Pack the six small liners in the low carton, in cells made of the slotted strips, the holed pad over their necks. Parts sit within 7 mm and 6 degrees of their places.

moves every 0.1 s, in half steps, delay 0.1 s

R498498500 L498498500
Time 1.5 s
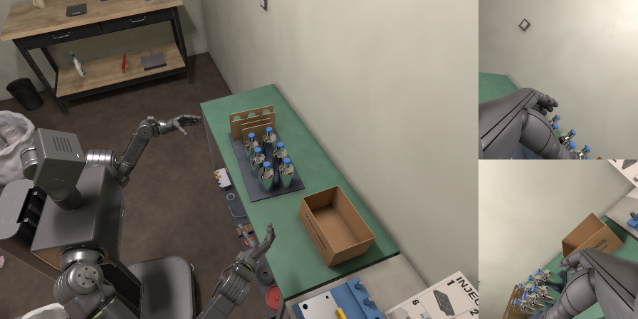C549 R499707359484506598594531514080t513490603i518589604m503590605r489590602l476588586e430730271 L438708478586504450450505414080t513510603i518411604m503411605r489410602l476412586e342760451

B502501504
B509503515
B517506531
B525508545
B531511557
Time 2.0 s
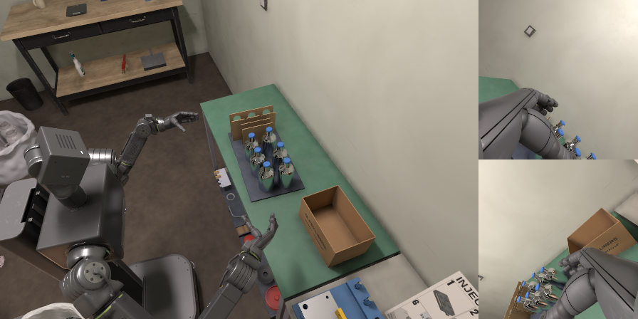C549 R503706370478506597593531520080t513490603i518589604m503590605r489590602l476588586e438730277 L435707485589504455455505411080t513510603i518411604m503411605r489410602l476412586e342760452

B536513565
B538515571
R496498500 L496500500 B539515572
B538514570
B535513565
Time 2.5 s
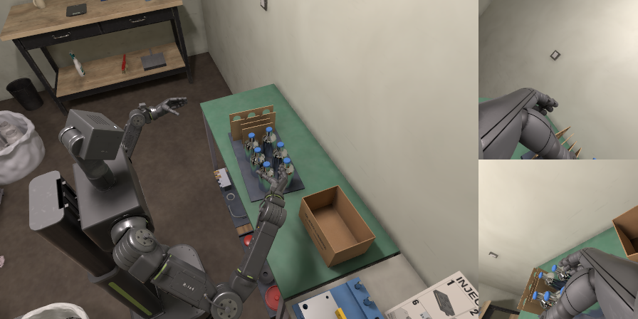C549 R516707420454506588585531542080t513490603i518589604m503590605r489590602l476588586e473730311 L420708514598504479479505402080t513510603i518411604m503411605r489410602l476412586e338760458

B530511556
B524509544
B517506530
B508503515
hold
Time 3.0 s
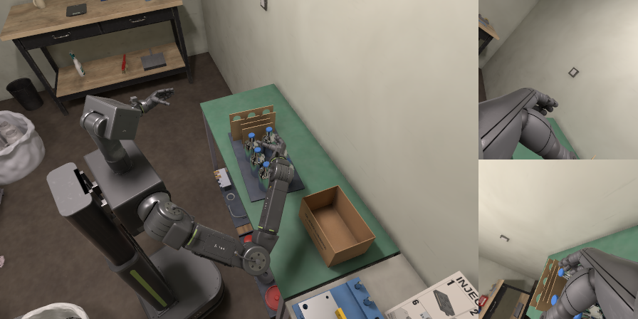C549 R516707454439506579577531556080t513490603i518589604m503590605r489590602l476588586e495730342 L406708531600504496496505400080t513510603i518411604m503411605r489410602l476412586e334760461

hold
hold
hold
hold
hold
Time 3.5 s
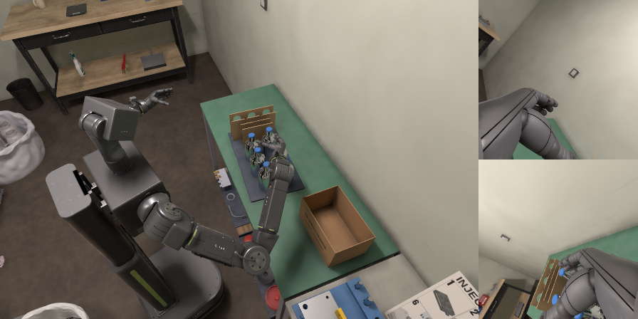C549 R516707453439506579577531556080t513490603i518589604m503590605r489590602l476588586e496730343 L406707530600504496496505400080t513510603i518411604m503411605r489410602l476412586e334760461

hold
hold
L502498498
L512500501498504498500
L531498505495510494500
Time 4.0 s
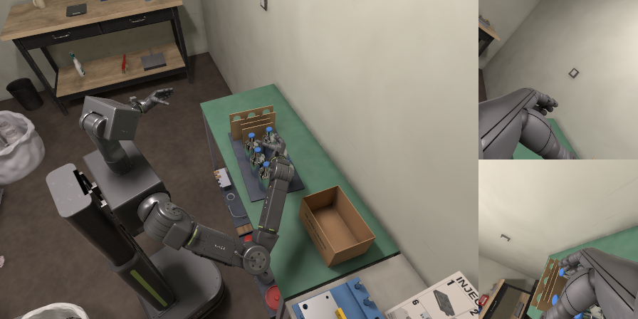C549 R516707453439506579577531556080t513490603i518589604m503590605r489590602l476588586e496730343 L406707530600504496496505400080t513510603i518411604m503411605r489410602l476412586e334760461

L555498506493516493500e534504536
L583494505493522491500e550504551
L609492502491528489500e564502565
L634488495489534491500e573494578
L655484486489540495500
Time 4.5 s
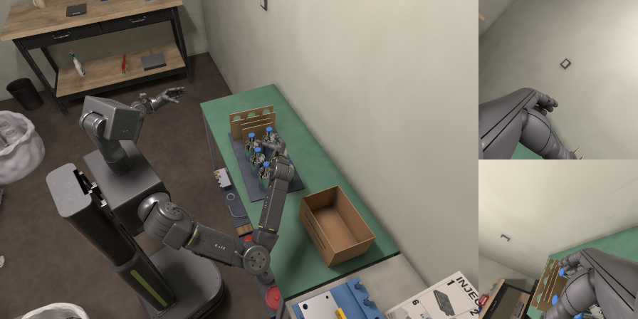C549 R516707453440506579577531556080t513490603i518589604m503590605r489590602l476588586e496730343 L422707531598497482482500402080t513510603i518411604m503411605r489410602l476412586e341760469

L674478474492544501500
L685478463495544507500e596456604
L690480452500544516500e597440606
L685486447505540524500e595422606
L673496448510534533500e588406603
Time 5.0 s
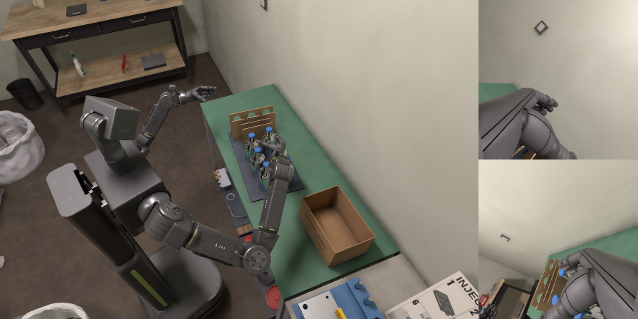C549 R516707453440506579577531556080t513490603i518589604m503590605r489590602l476588586e496730343 L459703523588499452452495412080t513510603i518411604m503411605r489410602l476412586e360754489

L656508458514524539500e579394596
L632520479521514544500e568382587
L605530506526504547500e555376576
L577534540528494549500e542370568
L549536573529484547500e527372557
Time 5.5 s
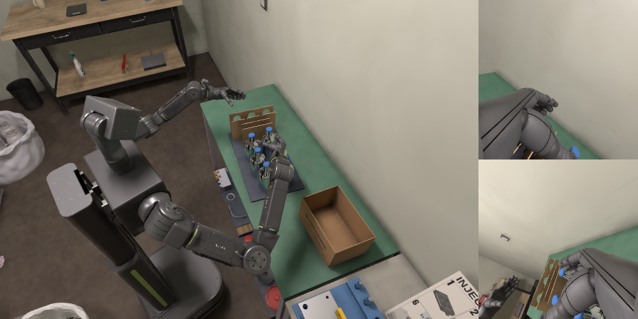C549 R516707453440506579577531556080t513490603i518589604m503590605r489590602l476588586e496730343 L489707517576529442442489419080t513510603i518411604m503411605r489410602l476412586e376733508

L520530602531476543500e515376547
L494520623531470539500e504384536
L473508634528466535500e499396526
L457500636525464529500e492408519
L448492629523466524500e489422513
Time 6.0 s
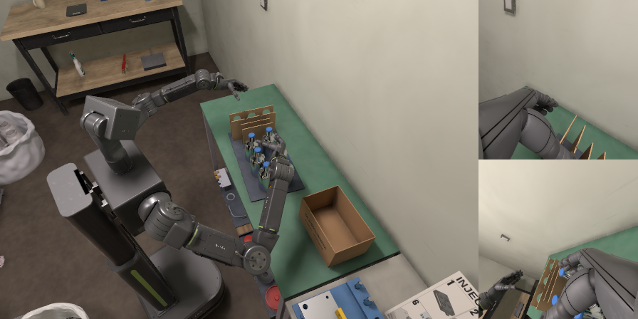C549 R516707453440506579577531556080t513490603i518589604m503590605r489590602l476588586e496730343 L491713540571560463460492409080t513510603i518411604m503410605r489410602l476412586e379708518

L444486613518470520500e487438508
L450486590514474515500e491452505
L461486565511482511500
L474492539507488505500
L486494518
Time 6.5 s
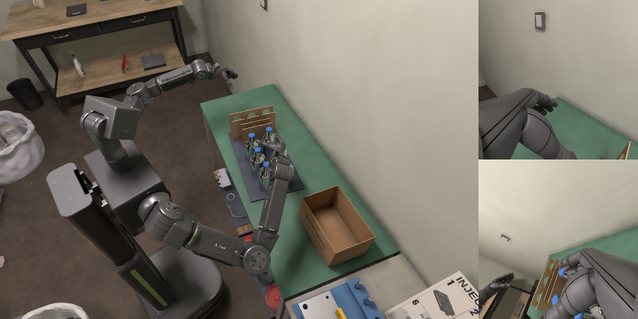C549 R516707453439506579577531556080t513490603i518589604m503590605r489590602l476588586e496730343 L482712561568571484478499402080t513510603i518411604m503410605r489410602l476412586e376696520

hold
hold
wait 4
L497498494
hold
hold
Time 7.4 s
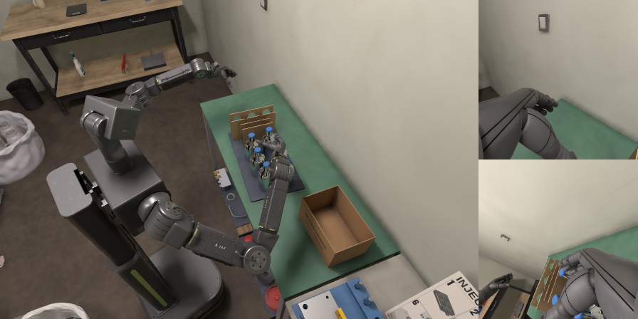C549 R516707453439506579577531556080t513490603i518589604m503590605r489590602l476588586e496730343 L481711563568572486480500402080t513510603i518411604m503410605r489410602l476412586e376695520

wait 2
R498498500500500502500
R498500502499502506500
R501500508499502512500
R502502514498506520500
R502504522495508531500
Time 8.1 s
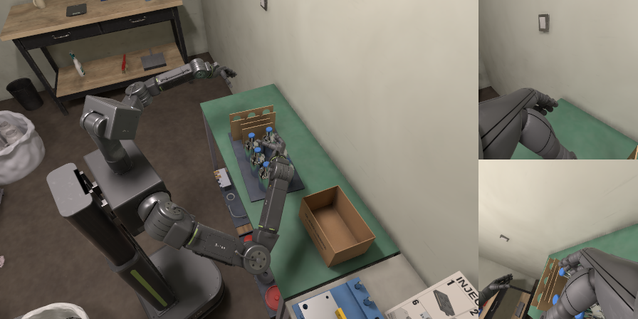C549 R516707454440505580576533556080t513490603i518589604m503590605r489590602l476588586e496730344 L481711562568572486480500402080t513510603i518411604m503410605r489410602l476412586e375695520

R503506528495510541500
R504506536492512551500
R505508542490516557500
R505510548489518566500
R504512554488522572500
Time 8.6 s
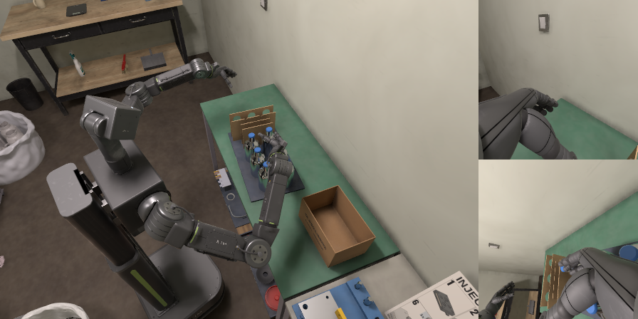C549 R517708461447491584566557548080t513490603i518589604m503590605r489590602l476588586e497730349 L481711562568572486480500402080t513510603i518411604m503410605r489410602l476412586e375695520

R503514560487526580500
R501518566485528584500
R500520570484532588500
R496522573482536593500e502488572
R492524573481540595500e502482572
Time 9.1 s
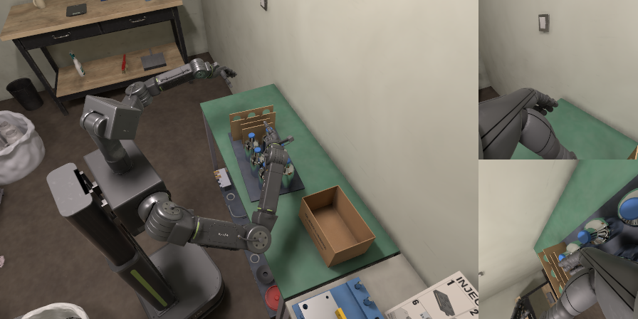C549 R519711474473475593530589533080t513490603i518589604m503590605r489590602l476588586e497731362 L481711563568572486480500402080t513510603i518411604m503410605r489410602l476412586e375695520

R486524574481544597500e500478574
R482526572479548597500e495478579
R478526571479552597500e493474581
R471526568479556595500e489472582
R467524564480560591500e487468580
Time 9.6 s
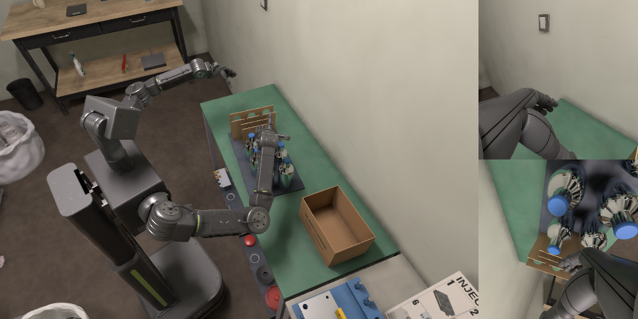C549 R518717490518485597472594519080t513490603i518589604m503590605r489590602l476588586e497727377 L481711563568572486480500402080t513510603i518411604m503410605r489410602l476412586e375695520

R462520559482564589500e483466580
R458516555485568584500e481462577
R455514549489570580500e478462575
R453510546492570575500e476460571
R450506542496570571500e473460567
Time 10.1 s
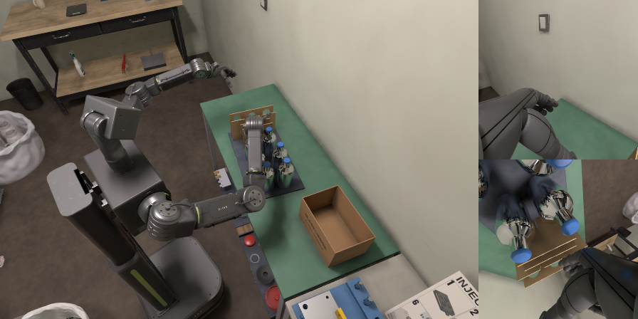C549 R512722503558521578432565533080t513490603i518589604m503590605r489590602l476588586e494720393 L480711563568572486480500402080t513510603i518411604m503410605r489410602l476412586e375695520

R450500538499570564500e471460566
R450496536503568558500e471460560
R451492532506566554500e470462556
R455488529509564547500e469464548
R459488525511560543500e469466546
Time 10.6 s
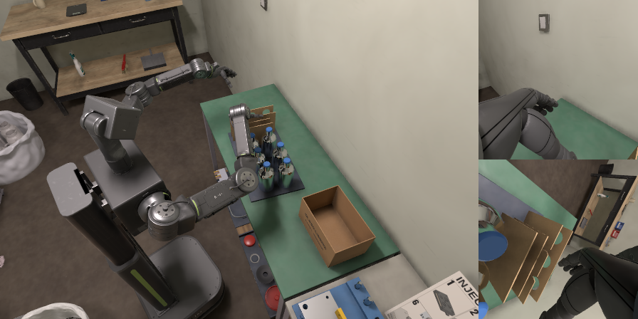C549 R503724511572553545434533568080t513490603i518589604m503590605r489590602l476588586e488712406 L480712563568572486480500402080t513510603i518411604m503410605r489410602l476412586e375695520

R461486525514554539500e470470540
R464484522516548532500e474470535
R468486520515542528500e475474531
R472486515515538522500e477480527
R477488513512532519500e478484521
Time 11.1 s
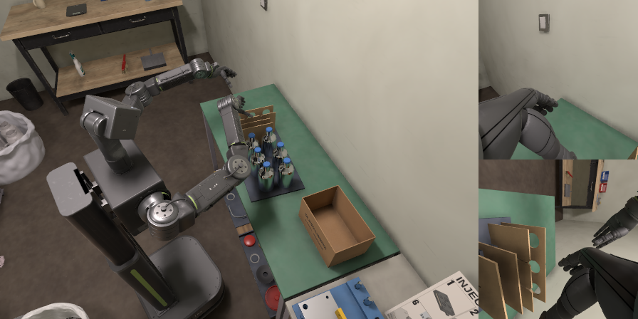C549 R495722516569569522459511591080t513490603i518589604m503590605r489590602l476588586e483705414 L480712563568572486480500402080t513510603i518411604m503410605r489410602l476412586e375695520

R481488508512524515500e484486518
R487492506509516511500
R492494501505510507500
hold
hold
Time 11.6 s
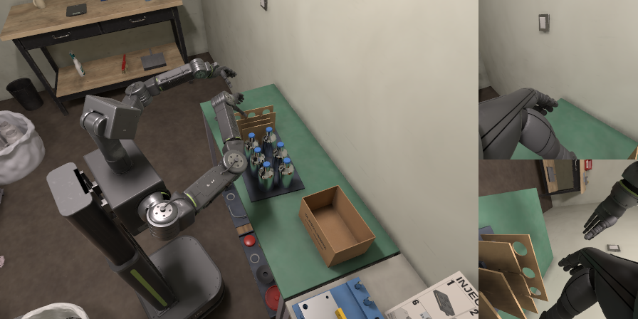C549 R491721518564575516475501597080t513490603i518589604m503590605r489590602l476588586e480703417 L480711563568572486480500402080t513510603i518411604m503410605r489410602l476412586e375695520

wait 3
R497496494
hold
R499496494
hold
hold
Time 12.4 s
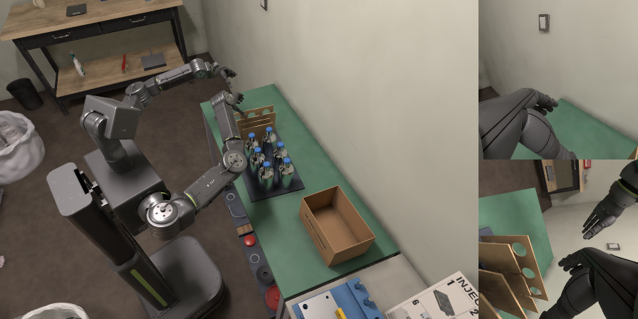C549 R491720518564575516476500597080t513490603i518589604m503590605r489590602l476588586e480702417 L480712563568572486480500402080t513510603i518411604m503410605r489410602l476412586e375695520

hold
R502516496t500505501i500495501m500494500r500495500l500496502e502502498 Lt500495501i500505501m500506500r500506500l500504502
R506532497502500500500t500511501i500489501m500489500r500489500l500492504e506502495 Lt500489501i500511501m500511500r500511500l500508504
R510546499t500511501i500488501m500488500r500488500l500492504e507498495 Lt500489501i500512501m500512500r500512500l500508504
R512550499t500512500i500488500m500488500r500488500l500494503e507498493 Lt500488500i500512500m500512500r500512500l500506503
R514552498t500511500i500489500m500488500r500488500l501493503e502508498 Lt500489500i500511500m500512500r500512500l501507503
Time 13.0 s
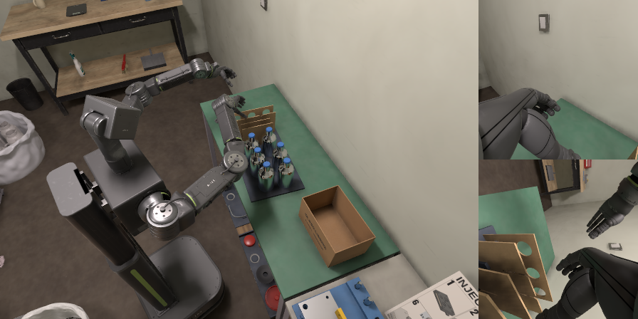C549 R492724518564575516476500597068t513499605i518579606m503580605r490580602l476581589e481702416 L480711563568572486480500402068t513501605i518421606m503420605r490420602l476419589e375695520

R512554499t500512500i500489500m500488500r500488500l501491502e498518498 Lt500488500i500511500m500512500r500512500l501509502
R512552499500500500500t500503500i500497500m500495500r500494500l500491501 Lt500497500i500503500m500505500r500506500l500509501
R510546499t501513499i500495500m500497500r500495500l500491500 Lt500487499i500505500m500503500r500505500l500509500
R506532499t500501500i500497500m500498500r500498500l500501500 Lt500499500i500503500m500502500r500502500l500499500
Rt500503500i500495500m500495500r500496500l500497500 Lt500497500i500505500m500505500r500504500l500503500
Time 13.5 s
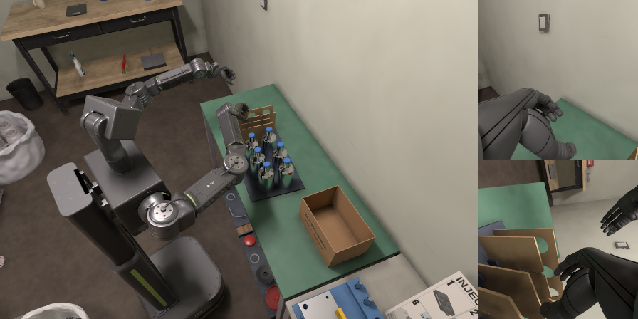C549 R495735519564575516476500597043t513512605i518567606m503567605r490567602l477568592e481705415 L480712563568572486480500402043t513488605i518433606m503433605r490433602l477432592e375695520

Rt500508499i500494499m500496499l500496500 Lt501491499i500506499m500504499l500504500
R500498496t502527492i500486497m500492498 Lt502473492i500514497m500508498
Rt500502500i500498500m500499500l500500499 Lt500498500i500502500m500501500l500500499
Rt499493502i500504501l500499500 Lt499508501i500496501l500501500
R503504494t499493503i500500501m500498501r500495500l500496500
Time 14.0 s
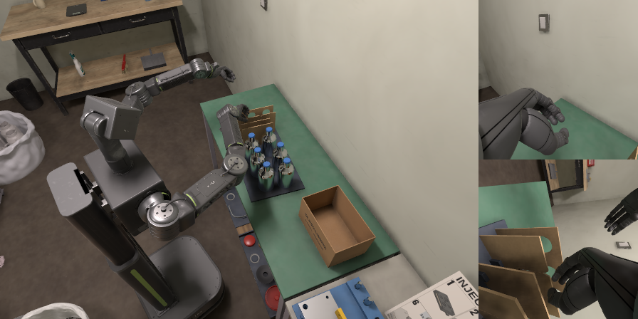C549 R495738519564575516476500597013t514531601i518555604m503560604r490563602l477564592e481707415 L480711563568572486480500402013t514469601i518445604m503441604r490437602l477436592e375695520

R511516489500498500500t499501501m500496500l500495500 Ll500501500
R515530486t500505500m500495500r500495500l500495500
R515538488500498500500t500504500i500496500m500495500r500495500l500495500
R511540493t500504500i500496500m500496500r500495500l500495500
R510538497t500504500i500496500m500495500r500495500l500495500e494512501
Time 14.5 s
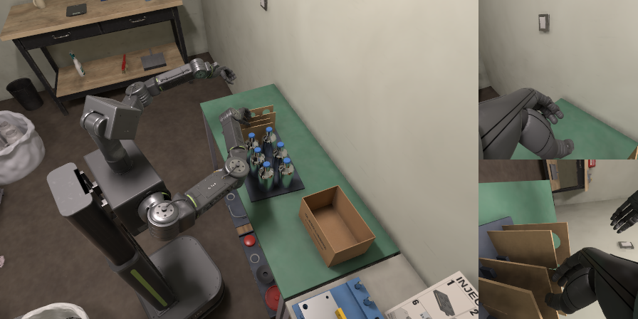C549 R497743518564575517475500597017t513525605i518554605m503555605r490556602l477558592e482709414 L481712563568572486480500402033t512483604i518438606m503438605r490437602l477436592e375695520

R506530497t500504500i500496500m500495500r500494500l500495500
R504518498t500504500i500496500m500495500r500494500l500495500
Rt500504500i500496500m500495500r500494500l500495500
Rt500504500i500495500m500495500r500494500l500495500
Rt500505500i500495500m500495500r500494500l500495500
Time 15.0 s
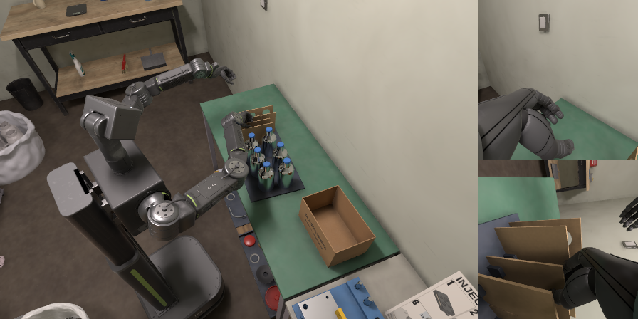C549 R499748518564575517475500597004t513531605i518548605m503548605r490547602l477550592e481711414 L480712563568572486480500402033t512483604i518438606m503438605r490437602l477436592e375695520

R498498496t500505500i500495500m500495500l500495500
Rt500504498i500499499m500500499l500495500
Rt501511496i500496498m500499499r500497499l500496500
R500486496498496500500t502518492i499493496m500498498r501496498
R500464496496486498500t502518492m500496498e508472501
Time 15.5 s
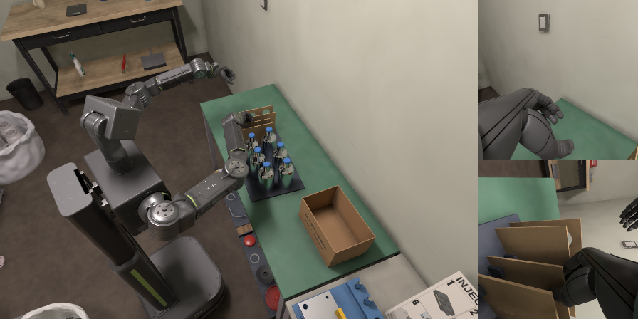C549 R498748518564575517475500597000t513533605i518545605m503545605r489544603l477543592e481711414 L480712563568572486480500402033t512483604i518438606m503438605r490437602l477436592e375695520

R500436496494480499500i499491497m500495498l500499500e514454498
R499412494492476499500e516436500
R499392494492480499500i500490496e512422501
R500374496m501496498e505414506
R500362496i499488495r500499499e499404506 Le506500501
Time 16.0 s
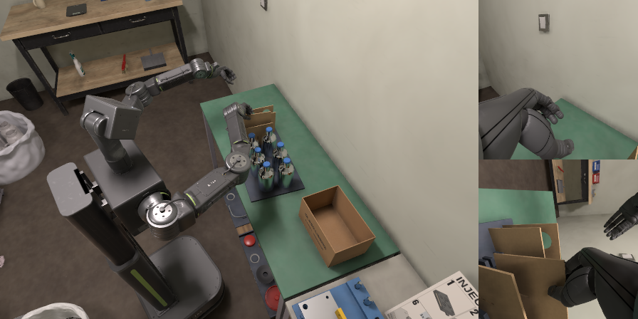C549 R498732518562575521462505592000t514535604i518546606m503544605r490542602l477542592e484701413 L481711563568572486480500402033t512483604i518438606m503438605r490437602l477436592e375695520

R500356496500498500500
R506362479
R519376454
R533408420
R546444392t500515494
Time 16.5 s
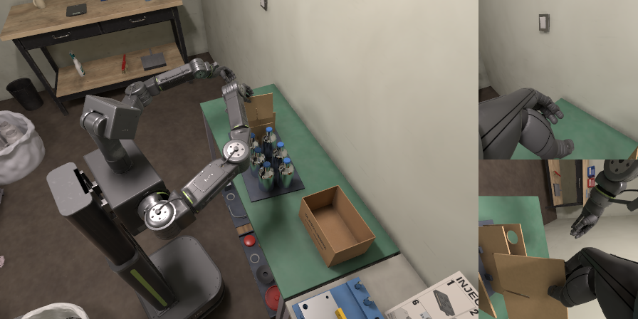C549 R500705514562575522460506592000t514535604i517546606m504544605r490542602l477542592e486684411 L480712563568572486480500402033t512483604i518438606m503438605r490437602l477436592e375695520

R556474375
R559492366500498500500
R559500364
R559502362
R559502362
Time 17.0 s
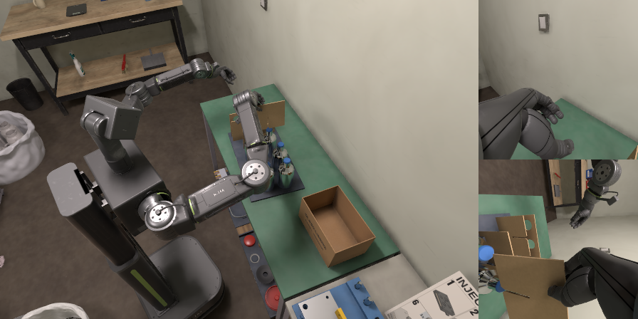C549 R511700489562575524459505591000t514534604i517546606m504544605r490542602l477542592e500683389 L481712563568572486480500402033t512483604i518438606m503438605r490437602l477436592e375695520

R559502362
R559504364498500502500
R561502364
R561502364498498500500e504516375
R561502364e494510376
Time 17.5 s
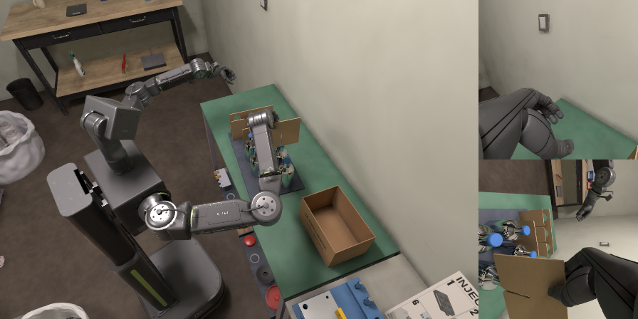C549 R524700461562575524459505591000t514534604i517546606m504544605r490542602l477542592e507687363 L481711563568572486480500402033t512483604i518438606m503438605r490437602l477436592e375695520

R559502364t499516494r499500500 L503502488500496500500e506500499
R559502364 L511510469500490502500
R561500364 L524518443500480500500
R559504364500500502500 L533530420500472500500
R559506364r501498499 L539536403502466500500
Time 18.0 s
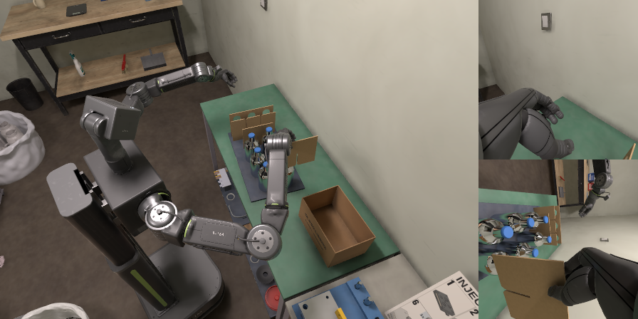C549 R536700433562575524458505591000t513535604i517546606m504544605r489543602l477542592e504689337 L483714557569572490486500401033t512483604i518438606m503438605r490437602l477436592e376695520

R558508369 L544540394502464500500
R556512375498498500500 L546542390500462500500e576520481
R551514382 L548544388500460500500e588506476
R548516388 L544548394500462500500e595486471
R546516392 L538560407500464500500e593452469
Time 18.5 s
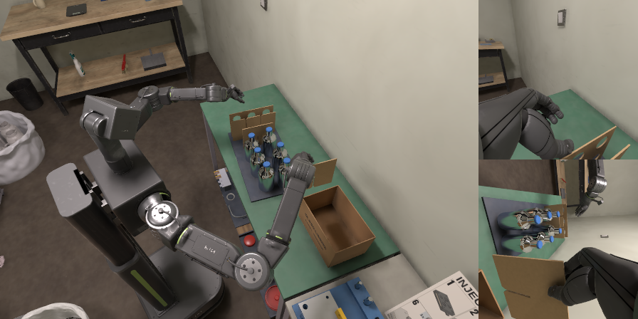C549 R548702407561575525457505590000t513535604i517546606m504544605r489543602l477542592e496691319 L492723536568572509513500401033t512483604i518438606m503438605r490437602l477436592e388699517

R543512403e481504472 L525564435500470500500e579444469
R535510416e479502472 L510560467500478500500e556462476
R523508439 L501546488500486500500e532488484
R510502467
hold
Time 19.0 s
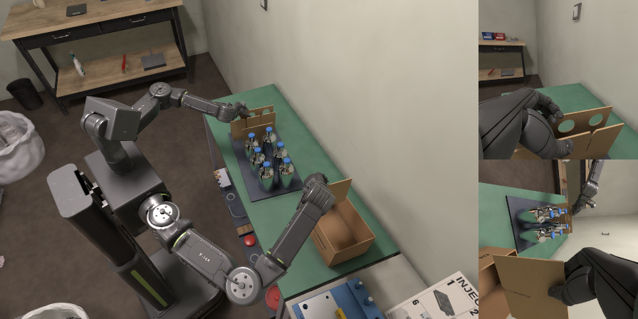C549 R556705389561575525457505590000t513535604i517546606m504544605r489543602l477542592e490692311 L497734525566572521530501405033t512484604i518438606m503438605r490437602l477436592e403692512

Ri500488494m500497498r500499500
L498500500
hold
Rt500516493i498490496r501497499
hold
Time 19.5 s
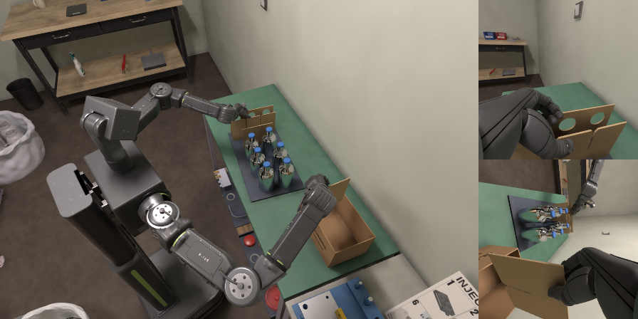C549 R557705388561575524457505590000t513534605i520544605m504545605r489544603l477542592e490692310 L497735525566572522531500405033t512484604i518438606m503438605r490437602l477436592e403692511

R496498502 L496498502
R494498505 L494498503
R494498505
R494498505
hold
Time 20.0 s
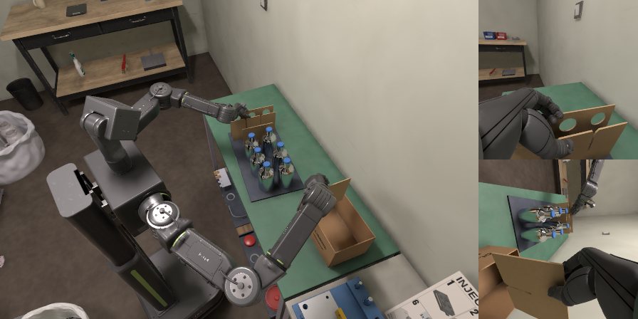C549 R556705389561575524457506590000t513534604i518545605m504545605r490543603l477542592e490692310 L497735526566572522531500405033t512484604i518438606m503438605r490437602l477436592e403692511

hold
hold
L500514502t500497500i500504500m500503500r500504500l500504500
L502530502t500495500i500506500m500505500r500505500l500505500
Ri498488495m500497499 L504542502i500506500r500505500l500505500
L504546502t500496500i500506500m500505500r500505500l500505500
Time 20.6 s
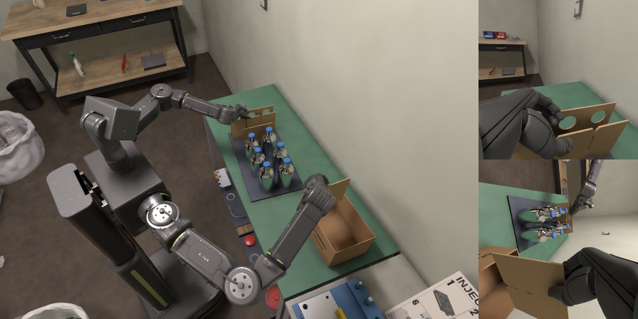C549 R556705389561575524457506590000t513534604i518545605m504545605r490543603l477542592e490692310 L497738526566572521531500405026t512480604i518442606m503441605r490441602l477440592e403693511

L504544504t500497500i500506500m500505500r500505500l500505500
L504538502t500497500i500506499m500505500r500505500l500505500
L502526502t500497500i500506499m500505500r500505500l500505500
Lt500496500i500506500m500505500r500505500l500505500
L498504500t500496500m500505500r500505500l500505500
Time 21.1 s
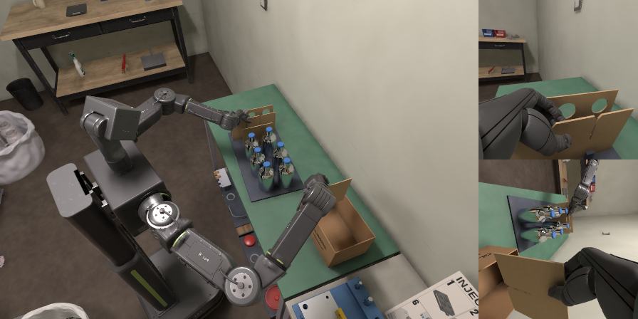C549 R556705389561575524457506590000t513534604i516545605m503545605r490543602l477542592e490692310 L499746526566572522531500405013t513476604i518451605m504449605r490448602l477447592e405698510

Lt500496500i500504500m500505500r500505500l500505500
Lt500496500i500505500m500505500r500505500l500505500
Lt500496500m500505500r500506500l500505500
Lt500496500m500504500
L496494500t500496500m500501499r500501499l500501500
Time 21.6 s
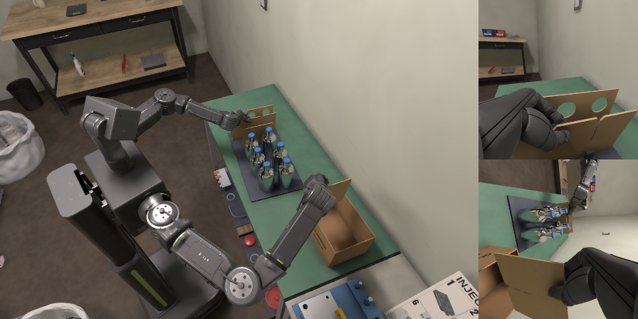C549 R556705389561575524457506590000t513534604i516545605m503545605r490543602l477542592e490692310 L499747526566572522531500405002t513471604i518457606m503456606r489455603l477454592e406699510

L498474500t500494498i500505498m500501499r500502499l500501500e502484500
L498452500t501487495i499508497m500503498r500503499e500470502
L496430500508508501500t502482493i499510496m500505498r501503499l501502499
L496420498516516502500t502483493r501503499
L496410500523524503500t502483493i499510496m501505498r501504498
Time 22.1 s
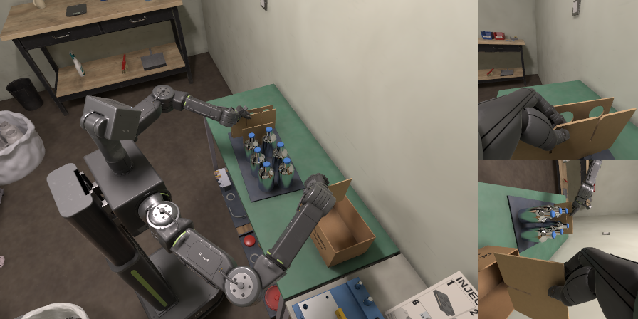C549 R556705389561575524457505590000t513534604i516545605m503545605r490543602l477542592e490692310 L499739526566572522529503404000t513469604i518458605m503457605r489457603l477456592e405695510

L496402500523524505500i498511495r500502499e479448508
L496388500517518504500i498512495l500499500e484438504
L498376498m500504498e487418495
L505370487502508500500e494400485
L511376471500510500500e503390472
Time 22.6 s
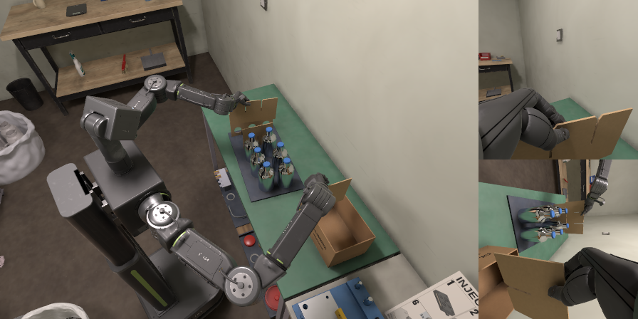C549 R556705389561575524457506590000t513534604i516545605m503545605r490543602l477542592e490692310 L499717526567571522516515402000t513469604i518458605m504458605r489458602l477456591e400683512

L527404441500520500500e513414468
L541438415500530500500e523448471
L553468395500536500500e531478474
L558484387500540500500e539490473
L559490383500542498500e543494471
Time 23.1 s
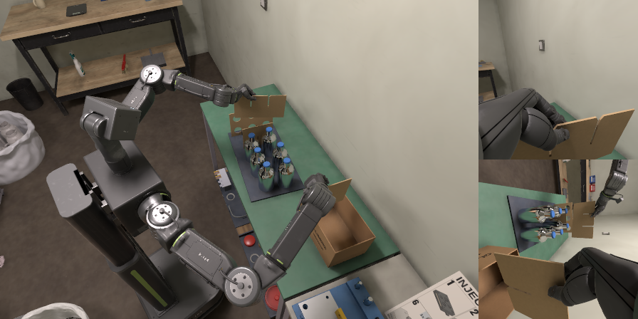C549 R556705389561575524457506590000t513534604i516545605m503545605r490543602l477542592e490692310 L507701511569571510498515401000t513469604i519459605m504458605r489458602l477455591e403667506

L559490381500542498500e545502471
L559490381500542498500e549510470
L559492383500542500500
L561492382500542500500
L561492382500542500500e554510458
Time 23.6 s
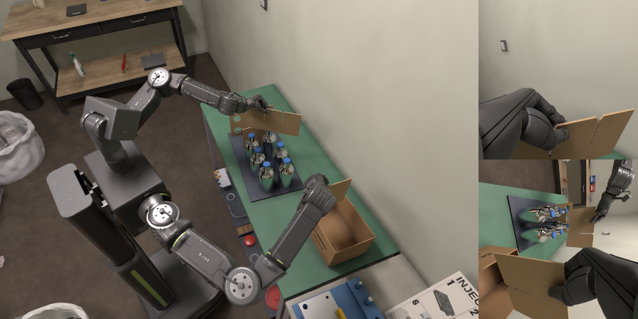C549 R556705389561575524457506590000t513534604i516545605m503545605r490543602l477542592e490692310 L520700485569571489469515406000t513469604i519459605m504458605r489458602l477455591e412667500

L561492380498540498500e555508452
L559492383498540498500e554508448
L559494383500536498500e558510439
L557494385500530498500e559514433
L556496391500526498500e560514427
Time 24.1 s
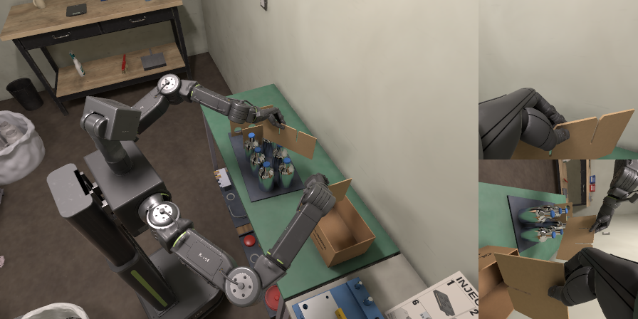C549 R556705389561575524457506590000t513534604i516545605m503545605r490543602l477542592e490692310 L533698460563571470444515418000t513469604i519459605m504458605r489458602l477455591e423669490

L551498400500520498500e555528431
L543500415500516500500e546538440
L533500434500512500500e537542452
L518500460
L506500481498504498500
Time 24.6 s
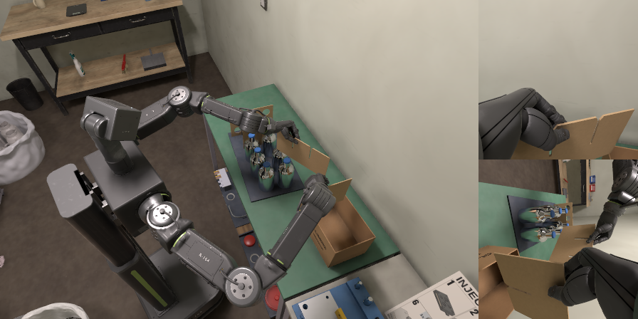C549 R556705389561575524457506590000t513534604i516545605m503545605r490543602l477542592e490692310 L543698441558572462434515426000t513469604i519459605m504458605r489458602l477455591e434674477

L499498494
hold
hold
hold
B501496496
Rt499515493m500498499 B506486484
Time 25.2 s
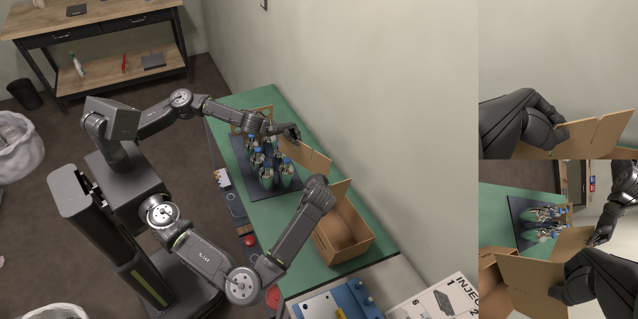C549 R556705389561575524457506590000t513534604i516545605m503545605r490543602l477542592e490692310 L544698439558571461433515427000t513469604i519459605m504458605r489458602l477455591e435676475

B512473469
B516462457
B517456452
B516457453
B514465461
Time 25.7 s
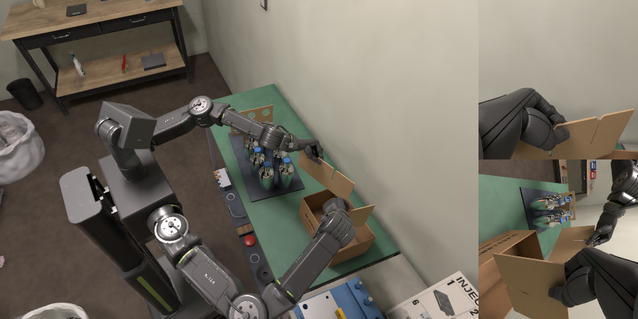C549 R569706360563576517468506595000t512534604i516545605m503545605r490543602l477542592e493692290 L563699411553571454425514436000t513469604i519459605m504458605r489458602l477455591e459676460

B509478475
hold
Lt502482493r500501500
hold
hold
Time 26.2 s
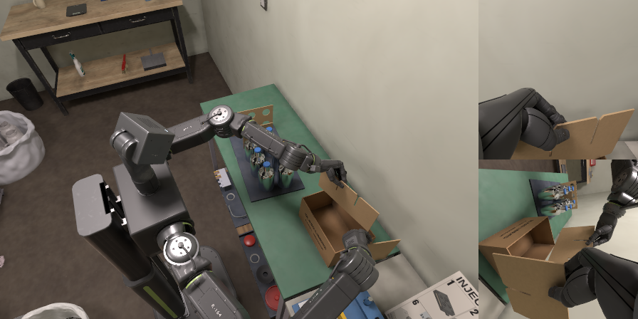C549 R575705339565575512476506597000t512534604i516545605m503545605r490543602l477542592e494691275 L572698391550571450420515441000t513469604i519459605m504458605r489458602l477455591e473675449

hold
hold
hold
hold
hold
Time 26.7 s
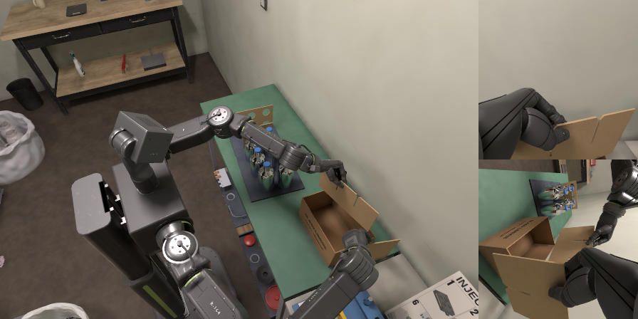C549 R575705339564575512476505597000t512534604i516545605m503545605r490543602l477542592e494692275 L573699391550571450420515442000t513469604i519459605m504458605r489457602l477455591e473676448

hold
hold
hold
hold
L494514503498496500500
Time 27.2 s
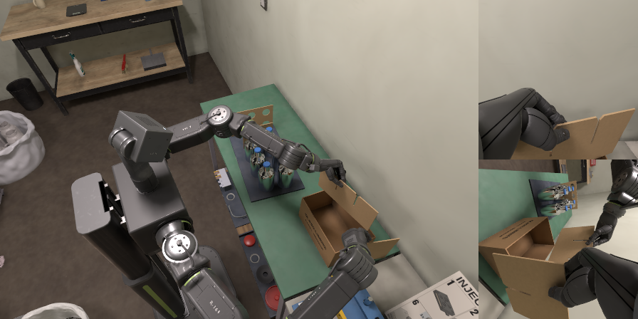C549 R575705339565575512476505597000t512534604i516545605m503545605r490543602l477542592e494692276 L573698391550571450420515442000t513469604i519459605m504458605r489457602l477455591e473676448

L494530501496490502500
L494544501494486503500i498512495r501502499
L494550499494486503500e509542493
L494550501494486503500e509544493
L492550501494486503500i502511496m500503499
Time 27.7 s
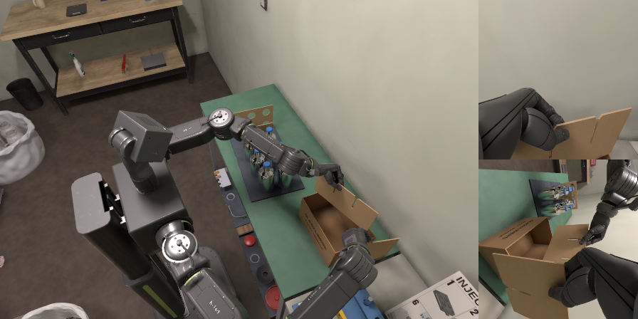C549 R575705339565575512476505597000t512534604i516545605m503545605r490543602l477542592e494692276 L572705391552570451424512436000t512469604i515458605m504458605r490458602l477455591e474679448

L494548501496490502500r500499500
Rt501515494m500499500r500499499 L494546501
L498546502498504502500i497511495r500501500
R496498504 L501550506498512502500
R495500523 L505556509498522502500e500552516
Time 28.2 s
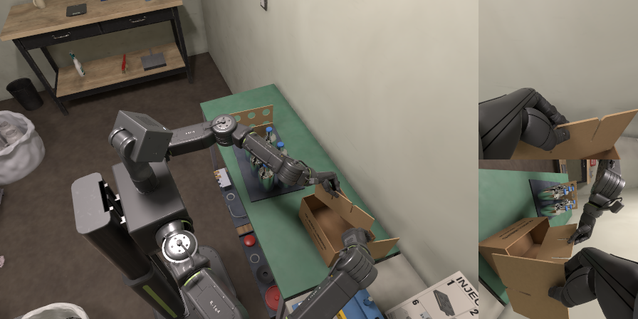C549 R575705339565575512476506597000t512534604i516545605m503545605r489543602l477542592e494691276 L572715391553570453427509432000t513470604i521460605m504458605r490457602l477455591e475686447

R493500545 L509562511498530502500
R490504574 L511568511498538502500
R489504596 L513572511498540502500
R485506612500502500500 L511574509498540502500
R483508619500506500500 L509576509498534502500
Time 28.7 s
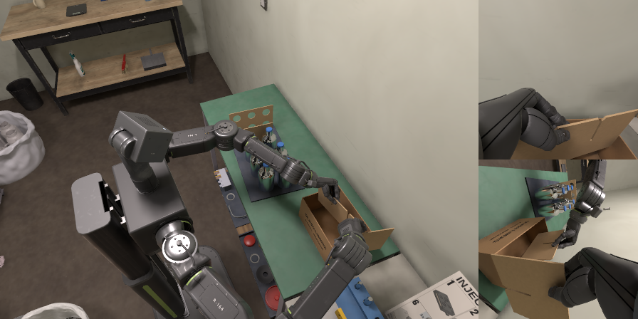C549 R574706349565576512476506597000t512534604i516545605m503545605r489543602l477542592e498692279 L574729392540571442414506449000t513470605i520461604m504458605r490457603l477455591e474697450

R485510612500516498500 L505576507498522500500
R485512600500528498500 L500572504t503480492r500503499
R487514584500534498500 L496562502
R490512568500536498500 L494548501
R491510549500530498500e526496537 L494530501
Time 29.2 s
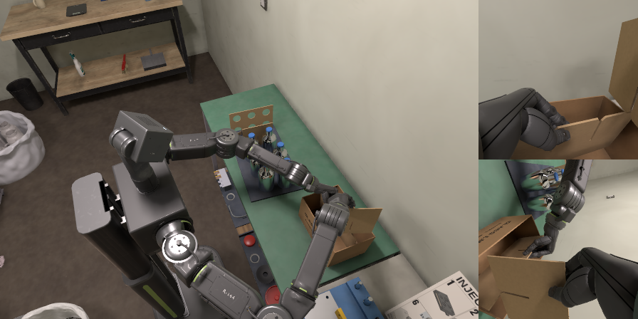C549 R572708370565576504486507599000t512534604i516545605m503545605r489544603l477542592e507693289 L575743393530570436407505463000t513470605i520461604m504458605r490457603l477455591e474706448

R494506537502524498500i500489495m500497498e519494528 Le499518490
hold
R495500511500508500500
hold
R496498502500500500500
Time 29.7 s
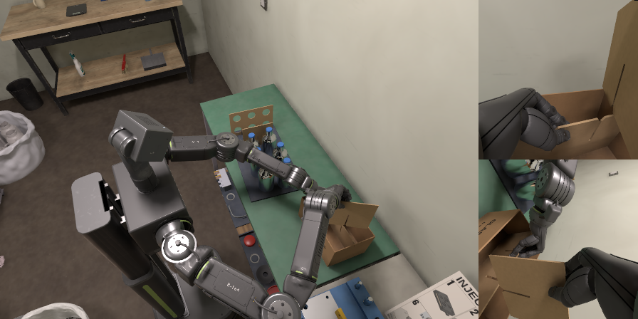C549 R571710378566575492505506600000t512534604i516545605m503545605r489544602l477542592e511692294 L575748393530570436407505463000t513470605i520461604m504458605r489458603l477455591e473709447

hold
hold
Lr501503498
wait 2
L496492500
L496488500498500502500m500503498r500501499
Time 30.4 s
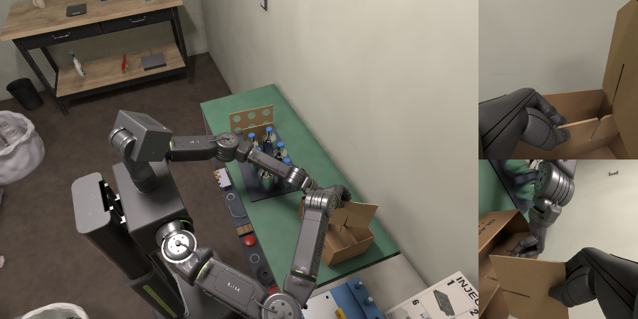C549 R571711378566575492505506600000t512534604i516545605m503545605r489544602l477542592e511692295 L575748393530571436407505463000t513470605i520461604m504458605r490458602l477455591e473709447

L498488502497502508500
L500492502494502517500
L500494502492502521500
L500496500492502521500
L498502500496502515500t504479491
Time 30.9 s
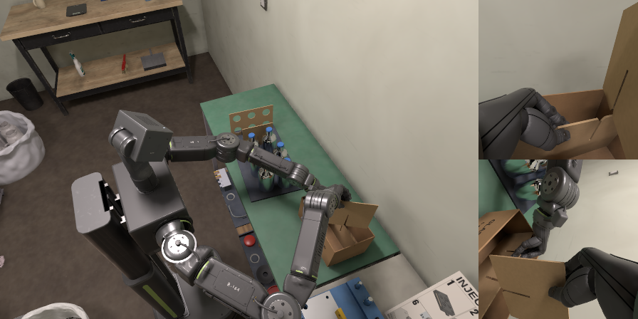C549 R571710378566575492505506600000t512534604i516545605m503545605r489544602l477542592e511692294 L576747393525571434407499463000t513470605i520461604m503458605r490457602l477455591e474707445

L496508500497500508500
R496498500 L496508500498500504500
hold
hold
hold
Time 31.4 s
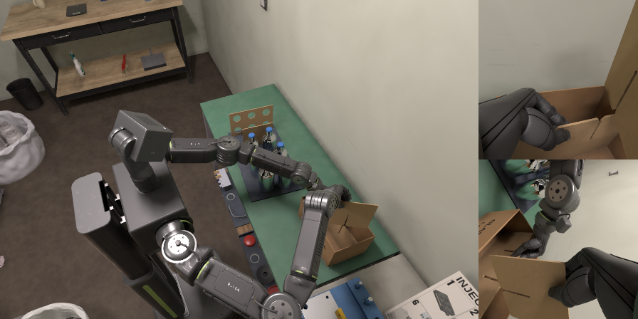C549 R571711378566575492505506600000t512534604i516545605m503545605r489544602l477542592e511692294 L576748393518571432407489464000t513470604i520461604m503458605r490457602l477455591e475707441

hold
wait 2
L492498503
hold
hold
L494496501
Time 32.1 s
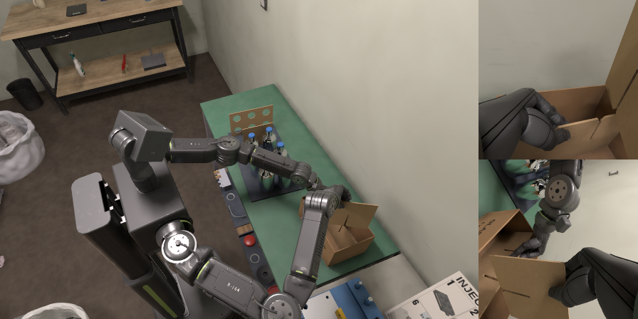C549 R571711378566575492505506600000t512534604i516545605m503545605r489544602l477542592e511692294 L576748393518571432407489464000t514470604i520461605m503458605r490457602l477455591e475708441

hold
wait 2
R496502504502498500500
R497508506504494500500
R497512508504492500500
R499514508506490499500
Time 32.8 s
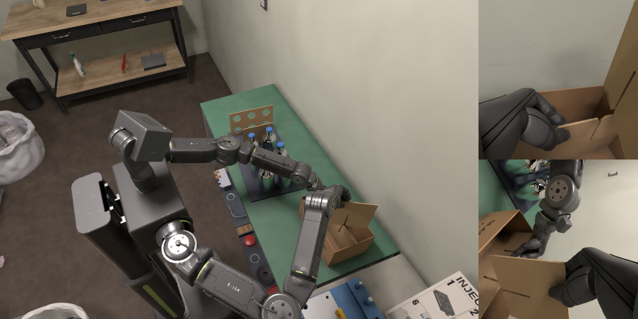C549 R571711379566575493504505600000t512534604i516545605m503545605r489544602l477542592e511693294 L576748393518571432407489464000t514470604i520461605m503458605r490457602l477455591e475707441

R499522506
R496528502504494500500
R496530496502492500500
R495526493502484500500
R494520487502472500500
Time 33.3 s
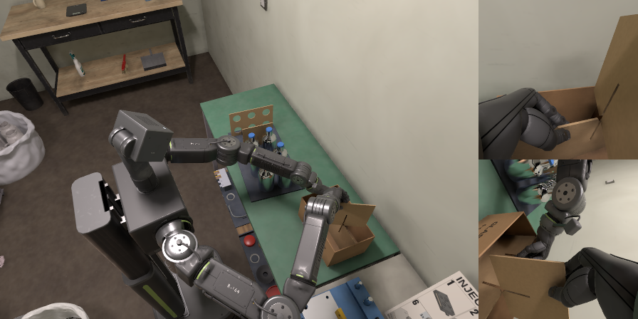C549 R571716380566575499498503600000t512534604i516545605m503545605r489544602l477542592e510695293 L576748393518571432407489464000t514470604i520461605m503458605r490457602l477455591e475707441

R496520484502462502500
R498524480504456500500
R500530480504454500500
R500540482506458499500
R498550484504462500500 Lt502479491i496510495m501504498
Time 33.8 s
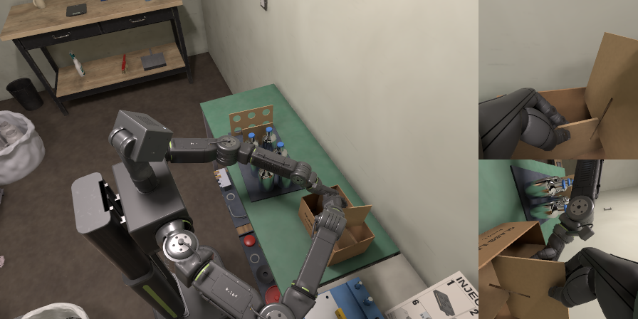C549 R571722377563575518473501596000t512534604i516545605m503545605r489544602l477542592e507697289 L576748393518571432407489464000t514470604i520461605m503458605r490457602l477455591e475707441

R499568488502470500500
R499582492500480500500
R498594496500488500500 Li498509496m500503498
R498598498t500514494m501498499 Li499508497
R496584500
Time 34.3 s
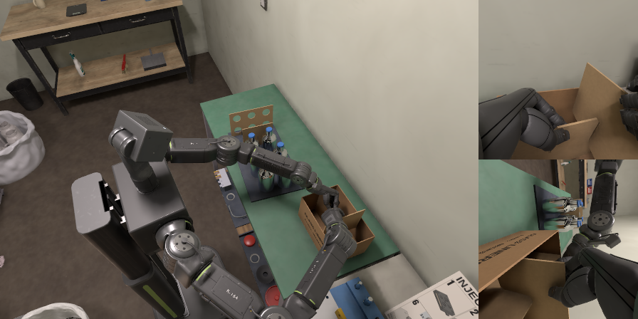C549 R571736375558575531454499589000t512534604i516545605m503545605r489544602l477542592e506703289 L576748393518571432407489464000t513470604i518460605m504458605r490457602l477455591e475707441

R496566500
R496540500498502500500
Ll498499500
hold
Ll500500501
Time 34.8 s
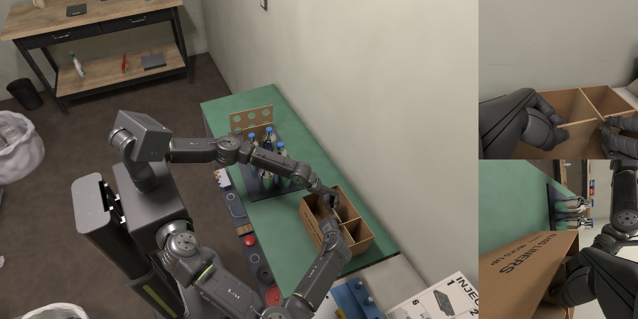C549 R571749374558575532453499588000t512534604i516545605m504545605r489544602l477542592e506708290 L575748393518571432407490464000t512469604i517459605m504457605r490457602l477455591e475707441

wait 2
Rt501507498i500494498m500499500r500499500 Lt502489496i500504498m500502499r500501500l500500499
Rt501500500i500499500m500499500r500499500 L496496502t499500500i500499500m500501500r500501500l499500499
Rt500499500i500501500m500501500r500501500l500501500 L496494502t500501500m500499500r500499500l499498500
Rt500499500i500502500m500502500r500502500l500502500 L496490502t500501500i500498501m500498500r500498500l499497500
Rt500498500i500502500m500503500r500503500l500503500 L493470507t501501500i500497501m500497500r500497500l500497500
Rt500497500i500503500m500503500r500503500l500504500 L490446515t501501499i500495501m500496500r500496500l500497500
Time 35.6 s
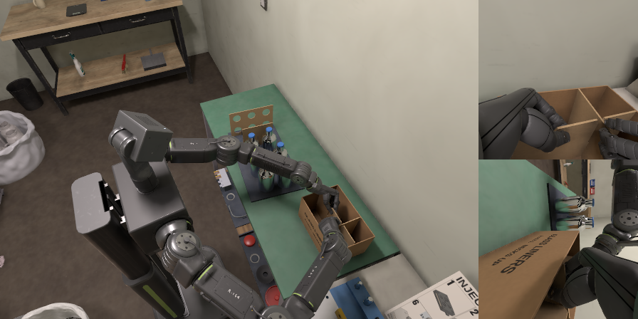C549 R571749374558575531454499589001t512532604i516547605m503546605r489545602l477543592e506708290 L576748393518571432407489464002t512472605i517459605m504457605r490456602l476453592e475707441

R496496502t500491500i500508500m500509500r500510500l500513500 L487418524t501508499i499485500m500490500r500492500l500492500
R496494502t500486500i501513500m500513500r500514500l499517500 L484402532t500507500i500490499m500490500r500492500
R496492502t500485500i501515500m500515500r501512500l500519500 L477394549500496500500t500505500i501489499r500492500l500493500e491440561
R496490500r500510500 L471398568500492500500t500500501l501496500
R490472499t501494500r500507500 L464420595502486500500i501497500
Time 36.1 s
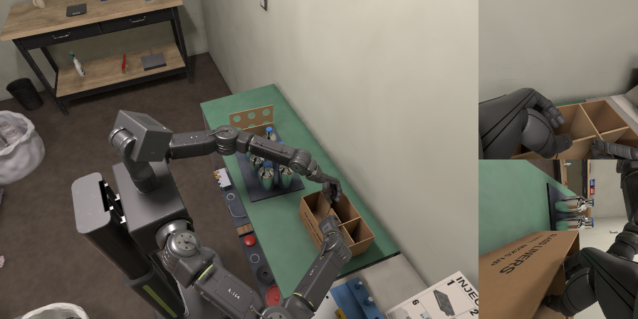C549 R571749375558575531454499589027t512519604i517559605m503559605r489558603l476560592e506707290 L574732398519571432408490463019t513479604i517447605m504446605r490446602l476445592e474700451

R481452496m500502500 L460444613502482498500
R475430497l500501500 L456464626502478498500t500499500
R470418501e497480490 L455476632502476498500e444484593
R465418528500504500500e504468498 L455482634502476498500e441486587
R461424563500508500500 L457484634504474498500e442488577
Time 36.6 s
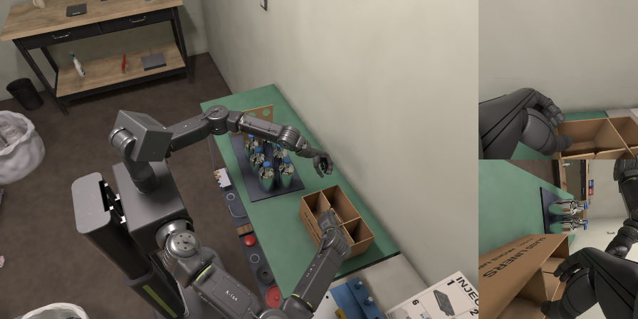C549 R568739374558575531454499589039t513514604i517565605m503565605r489565603l477567592e505704287 L567721421529571436413491451020t513477605i518445605m504445605r490444602l477442592e465692471

R459446599500514500500 L457486634504474498500e440494571
R462468623500516500500 L457486634504474498500e437492566
R465484635500518498500 L457486634502474498500e438494559
R465490639502518498500 L457484632502476498500e440496553
R463492639502518498500 L456484630502476498500e441492547
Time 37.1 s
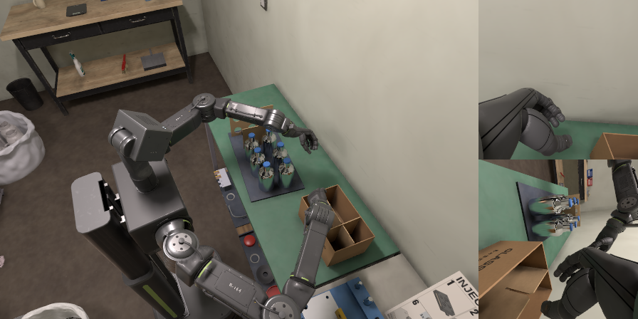C549 R561729393561576525462500593039t513513604i517565605m503565605r489565603l477567592e511699296 L559718450542572444424494436020t513477605i518445605m504445605r490444602l477442592e452690487

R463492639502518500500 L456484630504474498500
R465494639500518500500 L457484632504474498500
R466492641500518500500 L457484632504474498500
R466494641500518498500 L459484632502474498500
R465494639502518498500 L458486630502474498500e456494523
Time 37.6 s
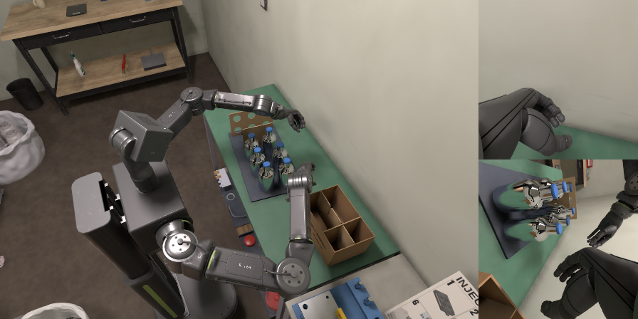C549 R555728422564575517474500597039t513513604i517565605m503565605r489565603l477567592e520701320 L551714478552572454437497423020t513477605i518445605m504445605r490444602l477442592e439689496

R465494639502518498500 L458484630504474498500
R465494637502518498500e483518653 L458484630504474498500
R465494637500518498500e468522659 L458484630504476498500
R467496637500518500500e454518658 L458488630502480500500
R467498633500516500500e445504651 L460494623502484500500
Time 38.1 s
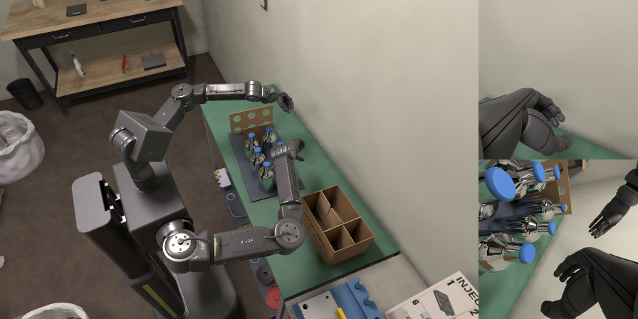C549 R549726451566575508487500599039t513513604i517565605m503565605r489565603l477567592e520703351 L543711506561572466452499412020t513477605i518445605m504445605r490444602l477442592e429687501

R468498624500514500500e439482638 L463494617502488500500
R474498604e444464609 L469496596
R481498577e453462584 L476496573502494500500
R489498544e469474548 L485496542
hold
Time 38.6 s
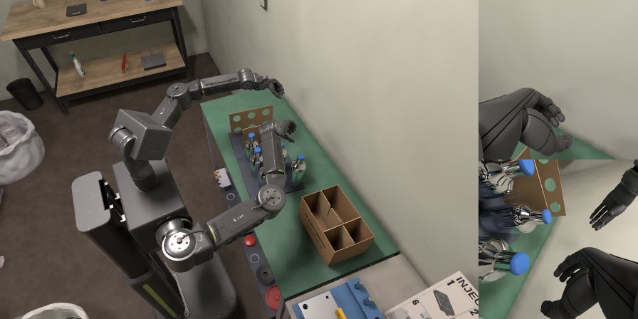C549 R543726476566575502496501600039t513513604i517565605m503565605r489565603l477567592e509699377 L536711530563572471459500409020t513477605i518445605m504445605r490444602l477442592e425688503

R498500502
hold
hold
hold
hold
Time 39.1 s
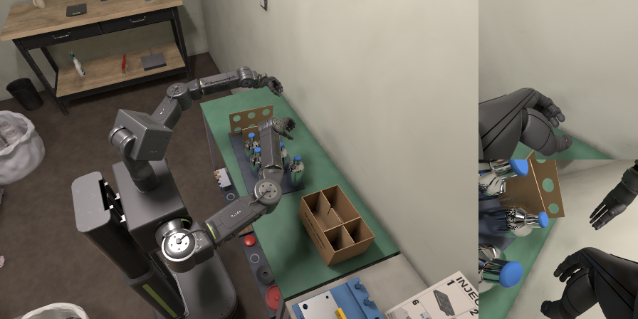C549 R543726478566575502496500600039t513513604i517565605m503565605r489565603l477567592e508698380 L536711532564572472460500408020t513477605i518445605m504445605r490444602l477442592e425688503

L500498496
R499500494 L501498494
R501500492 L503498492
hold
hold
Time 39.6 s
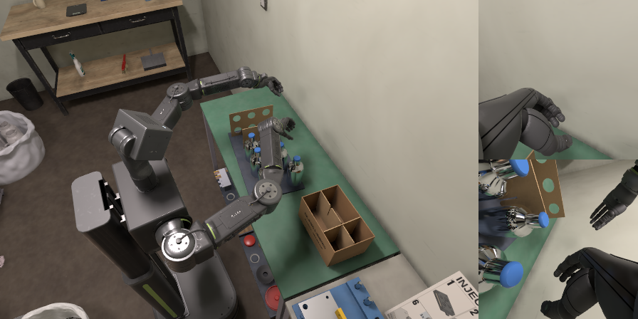C549 R543726478566575502496500600039t513513604i517565605m503565605r489565603l477567592e508698380 L536711532564572472460500408020t513477605i518445605m504445605r490444602l477442592e425688503

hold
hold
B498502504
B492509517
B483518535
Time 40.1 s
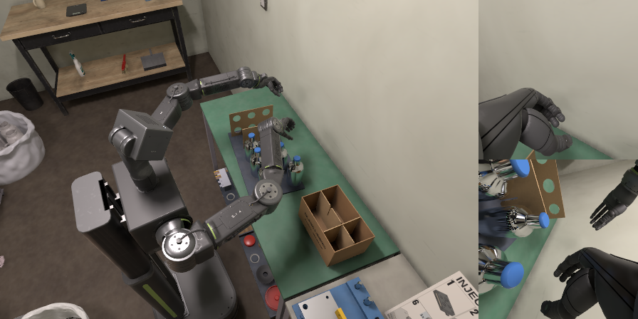C549 R542727479566575503495500600039t513513604i517565605m503565605r489565603l477567592e508698380 L535711533564572473461500408020t513477605i518445605m504445605r490444602l477442592e425688503

B476525549
B473528555
B475526551
B482519537
B491509518
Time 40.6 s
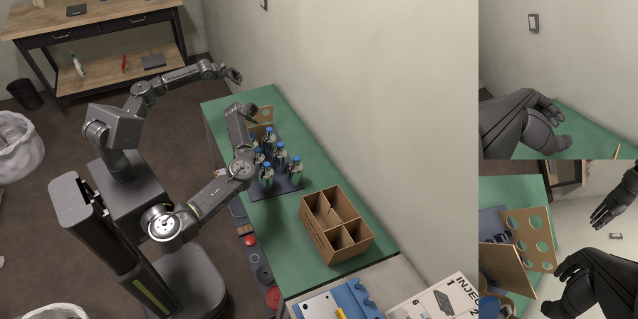C549 R502726508565574514477501597039t513513604i517565605m503565605r489565603l477567592e489698402 L485711560568571484478500403020t513477605i518445605m504445605r490444602l477442592e386688509

hold
hold
hold
hold
hold
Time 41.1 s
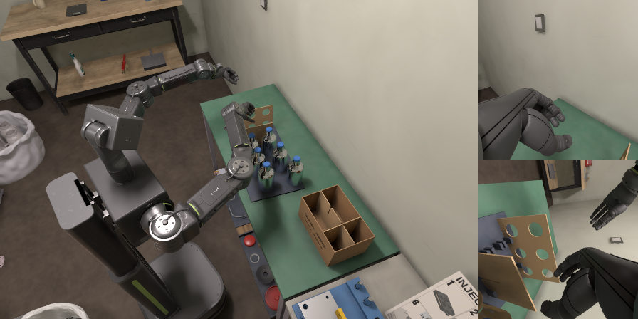C549 R501727509564575516476500597039t513513604i517565605m503565605r489565603l477567592e486698406 L484711560568572486479500402020t513477605i518445605m504445605r490444602l477442592e380688510

R496496496
hold
hold
hold
hold
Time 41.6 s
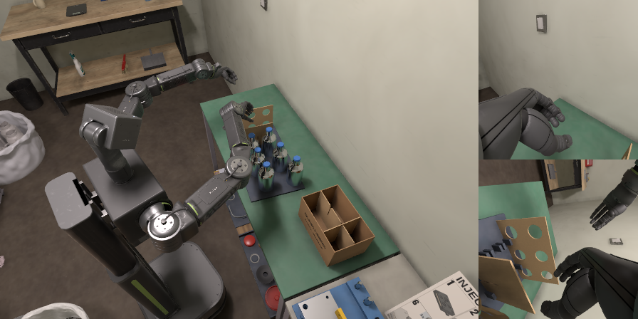C549 R500726509564575516476500597039t513513604i517565605m503565605r489565603l477567592e485698406 L483711560568572486479500402020t513477605i518445605m504445605r490444602l477442592e380688510

hold
Lt500502500i500496501m500499500
Lt500511502i501486503m500492502r500506497l501503499
Lt500523501i501478502m500480502r501519483l503515493
Lt500529499i502473499m501471501r502524464l506525477
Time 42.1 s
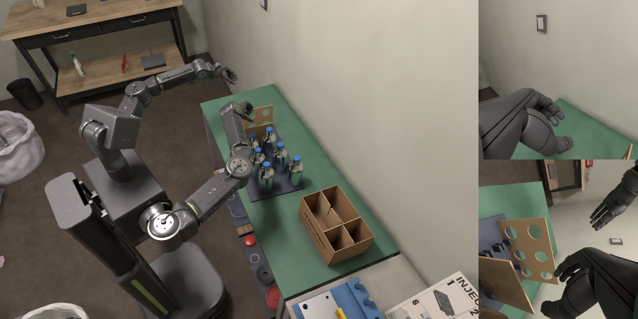C549 R500726509564575516476500597039t513513604i517565605m503565605r489565603l477567592e485698406 L482711561568572486479500402026t513480605i518440606m504443605r490445602l477443591e380688510

Lt500523497i502479497m501474499r503515463l505521464
Li501488497m501484498r501504472l502509467
Lr500499487
Lr500499495l500500496
R500500496t500502500i501498500m500498500r500498500 Lt500499500i500502500m500501499r500500497l500500498
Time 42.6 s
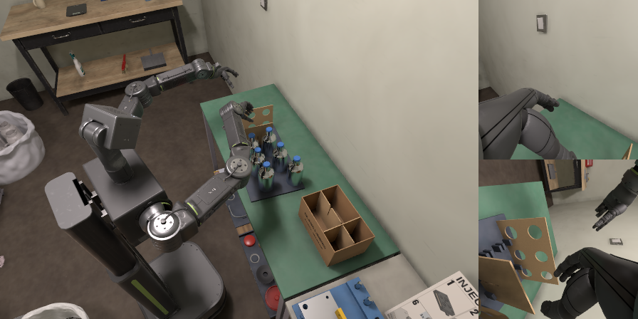C549 R500726509564575516476500597039t513513604i517565605m503565605r489565603l477567592e485698406 L482711561568572486479500402080t512510603i520412605m505411606r492467557l482467551e380688510

R500524496t500505500i501495500m500495500r500494500l500496500 Lt500493501i500508501m500507500
R498554498t500505500 Lt500488501i500512500m500512500
R498580498t500505500i500495500m500495500r500494500 Lt500486500i500508499m500512500
R500592500t500504500i500495500m500495500r500494500l500496500 Lt500495500m500510500
R502586500t500504500i500495500m500495500r500494500l500496500 Lt500495500m500505500
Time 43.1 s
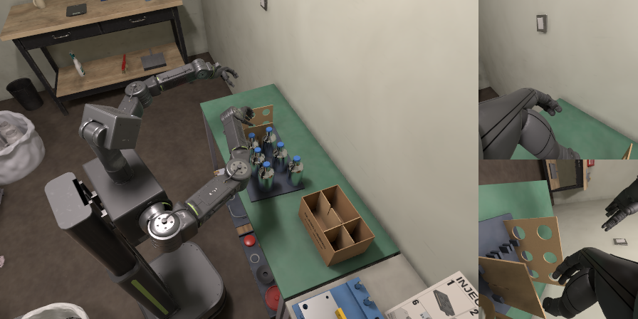C549 R500735510564575516476500597028t513519604i518559605m503559605r489559603l477563592e485702406 L482711561568572486479500402060t513497604i520425606m505423605r492467555l482467550e380688510

R506574499t500504500i500495500m500495500r500494500l500496500 Lt500496500m500501500
R504548498t500504500i500495500m500495500r500494500l500495500 Lt500490500i500503500m500502500l500500499
Rt500504500i500495500m500495500r500494500l500495500 Lt500498500i500502500m500501500l501500500
Rt500504500i500494500m500495500r500494499l500494500 Lt500502500i500502500
Rt500505500i500494500m500495500r500494499l500494500 Lt500504500
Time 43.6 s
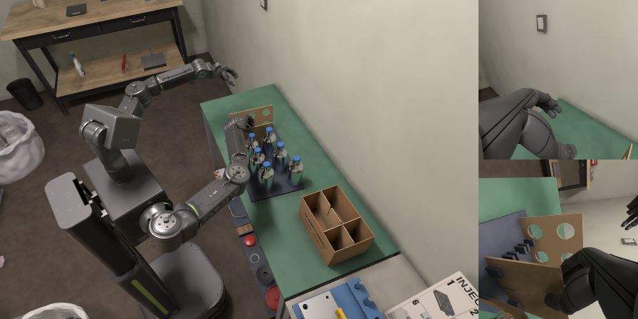C549 R501748510564575516476500597015t513524605i518552606m503552605r489549603l476556592e483709406 L482711561568572486479500402051t513491604i520427605m505427605r492467555l482467550e380688510

Rt500505500i500494500m500495500r500494500l500494500
Rt500505500i500494500m500495500l500494500
Rt499505500i500495500m500495500l500494500
Rt499505500m500495500l501494500
Rt500505498i499496498m500499499r500498499l501493500
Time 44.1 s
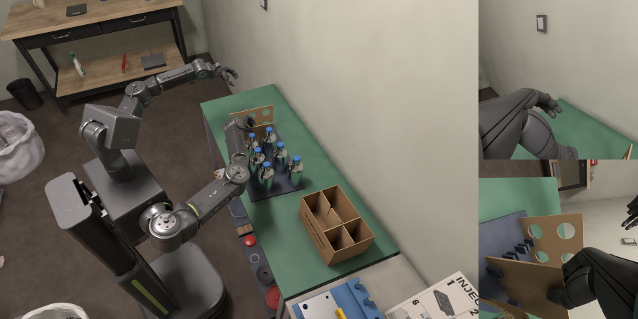C549 R501748510564575516476500597001t513530605i518544606m503544606r489543603l476547592e483709406 L482711561568572486479500402054t512494604i520427605m505427605r492467555l483467550e380688510

Rt501511495i499493497m500499498r501497499
R500480496498494500500t502518492i499491495m500497497r501496498
R500458496496486498500i499491496
R500428496494478499500l500499499
R498406496492476497500e514434498
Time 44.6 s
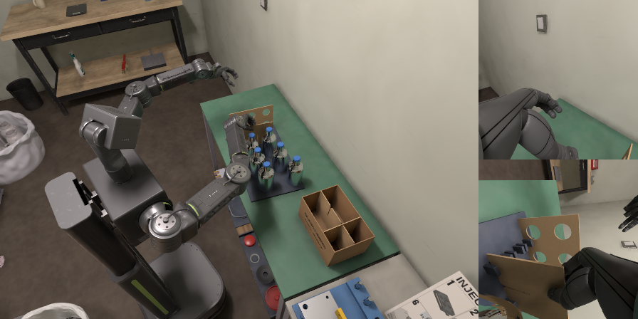C549 R501744510564575517472502596000t513532604i518543605m503543604r490542602l477541592e483708406 L482711561568572486479500402054t512494604i520427605m505427605r492467555l483467550e380688510

R500384496494480499500i499489496e511422505
R500370496496490498500t501515494r500498499e505410506
R499360494e497404506
R501356492e491414505
R511366473500502500500e503432494
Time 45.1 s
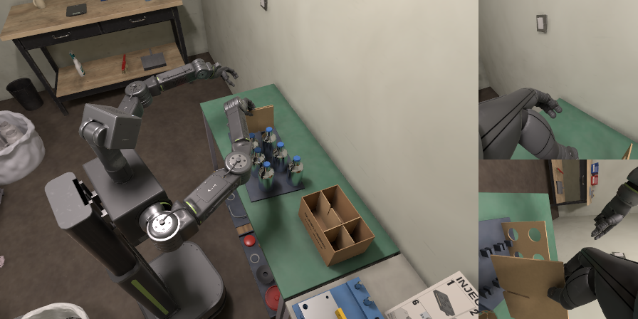C549 R501719510563575521462506592000t513533604i518544606m503543604r489541602l477540591e486692406 L482711561568572486479500402054t512494604i520427605m505427605r492467555l483467550e380688510

R526384449500504500500 L499498494
R547420416500508500500 L505500475500502500500
R560454393500512500500 L512504448500504500500
R569480379500514500500 L521510417500506500500
R572494373500514500500 L524512393500508500500
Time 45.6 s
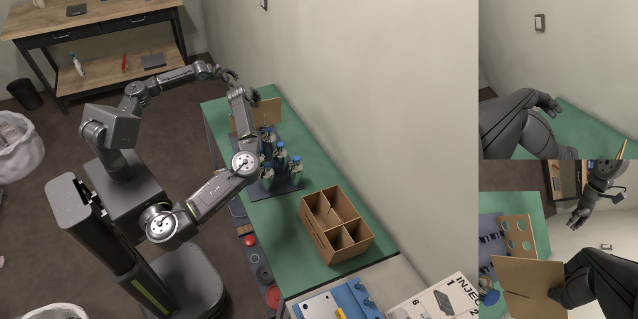C549 R508700497564575518466506594000t513533604i518544606m503543604r489541602l477540591e493682397 L484712556568572485478500402054t512494604i520427605m505427605r492467555l483467550e379688510

R572500373500514500500 L528516376500510500500
R572502371498514500500e552508389 L529518366500512500500e500504500
R572502371498516500500e544506388 L533518361500514498500e512504497
R572502371498516500500e536508389 L532518359500514498500e520504496
R572502371500516500500e528510390 L532518359498512498500e528506497
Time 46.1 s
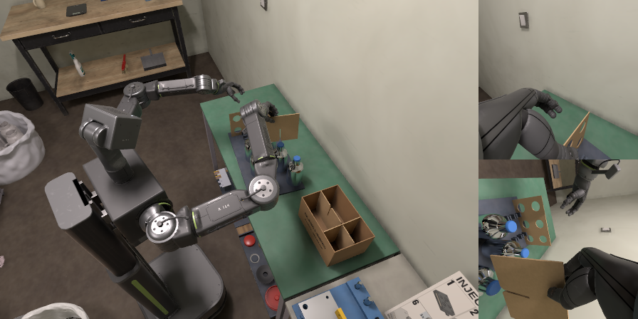C549 R523700471566575512476506597000t513533604i518544606m503543604r489541602l477540591e506683374 L490715530567572480471501404054t512494604i520427605m505427605r492467555l483467550e377689510

R572502373500514502500t500515494i499488494m501498499e520510393 L530518360498512500500
R572502373500514502500 L531518362500512500500
R572502373498514502500 L533518361500514500500
R572502373498514500500 L533518361500512500500e555510490
R570504375498514500500 L533520363500512498500e565510485
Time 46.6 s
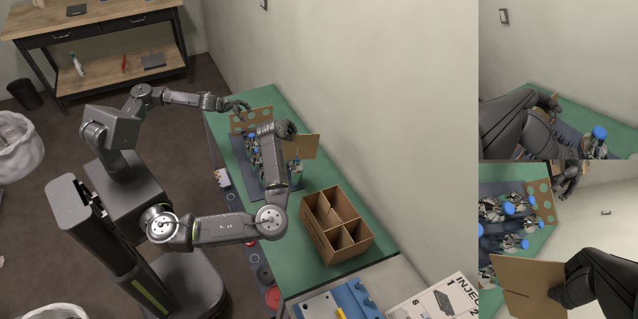C549 R538700444566575506486505599000t513533604i518543605m504543604r489541602l477540591e510685350 L496719501565571474463500407054t512494604i520427605m505427605r492467555l483467550e384691509

R570508375500514500500 L531518364500512498500e568510482
R569516377500512500500 L531520364498512498500e574510478
R565524384500510500500 L531518364498512500500
R560532393498508500500 L531518362498510500500
R557534399498506500500 L529518368500508500500
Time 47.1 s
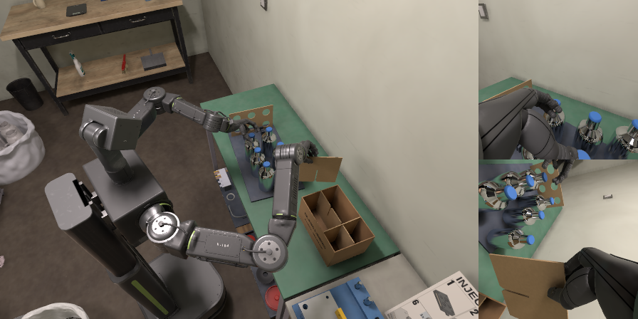C549 R553703419566575500494505600000t513533604i518543605m504543604r489541602l477540591e507688329 L503724473563571469456500410054t512494604i520427605m505427605r492467555l483467550e398693505

R553536403500506500500 L526518376e580514457
R547530414500506498500 L522516395500504498500e571512456
R536524429 L517512416500504498500e554506464
R523514453 L510506447
R509506477498502500500 L503502473
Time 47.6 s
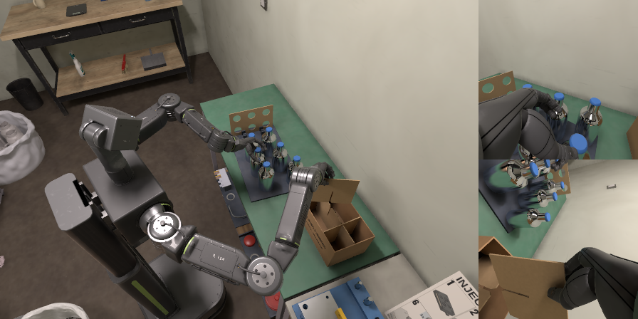C549 R564710400566575497498506600000t513533604i518543605m504543604r489541602l477540591e502692316 L509727450562571467452501412054t512494604i520427605m505427605r492467555l483467550e414695496

hold
hold
hold
hold
hold
hold
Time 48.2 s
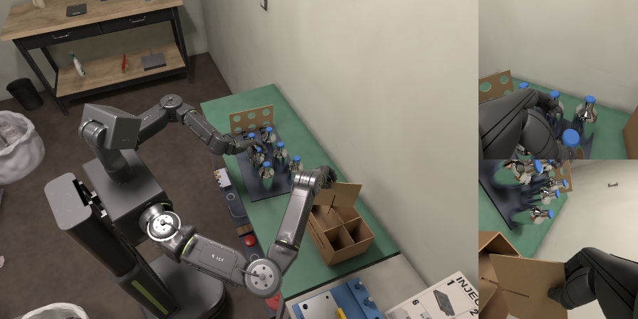C549 R565711398566575496498506600000t513533604i518543605m504543604r489541602l477540591e502691314 L509727447562571466452500412054t512494604i520427605m505427605r492467555l483467550e417696494

R496498502 L494500505
R494498505
hold
hold
hold
R498498500502500500500i499488495m500499500 L498500500t500499500i500501500
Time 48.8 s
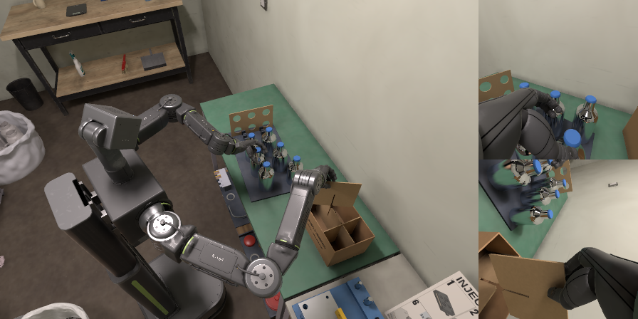C549 R564711399566575496498506600000t513533604i518543605m504543604r489541602l477540591e502691315 L509728448562571466452500412054t512494604i520427605m505427605r492467555l483467550e416696495

R498506502 L504512496t500495500i500506500m501505500
R500516502504502500500 L509528493500500502500
R500526500504502498500 L515540488t500495500i500505500m500505500
R500532498504500498500 L517544488t500496500i500505500m500505500
R497530494504492500500 L517544488t500496500i500505500m500505500
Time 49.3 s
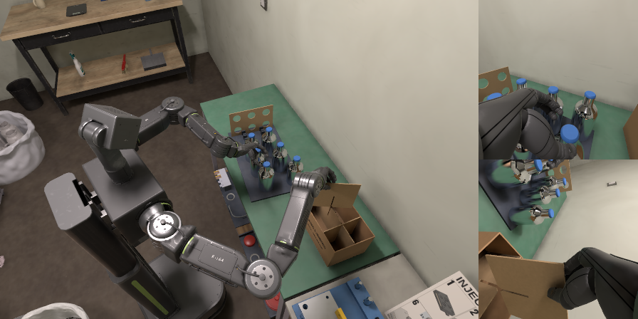C549 R565714399566575497499504600000t513532604i519543605m504544605r489542602l477540591e501692314 L511732447562571466452500412044t513489605i520433605m505432605r492467555l483467550e418698493

R495526493502484500500 L513538490t500496500i500505500m500505500
R495520489502472500500 L507526493t500496500i500505500m500505500e509514491
R494520483502462500500 Lt500496500i500504500m500505500e506506495
R496524480504456500500 Lt500496500i500504500m500505500
R498530478504454500500 Lt500496500i500505500m500505500
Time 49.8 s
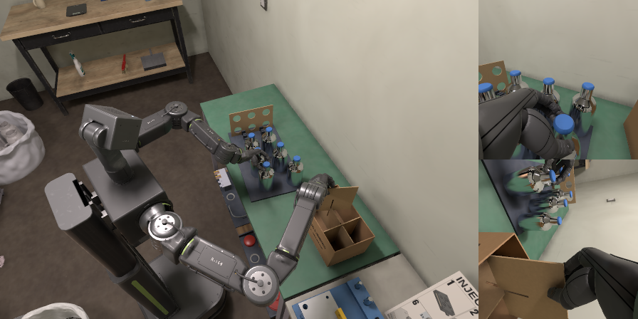C549 R565720397566575510482503598000t513532604i519543605m504544605r489542602l477540591e500694311 L514739445562571466452500412031t513483605i520440605m505440605r492467555l483467550e420702491

R500540480504458500500 L498498500t500496500m500505500
R500550484504462500500 Lt500501500m500501500
R499566488502470500500 Lt500493498m500503498
R497582492502480500500 L498494500t501486496i499505498m500506497r500500498l500500498
R498594496500488500500 L496472500t502480495i499507498m499508497
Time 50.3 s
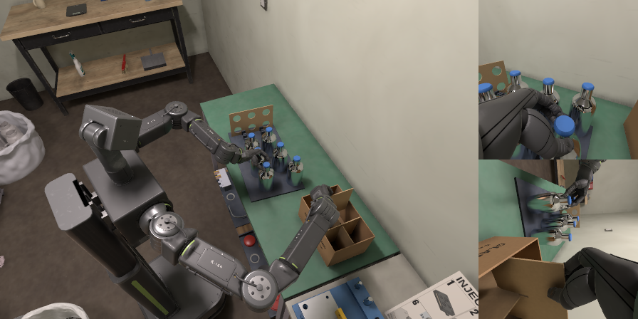C549 R565730394560574529456500590000t513532604i519543605m504544605r489542602l477540591e498698309 L514739445562571466452500412026t513481604i520443605m505443605r492467555l483467550e420702491

R496596498 L496442500r500500497e500468504
R496584498 L496408500i499509498m499509497l500500498e502444504
R496564498e503514508 L496380500r500500498e504428504
R496538498500502500500 L496364500r500500498l501500498e498398500
R496516500 L496358498e495376493
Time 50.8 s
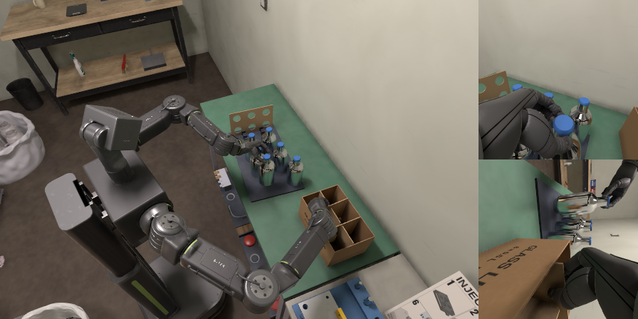C549 R565748394559574532453500588000t513532604i519543605m504544605r489542602l477540591e498703310 L514723445562571466452500412024t513480604i520443605m504443605r492467552l482467547e420695491

L496358500r500500498l500500498e490374487
L496364498e484380482
L496384500e486406481
L496408500t501483495r500499498l500499499e488436485
L496442500e495466491
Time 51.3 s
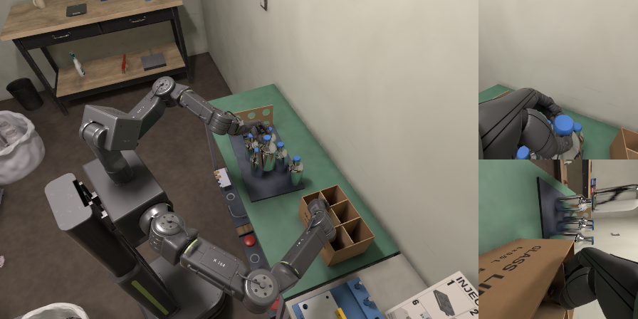C549 R565749394559574531454500589000t513532604i519543605m504544605r489542602l477540591e498703310 L514696445562571467452500412024t513480604i520443605m504443605r492467549l482467545e418670489

Rt501514495m500498499r501497499 Le497484494
hold
Lr499499499l500499499
hold
hold
Rt500508498i498494498m500499500r500498499
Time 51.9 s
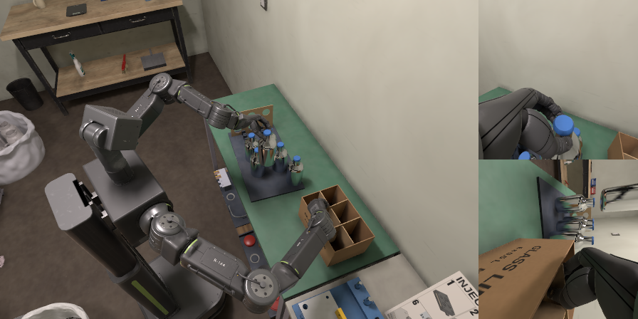C549 R565749394559574531454500589000t513532604i519543605m504543605r490542602l477540591e498703310 L514691445562571466452500412024t512480604i520443605m504443605r491465547l482465543e417666488

R496496500t500500499i499500500m500499500r500499500
R496494500t500499500i500501500m500501500r500501500l500501500 Lr500499500
R496490500t500499500i501502500m500502500r500502500l500502500 L500498500
R492474499t500498500i501502500m500503500r500503500l500503500 L518498500498504500500
R485456496t500498500i501503500m500504500r500504500l500504500 L540498501498506498500
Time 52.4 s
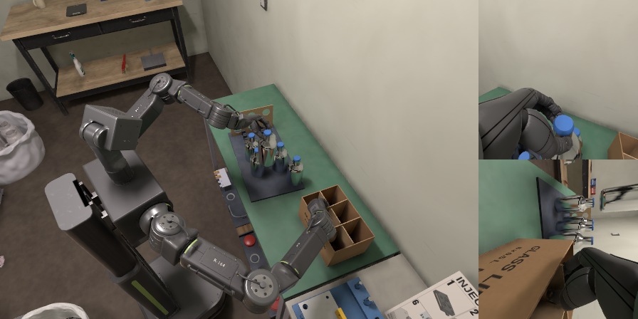C549 R565748394559574531454500589002t513530604i519545606m504544605r489543602l477541591e498703310 L514691445562571466452500412024t512480604i520443605m504443605r491465547l482465543e417666488

R479432494t500495500i500508500m500507500r500508499l499509500 L569498502500510498500
R475416493t500496500i499507500m500507500r500508500l499511500 L591498502500512498500
R473404491t500498500r500507500 L607496502500514498500
R473396491i499502500l500506500 L613496503500516498500
R477392493i499501500 L611496504500514498500e569524418
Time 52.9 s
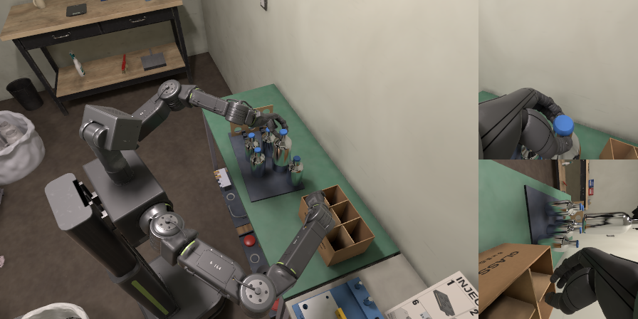C549 R561733392559574531454500589014t513525604i519552606m504553605r489553602l476553591e496698306 L531691445558571461445499417024t512480604i519443605m504443605r491465547l482465543e425669481

R481392494 L605494502500514498500
R485408496 L587492502500512496500
R490428497m499500500 L565494503
R494456499 L536496502502504496500
hold
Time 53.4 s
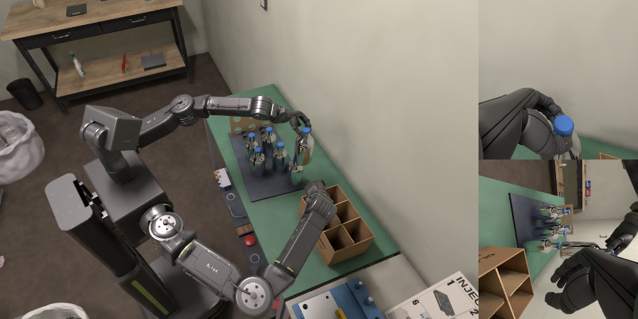C549 R558715391559574531454500589015t513525604i518553606m503553605r489554602l477555591e495694304 L551691445555571455438499422024t512480604i519443605m504443605r491465547l482465543e438674464

hold
hold
hold
hold
hold
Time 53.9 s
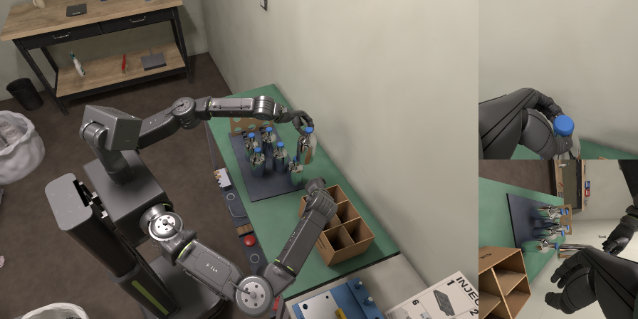C549 R558713391559574531454500589015t513525604i518553606m503553605r489554602l477555591e496693305 L552691445555570456437500422024t512480604i519443605m504443605r491465547l482465543e439675461

hold
L494498501
hold
hold
R496498500 B500497498
B501489493
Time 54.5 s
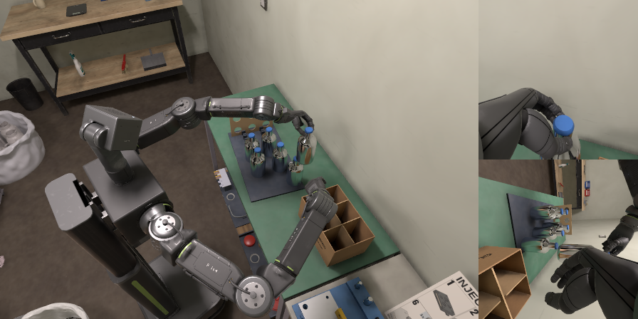C549 R558713391559574531454500589015t513525604i518553606m503553605r489554602l477555591e496693305 L552691445555570456437500422024t512480604i519443605m504443605r491465547l482465543e439675461

L496498496 B503478486
B505467479
L503502490500500502500 B505457473
B505450470
B506447468
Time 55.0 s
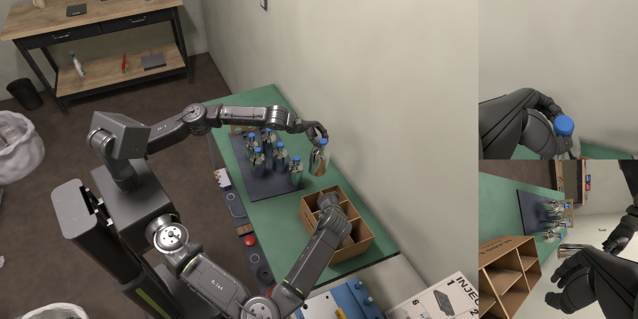C549 R567713372561574527459500591015t513525604i518553606m503553605r489554602l477555591e500693288 L565691426553570452433500426024t512480604i519443605m504443605r491465547l482465543e453675448

B506448467
L493496505 B505451468
B505456472
B505463477
B503473483
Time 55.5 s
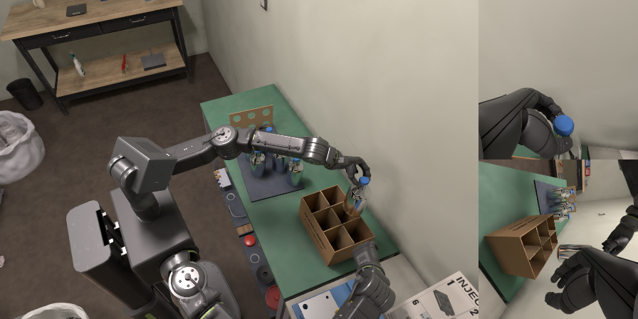C549 R583713329564574520470500595015t513525604i518553606m503553605r489554602l477555591e507693255 L587691383546571447424500434024t512480604i519443605m504443605r491465547l482465543e479675420

Li499510497m501508498r500499499 B502485490
hold
hold
hold
hold
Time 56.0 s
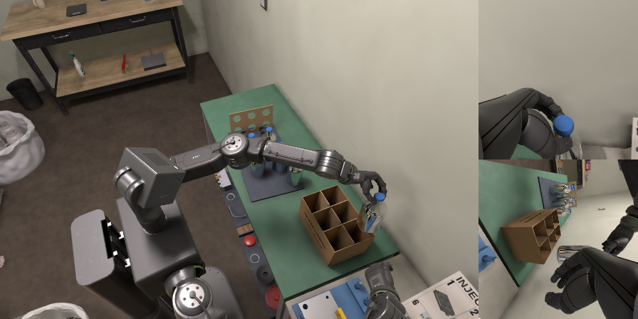C549 R586713318564574518473500596015t513525604i518553606m503553605r489554602l477555591e508693246 L592691372544571445422500437024t512480604i520443605m506443606r492464547l482465543e485675412

R501502494500500500500
R500500496
hold
hold
Lt503483496m499509497
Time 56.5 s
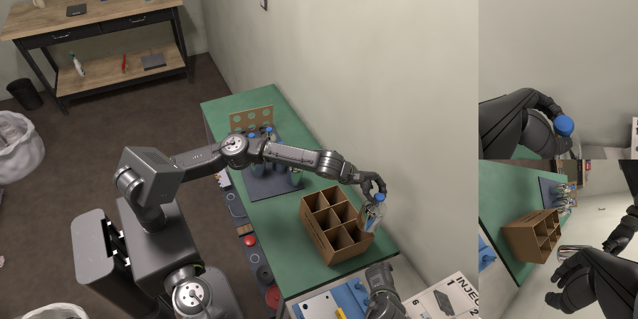C549 R587713318564574518473500596015t513525604i518553606m503553605r489554602l477555591e508693246 L593691371544571445422500437024t512480604i520444605m506443606r492464547l482465543e486675411

hold
hold
hold
hold
L491520507504500502500
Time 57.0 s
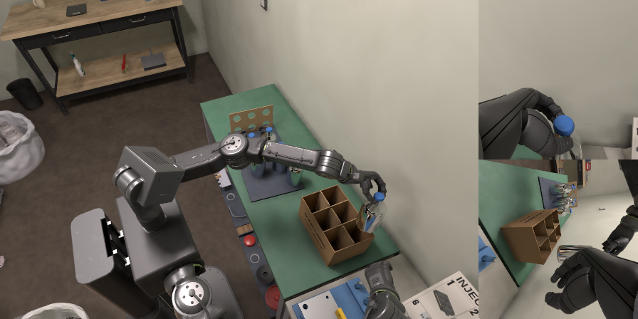C549 R587713318564574518473500596015t513525604i518553606m503553605r489554602l477555591e508693246 L592691371544571445422500437024t513480604i520444605m505444606r492464547l482465543e485675411

L487542512508498503500
L489558509
L491558505
L494540503
hold
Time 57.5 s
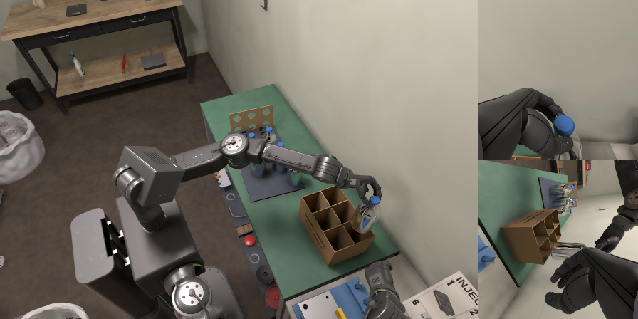C549 R587713318564574518473500596015t513525604i518553606m503553605r489554602l477555591e508693246 L591699373544573448423501436024t513480605i520444605m505444606r492464547l482465543e486678414

L494504501
L494500501
hold
hold
L494506501502500502500
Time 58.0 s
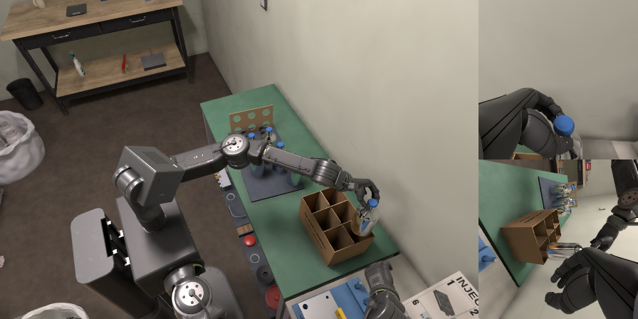C549 R587713318564574518473500596015t513525604i518553606m503553605r489554602l477555591e508693246 L591702373544573448423501436024t513480605i520444605m505444606r492464547l482465543e486680415

L492518499504500502500
L492536499504500502500
L494552501
L496572502e504532502
L496588504
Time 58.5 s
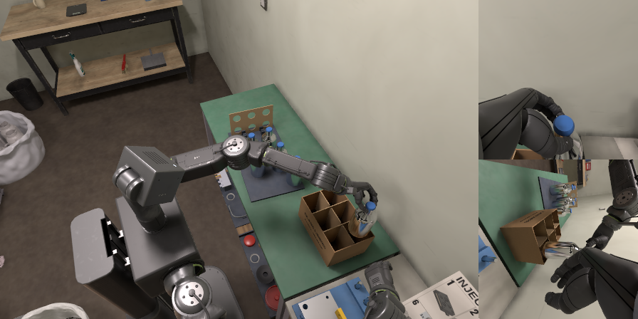C549 R587713318564574518473500596015t513525604i518553606m503553605r489554602l477555591e508693246 L591707373543575449423501436024t513480605i520444605m505444606r492464547l482465543e486682415

L494600505e506560503
L494606505e504568502
L494604503e502568496
L494596503
L494578501
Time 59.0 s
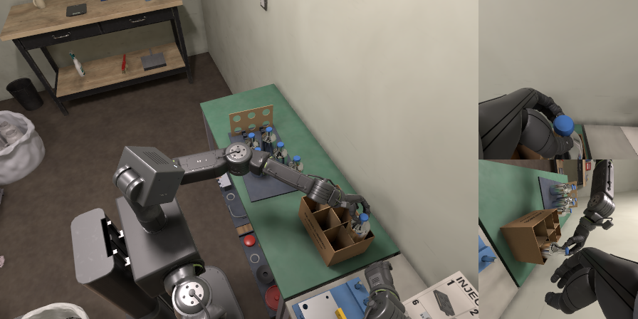C549 R587713318564574518473500596015t513525604i518553606m503553605r489554602l477555591e508694246 L591728373543575449423501436024t513480605i520444605m505444606r492464547l482465543e486693417

L494560501e501550488
L496534500e499534490
Le499522492
hold
hold
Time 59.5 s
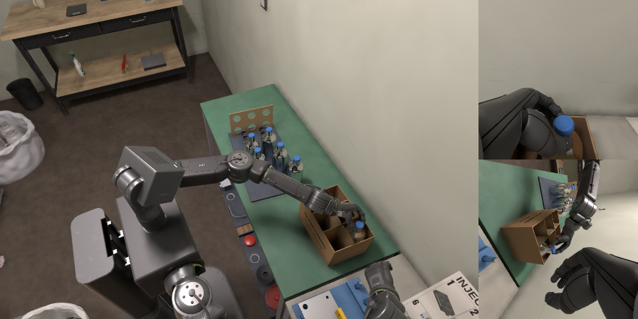C549 R587713318564574518473500596015t513525604i518553606m503553605r489554602l477555591e508694246 L591740373543575449423501436024t513480605i520444605m505444606r492464547l482465543e486701416

hold
Lt501487497i499507498m500506498
L496498500500498500500t500495499i500502499m500502499
Lt500501500i500499500m500499500
L496498500500498500500t500501500i500499500m500499500
L494496503500498500500t500502500i500498500m500498500
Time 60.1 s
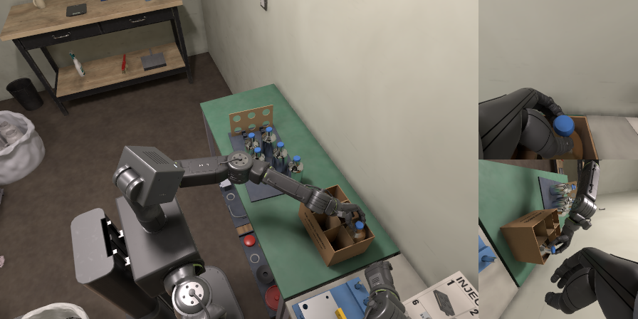C549 R587713318564574518473500596015t513525604i518553606m503553605r489554602l477555591e508693246 L591740373543575450423501436026t513481605i520443605m505443606r492464547l482465543e486702415

L494490503t500502500i500498500m500498500
L493470505500498500500t500505500i500494500m500493500r500501501l500500501
L487446512t500509500i500489500m500489500l501502502
L473422527500496500500t500510500i500488500m500488500r500502505l500502504
L457412543500494500500r500501504l500501503
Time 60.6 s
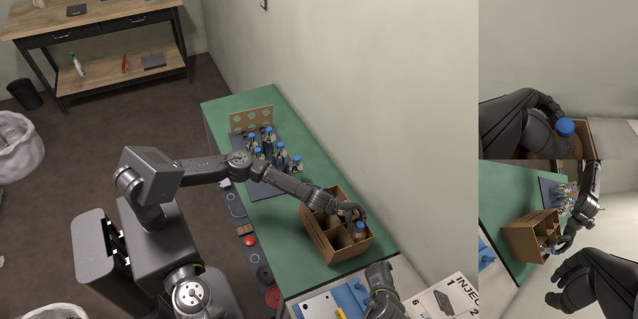C549 R587713318564574518473500596015t513525604i518553606m503553605r489554602l477555591e508693246 L590736374544575450424501435038t513487605i520436605m505436606r492465548l482466544e486700417

L433432564500488500500l500500502e468462592
L415460582500482498500r500500504l501500501e454474608
L402486596500478498500l501500501e440486613
L397498600498478500500r500500503l500500501e436498608
L395502601498478500500l500500501e425500603
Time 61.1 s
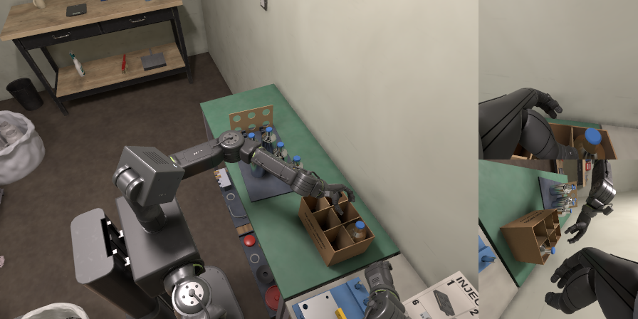C549 R587713318564574518473500596015t513525604i518553606m503553605r489554602l477555591e508694246 L578724387549574455431502428053t513494605i520428605m505428606r492466554l482467547e479693436

L395504601498478500500r500500501l500500501e424506593
L395504601498476500500l500500501e421500585
L395506601500476502500l500500501
L395506601500476502500l500500501
L397504600500476502500
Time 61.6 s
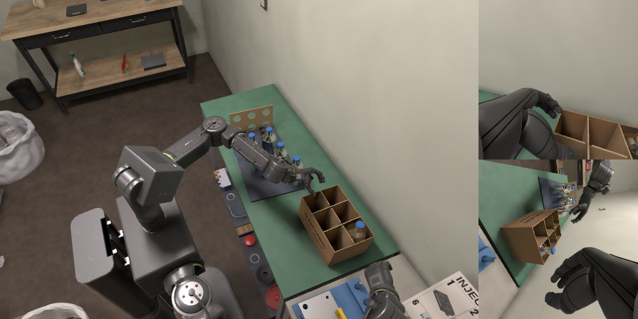C549 R587713318564574518473500596015t513525604i518553606m503553605r489554602l477555591e508694246 L557725408557574463444502417054t513494605i520428605m505428606r492466555l482467549e463694456

L397504600498476500500e402500561
L395506601498476500500
L395506601498476500500
L395506601500476502500
L397506600500476502500e387496535
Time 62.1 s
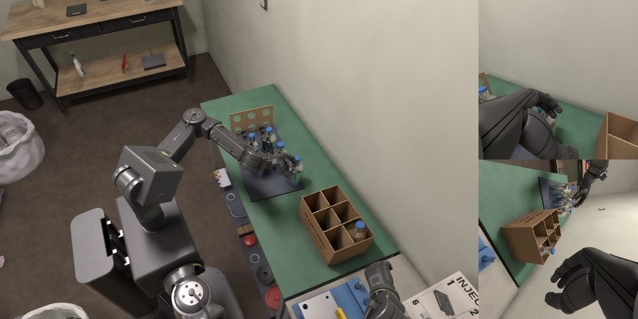C549 R587713318564574518473500596015t513525604i518553606m503553605r489554602l477555591e508694246 L538726427562573472457501410054t513494605i520428605m505428606r492466555l482467549e442694469

L397504600500476500500
L397504600498476500500
L398504598498476500500
L404504593498478500500
L411504587500480500500
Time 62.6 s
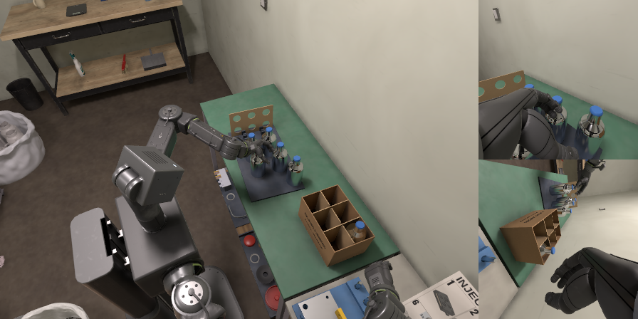C549 R587713318564574518473500596015t513525604i518553606m503553605r489554602l477555591e508694246 L515727450566573483474500403054t513494605i520428605m505428606r492466555l482467549e416694475

L422504575500482500500
L435502562500484500500
L456500539
L476500521
hold
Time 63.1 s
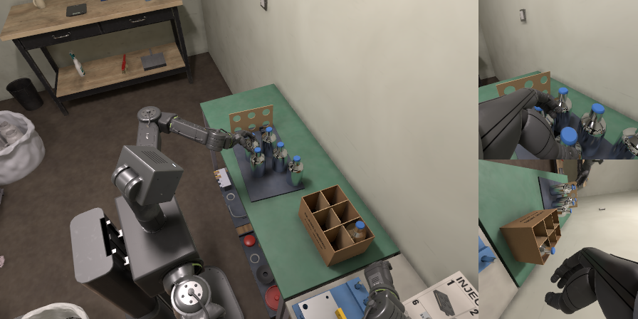C549 R586713318564574518473500596015t513525604i518553606m503553605r489554602l477555591e508694246 L500727466568573491486500401054t513494605i520428605m505428606r492466555l482467549e397694474

hold
hold
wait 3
L500500498
hold
hold
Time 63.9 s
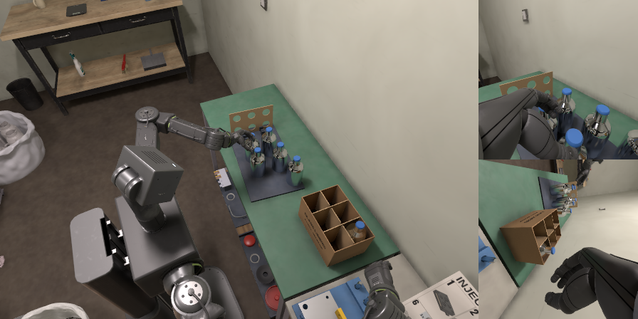C549 R587713318564574518473500596015t513525604i518553606m503553605r489554602l477555591e508694246 L500727467568573491487500401054t513494605i520428605m505428606r492466555l482467549e396694474

hold
L508512497t500498500i500503500m500503500
L515528494500498500500t500495500i500505500m500505500
L523540493i500505500m500505500
L523546493t500496500i500505500m500506499
L522544496t500496500i500505500m500506499
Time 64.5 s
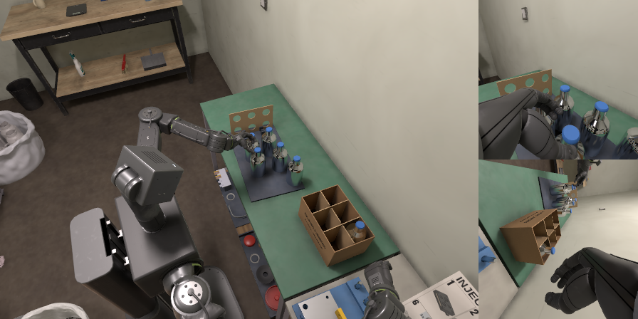C549 R586713318564574518473500596015t513525604i518553606m503553605r489554602l477555591e508694246 L502731466568573492488500401046t513491605i520432605m505432606r492466555l482467549e399695475

L518540496t500496500i500505500m500506500e529504505
L510526497t500496500i500505500m500505500e520502502
L504512500t500496500i500505500m500505500
Lt500496500i500505500m500505500
Lt500495500i500505500m500505500
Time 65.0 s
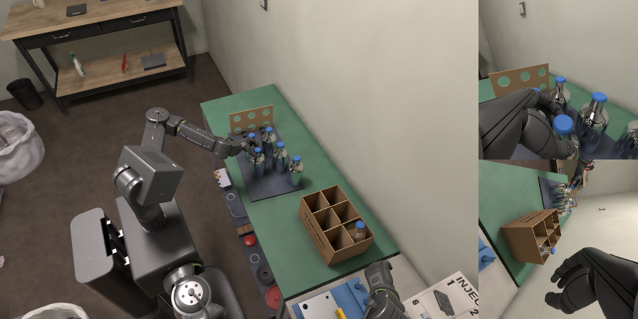C549 R587713318564574518473500596015t513525604i518553606m503553605r489554602l477555591e508694246 L506738465568573492488500401033t513485605i520439605m505440605r492466555l482467549e404697475

Lt500495500i500505500m500505500
Lt500498500i500505500m500501500
Lt500496499i500501499m500502499
L498496498t501489498i499504499m500505498r500500499l501500499
L498472498t501482495i499506498m500508497r500500497l501500498
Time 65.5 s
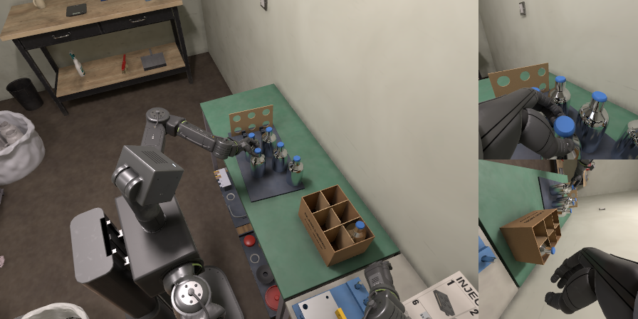C549 R587713318564574518473500596015t513525604i518553606m503553605r489554602l477555591e508694246 L506739465568573492488500401026t513483605i520444606m505443605r492466555l482467549e404697475

L498442498t501481495i499508498m500509497
L498406500t502481495i499509498m500510497l501500498
L498382498r500500498l500500498
L501364494m499510496r500500498
L506360485500504500500i499509497r500500498l500500498
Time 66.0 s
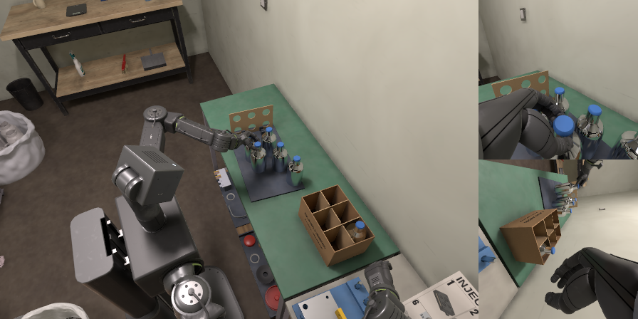C549 R587713318564574518473500596015t513525604i518553606m503553605r489554602l477555591e508693246 L506726465568573492488500401024t513481604i520444605m506444606r492466552l483467547e404694475

L520368466500508500500e542448499
L538384443500514500500r500500498l500499498e556428498
L555412417502520500500e574416492
L567442400502524500500e581412485
L572470387500528500500r500499498l500499499e586416476
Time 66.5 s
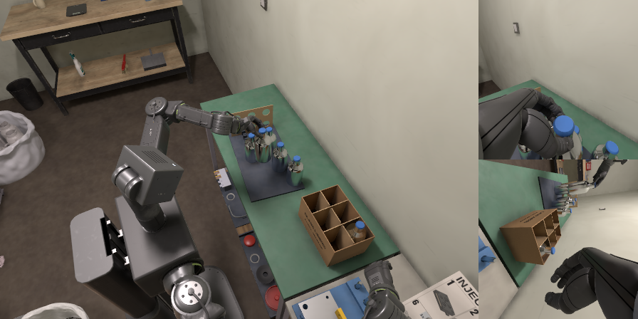C549 R587713318564574518473500596015t513525604i518553606m503553605r489554602l477555591e508693246 L511701457567573487482500402024t513481604i520445605m505445605r492466549l482466544e412682475

L575486385500528498500e589414466
L575496383500528498500e594432461
L577498385500528498500e598450459
L577500383500528500500e602468456
L579502382498530500500t501481495m500509497r499499499e603480452
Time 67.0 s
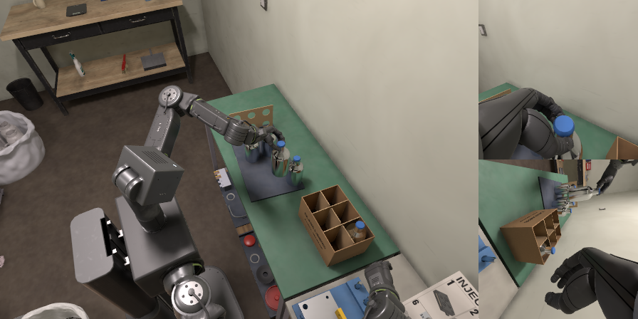C549 R587713318564574518473500596015t513525604i518553606m503553605r489554602l477555591e508694246 L528697433563573475463501407024t513481605i520445605m505445605r492465548l482465543e431666468

L579504380498530500500e601488448
L579504382498530498500e598494445
L577506383500528498500
L577506383500528498500
L577508385498528498500
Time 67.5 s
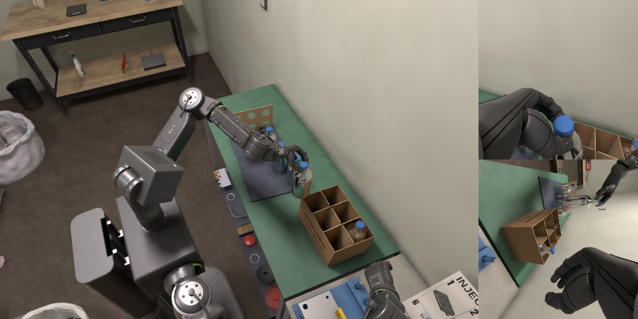C549 R587713318564574518473500596015t513525604i518553606m503553605r489554602l477555591e508693246 L544698408556574463445500417024t513481604i520445605m505444605r491464547l482465543e452663457

L576508387498528498500
L574510391498528498500
L570510393498526498500
L569510396498526498500e567524420
L567510398498524498500e561522417
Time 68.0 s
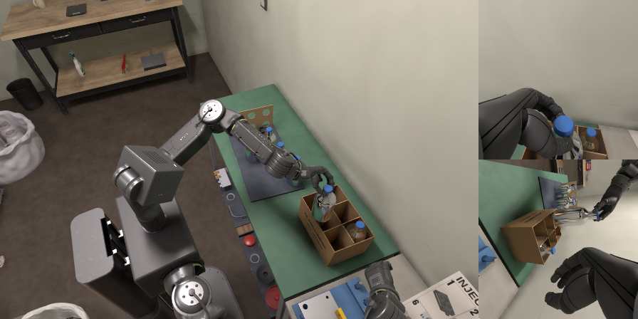C549 R587713318564574518473500596015t513525604i518553606m503553605r489554602l477555591e508693246 L560700384548574452429500429024t512481604i520445605m505444605r491464547l482465543e469666442

L559508413500522498500e552522424
L544506431500516498500e539522437
L528504459498510496500e524518461
hold
L502500496498502498500
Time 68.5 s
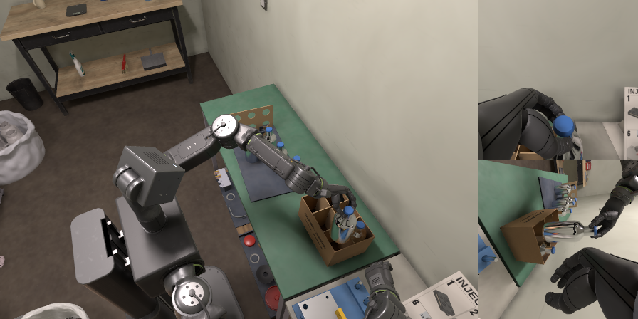C549 R587713318564574518473500596015t513525604i518553606m503553605r489554602l477555591e508694246 L572702366541574446420500440024t512481604i520445605m505444605r491464547l482465543e479669428

hold
hold
hold
L498508502500502502500
L498518502502502504500
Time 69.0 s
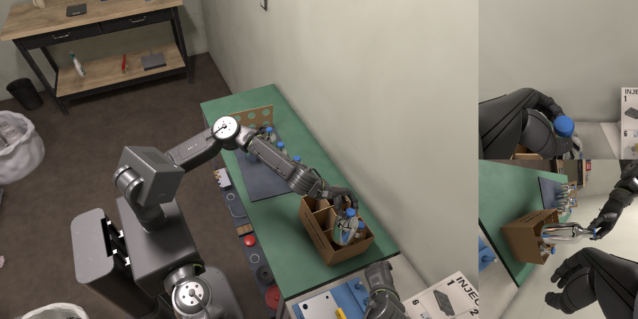C549 R587713318564574518473500596015t513525604i518553606m503553605r489554602l477555591e508694246 L572702365541573445420500441024t512481604i520445605m505444605r491464547l482465543e479670427

L498536502
L496552502t503481495
L496572502
L498590504e510546503
L499602506e512554501
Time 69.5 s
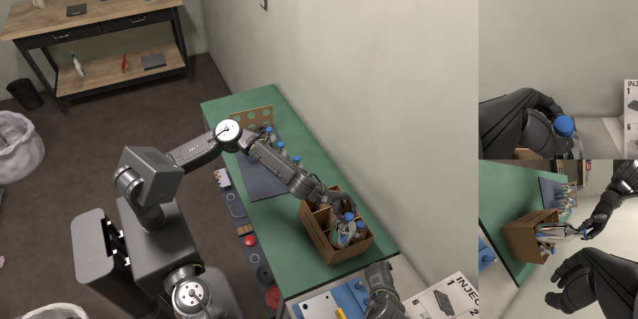C549 R587713318564574518473500596015t513525604i518553606m503553605r489554602l477555591e508694246 L573710366539574446419499441024t513481605i520444605m505444605r491464547l482465543e480674427

L496606504e512558499
L496604502e510558497
L496596500e507556495
L496578500e509548491
L496560500
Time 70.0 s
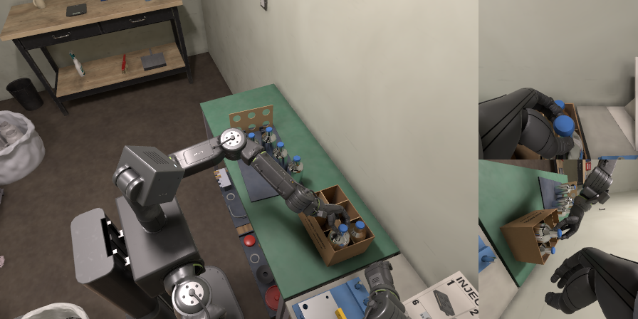C549 R587713318564574518473500596015t513525604i518553606m503553605r489554602l477555591e508693246 L573732366539574446419499441024t513481605i520444605m505445605r491464547l482465543e482686428

L496534500
hold
hold
hold
hold
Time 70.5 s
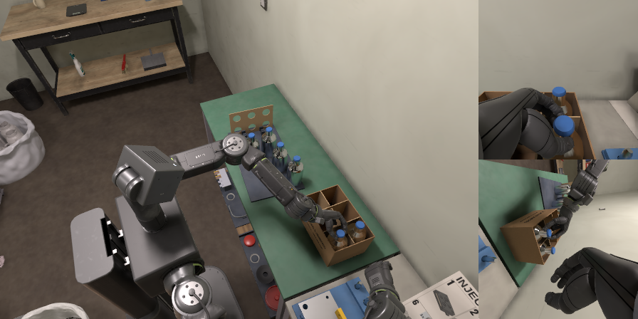C549 R587713318564574518473500596015t513525604i518553606m503553605r489554602l477555591e508693246 L573740366539574446419499441024t513481605i520444605m505445605r491464547l482465543e483691427

hold
hold
L496496502
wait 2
Lt500490498i499504499m500505498
L496498502500498500500t501500500i500501500m500501500
Lt500501500i500499500m500499500
Lt500501500i500498500m500498500
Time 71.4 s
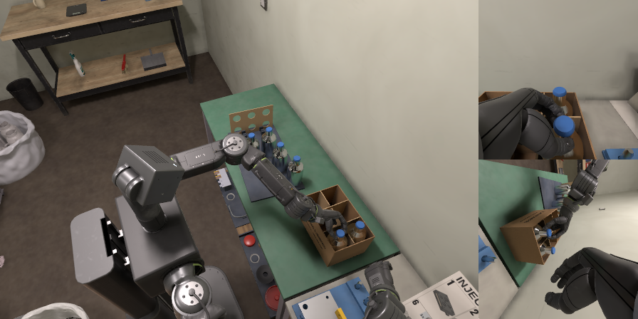C549 R587713318564574518473500596015t513525604i518553606m503553605r489554602l477555591e508693246 L573740366539574446419499441026t513483605i520444605m505444606r491464547l482465543e483690427

L496496500500498500500t500501500i500497500m500497500
L496490500t500502500i500497500m500497500
L493468505500498500500t500507500i500492500m500491500r500500502l500500501
L487444514t500512500i500487500m500486500r500501503l500502505
L475420531500496500500t500509500r500501506e483450530
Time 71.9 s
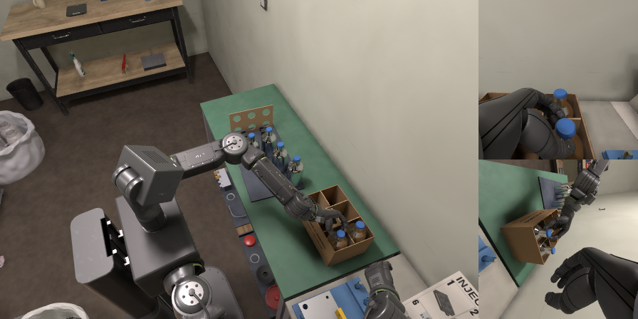C549 R587713318564574518473500596015t513525604i518553606m503553605r489554602l477555591e508693246 L572737367540575446420499440037t513487605i520437605m505437606r491464548l482465543e483690427

L461414551500492500500i500493500r500501505l500501502e469438548
L444432577500484500500t499501500r500500503l501500501e457452567
L431462598498478500500r500500502l501500501e445470583
L422486613498474500500r500500502e436484590
L419498620500472498500l500500501e430490589
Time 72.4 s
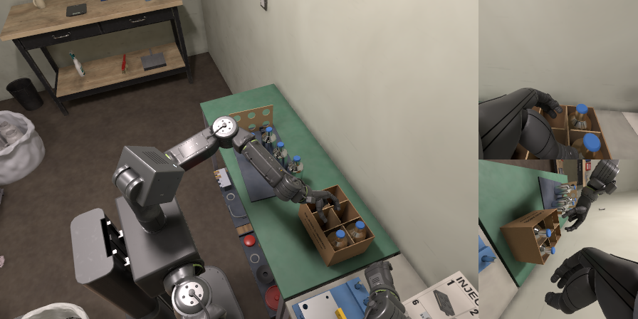C549 R587713318564574518473500596015t513525604i518553606m503553605r489554602l477555591e508693246 L563724380545574450426499432054t513494605i520428605m505427606r491466554l482467548e476680439

L417502622500472500500l500500502e425496585
L417504622500472500500r500501501e420498579
L417504622500472500500e416498574
L415504620500472500500
L415504620500470500500
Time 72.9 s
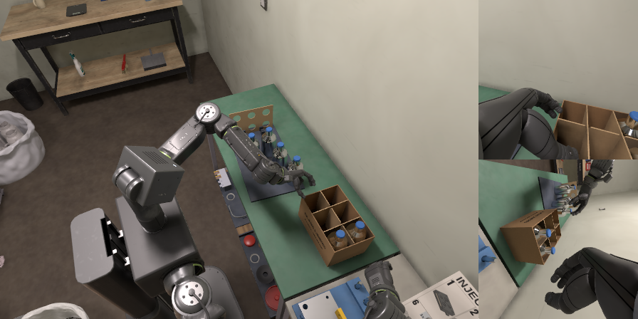C549 R587713318564574518473500596015t513525604i518553606m503553605r489554602l477555591e508694246 L547725406555573460441500419054t512494605i520428605m505427606r491466556l482467550e460679457

L417504620500470500500e406512559
L417504622500470500500e399508554
L417504622500472500500e397510546
L417504622500472498500e392512540
L417506620500470498500e391518534
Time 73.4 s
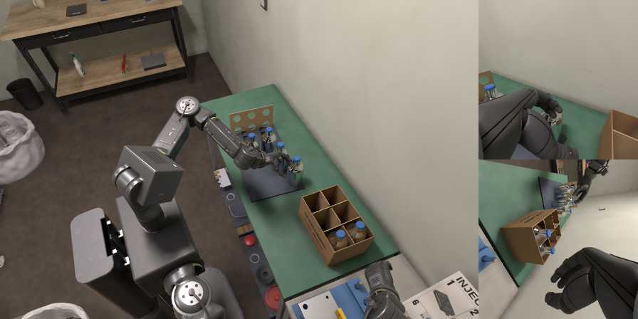C549 R587713318564574518473500596015t513525604i518553606m503553605r489554602l477555591e508694246 L531725431562573472459500409054t512494605i520428605m505427606r491467556l482467550e440680469

L417504620500470500500e392518526
L417504620500470500500e390524521
L419504620500472500500e393524512
L419506620500472500500e394524506
L419504620500472500500
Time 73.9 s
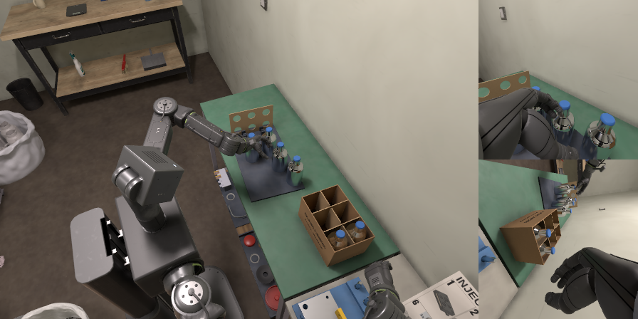C549 R587713318564574518473500596015t513525604i518553606m503553605r489554602l477555591e508693246 L515726457567572485479500402054t512494605i520428605m505427606r491467556l482467550e416684475

L421504618500470498500
L426502609500472498500
L431502598500474500500
L439502587500478500500
L448502574502482500500
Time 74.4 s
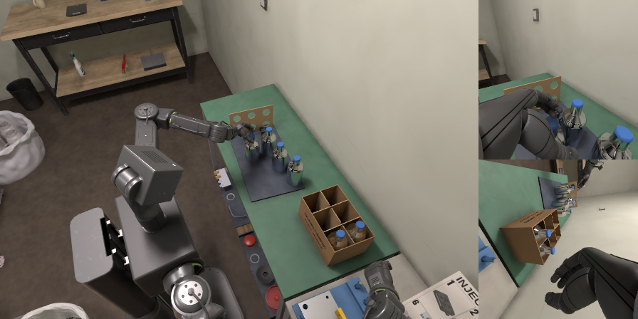C549 R586713318564574518473500596015t513525604i518553606m503553605r489554602l477555591e508693246 L500727481569572498498499400054t512494605i520428605m505427606r491467556l482467550e396690474

L465500548502488500500
L481500526
hold
hold
hold
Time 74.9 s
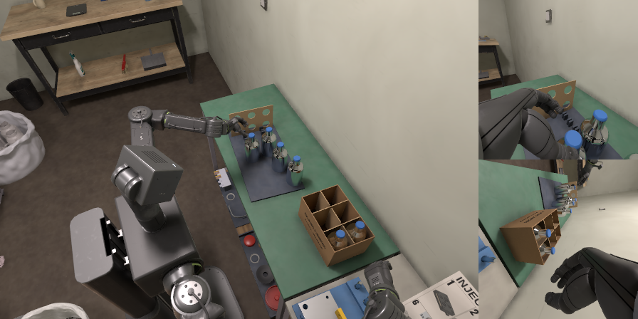C549 R587713318564574518473500596015t513525604i518553606m503553605r489554602l477555591e508693246 L494727489569572503505500400054t512494605i520428605m505427606r491467556l482467550e390692472

hold
hold
L500498496
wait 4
L506514497t500497500i500505500m500505500
L513530494500498498500
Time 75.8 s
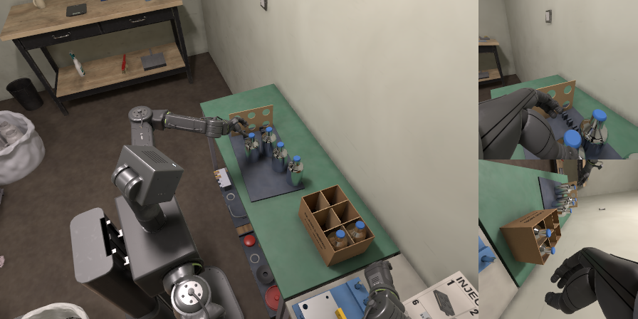C549 R587713318564574518473500596015t513525604i518553606m503553605r489554602l477555591e508693246 L494727489569572503505500400054t512494605i520428605m505427606r491467556l482467550e390692472

L520544496i500505500m500505500
L520548498t500497500i500505500m500506500
L520546500i500505500m500506500
L516540500t500497500i500505500m500506500
L510526499t500496500i500505500m500506500
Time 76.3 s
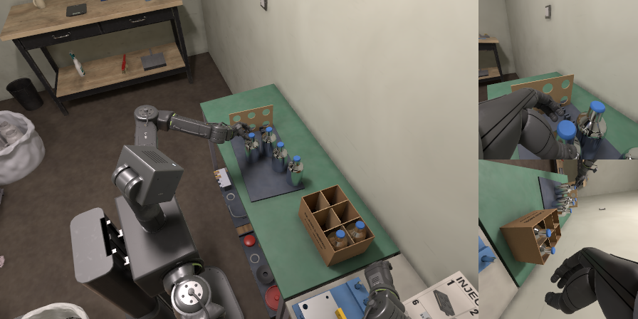C549 R587713318564574518473500596015t513525604i518553606m503553605r489554602l477555591e508693246 L498735488570571504505500400042t513490605i520436605m505436606r491467556l482467550e395692474

Lt500496500i500505500m500506500
Lt500495500i500505500m500506500
Lt500495500i500506500m500506500
Lt500494500i500506500m500506500
Lt500497500i500506500m500501500
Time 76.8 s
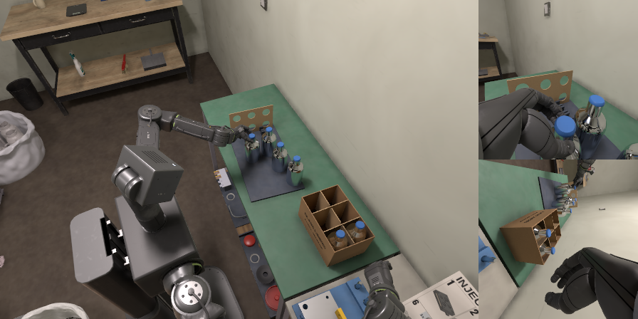C549 R587713318564574518473500596015t513525604i518553606m503553605r489554602l477555591e508693246 L500739488570571504506500400030t513485605i520442605m505444606r491467556l482467550e398692474

Lt500497499i500501500m500502499
L498494500t501490498i499503499m500505498r500500499l501500499
L498472500t501483496i498506497m500509496r500500497l501500498
L498442500t502479495i498509497m499511496
Re504500502 L498406498l501500498e492478497
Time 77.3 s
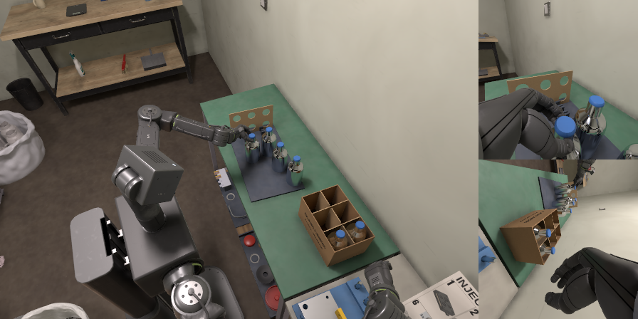C549 R587713318564574518473500596015t513525604i518553606m503553605r489554602l477555591e508693246 L500738488570571504506500400025t512483605i520446606m505446606r491467555l482467549e397692474

L498380496i499509497r500500498l501500498
L500362496i499510497r500500498
L503358492500502500500r500500498l500500498
L516360478500506500500
L532370462500510500500r500500498l500500498e542452501
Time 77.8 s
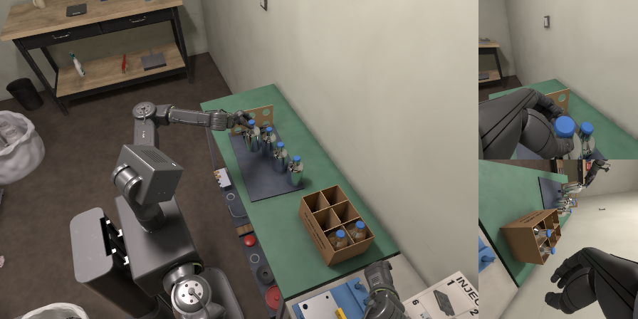C549 R586713318564574518473500596015t513525604i518553606m503553605r489554602l477555591e508693246 L500714488570572503505500400024t512483605i520446605m504446606r492467552l483467546e396687474

L553392438500516500500
L569418418502520500500
L582448404502524500500r500499498l500499499
L589472397500526500500
L591488393500528498500
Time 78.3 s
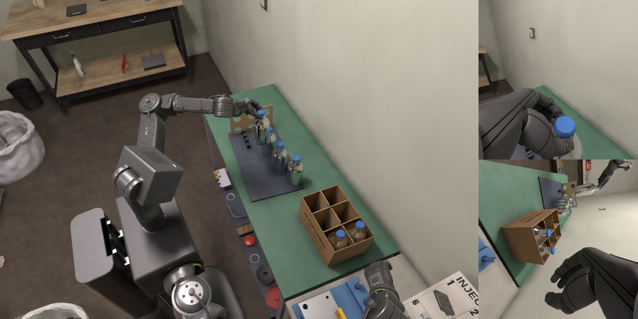C549 R587713318564574518473500596015t513525604i518553606m503553605r489554602l477555591e508694246 L511693475569572496494500400024t512483605i520446605m504446606r492467549l482467544e408677474

L592496391500528498500e597464483
L592498391500528498500e596468479
L592498391500528500500e600470473
L593500393500528500500e601476466
L593500393500528498500e600480460
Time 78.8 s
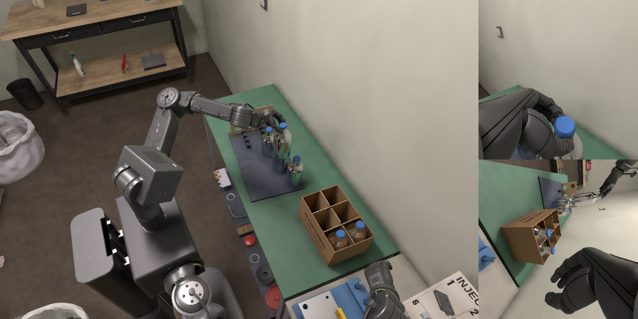C549 R587713318564574518473500596015t513525604i518553606m503553605r489554602l477555591e508694246 L531692452567572483475500403024t512483605i520446605m504446606r492466548l482466544e428670470

L593500393500526498500e600486456
L593500393500526498500e599490451
L593502393500528498500e598496445
L593508393500528498500e594502441
L593512395498528498500e593508435
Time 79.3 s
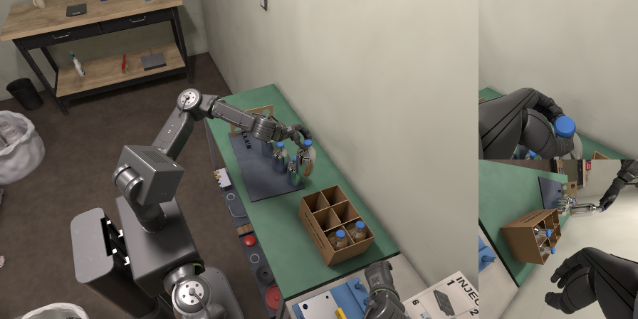C549 R587713318564574518473500596015t513525604i518553606m503553605r489554602l477555591e508694246 L551693429562572470457500410024t512483605i520446605m504446606r492466548l482466544e449666461

L591518395498526498500e591516431
L589522399500526498500e588520426
L587526402500526498500e584526422
L584528406500524498500e577528419
L580528410500524498500e569532418
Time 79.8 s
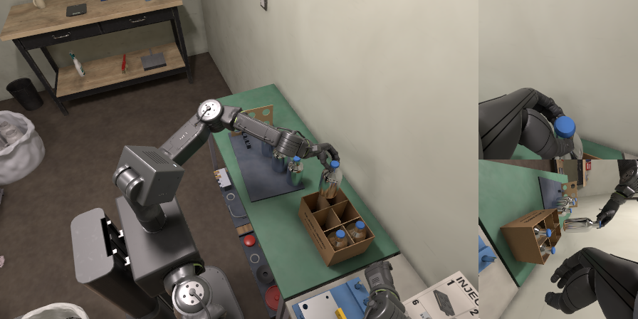C549 R587713318564574518473500596015t513525604i518553606m503553605r489554602l477555591e508694246 L571697407555572458440499420024t512483605i520446605m504446606r492466548l482466544e467669446

L568524424500520498500
L552518440500516498500
L530512464
hold
Lt501480495r500499499l500499499
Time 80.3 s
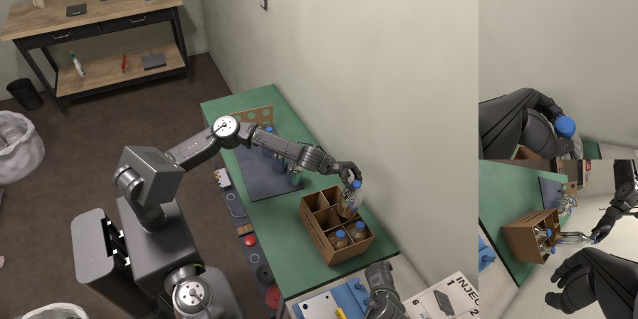C549 R587713318564574518473500596015t513525604i518553606m503553605r489554602l477555591e508694246 L584702391549572451430499429024t512483605i520446605m504446606r492466548l482466544e479674432

hold
L496498502500500498500
hold
hold
hold
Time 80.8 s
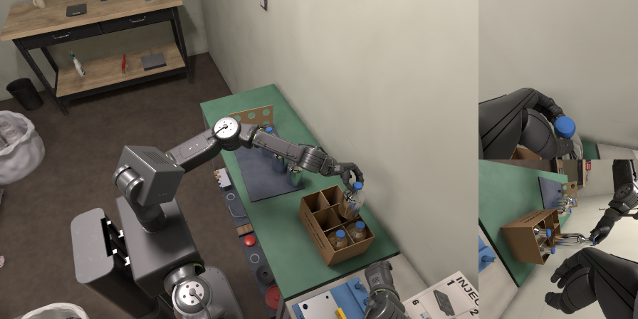C549 R587713318564574518473500596015t513525604i518553606m503553605r489554602l477555591e508694246 L585702390549572451429500429024t512483605i520446605m504446606r492465547l482465543e479675431

Lr500499499
L496496502
L494496505
hold
hold
hold
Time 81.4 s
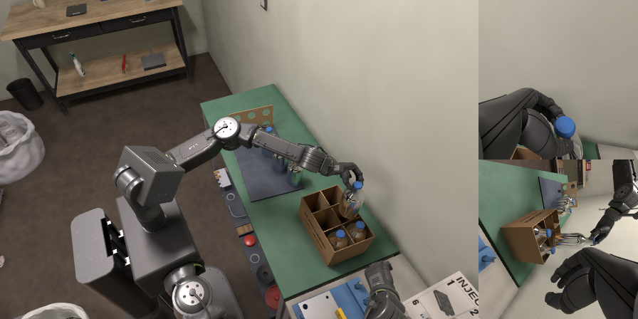C549 R587713318564574518473500596015t513525604i518553606m503553605r489554602l477555591e508694246 L585702391549572451429500429024t512483605i520446605m504446606r492464547l482465543e479675431

hold
L499504506500500504500
L501512510501500506500
L501530510501500506500
L499548506
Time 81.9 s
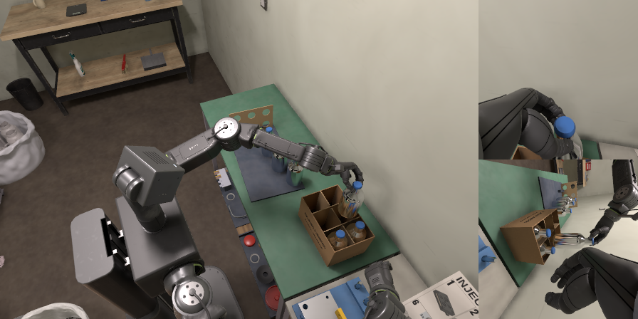C549 R587713318564574518473500596015t513525604i518553606m503553605r489554602l477555591e508694246 L585703391548573451429499429024t512483605i520446605m504446606r492464547l482465543e479675431

L498572502e508532499
L498590500e510544499
L498604498e510550497
L496610498e510558497
L496606498e507558495
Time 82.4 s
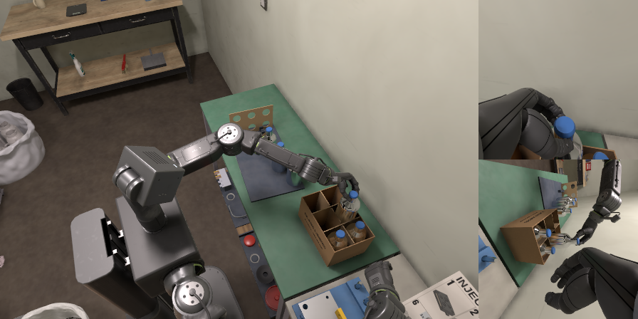C549 R587713318564574518473500596015t513525604i518553606m503553605r489554602l477555591e508694246 L586721392547573451429498429024t512483605i520446605m504446606r492464547l482465543e480682431

L494600501e507552493
L496582500
L496562500
L496534500
hold
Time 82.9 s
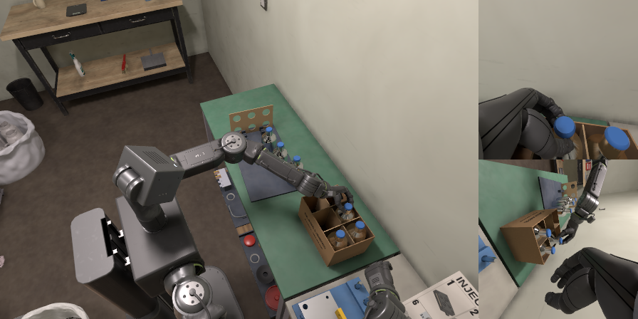C549 R587713318564574518473500596015t513525604i518553606m503553605r489554602l477555591e508694246 L586739391547573451429498429024t512483605i520446605m504446606r492464547l482465543e482692431

hold
hold
hold
L496498500500498500500t501490498i499505499m500505498
Lt500499500i500501500m500501500
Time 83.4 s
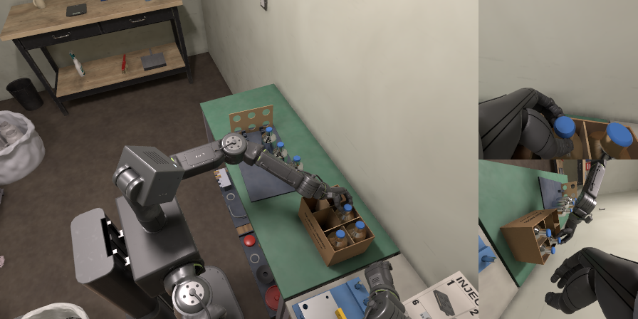C549 R587713318564574518473500596015t513525604i518553606m503553605r489554602l477555591e508694246 L586740392547573451429498429024t512483605i520446605m504446606r492464547l482465543e482693430

L496498500500496500500t500501500i500499500m500499500
Lt500501500i500498500m500498500
L496496500t500501500i500498500m500498500
L494490503t500502500i500497500m500497500
L493472505t501507500i500490500m500489500r500500502l500500502
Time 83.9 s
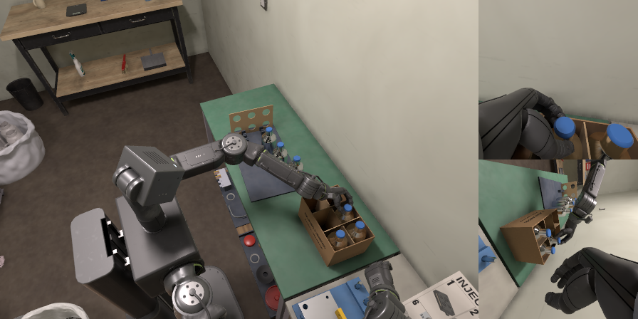C549 R587713318564574518473500596015t513525604i518553606m503553605r489554602l477555591e508694246 L586740391548574452431498428029t511485605i520444606m504443606r492464547l482465543e482693430

L487450512t501511500i500485500m500485499r500501503l500501503
L478426523500498500500i500487500m501487499r500502506l500502505
L466416536500496500500t501504500e473450543
L449432562500490500500l500500503e461452561
L433460584500486500500i500499500r500500502l501500501e446466577
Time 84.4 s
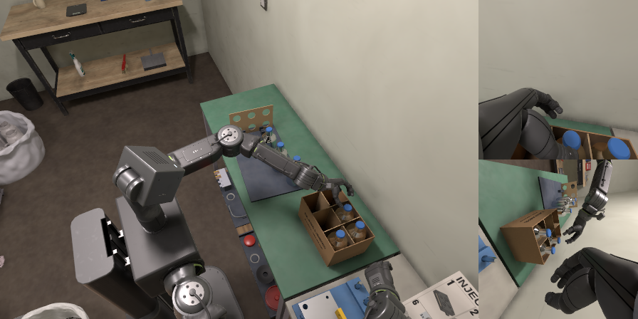C549 R587713318564574518473500596015t513525604i518553606m503553605r489554602l477555591e508694246 L582728396549574453432498427054t512495605i520428606m505428605r492466552l482467548e479688435

L423484599500482500500r500500502l501500501e437480584
L417498604500480500500l500500501e431488582
L417504606500480500500r500500502l500500501
L417506606500480500500l500500501
L417506606502480502500e423504567
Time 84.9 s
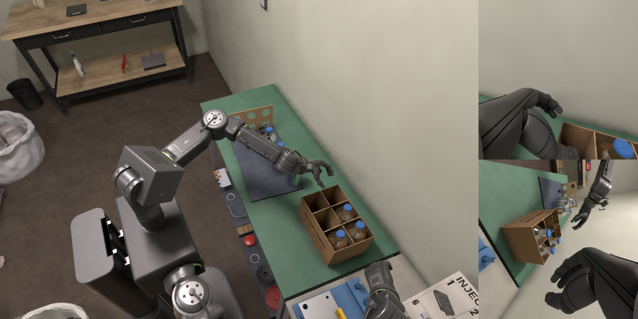C549 R587713318564574518473500596015t513525604i518553606m503553605r489554602l477555591e508694246 L567725416555573460442499418054t513495605i520428606m505428605r492466555l482467549e466682452

L417508606502480502500e418498562
L417508606502480502500e418500556
L417508606500478500500e415506552
L419506604500480500500e415506546
L424506597500480502500e424508537
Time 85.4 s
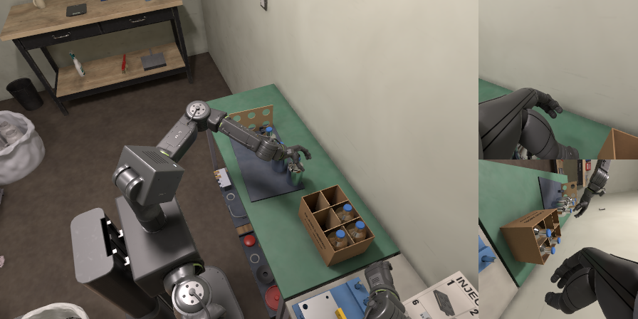C549 R587713318564574518473500596015t513525604i518553606m503553605r489554602l477555591e508694246 L552726436560574468454499411054t513495605i520428606m505428605r492466556l482467550e449683465

L437506582502484502500e435504528
L451504564500488502500
L468502538500492500500
L484500520
hold
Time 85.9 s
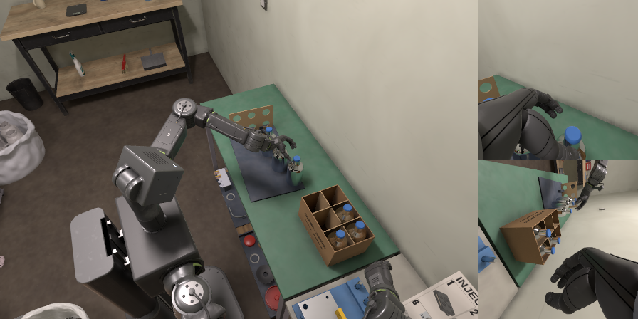C549 R587713318564574518473500596015t513525604i518553606m503553605r489554602l477555591e508694246 L540727453563574475464499407054t513495605i520428606m505428605r492466556l482467550e436684471

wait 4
L498500498
hold
hold
hold
L507512495t500499500i500502500m500503500
L519526492502500500500t500496500i500504500m500505500
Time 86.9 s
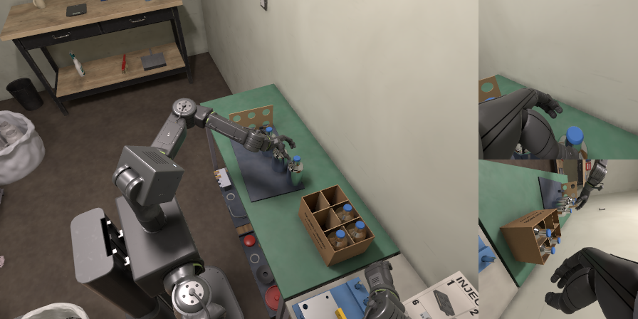C549 R587713318564574518473500596015t513525604i518553606m503553605r489554602l477555591e508694246 L540728453563574476464499407054t513495605i520428606m505428605r492466556l482467550e435684471

L525540491m500505500
L525546491i500504500m500505500
L521544492t500497500i500505500m500505500
L517540492t500496500i500505500m500505500
L509526495i500505500m500505500
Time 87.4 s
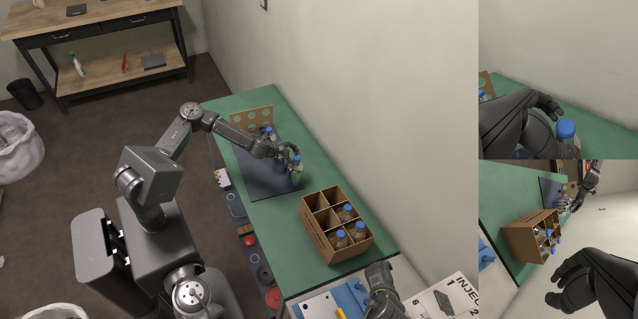C549 R587713318564574518473500596015t513525604i518553606m503553605r489554602l477555591e508694246 L545735451562574476464500407044t513491605i520433606m505434605r492466556l482467550e441688470

Lt500496500i500506500m500505500
Lt500495500i500506500m500505500
L498500500i500506500m500505500
Lt500495500i500507500m500505500
Lt500495500i500507500m500506500
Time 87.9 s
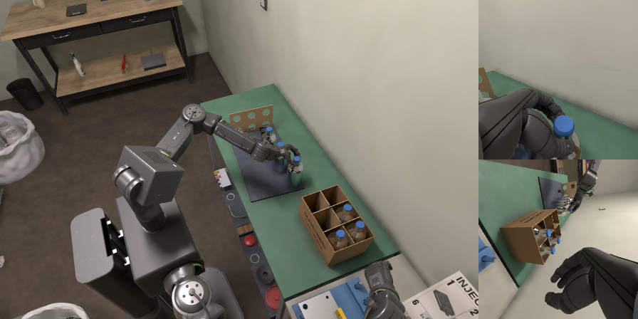C549 R587713318564574518473500596015t513525604i518553606m503553605r489554602l477555591e508694246 L546739451563574476464500407029t513484605i520443606m505443605r492466556l482467550e443690469

Lt500499500m500501500
L498494500t500492498i499504498m500503498r500500499
L498474500t501484496i499506497m500505497r500500498l500500498e502478498
L498444500t502478495i498508497m499508497r500500497l501500498
L496408500t502480495
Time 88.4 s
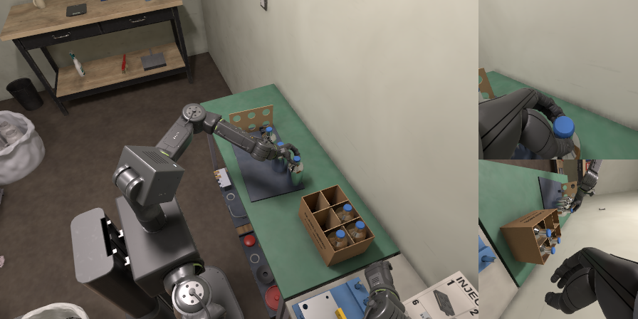C549 R587713318564574518473500596015t513525604i518553606m503553605r489554602l477555591e508694246 L547737451563574476464500407024t513482604i520446605m506445605r492466554l482467549e443689469

L496382500i499510497m499509497r500500498l501500498
L498366496500502500500i499511497r500500498e491442495
L501362488500504500500r500500498l500500498e497440490
L506368467500508500500e508438483
L514382442500512500500r500500498l500500498
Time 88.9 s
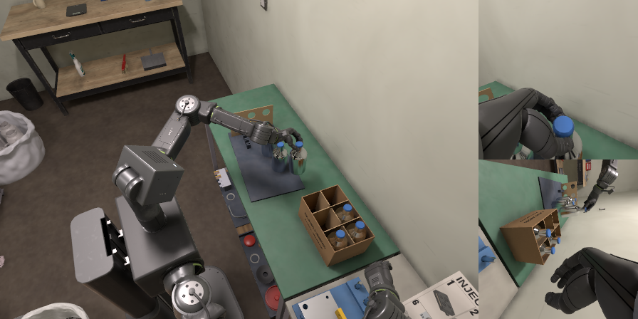C549 R587713318564574518473500596015t513525604i518553606m503553605r489554602l477555591e508694246 L547712450562574475463500407024t513481605i520446606m505445605r492466551l483467546e441678468

L523410415500518500500
L530440390500522500500
L534468375500524500500r499499498l500499499e564476457
L537486369500526500500e565482454
L537498369500528500500e567488450
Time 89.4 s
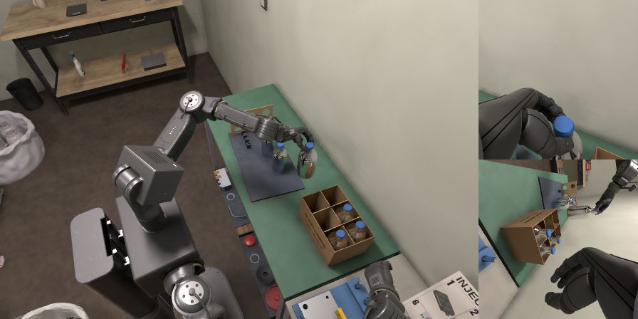C549 R587713318564574518473500596015t513525604i518553606m503553605r489554602l477555591e508694246 L553697430558575468451500413024t513481605i520446606m505445605r492466549l482466544e448670462

L537504369500528498500e569496448
L535510369500528498500r500499499l500499499e568500444
L536512371498526498500e568506442
L534514375498526500500e565508438
L533514384500524500500e559510439
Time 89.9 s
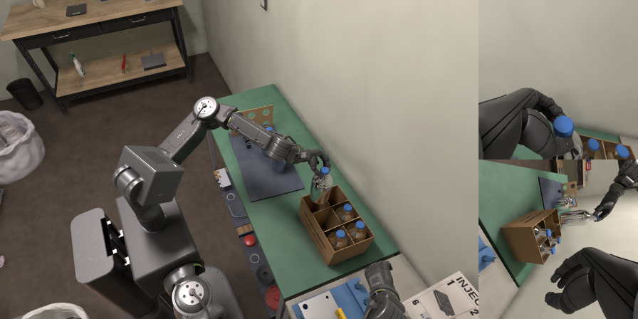C549 R587713318564574518473500596015t513525604i518553606m503553605r489554602l477555591e508694246 L560699404551575458436500423023t513481605i520446606m505445605r491465548l482465543e462668451

L527514402500520498500e550510446
L519510423500516498500e539508455
L509504453
hold
hold
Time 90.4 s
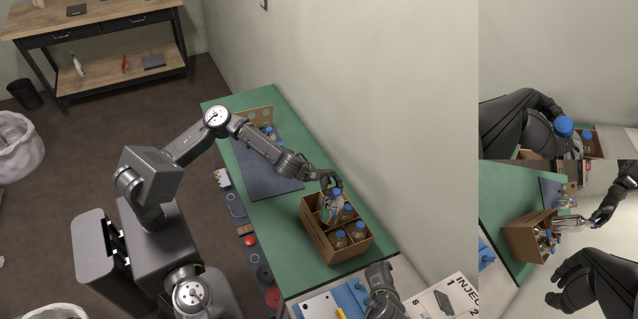C549 R587713318564574518473500596015t513525604i518553606m503553605r489554602l477555591e508694246 L566702384545575451426500433023t513481605i520446606m505445605r492465547l482465543e472669441

hold
hold
hold
L498508504500500502500
L499520506500500504500
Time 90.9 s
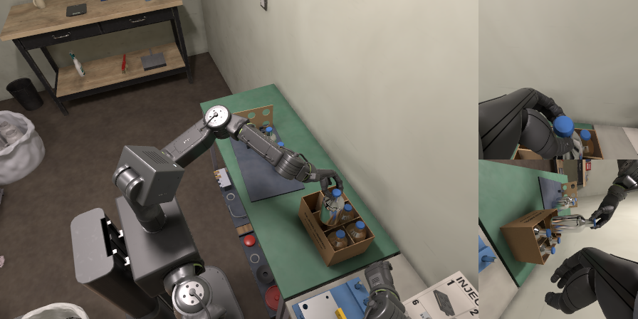C549 R587713318564574518473500596015t513525604i518553606m503553605r489554602l477555591e508694246 L566702384545575451426500433023t513481605i520446606m505445605r492465547l482465543e472669440

L499538506
L498552504
L496572502
L496590504e510544503
L496602504e512550501
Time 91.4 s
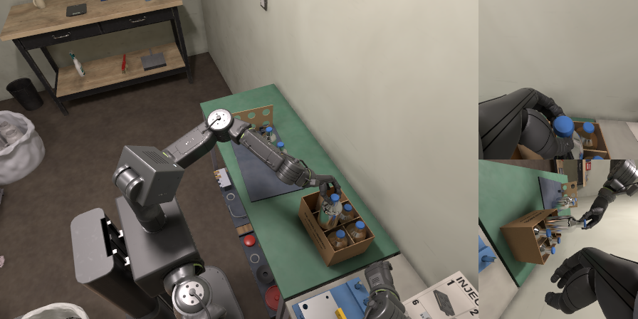C549 R587713318564574518473500596015t513525604i518553606m503553605r489554602l477555591e508694246 L566712384544575451426499433023t513481605i520446606m505445605r492465547l482465543e473674441

L496606502e514558498
L496604500e512562499
L496598500e510556497
L496580500
L496560500
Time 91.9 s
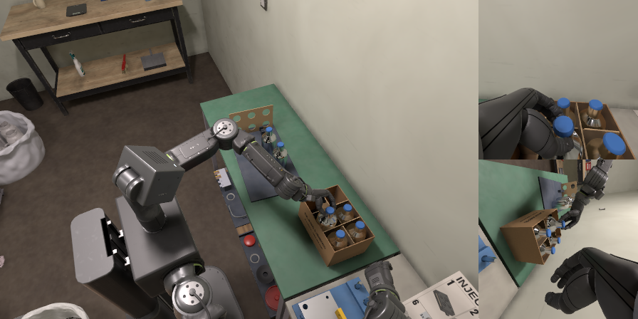C549 R587713318564574518473500596015t513525604i518553606m503553605r489554602l477555591e508694246 L566734385544575451426499433023t513481605i520446606m505445605r492465547l482465543e475685441

L496534500
L496514502
hold
L496498502
hold
hold
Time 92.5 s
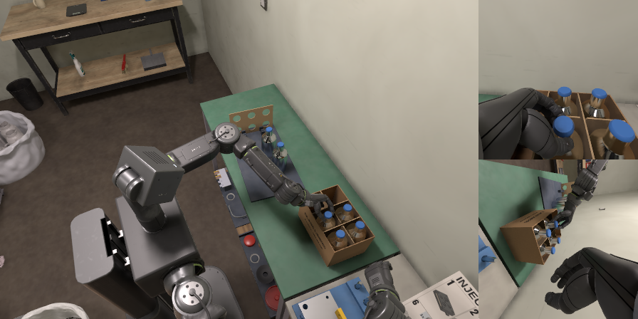C549 R587713318564574518473500596015t513525604i518553606m503553605r489554602l477555591e508694246 L566740385544575451426499433023t513481605i520446606m505445605r492465547l482465543e476690441

L496498500500498500500t501490498i499506498m500504498
Lt499500500i500501500m500501500
L496498500500498500500t500501500i500499500m500499500
L498498500500498500500t500501500i500498500m500498500
L498496500t500501500i500497500m500497500
L496490502500498500500t500502500i500497500m500497500
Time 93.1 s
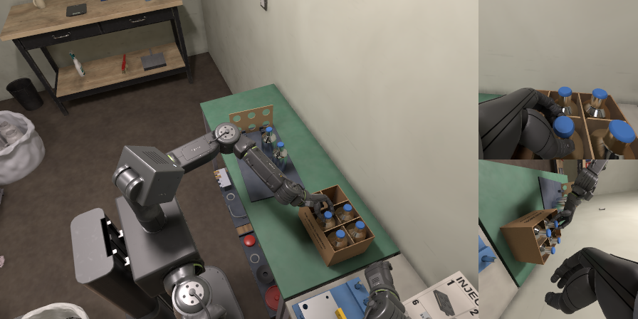C549 R587713318564574518473500596015t513525604i518553606m503553605r489554602l477555591e508694246 L566740385544576452427499432028t513484605i520444606m505443605r492465547l482465543e476690441

L493470505t500507500i500490500m500491500r500501503l500501502
L487444514500498500500t500512500i500486500m500487500l501502503
L477422531500496500500t500509500i500487500m500488500r500502504l500502504e475450527
L466412552498492500500t500504500r500500505l500501502e462444541
L453434582498486500500r500500504l500500501e448460556
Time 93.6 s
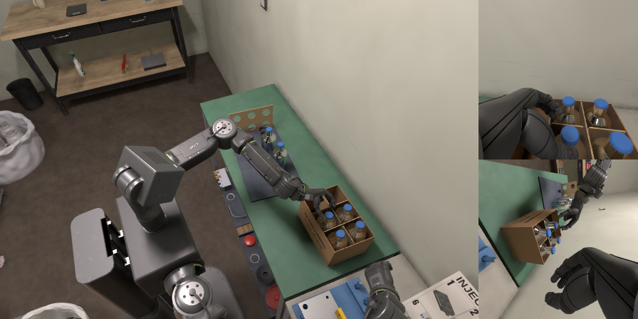C549 R587713318564574518473500596015t513525604i518553606m503553605r489554602l477555591e508694246 L564731388545576452428499430052t513494605i520429606m505429605r492467551l482467546e474686443

L444462607498480498500l501500501e435478568
L438488624500474498500r500500502e426494573
L436500630500472498500l500500501e423502569
L434506630500472498500l500500501e419506566
L434506632500472498500l500500501e416508560
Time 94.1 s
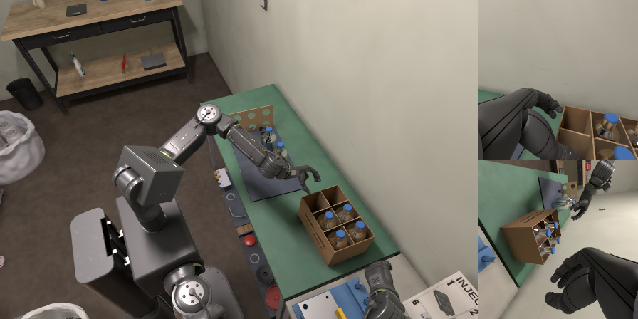C549 R587713318564574518473500596015t513525604i518553606m503553605r489554602l477555591e508694246 L553725411553575460440499420054t513494605i520427606m505428605r492466555l482467548e461680457

L434506632500472500500l500500501e412510556
L434506632500472500500l500500502e415512548
L436506630500472500500e414508542
L436506630500472498500e410508538
L436506630500472498500
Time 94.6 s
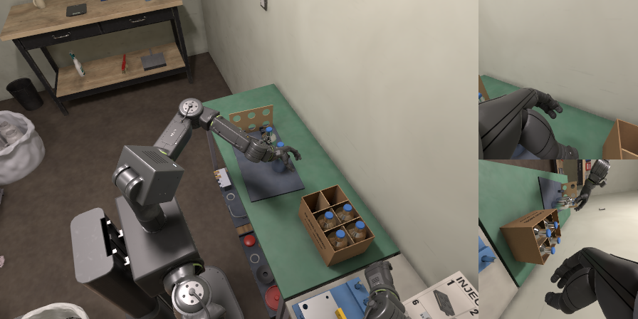C549 R587713318564574518473500596015t513525604i518553606m503553605r489554602l477555591e508694246 L541726438561574471457499410054t513494605i520427606m505428605r492466555l482467550e442682468

L436504630500472498500
L438506624500474498500
L443504615500476498500e431510514
L451504600500478500500
L461502579500482500500
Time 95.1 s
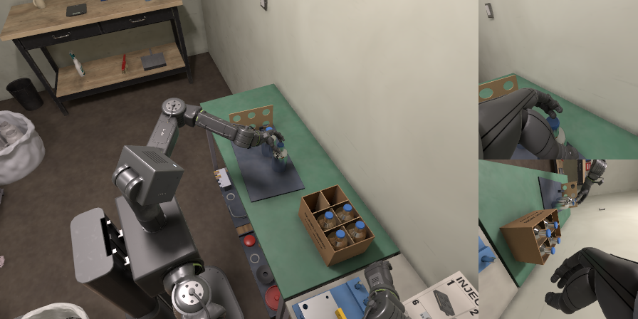C549 R586713318564574518473500596015t513525604i518553606m503553605r489554602l477555591e508694246 L529727465566573482475499403054t513494605i520427606m505428605r492466555l482467550e424685474

L473500549
L487500526
hold
hold
hold
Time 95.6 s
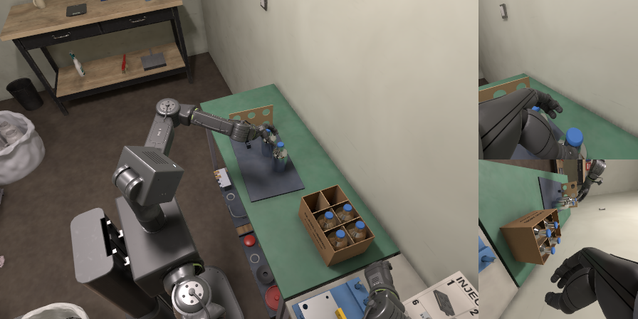C549 R587713318564574518473500596015t513525604i518553606m503553605r489554602l477555591e508694246 L525727473567573486481499402054t513494605i520427606m505428605r492466555l482467550e418686475

L507512495t500499500m501503500
L515528492502500498500t500497500i499503500m501505500
L523540491
L525546493t500497500m500505500
L523544493t500497500i500503500m500505500
L518540496t500497500m500505500
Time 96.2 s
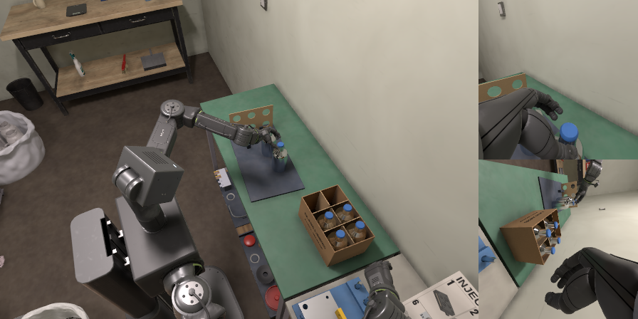C549 R587713318564574518473500596015t513525604i518553606m503553605r489554602l477555591e508694246 L529733472568573487481500402047t513491605i520430606m506433605r492466555l482467550e423688475

L510528497t500497500i500504500m500505500
Lt500496500i500505500m500505500
Lt500496500i500505500m500505500
Lt500495500i500506500m500505500
Lt500495500i500507500m500506500
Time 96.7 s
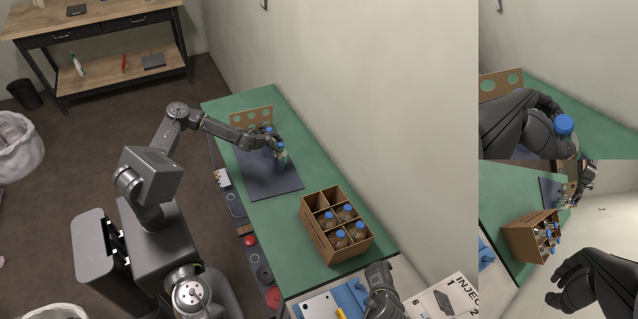C549 R587713318564574518473500596015t513525604i518553606m503553605r489554602l477555591e508694246 L531739472568572487481500402036t513486605i520436606m506440605r492466555l482467550e426690474

Lt500495500i500507500m500506500
Lt500495500i500507500m500501500
L498494500t500500499i500507499
L498474500t500497499i500504499m500503499e500486500
L498446500t500490498i500505498m499507498r500500499l500500499e500470498
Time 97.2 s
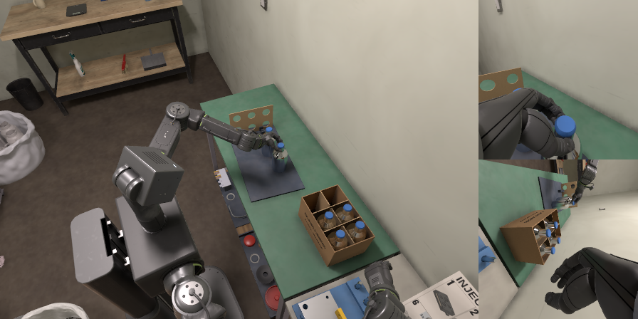C549 R587713318564574518473500596015t513525604i518553606m503553605r489554602l477555591e508694246 L531739472568572487481500402027t513483605i520444606m506444606r492466555l482467550e426690474

L498410500t502481496i499506498m499509497r500500498l501500498
L498384498t503477494i499509497m499509496r500500497
L500366496m500509496l501500498
L501362492r500500498l501500498
L512364479500504500500r500500498e513446488
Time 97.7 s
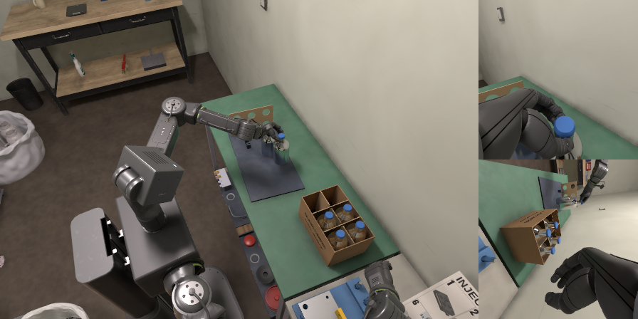C549 R587713318564574518473500596015t513525604i518553606m503553605r489554602l477555591e508694246 L532721472568572487481500402023t513482604i520446605m505446605r492466553l483467548e424683474

L526372463500508500500t502480495m499510496r500500498l500500498
L543392439500514500500
L559418419500518500500r500500498l500500498
L572448403500522500500e579464467
L579472394500524498500r500500498l500499498e584472462
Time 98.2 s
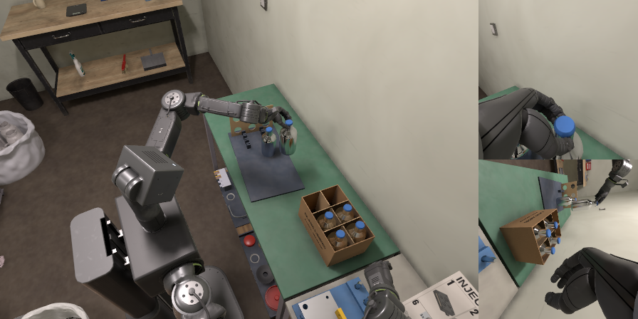C549 R587713318564574518473500596015t513525604i518553606m503553605r489554602l477555591e508694246 L538697463566573483475500403023t513482605i520446605m505446605r492467550l482467545e431673470

L580488390500526498500e586482460
L580498390500526498500e588490456
L580506390500526498500r500499499l500499499e587496452
L580514392500526498500e587502448
L580520392500524498500e584508444
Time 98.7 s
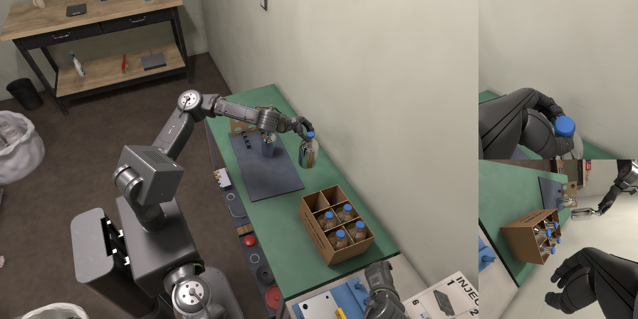C549 R587713318564574518473500596015t513525604i518553606m503553605r489554602l477555591e508694246 L555694440562573471458500409023t513482605i520446605m505446605r492466548l482466543e448669462

L579524394500524500500e584516440
L575528399500524500500r499499499e581520436
L570528406500522498500e573522437
L557526421500518498500e560520443
L544520441500514498500
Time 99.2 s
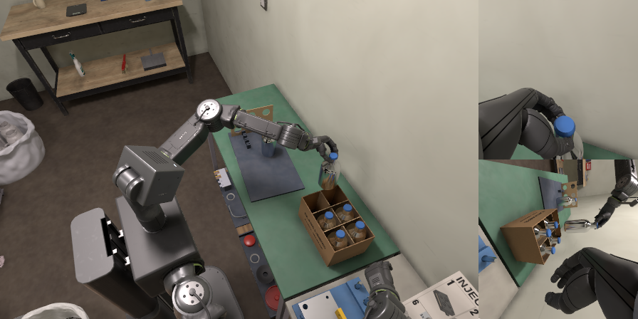C549 R587713318564574518473500596015t513525604i518553606m503553605r489554602l477555591e508694246 L572699418556573461442500418023t513482605i520446605m505446605r491465547l482465543e465671449

L524512465
hold
hold
hold
hold
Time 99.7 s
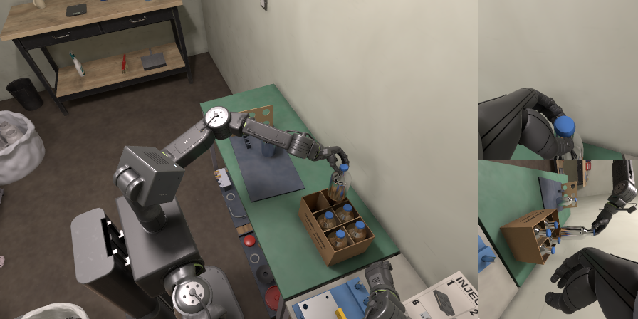C549 R587713318564574518473500596015t513525604i518553606m503553605r489554602l477555591e508694246 L578702409554573457438500422023t513482605i520446605m505446605r491465547l482465543e471673443

hold
L498498500
hold
L498504504500500504500
L499514506501502508500
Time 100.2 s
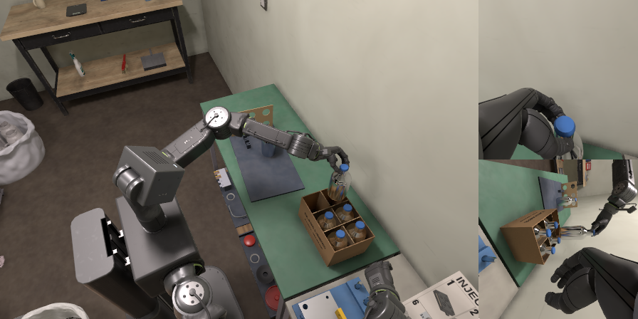C549 R587713318564574518473500596015t513525604i518553606m503553605r489554602l477555591e508694246 L578702409554573457438500422023t513482605i520446605m505446605r491465547l482465543e471673443

L499530506
L498548504
L496572500
L496592498e510538501
L496604496
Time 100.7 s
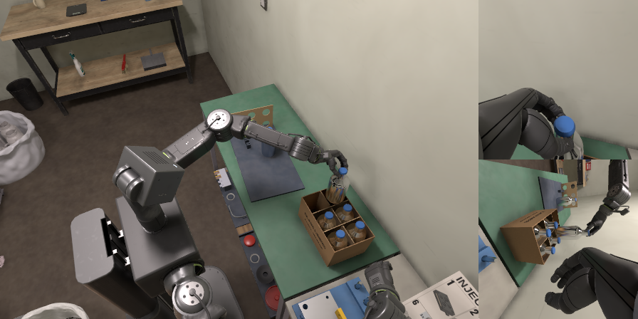C549 R587713318564574518473500596015t513525604i518553606m503553605r489554602l477555591e508694246 L578710410551575457437498422023t513482605i520446605m505446605r491465547l482465543e472677443

L496608496
L496606498i498510497m500510496r500499500
L496600500
L496582500e509546493
L496562500
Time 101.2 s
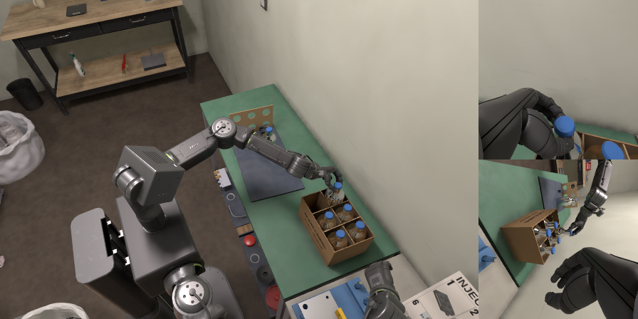C549 R587713318564574518473500596015t513525604i518553606m503553605r489554602l477555591e508694246 L578732410551575457437498423023t513482605i520446605m505446605r491464547l482465543e474687444

L496534500
hold
L496504500
hold
L496498500
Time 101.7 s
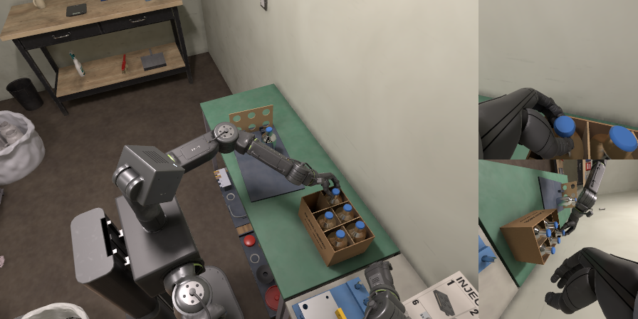C549 R587713318564574518473500596015t513525604i518553606m503553605r489554602l477555591e508694246 L578740409551575457437498422024t513482605i520445605m505446605r491464547l482465543e474692443

hold
hold
hold
L496496502
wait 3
L496498500500498500500t502484496i499508498m500507497
L496498500500496500500t500495499i499503499m500503499
Lt500501500i500499500m500499500
Lt500501500i500499500m500499500
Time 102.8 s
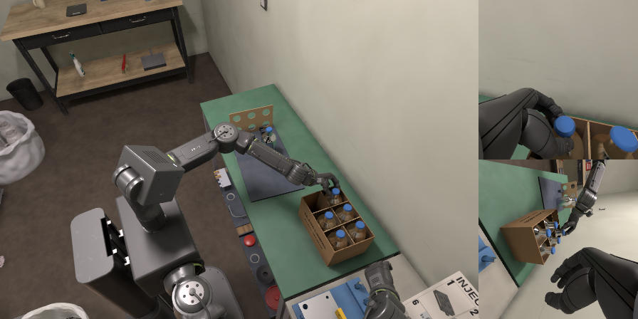C549 R587713318564574518473500596015t513525604i518553606m503553605r489554602l477555591e508694246 L578740410551575458438498422024t513482605i520445605m505445605r491464547l482465543e474692443

L496496500500498500500t500501500i500498500m500498500
L494490503t500502500i500498500m500498500
L493468505t500505500i500493500m500493500r500501501l500500501
L485446512t500509500i500488500m500488500r500501504l501502502
L473422527500496500500t500510500i500486500m500486500r500501503l500502504e479454525
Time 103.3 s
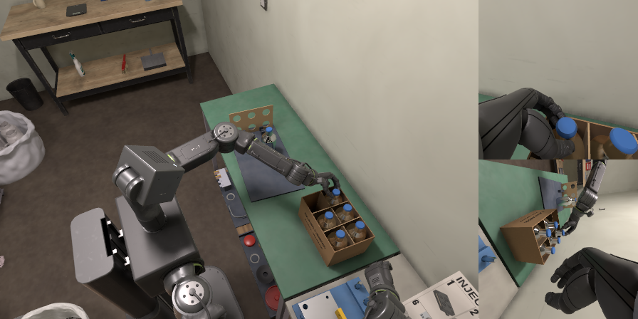C549 R587713318564574518473500596015t513525604i518553606m503553605r489554602l477555591e508694246 L578738410552575458439498421032t512486605i520441606m505442606r491464547l482465543e474691443

L457414545500492500500t500506500r500501506l500501503e464446538
L440432571500486500500l500500502e446456554
L424462593500482500500l501500501e431472566
L416488608500478500500r500500502l501500501e423488569
L412500615500476500500l500500501e421496565
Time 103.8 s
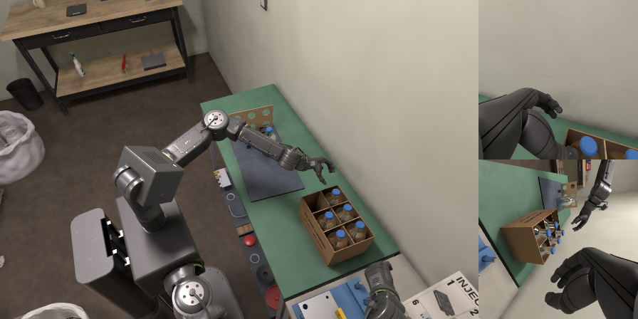C549 R587713318564574518473500596015t513525604i518553606m503553605r489554602l477555591e508694246 L569725420555575462444499417054t512494605i520428606m505428606r492466554l482467547e465682453

L412504615500474500500l500500501
L412504615500474502500l500500501
L410506615500474502500l500500501e415506550
L410506615502474502500l500500501e412502544
L410506615502474500500l500500501
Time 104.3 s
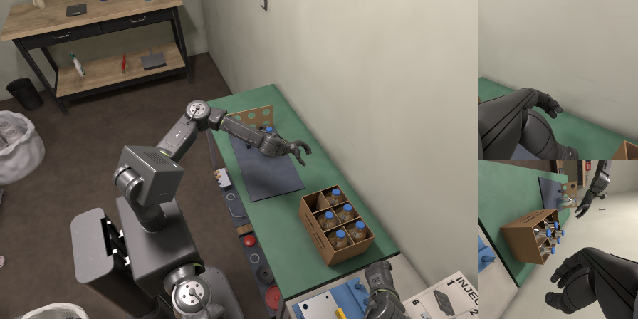C549 R587713318564574518473500596015t513525604i518553606m503553605r489554602l477555591e508694246 L552725444560575473460499408054t512494605i520428606m505428606r492466555l482467548e448682466

L412506615500474500500
L412504615500474500500l501500501
L412504615500474502500e418510521
Re502498502 L412504615502474502500e417508517
L414504612502474500500e421508513
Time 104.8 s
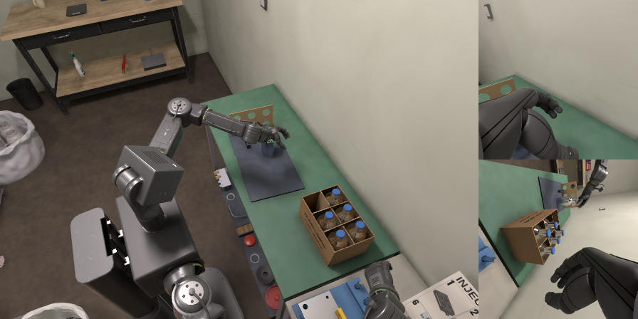C549 R587713318564574518473500596015t513525604i518553606m503553605r489554602l477555591e508694246 L534726469564575485478499403054t512494605i520428606m505428606r492466555l482467550e428684473

L417504606502474500500
L425504599500476500500
L433504586500480500500
L446502571500484500500
L465500544
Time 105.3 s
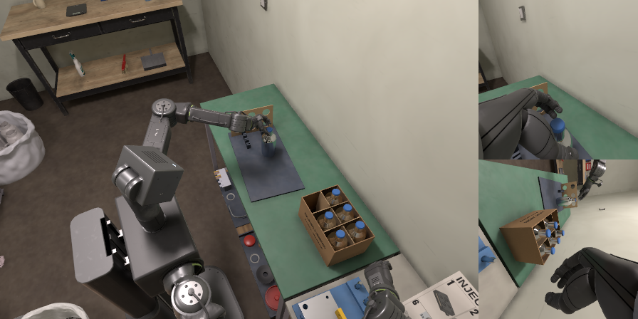C549 R586713318564574518473500596015t513525604i518553606m503553605r489554602l477555591e508694246 L518727491566575496495500400054t512494605i520428606m505428606r492466555l482467550e413687475

hold
hold
hold
hold
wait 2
L498500498
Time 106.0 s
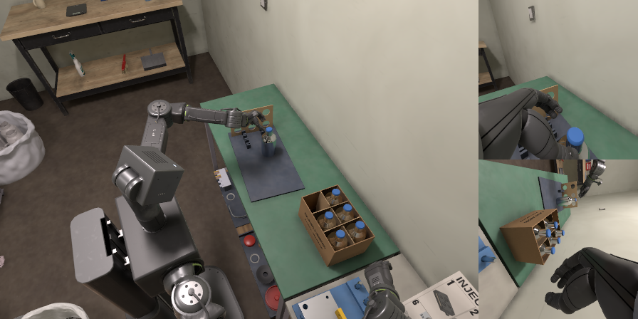C549 R587713318564574518473500596015t513525604i518553606m503553605r489554602l477555591e508694246 L514727497566575499499500400054t512494605i520428606m505428606r492466555l482467550e409688475

hold
L500500498
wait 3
L506512499t500498500i500502500m500503500
L516528498t500496500i500504500m500505500
L524540499m500505500
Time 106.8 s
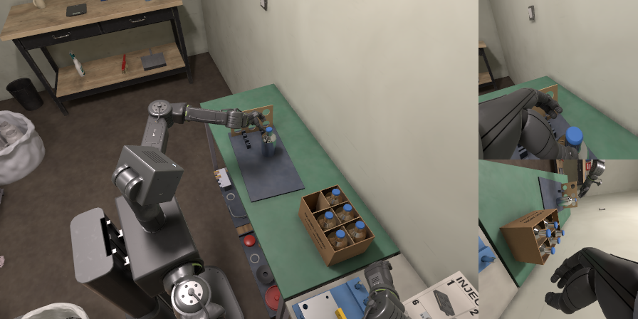C549 R586713318564574518473500596015t513525604i518553606m503553605r489554602l477555591e508694246 L515728497566575499499500400052t512494605i520428606m505429606r492466555l482467550e410688475

L526546499t500496500i500504500m500506500
L522544500t500496500i500504500m500506500e536502498
Re500498502 L518540498t500496500i500505500m500506500e530502499
L510526499t500496500i500505500m500506500
Lt500496500i500506500m500506500
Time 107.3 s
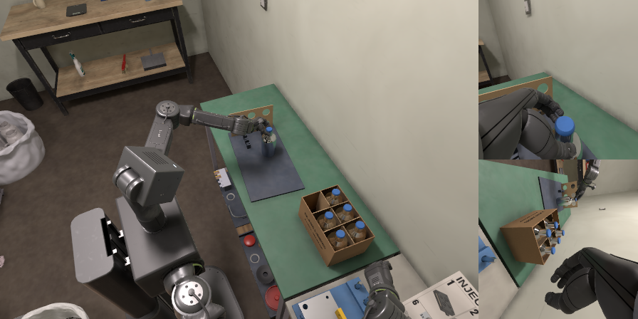C549 R587713318564574518473500596015t513525604i518553606m503553605r489554602l477555591e508694246 L520738497566575499499500400039t512488605i520435606m505438606r492466555l482467550e416689475

Lt500496500i500506500m500506500
Lt500495500i500506500m500506500
Lt500495500i500506500m500506500
Lt500495500i500506500m500501500
Lt500500499i500506500m500501499
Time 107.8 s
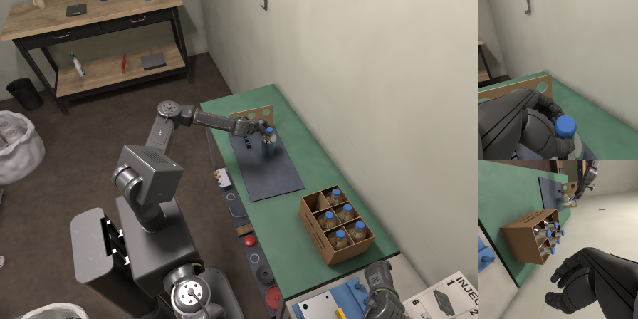C549 R587713318564574518473500596015t513525604i518553606m503553605r489554602l477555591e508693246 L520739497566575499499500400026t513483605i520444606m506445606r492466555l482467550e417689475

L498496498t500494499i500503499m500505498
L498474500t501487497i499505498m499508497r500500498l500500499
L498446500t502480496i499507498m499509497l500500498
L498410500t502484497i499506498m500507498r500500497
L498384498l501500498
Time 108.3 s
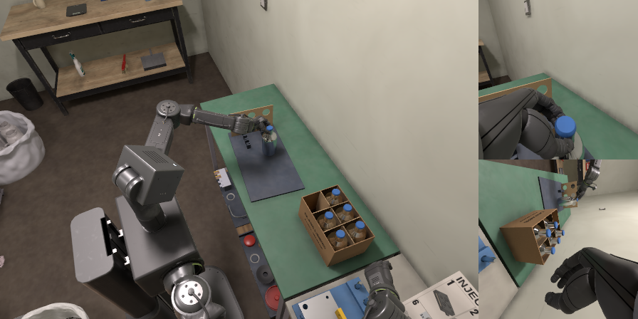C549 R587713318564574518473500596015t513525604i518553606m503553605r489554602l477555591e508693246 L521734497566575499499500400024t512482605i520445606m505446606r492466554l482467548e417688475

L499370494t502484496i499508497m500509496r500500498l501500498
L503366488t502482495r500500498e506458495
L511372469500506500500t502480495i498509497m499510496r500500498l500500498e511454493
L520382447502512500500r500500498l500500498e521456492
L529408418502518500500r500500498e529462491
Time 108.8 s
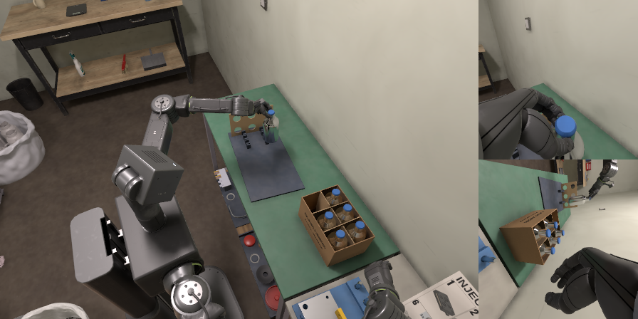C549 R587713318564574518473500596015t513525604i518553606m503553605r489554602l477555591e508693246 L522708494566575498498500400023t513482605i520445605m505446605r492466551l482467546e416681475

L539434397500522500500r500500498l500499498e539466490
L545462384500526500500e545472489
L549482378500528500500e553476486
L550494376500528500500r500499499l500499499
L550498374500528500500
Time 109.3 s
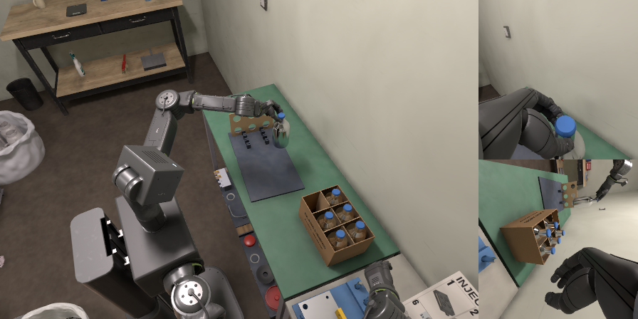C549 R587713318564574518473500596015t513525604i518553606m503553605r489554602l477555591e508693246 L531697472564576488481501402023t513482605i519445605m505447606r492466549l482466544e423674472

L550500374498528498500
L550502374498528498500e566484476
L550502374500528498500r500499499e569484472
L550504376500528500500e573484468
L548506376500528500500e573490466
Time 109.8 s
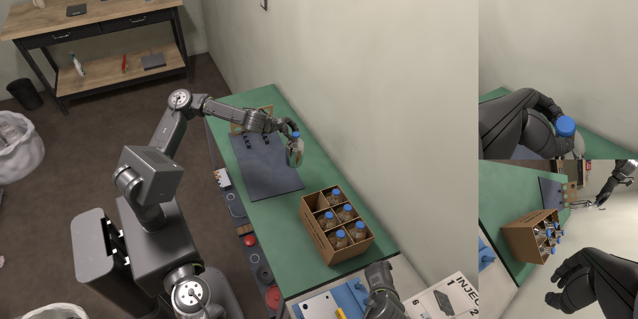C549 R587713318564574518473500596015t513525604i518553606m503553605r489554602l477555591e508693246 L542698445561575475462500407023t513482605i519445605m505447606r492465547l482465543e436671468

L548508376500528500500e574492461
L547510380500528500500e572496460
L545510384500526498500e571498456
L544510388498526498500e569500454
L542510393498524498500t501480495r499499500e565502452
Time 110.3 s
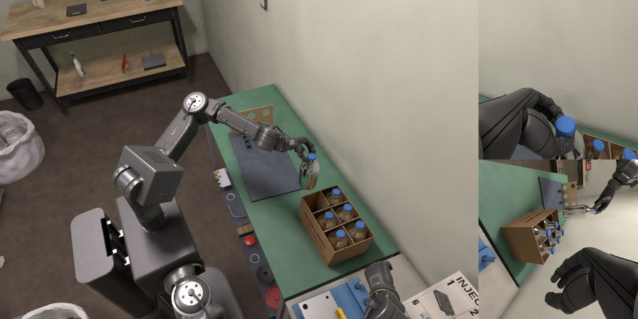C549 R587713318564574518473500596015t513525604i518553606m503553605r489554602l477555591e508693246 L552700419555576464445500417023t513482605i519445605m505447606r492465547l482465543e451669460

L536508407498520500500
L526506429500516500500
L515504456
hold
hold
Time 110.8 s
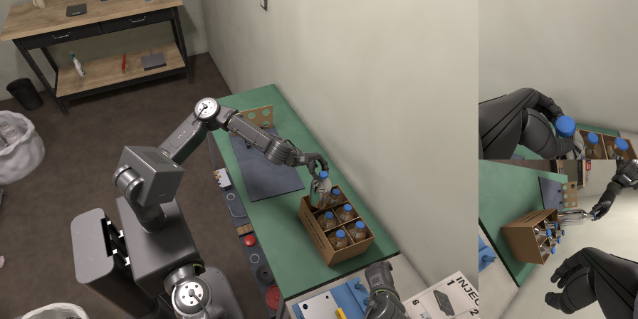C549 R587713318564574518473500596015t513525604i518553606m503553605r489554602l477555591e508693246 L559702403550576458435500424023t513482605i519445605m505446606r491464547l482465543e462669452

hold
hold
hold
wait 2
L494496503
L494496505
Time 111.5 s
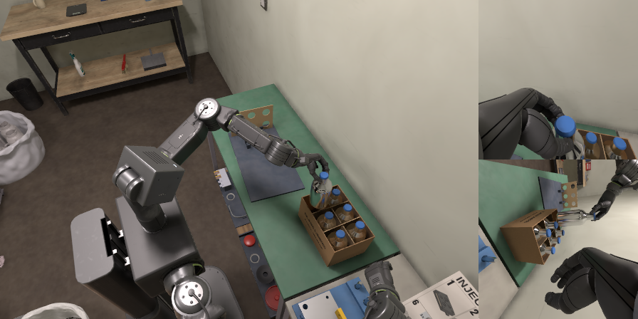C549 R587713318564574518473500596015t513525604i518553606m503553605r489554602l477555591e508693246 L559702402550576457435500424023t512482605i519445605m505446606r491464547l482465543e463669451

hold
L496498502t500480495
hold
hold
L498504504500502502500
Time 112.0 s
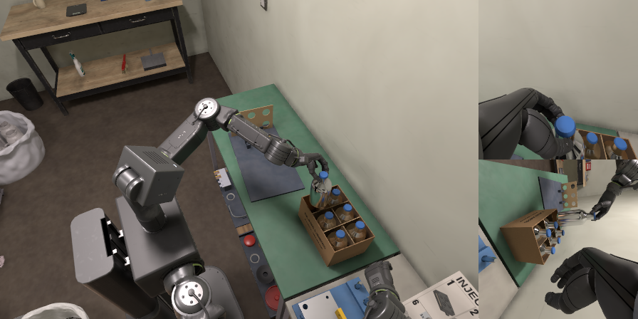C549 R587713318564574518473500596015t513525604i518553606m503553605r489554602l477555591e508693246 L559702403550575457435500424023t512482605i519445605m505446606r491464547l482465543e462669451

L499514510501502506500
L499532510
L497550506
L496572502e510534503
L496590502e512540503
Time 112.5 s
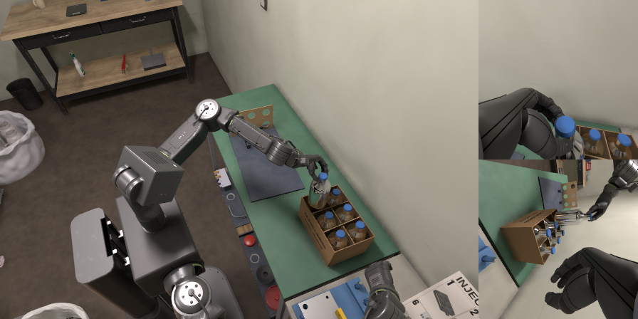C549 R587713318564574518473500596015t513525604i518553606m503553605r489554602l477555591e508693246 L559707404547577457434499425023t511482605i519445605m505446606r491464547l482465543e463672452

L498602500e512548503
L498608500e512556503
L496608500e516562498
L496600500e512558499
L496582500t502481495e510546497
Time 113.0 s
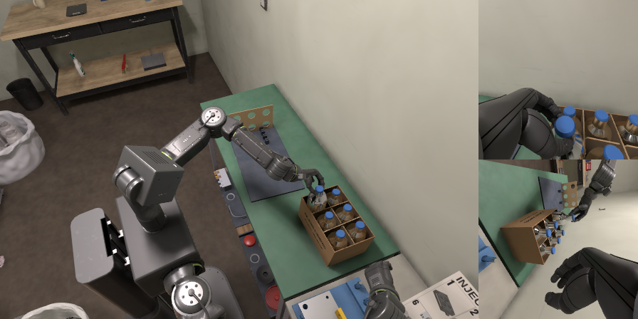C549 R587713318564574518473500596015t513525604i518553606m503553605r489554602l477555591e508693246 L559725404547577457434499425023t511482605i519445605m505446606r491464547l482465543e465682453

L496560500
L496534500
L496516502
L496504502
hold
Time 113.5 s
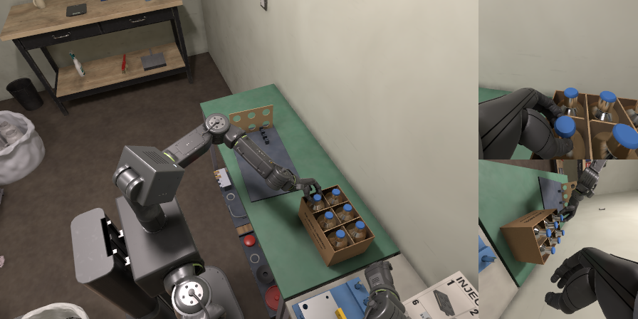C549 R587713318564574518473500596015t513525604i518553606m503553605r489554602l477555591e508693246 L559740404547577457434499425023t511482605i519445605m505446606r491464547l482465543e467689452

hold
hold
Rt499496501i500505501m500502501r500499500
Rt499486502i501517502m501512502r501491494l502496499
Rt499473501i501526501m501524502r502480477l504485490
Rt500469498i502530498m502531500r502481464l506477475
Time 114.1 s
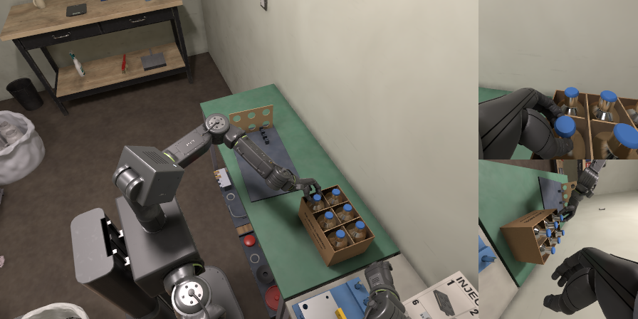C549 R587713318564574518473500596031t512518606i518563607m503559606r490548599l478553591e508693246 L559740404547577457434499425023t512482605i519445605m505446606r491464547l482465543e466689452

Rt501477496m502526498r501490465l504483463
Rt501487497i501511497r500500477l501493471
Rr500501492l500501486
Rr500499497l500500497
Rr500500498l500500498 Lt503480495
Rr500501497
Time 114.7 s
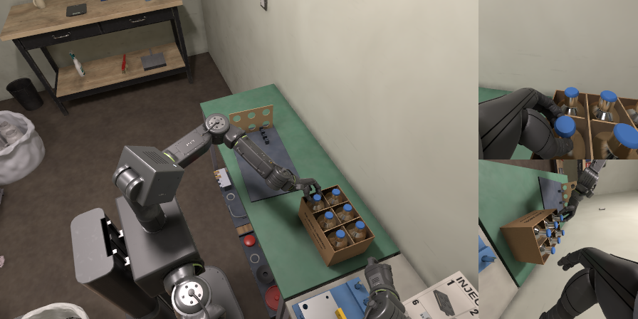C549 R587713318564574518473500596080t513489603i520589604m505590605r491533559l482533553e508693246 L559740404547577457434499425023t512482605i519445605m505446606r491464547l482465543e466689452

Rt500503501i500494501m500497500l500500498 Lt502485497i500506499m500508497
Rt500508501i500488501m500491500 L496498500500498500500t500495499i500502499m500503499
R494498505t500512501i500485501m500487500 Lt499500500i500499500m500499500
R485500528t500511500i500488500m500487500 L496498500500498500500t499501500
R474504555t499512500i500488500m500488500 L498498500500498500500t500502500i499498500m500498500
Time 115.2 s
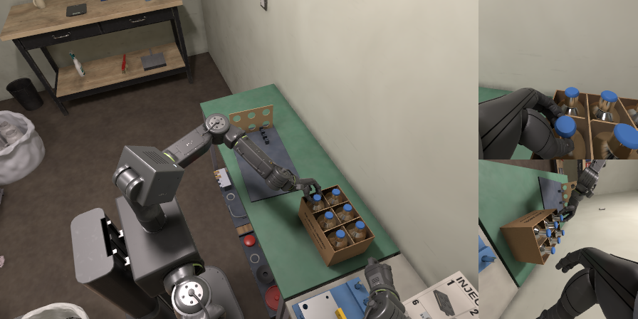C549 R587713318564574518473500596071t513496605i520578605m505582605r491534556l482532551e508693246 L559740404548577458435499424026t512483605i520444605m505446606r491464547l482465543e467689452

R461508583t499513500i500495500m500488500 L498496500t500502500i500498500m500498500
R453510600t500507500i500495500m500495500 L496492502500498500500t500505500i500494500m500493500r500501501l500500501
R446510613t500505500i500497500m500495500 L493470505t500507500i500490500m500488500r500501504l501502502
R443512621t501500500i500499500m500499500 L487444510500498500500t501504500r500501503l500502504
R440512626500502500500t500506500i500497500m500497500r500500499l501500499 L480416522500496500500i500495500r500501505l500501503e476452517
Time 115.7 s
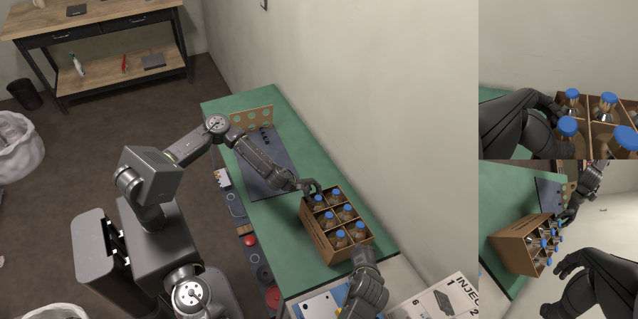C549 R580715334564575517473501596044t513511604i520567605m505568605r491534556l482532551e512694250 L559739404548577458436498423037t512488605i519438605m505438606r491465548l482466544e466688452

R438514628t500501500i500499500 L472404539500494500500t501499500m500498499r500501504l500500502e464446524
R438512628t500504500i500497500m500498500 L460416571500488498500r500501504l501500501e446456538
R440512630t499500500i500501500 L449442598500480498500r500500502l501500501e429472550
R440512630t499500500i500501500 L441466619500474498500r500500502l500500501e421486553
R440512630t500499500i500501500 L440478628500472496500l500500501e417496552
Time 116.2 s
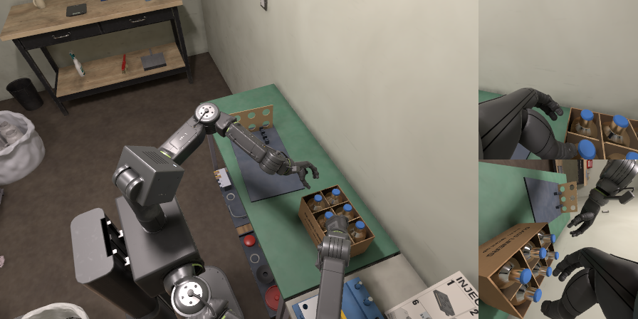C549 R568718360564575516475501597038t513514604i520564605m505565605r492534555l482532550e522695263 L553723414551577462441499419044t513489605i519433605m505432605r491466554l482467547e458679459

R440514628m500501500 L440486630500472496500l500500501e417504548
R440512626502500498500 L440488630500470496500l500500501e414506544
R440512626 L440488630500470498500l500500501e418510538
R440514626502502500500 L440486630500470498500l500500501e419508531
R440514628e513536631 L440486628500470498500l501500501e422506525
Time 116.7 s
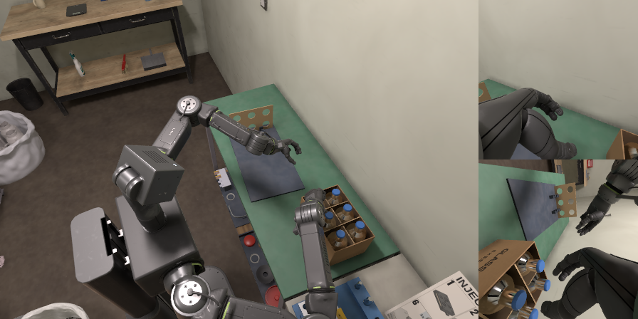C549 R557721387565574516475501597039t512513605i520565605m505565605r492534555l482532550e531697285 L542719442560575473459500409044t513489605i519433605m505432605r491466556l482467549e440679469

R440514626e500562641 L442486627500470498500
R440512626e486574642 L442488627500470498500
R442514623e476560642 L442488627500470496500
R442514623e471534632 L442486627500470496500
R444514623e464514629 L442486625500470496500
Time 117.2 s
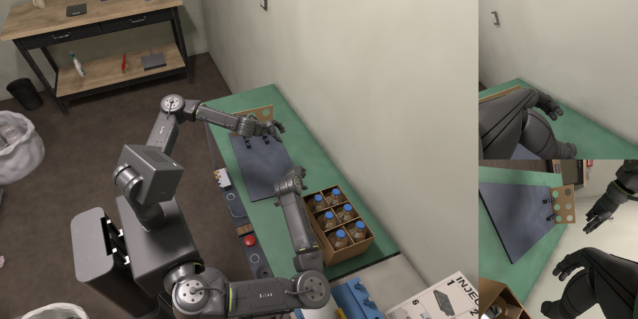C549 R545724414564575516476500597039t513513605i520565605m505565605r492534555l482532550e531707313 L530716470566574486479500402044t513489605i519433605m505432605r491466556l482467550e423681474

R449520620502502498500e459502621 L445486621502472498500
R459526613 L448488611502474498500
R476534591 L456490596502478498500
R492534567 L464490576500482498500
R500526536 L477492547500488498500
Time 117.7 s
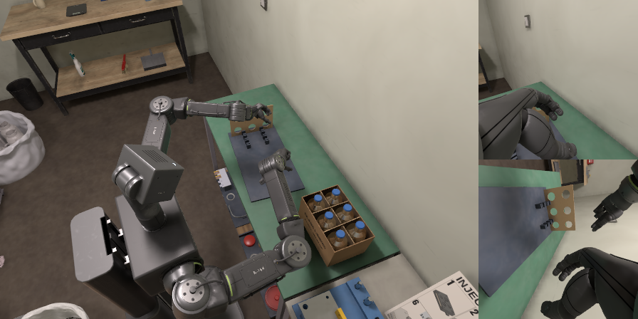C549 R535729440565575515477500597039t513513605i520565605m505566605r492534555l482532550e523709338 L519714495569572499498500400044t513489605i519433605m505432605r491466556l482467550e413683475

hold
hold
R502500498 L498498498
hold
R500498498
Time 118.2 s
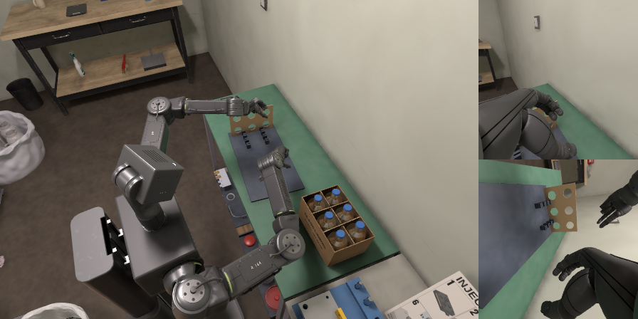C549 R535733444565574516477500597039t513513605i520565605m505566605r492534555l482532550e520710342 L517713502570572502503499400044t513489605i519433605m505432605r491466556l482467550e411684475

hold
L500498496
R501498494 L501498492
R501498494
R501498494
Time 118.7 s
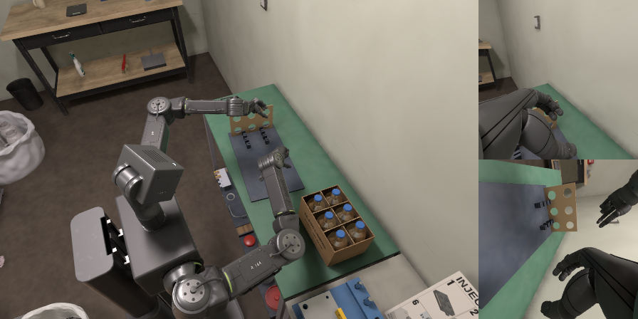C549 R535733444565574516476500597039t513513604i520565605m505566605r492534555l482532550e520710342 L517714501570572502503499400044t513489605i519433605m505432605r491466556l482467550e411684475

hold
hold
hold
B500501500
B500506500
B500513500
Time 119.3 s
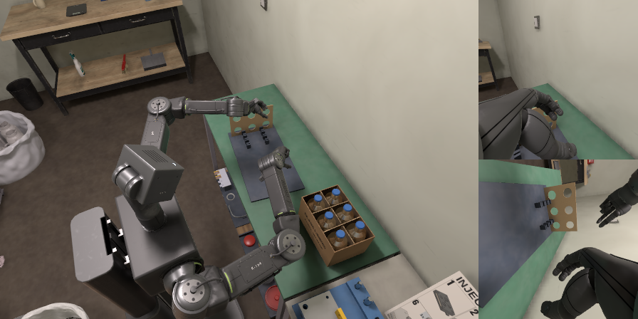C549 R536732444565574516476500597039t513513605i520565605m505566605r492534555l482532550e520710342 L517714501569572502503500400044t513489605i519433605m505432605r491466556l482467550e411684475

B499521500
L496500502 B499529501
B499536501
B499542501
B499548501
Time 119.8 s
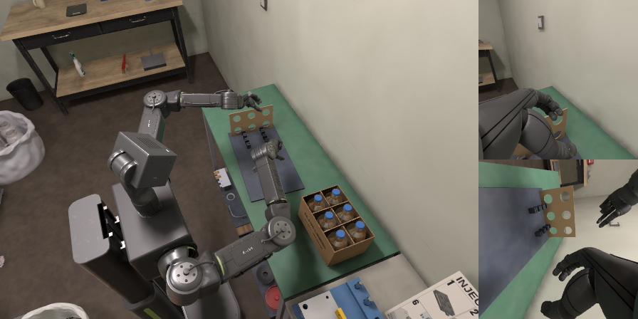C549 R529732458565574516476500597039t513513605i520565605m505566605r492534555l482532550e515710353 L510713515569572502504500400044t513489605i519433605m505432605r491466556l482467550e405684486

B499553501
B499556501
B498558501
B498560501
B499561501
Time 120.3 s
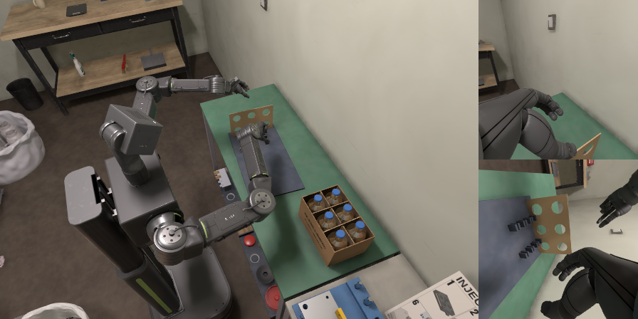C549 R517733482565574516476500597039t513513605i520565605m505566605r492534555l482532550e502710379 L498714539569572502504499400044t513489605i519433605m505432605r491466556l482467550e392684512

B499561501
B498559501
B498557501
B499553501
B499549500
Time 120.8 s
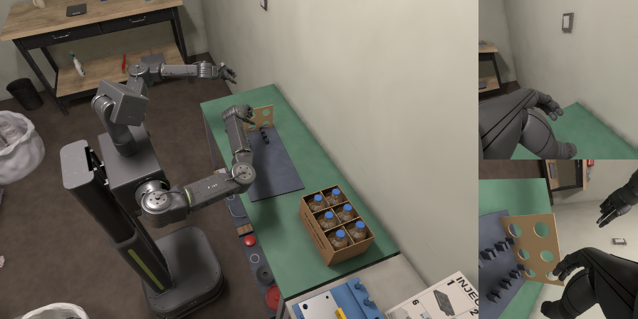C549 R500732514565574516476500597039t513513604i520565605m505566605r492534555l482532550e487710408 L481714571570572503504499400044t513489605i519433605m505432605r491466556l482467550e377684541

B499544500
B499538501
B499531501
B500523500
B500516500
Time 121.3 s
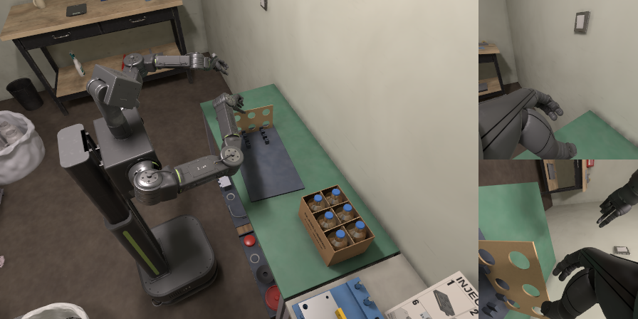C549 R491733533565574516475500597039t513513605i520565605m505566605r492534555l482532550e477710428 L471714590570572503504499400044t513489605i519433605m505432605r491466556l482467550e366684561

B500508500
hold
hold
R506512497t500503500i500496500m500497500
R510526501t500505500i500495500m500495500
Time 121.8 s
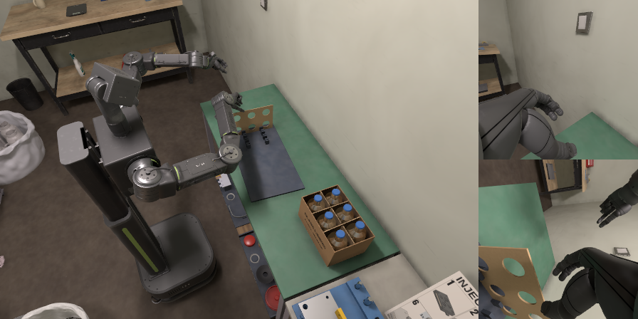C549 R490732535565574517475500597039t513513604i520565605m505565605r492534555l482532550e476710432 L470713592569572503504500400044t513489605i519433605m505432605r491466556l482467550e365684565

R512538503t500505500i500495500
R512542501t500505500i500495500m500495500
R510540497t500504500i500495500m500495500
R507538495t500504500i500495500m500495500
R504524496t500504500i500495500m500495500
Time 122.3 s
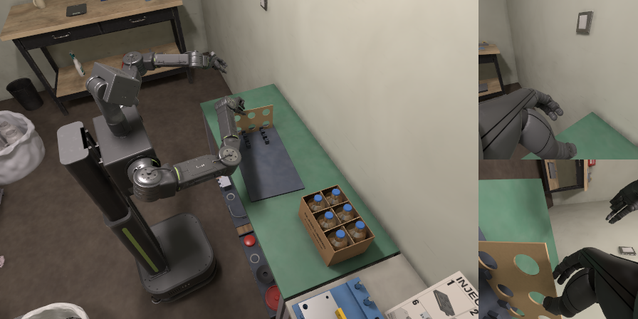C549 R492740536565574516475500597026t513519605i520558605m505559605r492534555l482532550e475713432 L470714592569572503505499400044t513489605i519433605m505432605r491466556l482467550e365684565

Rt500505500i500495500m500495500
Ri500495500m500495500
Rt500505500i500494500m500495500
Rt500505500i500494500m500495500
Rt500505500i500494500m500495500
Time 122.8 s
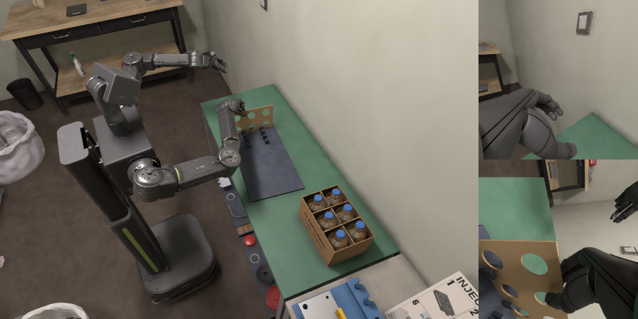C549 R493743535565574516475500597011t513526605i520549606m505550605r492534555l482532550e474715432 L470714592569572503505499400044t513489605i519433605m505432605r491466556l482467550e365684565

Rt500505500i500494500m500495500
Rt500505500i500495500m500495500
Rt500505500m500495500
R500494498t500505498i499495498m500498499
R500474498t501515494i498492497m499495497r500500499l500501499
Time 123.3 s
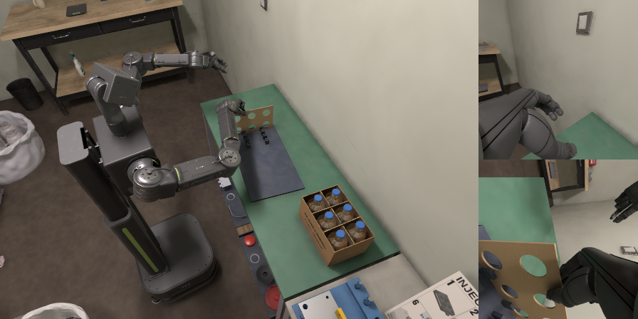C549 R493743535565574517475500597000t513531605i520543606m505544606r492534555l482532550e474715432 L470714592569572503504499400044t513489605i519433605m505432605r491466556l482467550e365684565

R500446496t503524489i496488495m499491494r500500497l500500498
R500418486498496496500t504528486i496488494m499490493e516454496
R501404472495490491500i497487494m499490494l501500498e524444485
R505414453490480481500i498486494r500500498l501500498
R507434437485474476500i497488495r500500498
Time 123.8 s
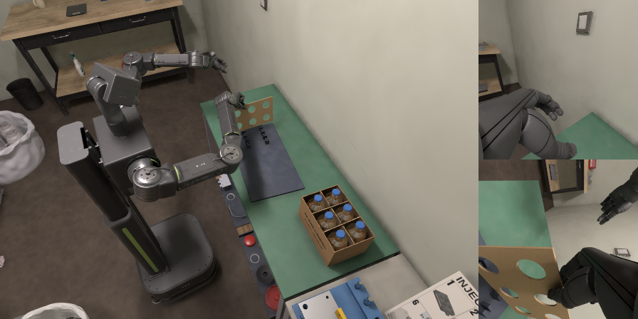C549 R493730533567572518472502596000t512532604i518541605m506543604r492534552l483533547e476709431 L470714592569572503504499400044t513489605i519433605m505432605r491466556l482467550e365684565

R510452426483468472500r500500498l500500498
R509462422482466470500
R511466422482466470500i497489495m497489494r500500498l500500498
R509466422482466470500
R511466422482466470500e524464427
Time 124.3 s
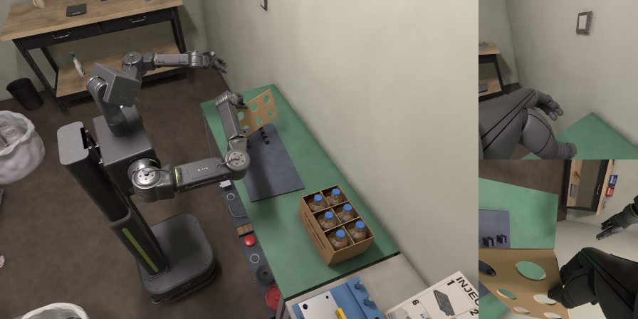C549 R495720519576560526454521586000t512532604i518541605m506543604r492534550l482533545e484702418 L470714592569572503504499400044t513489605i519433605m505432605r491466556l482467550e365684565

R511466420482466470500r500501498l500501499
R511466420482466470500
R513466418480468470500
R517468416480468470500
R522472409482466470500
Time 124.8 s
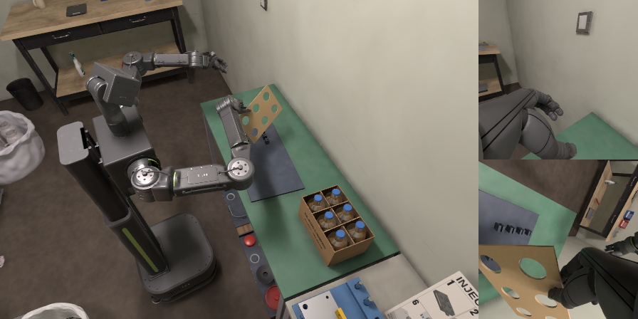C549 R498712503580547538442542569000t511532604i517541605m505543604r492535548l482534543e488695402 L470714592569572503504499400044t513489605i519433605m505432605r491466556l482467550e364684565

R529476398482466470500
R538482389482466470500e493482388 Le502500500
R547490380483470472500
R556500373485472474500
R564508370487476477500
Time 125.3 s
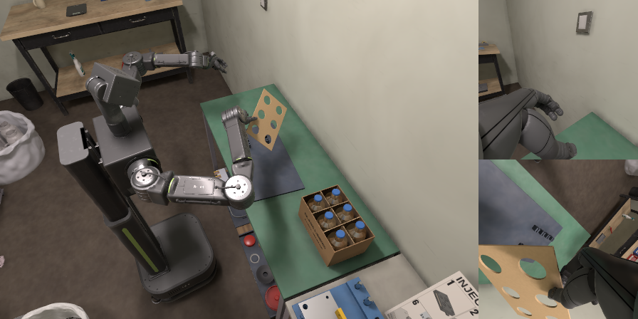C549 R505708482578536552439563548000t511532604i517541605m505543604r492535548l482534543e487691381 L470714592569572503504499400044t513489605i519433605m505432605r491466556l482467550e364684565

R568514370488478479500
R568516370488480481500
R568516372490482483500
R568516372490482483500
R568518372490482483500
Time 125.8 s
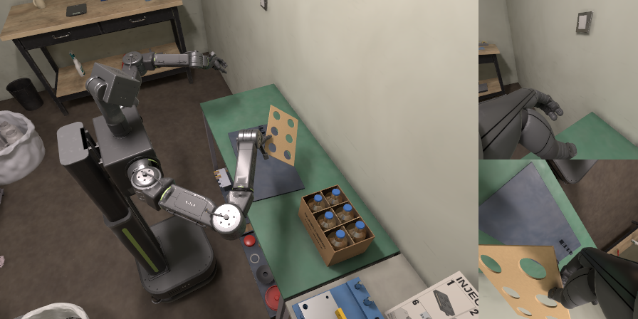C549 R518711456573529561442575533000t511532604i517541605m505543604r492535548l482534543e479693357 L470713592569572503504499400044t513489605i519433605m505432605r491466556l482467550e364684565

R568516372490480481500
R568516374490480481500e455498441
R568516374490480481500
R568516374490482481500
R566516374490482481500
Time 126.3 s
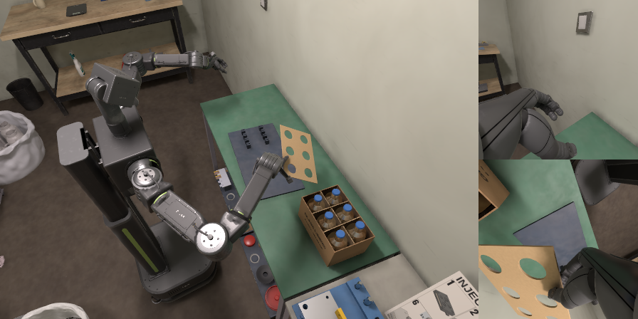C549 R533714430567525570448583520000t511532604i517541605m505543604r492535548l482534543e468694342 L470713592569572503504500400044t513489605i519433605m505432605r491466556l482467550e365684565

R566516374490482481500
R566516374488480481500
R568516374488480481500
R566516376488482481500
R566514376490482481500
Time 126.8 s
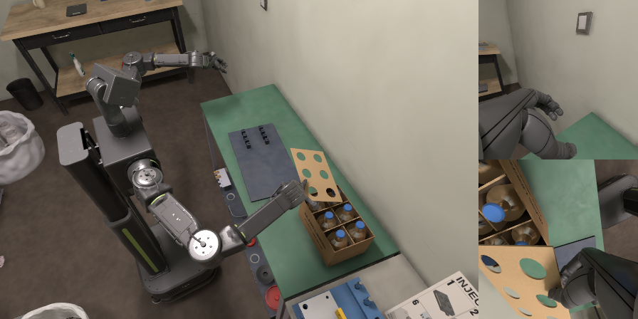C549 R547718404560522577458590506000t511532604i517541605m505543604r492535548l482534543e464695337 L470713592569572503504500400044t513489605i519433605m505432605r491466556l482467550e365684565

R566516376490482481500
R567516378490482481500
R564522386488480481500t504528487m500490495r500501499l500501499
R555528403488480479500e549496557
R535532436488480481500
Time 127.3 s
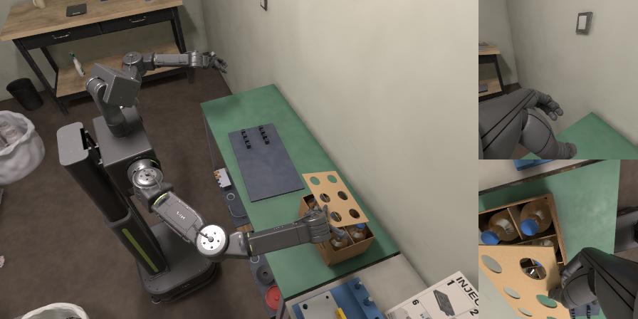C549 R561722378551521583470595495000t511532604i517541605m502542604r492535547l482534543e468696342 L470713592569572503504500400044t513489605i519433605m505432605r491466556l482467550e365684565

R516532468490484483500t505528486m503494497r499501500
R505522489493490489500
hold
Rm500490494
R498500500498500498500m499488493
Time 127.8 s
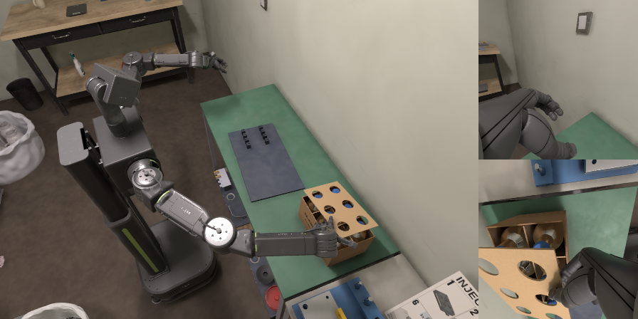C549 R564727372545521587479597488000t511532604i517541605m505544605r491536547l482535542e473696348 L470713592569572503504500400044t513489605i519433605m505432605r491466556l482467550e365684565

hold
hold
hold
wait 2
R494498505
hold
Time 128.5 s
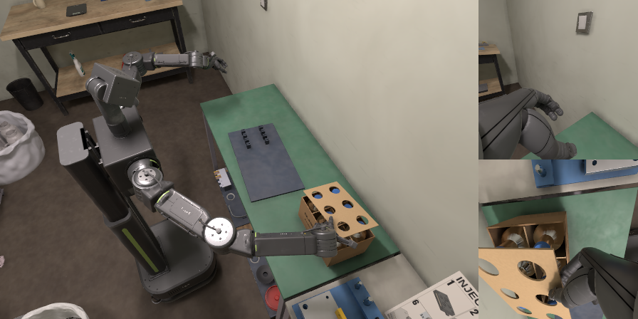C549 R564727372545521587480597487000t511532604i517541605m506543605r491536547l482535542e473696347 L470713592569572503504500400044t513489605i519433605m505432605r491466556l482467550e365684565

R494498505
hold
hold
hold
R498500500506502503500
R498502498511504505500
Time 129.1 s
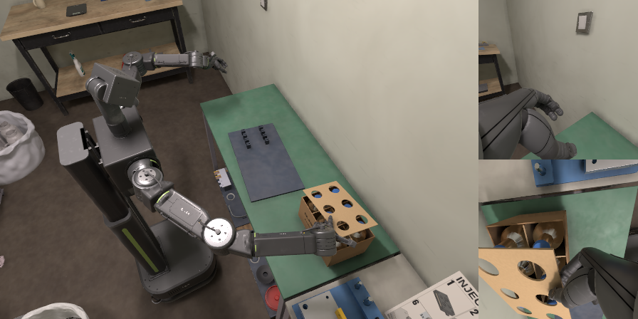C549 R564727373545521587480597487000t511532604i517541605m506543605r491536547l482535542e472696347 L470713592569572503504500400044t513489605i519433605m505432605r491466556l482467550e365684565

R500504496517506508500i499489495m498487492
R500504496519506510500
R500504496519506508500t506528486i499492497e516494518
R500504498515504506500i499502501m498486492
R498500496508504503500
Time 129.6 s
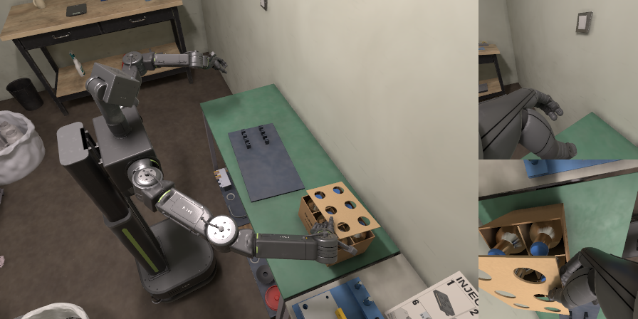C549 R564728372548513587474596499000t511532604i521540605m506543605r491536547l482535542e474697349 L470713592569572503504500400044t513489605i519433605m505432605r491466556l482467550e365684565

Ri498495498m498487492
Ri496489496m499488493
hold
hold
R498496500494498497500i497488495m499487492
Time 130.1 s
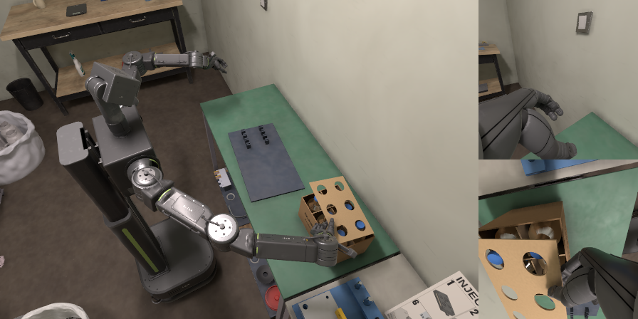C549 R564728372549512587473596502000t513534604i520544606m505543605r491536547l482535542e475696350 L470713592569572503505500400044t513489605i519433605m505432605r491466556l482467550e365683565

R496496502489498491500
R496494502480496486500
R496494500476496485500i496490496m500489494
R496492500478496484500
R496492502483496488500
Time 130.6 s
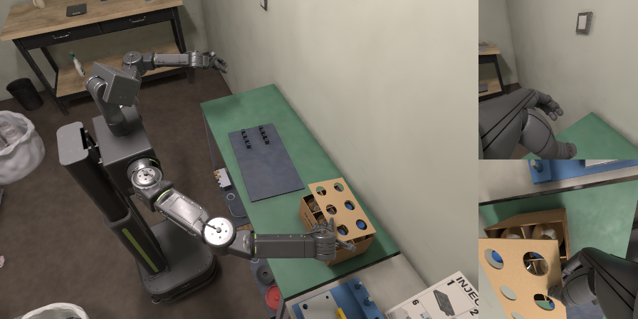C549 R564728372548518586480597491000t513534604i521544606m506544605r491536547l482535542e472695347 L470713592569572503504500400044t513489605i519433605m505432605r491466556l482467550e365683565

R496494502489498491500t503525487i497488495m497485491
hold
hold
Rt503526486i496490496m498486491
hold
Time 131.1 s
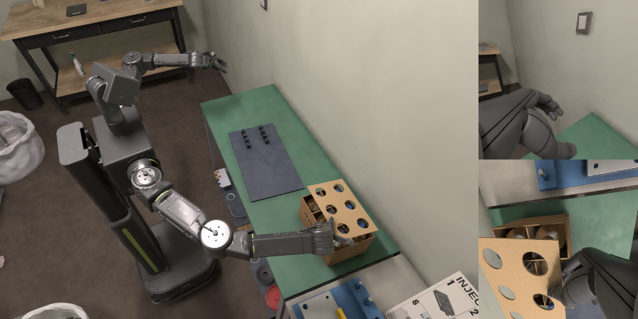C549 R564727372548521585484598484000t514534604i522543606m506543605r491536547l482535542e470695344 L470713592569572503504500400044t513489605i519433605m505432605r491466556l482467550e365683565

Rm499487492
R498504498500498502500i496489496m499488493
R498514498501494506500
R498524498503494506500t503525487i496488495m500489494
R498530500m499488493
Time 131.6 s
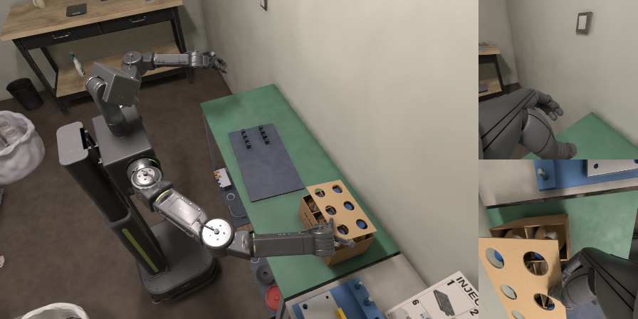C549 R564729372546522586483597484000t513534604i521544606m505543605r491536547l482535542e471695345 L470713592569572503504500400044t513489605i519433605m505432605r491466556l482467550e365683565

R498532500
R496532500
R496532500
R496532500
R498526500
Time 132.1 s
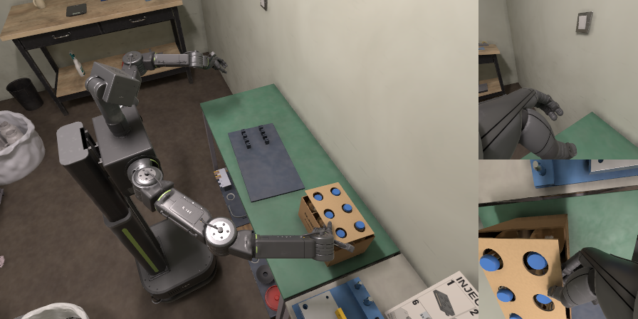C549 R564736372545522587482597485000t513534604i521544606m504543605r491536547l482535542e473697347 L470713592569572503504500400044t513489605i519433605m505432605r491466556l482467550e365683565

R498516498
hold
hold
hold
R496496500t502520491i497491497m500491495
R498494502t501507498i499497499m500497499
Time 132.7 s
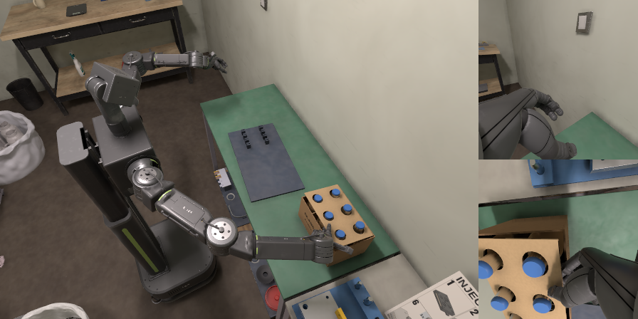C549 R564739372545522587482597485000t513534604i521544606m504543605r491536547l482535542e473699348 L470713592569572503504500400044t513489605i519433605m505432605r491466556l482467550e365683565

R498492500t500499500i500501500m500501500
R496490500t500499500
R483492496t500499499i500504500m500502499
R471496491t500499499i500505500m500502499
R458498487t500496500i501510501m499506500r500499501l500500501
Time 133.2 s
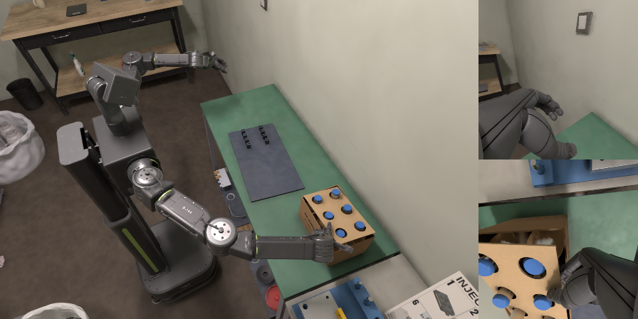C549 R564738372545522587482597485001t513530605i521543606m505545605r491536547l482535542e472698347 L470713592569572503505500400044t513489605i519433605m505432605r491466556l482467550e365683565

R454494483t500494500i501512498m500507500l500499503
R453478475500498500500t500496500i500510499r500498505l501498505
R454458469t500499500i499505498m501503500r500499504l500499503
R455434461i499501499
R457422457i500499500r500500502l500500501
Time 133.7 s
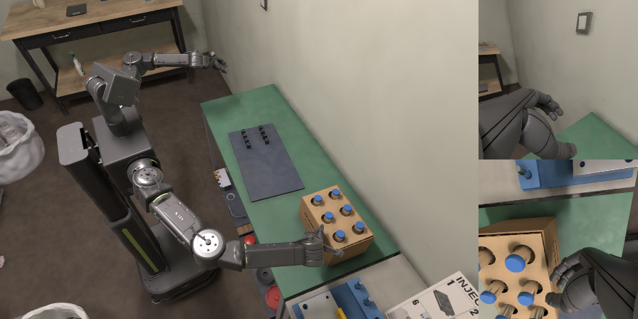C549 R555735368545522587482597485015t513525604i520554605m505553605r491534551l482533546e464696337 L470713592569572503504500400044t513489605i519433605m505432605r491466556l482467550e365683565

R463428460i500499500
R472440469r500500502l501500501
R482464482l501500501
R491482491r500500502l501500501
Rl500500501
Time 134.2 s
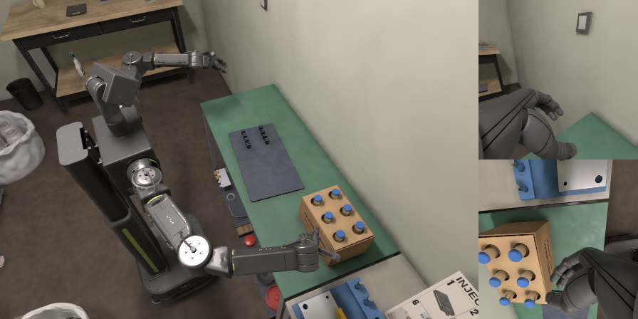C549 R549722360544522587482597485014t513526604i520553605m505553605r491534553l482533548e457693332 L470713592569572503504500400044t513489605i519433605m505432605r491466556l482467550e365683565

Rl500500501
Rr500500501l500500501
hold
Rl501500501
hold
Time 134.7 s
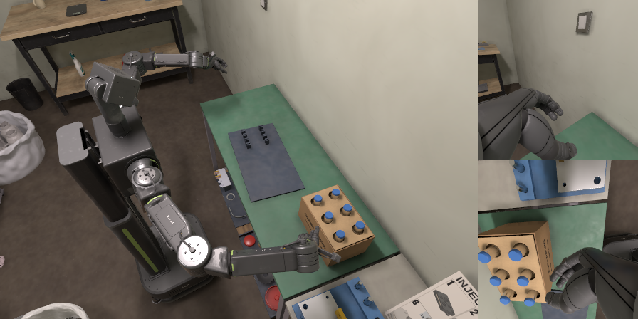C549 R548721360544522587482597485014t513526604i520553605m505553605r491534555l482533549e457692331 L470713592569572503504500400044t513489605i519433605m505432605r491466556l482467550e365683565

hold
hold
hold
hold
hold
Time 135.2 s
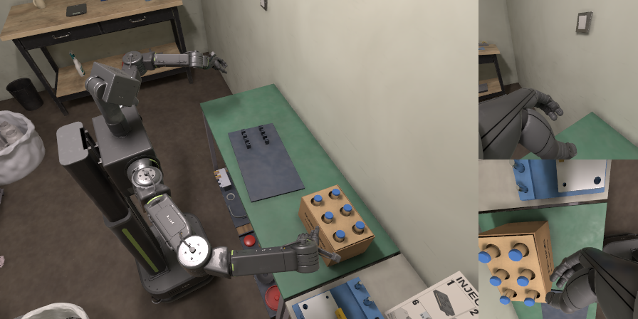C549 R548721360544522587482597485014t513526604i520553605m505553605r491534555l482533550e457692331 L470713592569572503504500400044t513489605i519433605m505432605r491466556l482467550e365683565

done
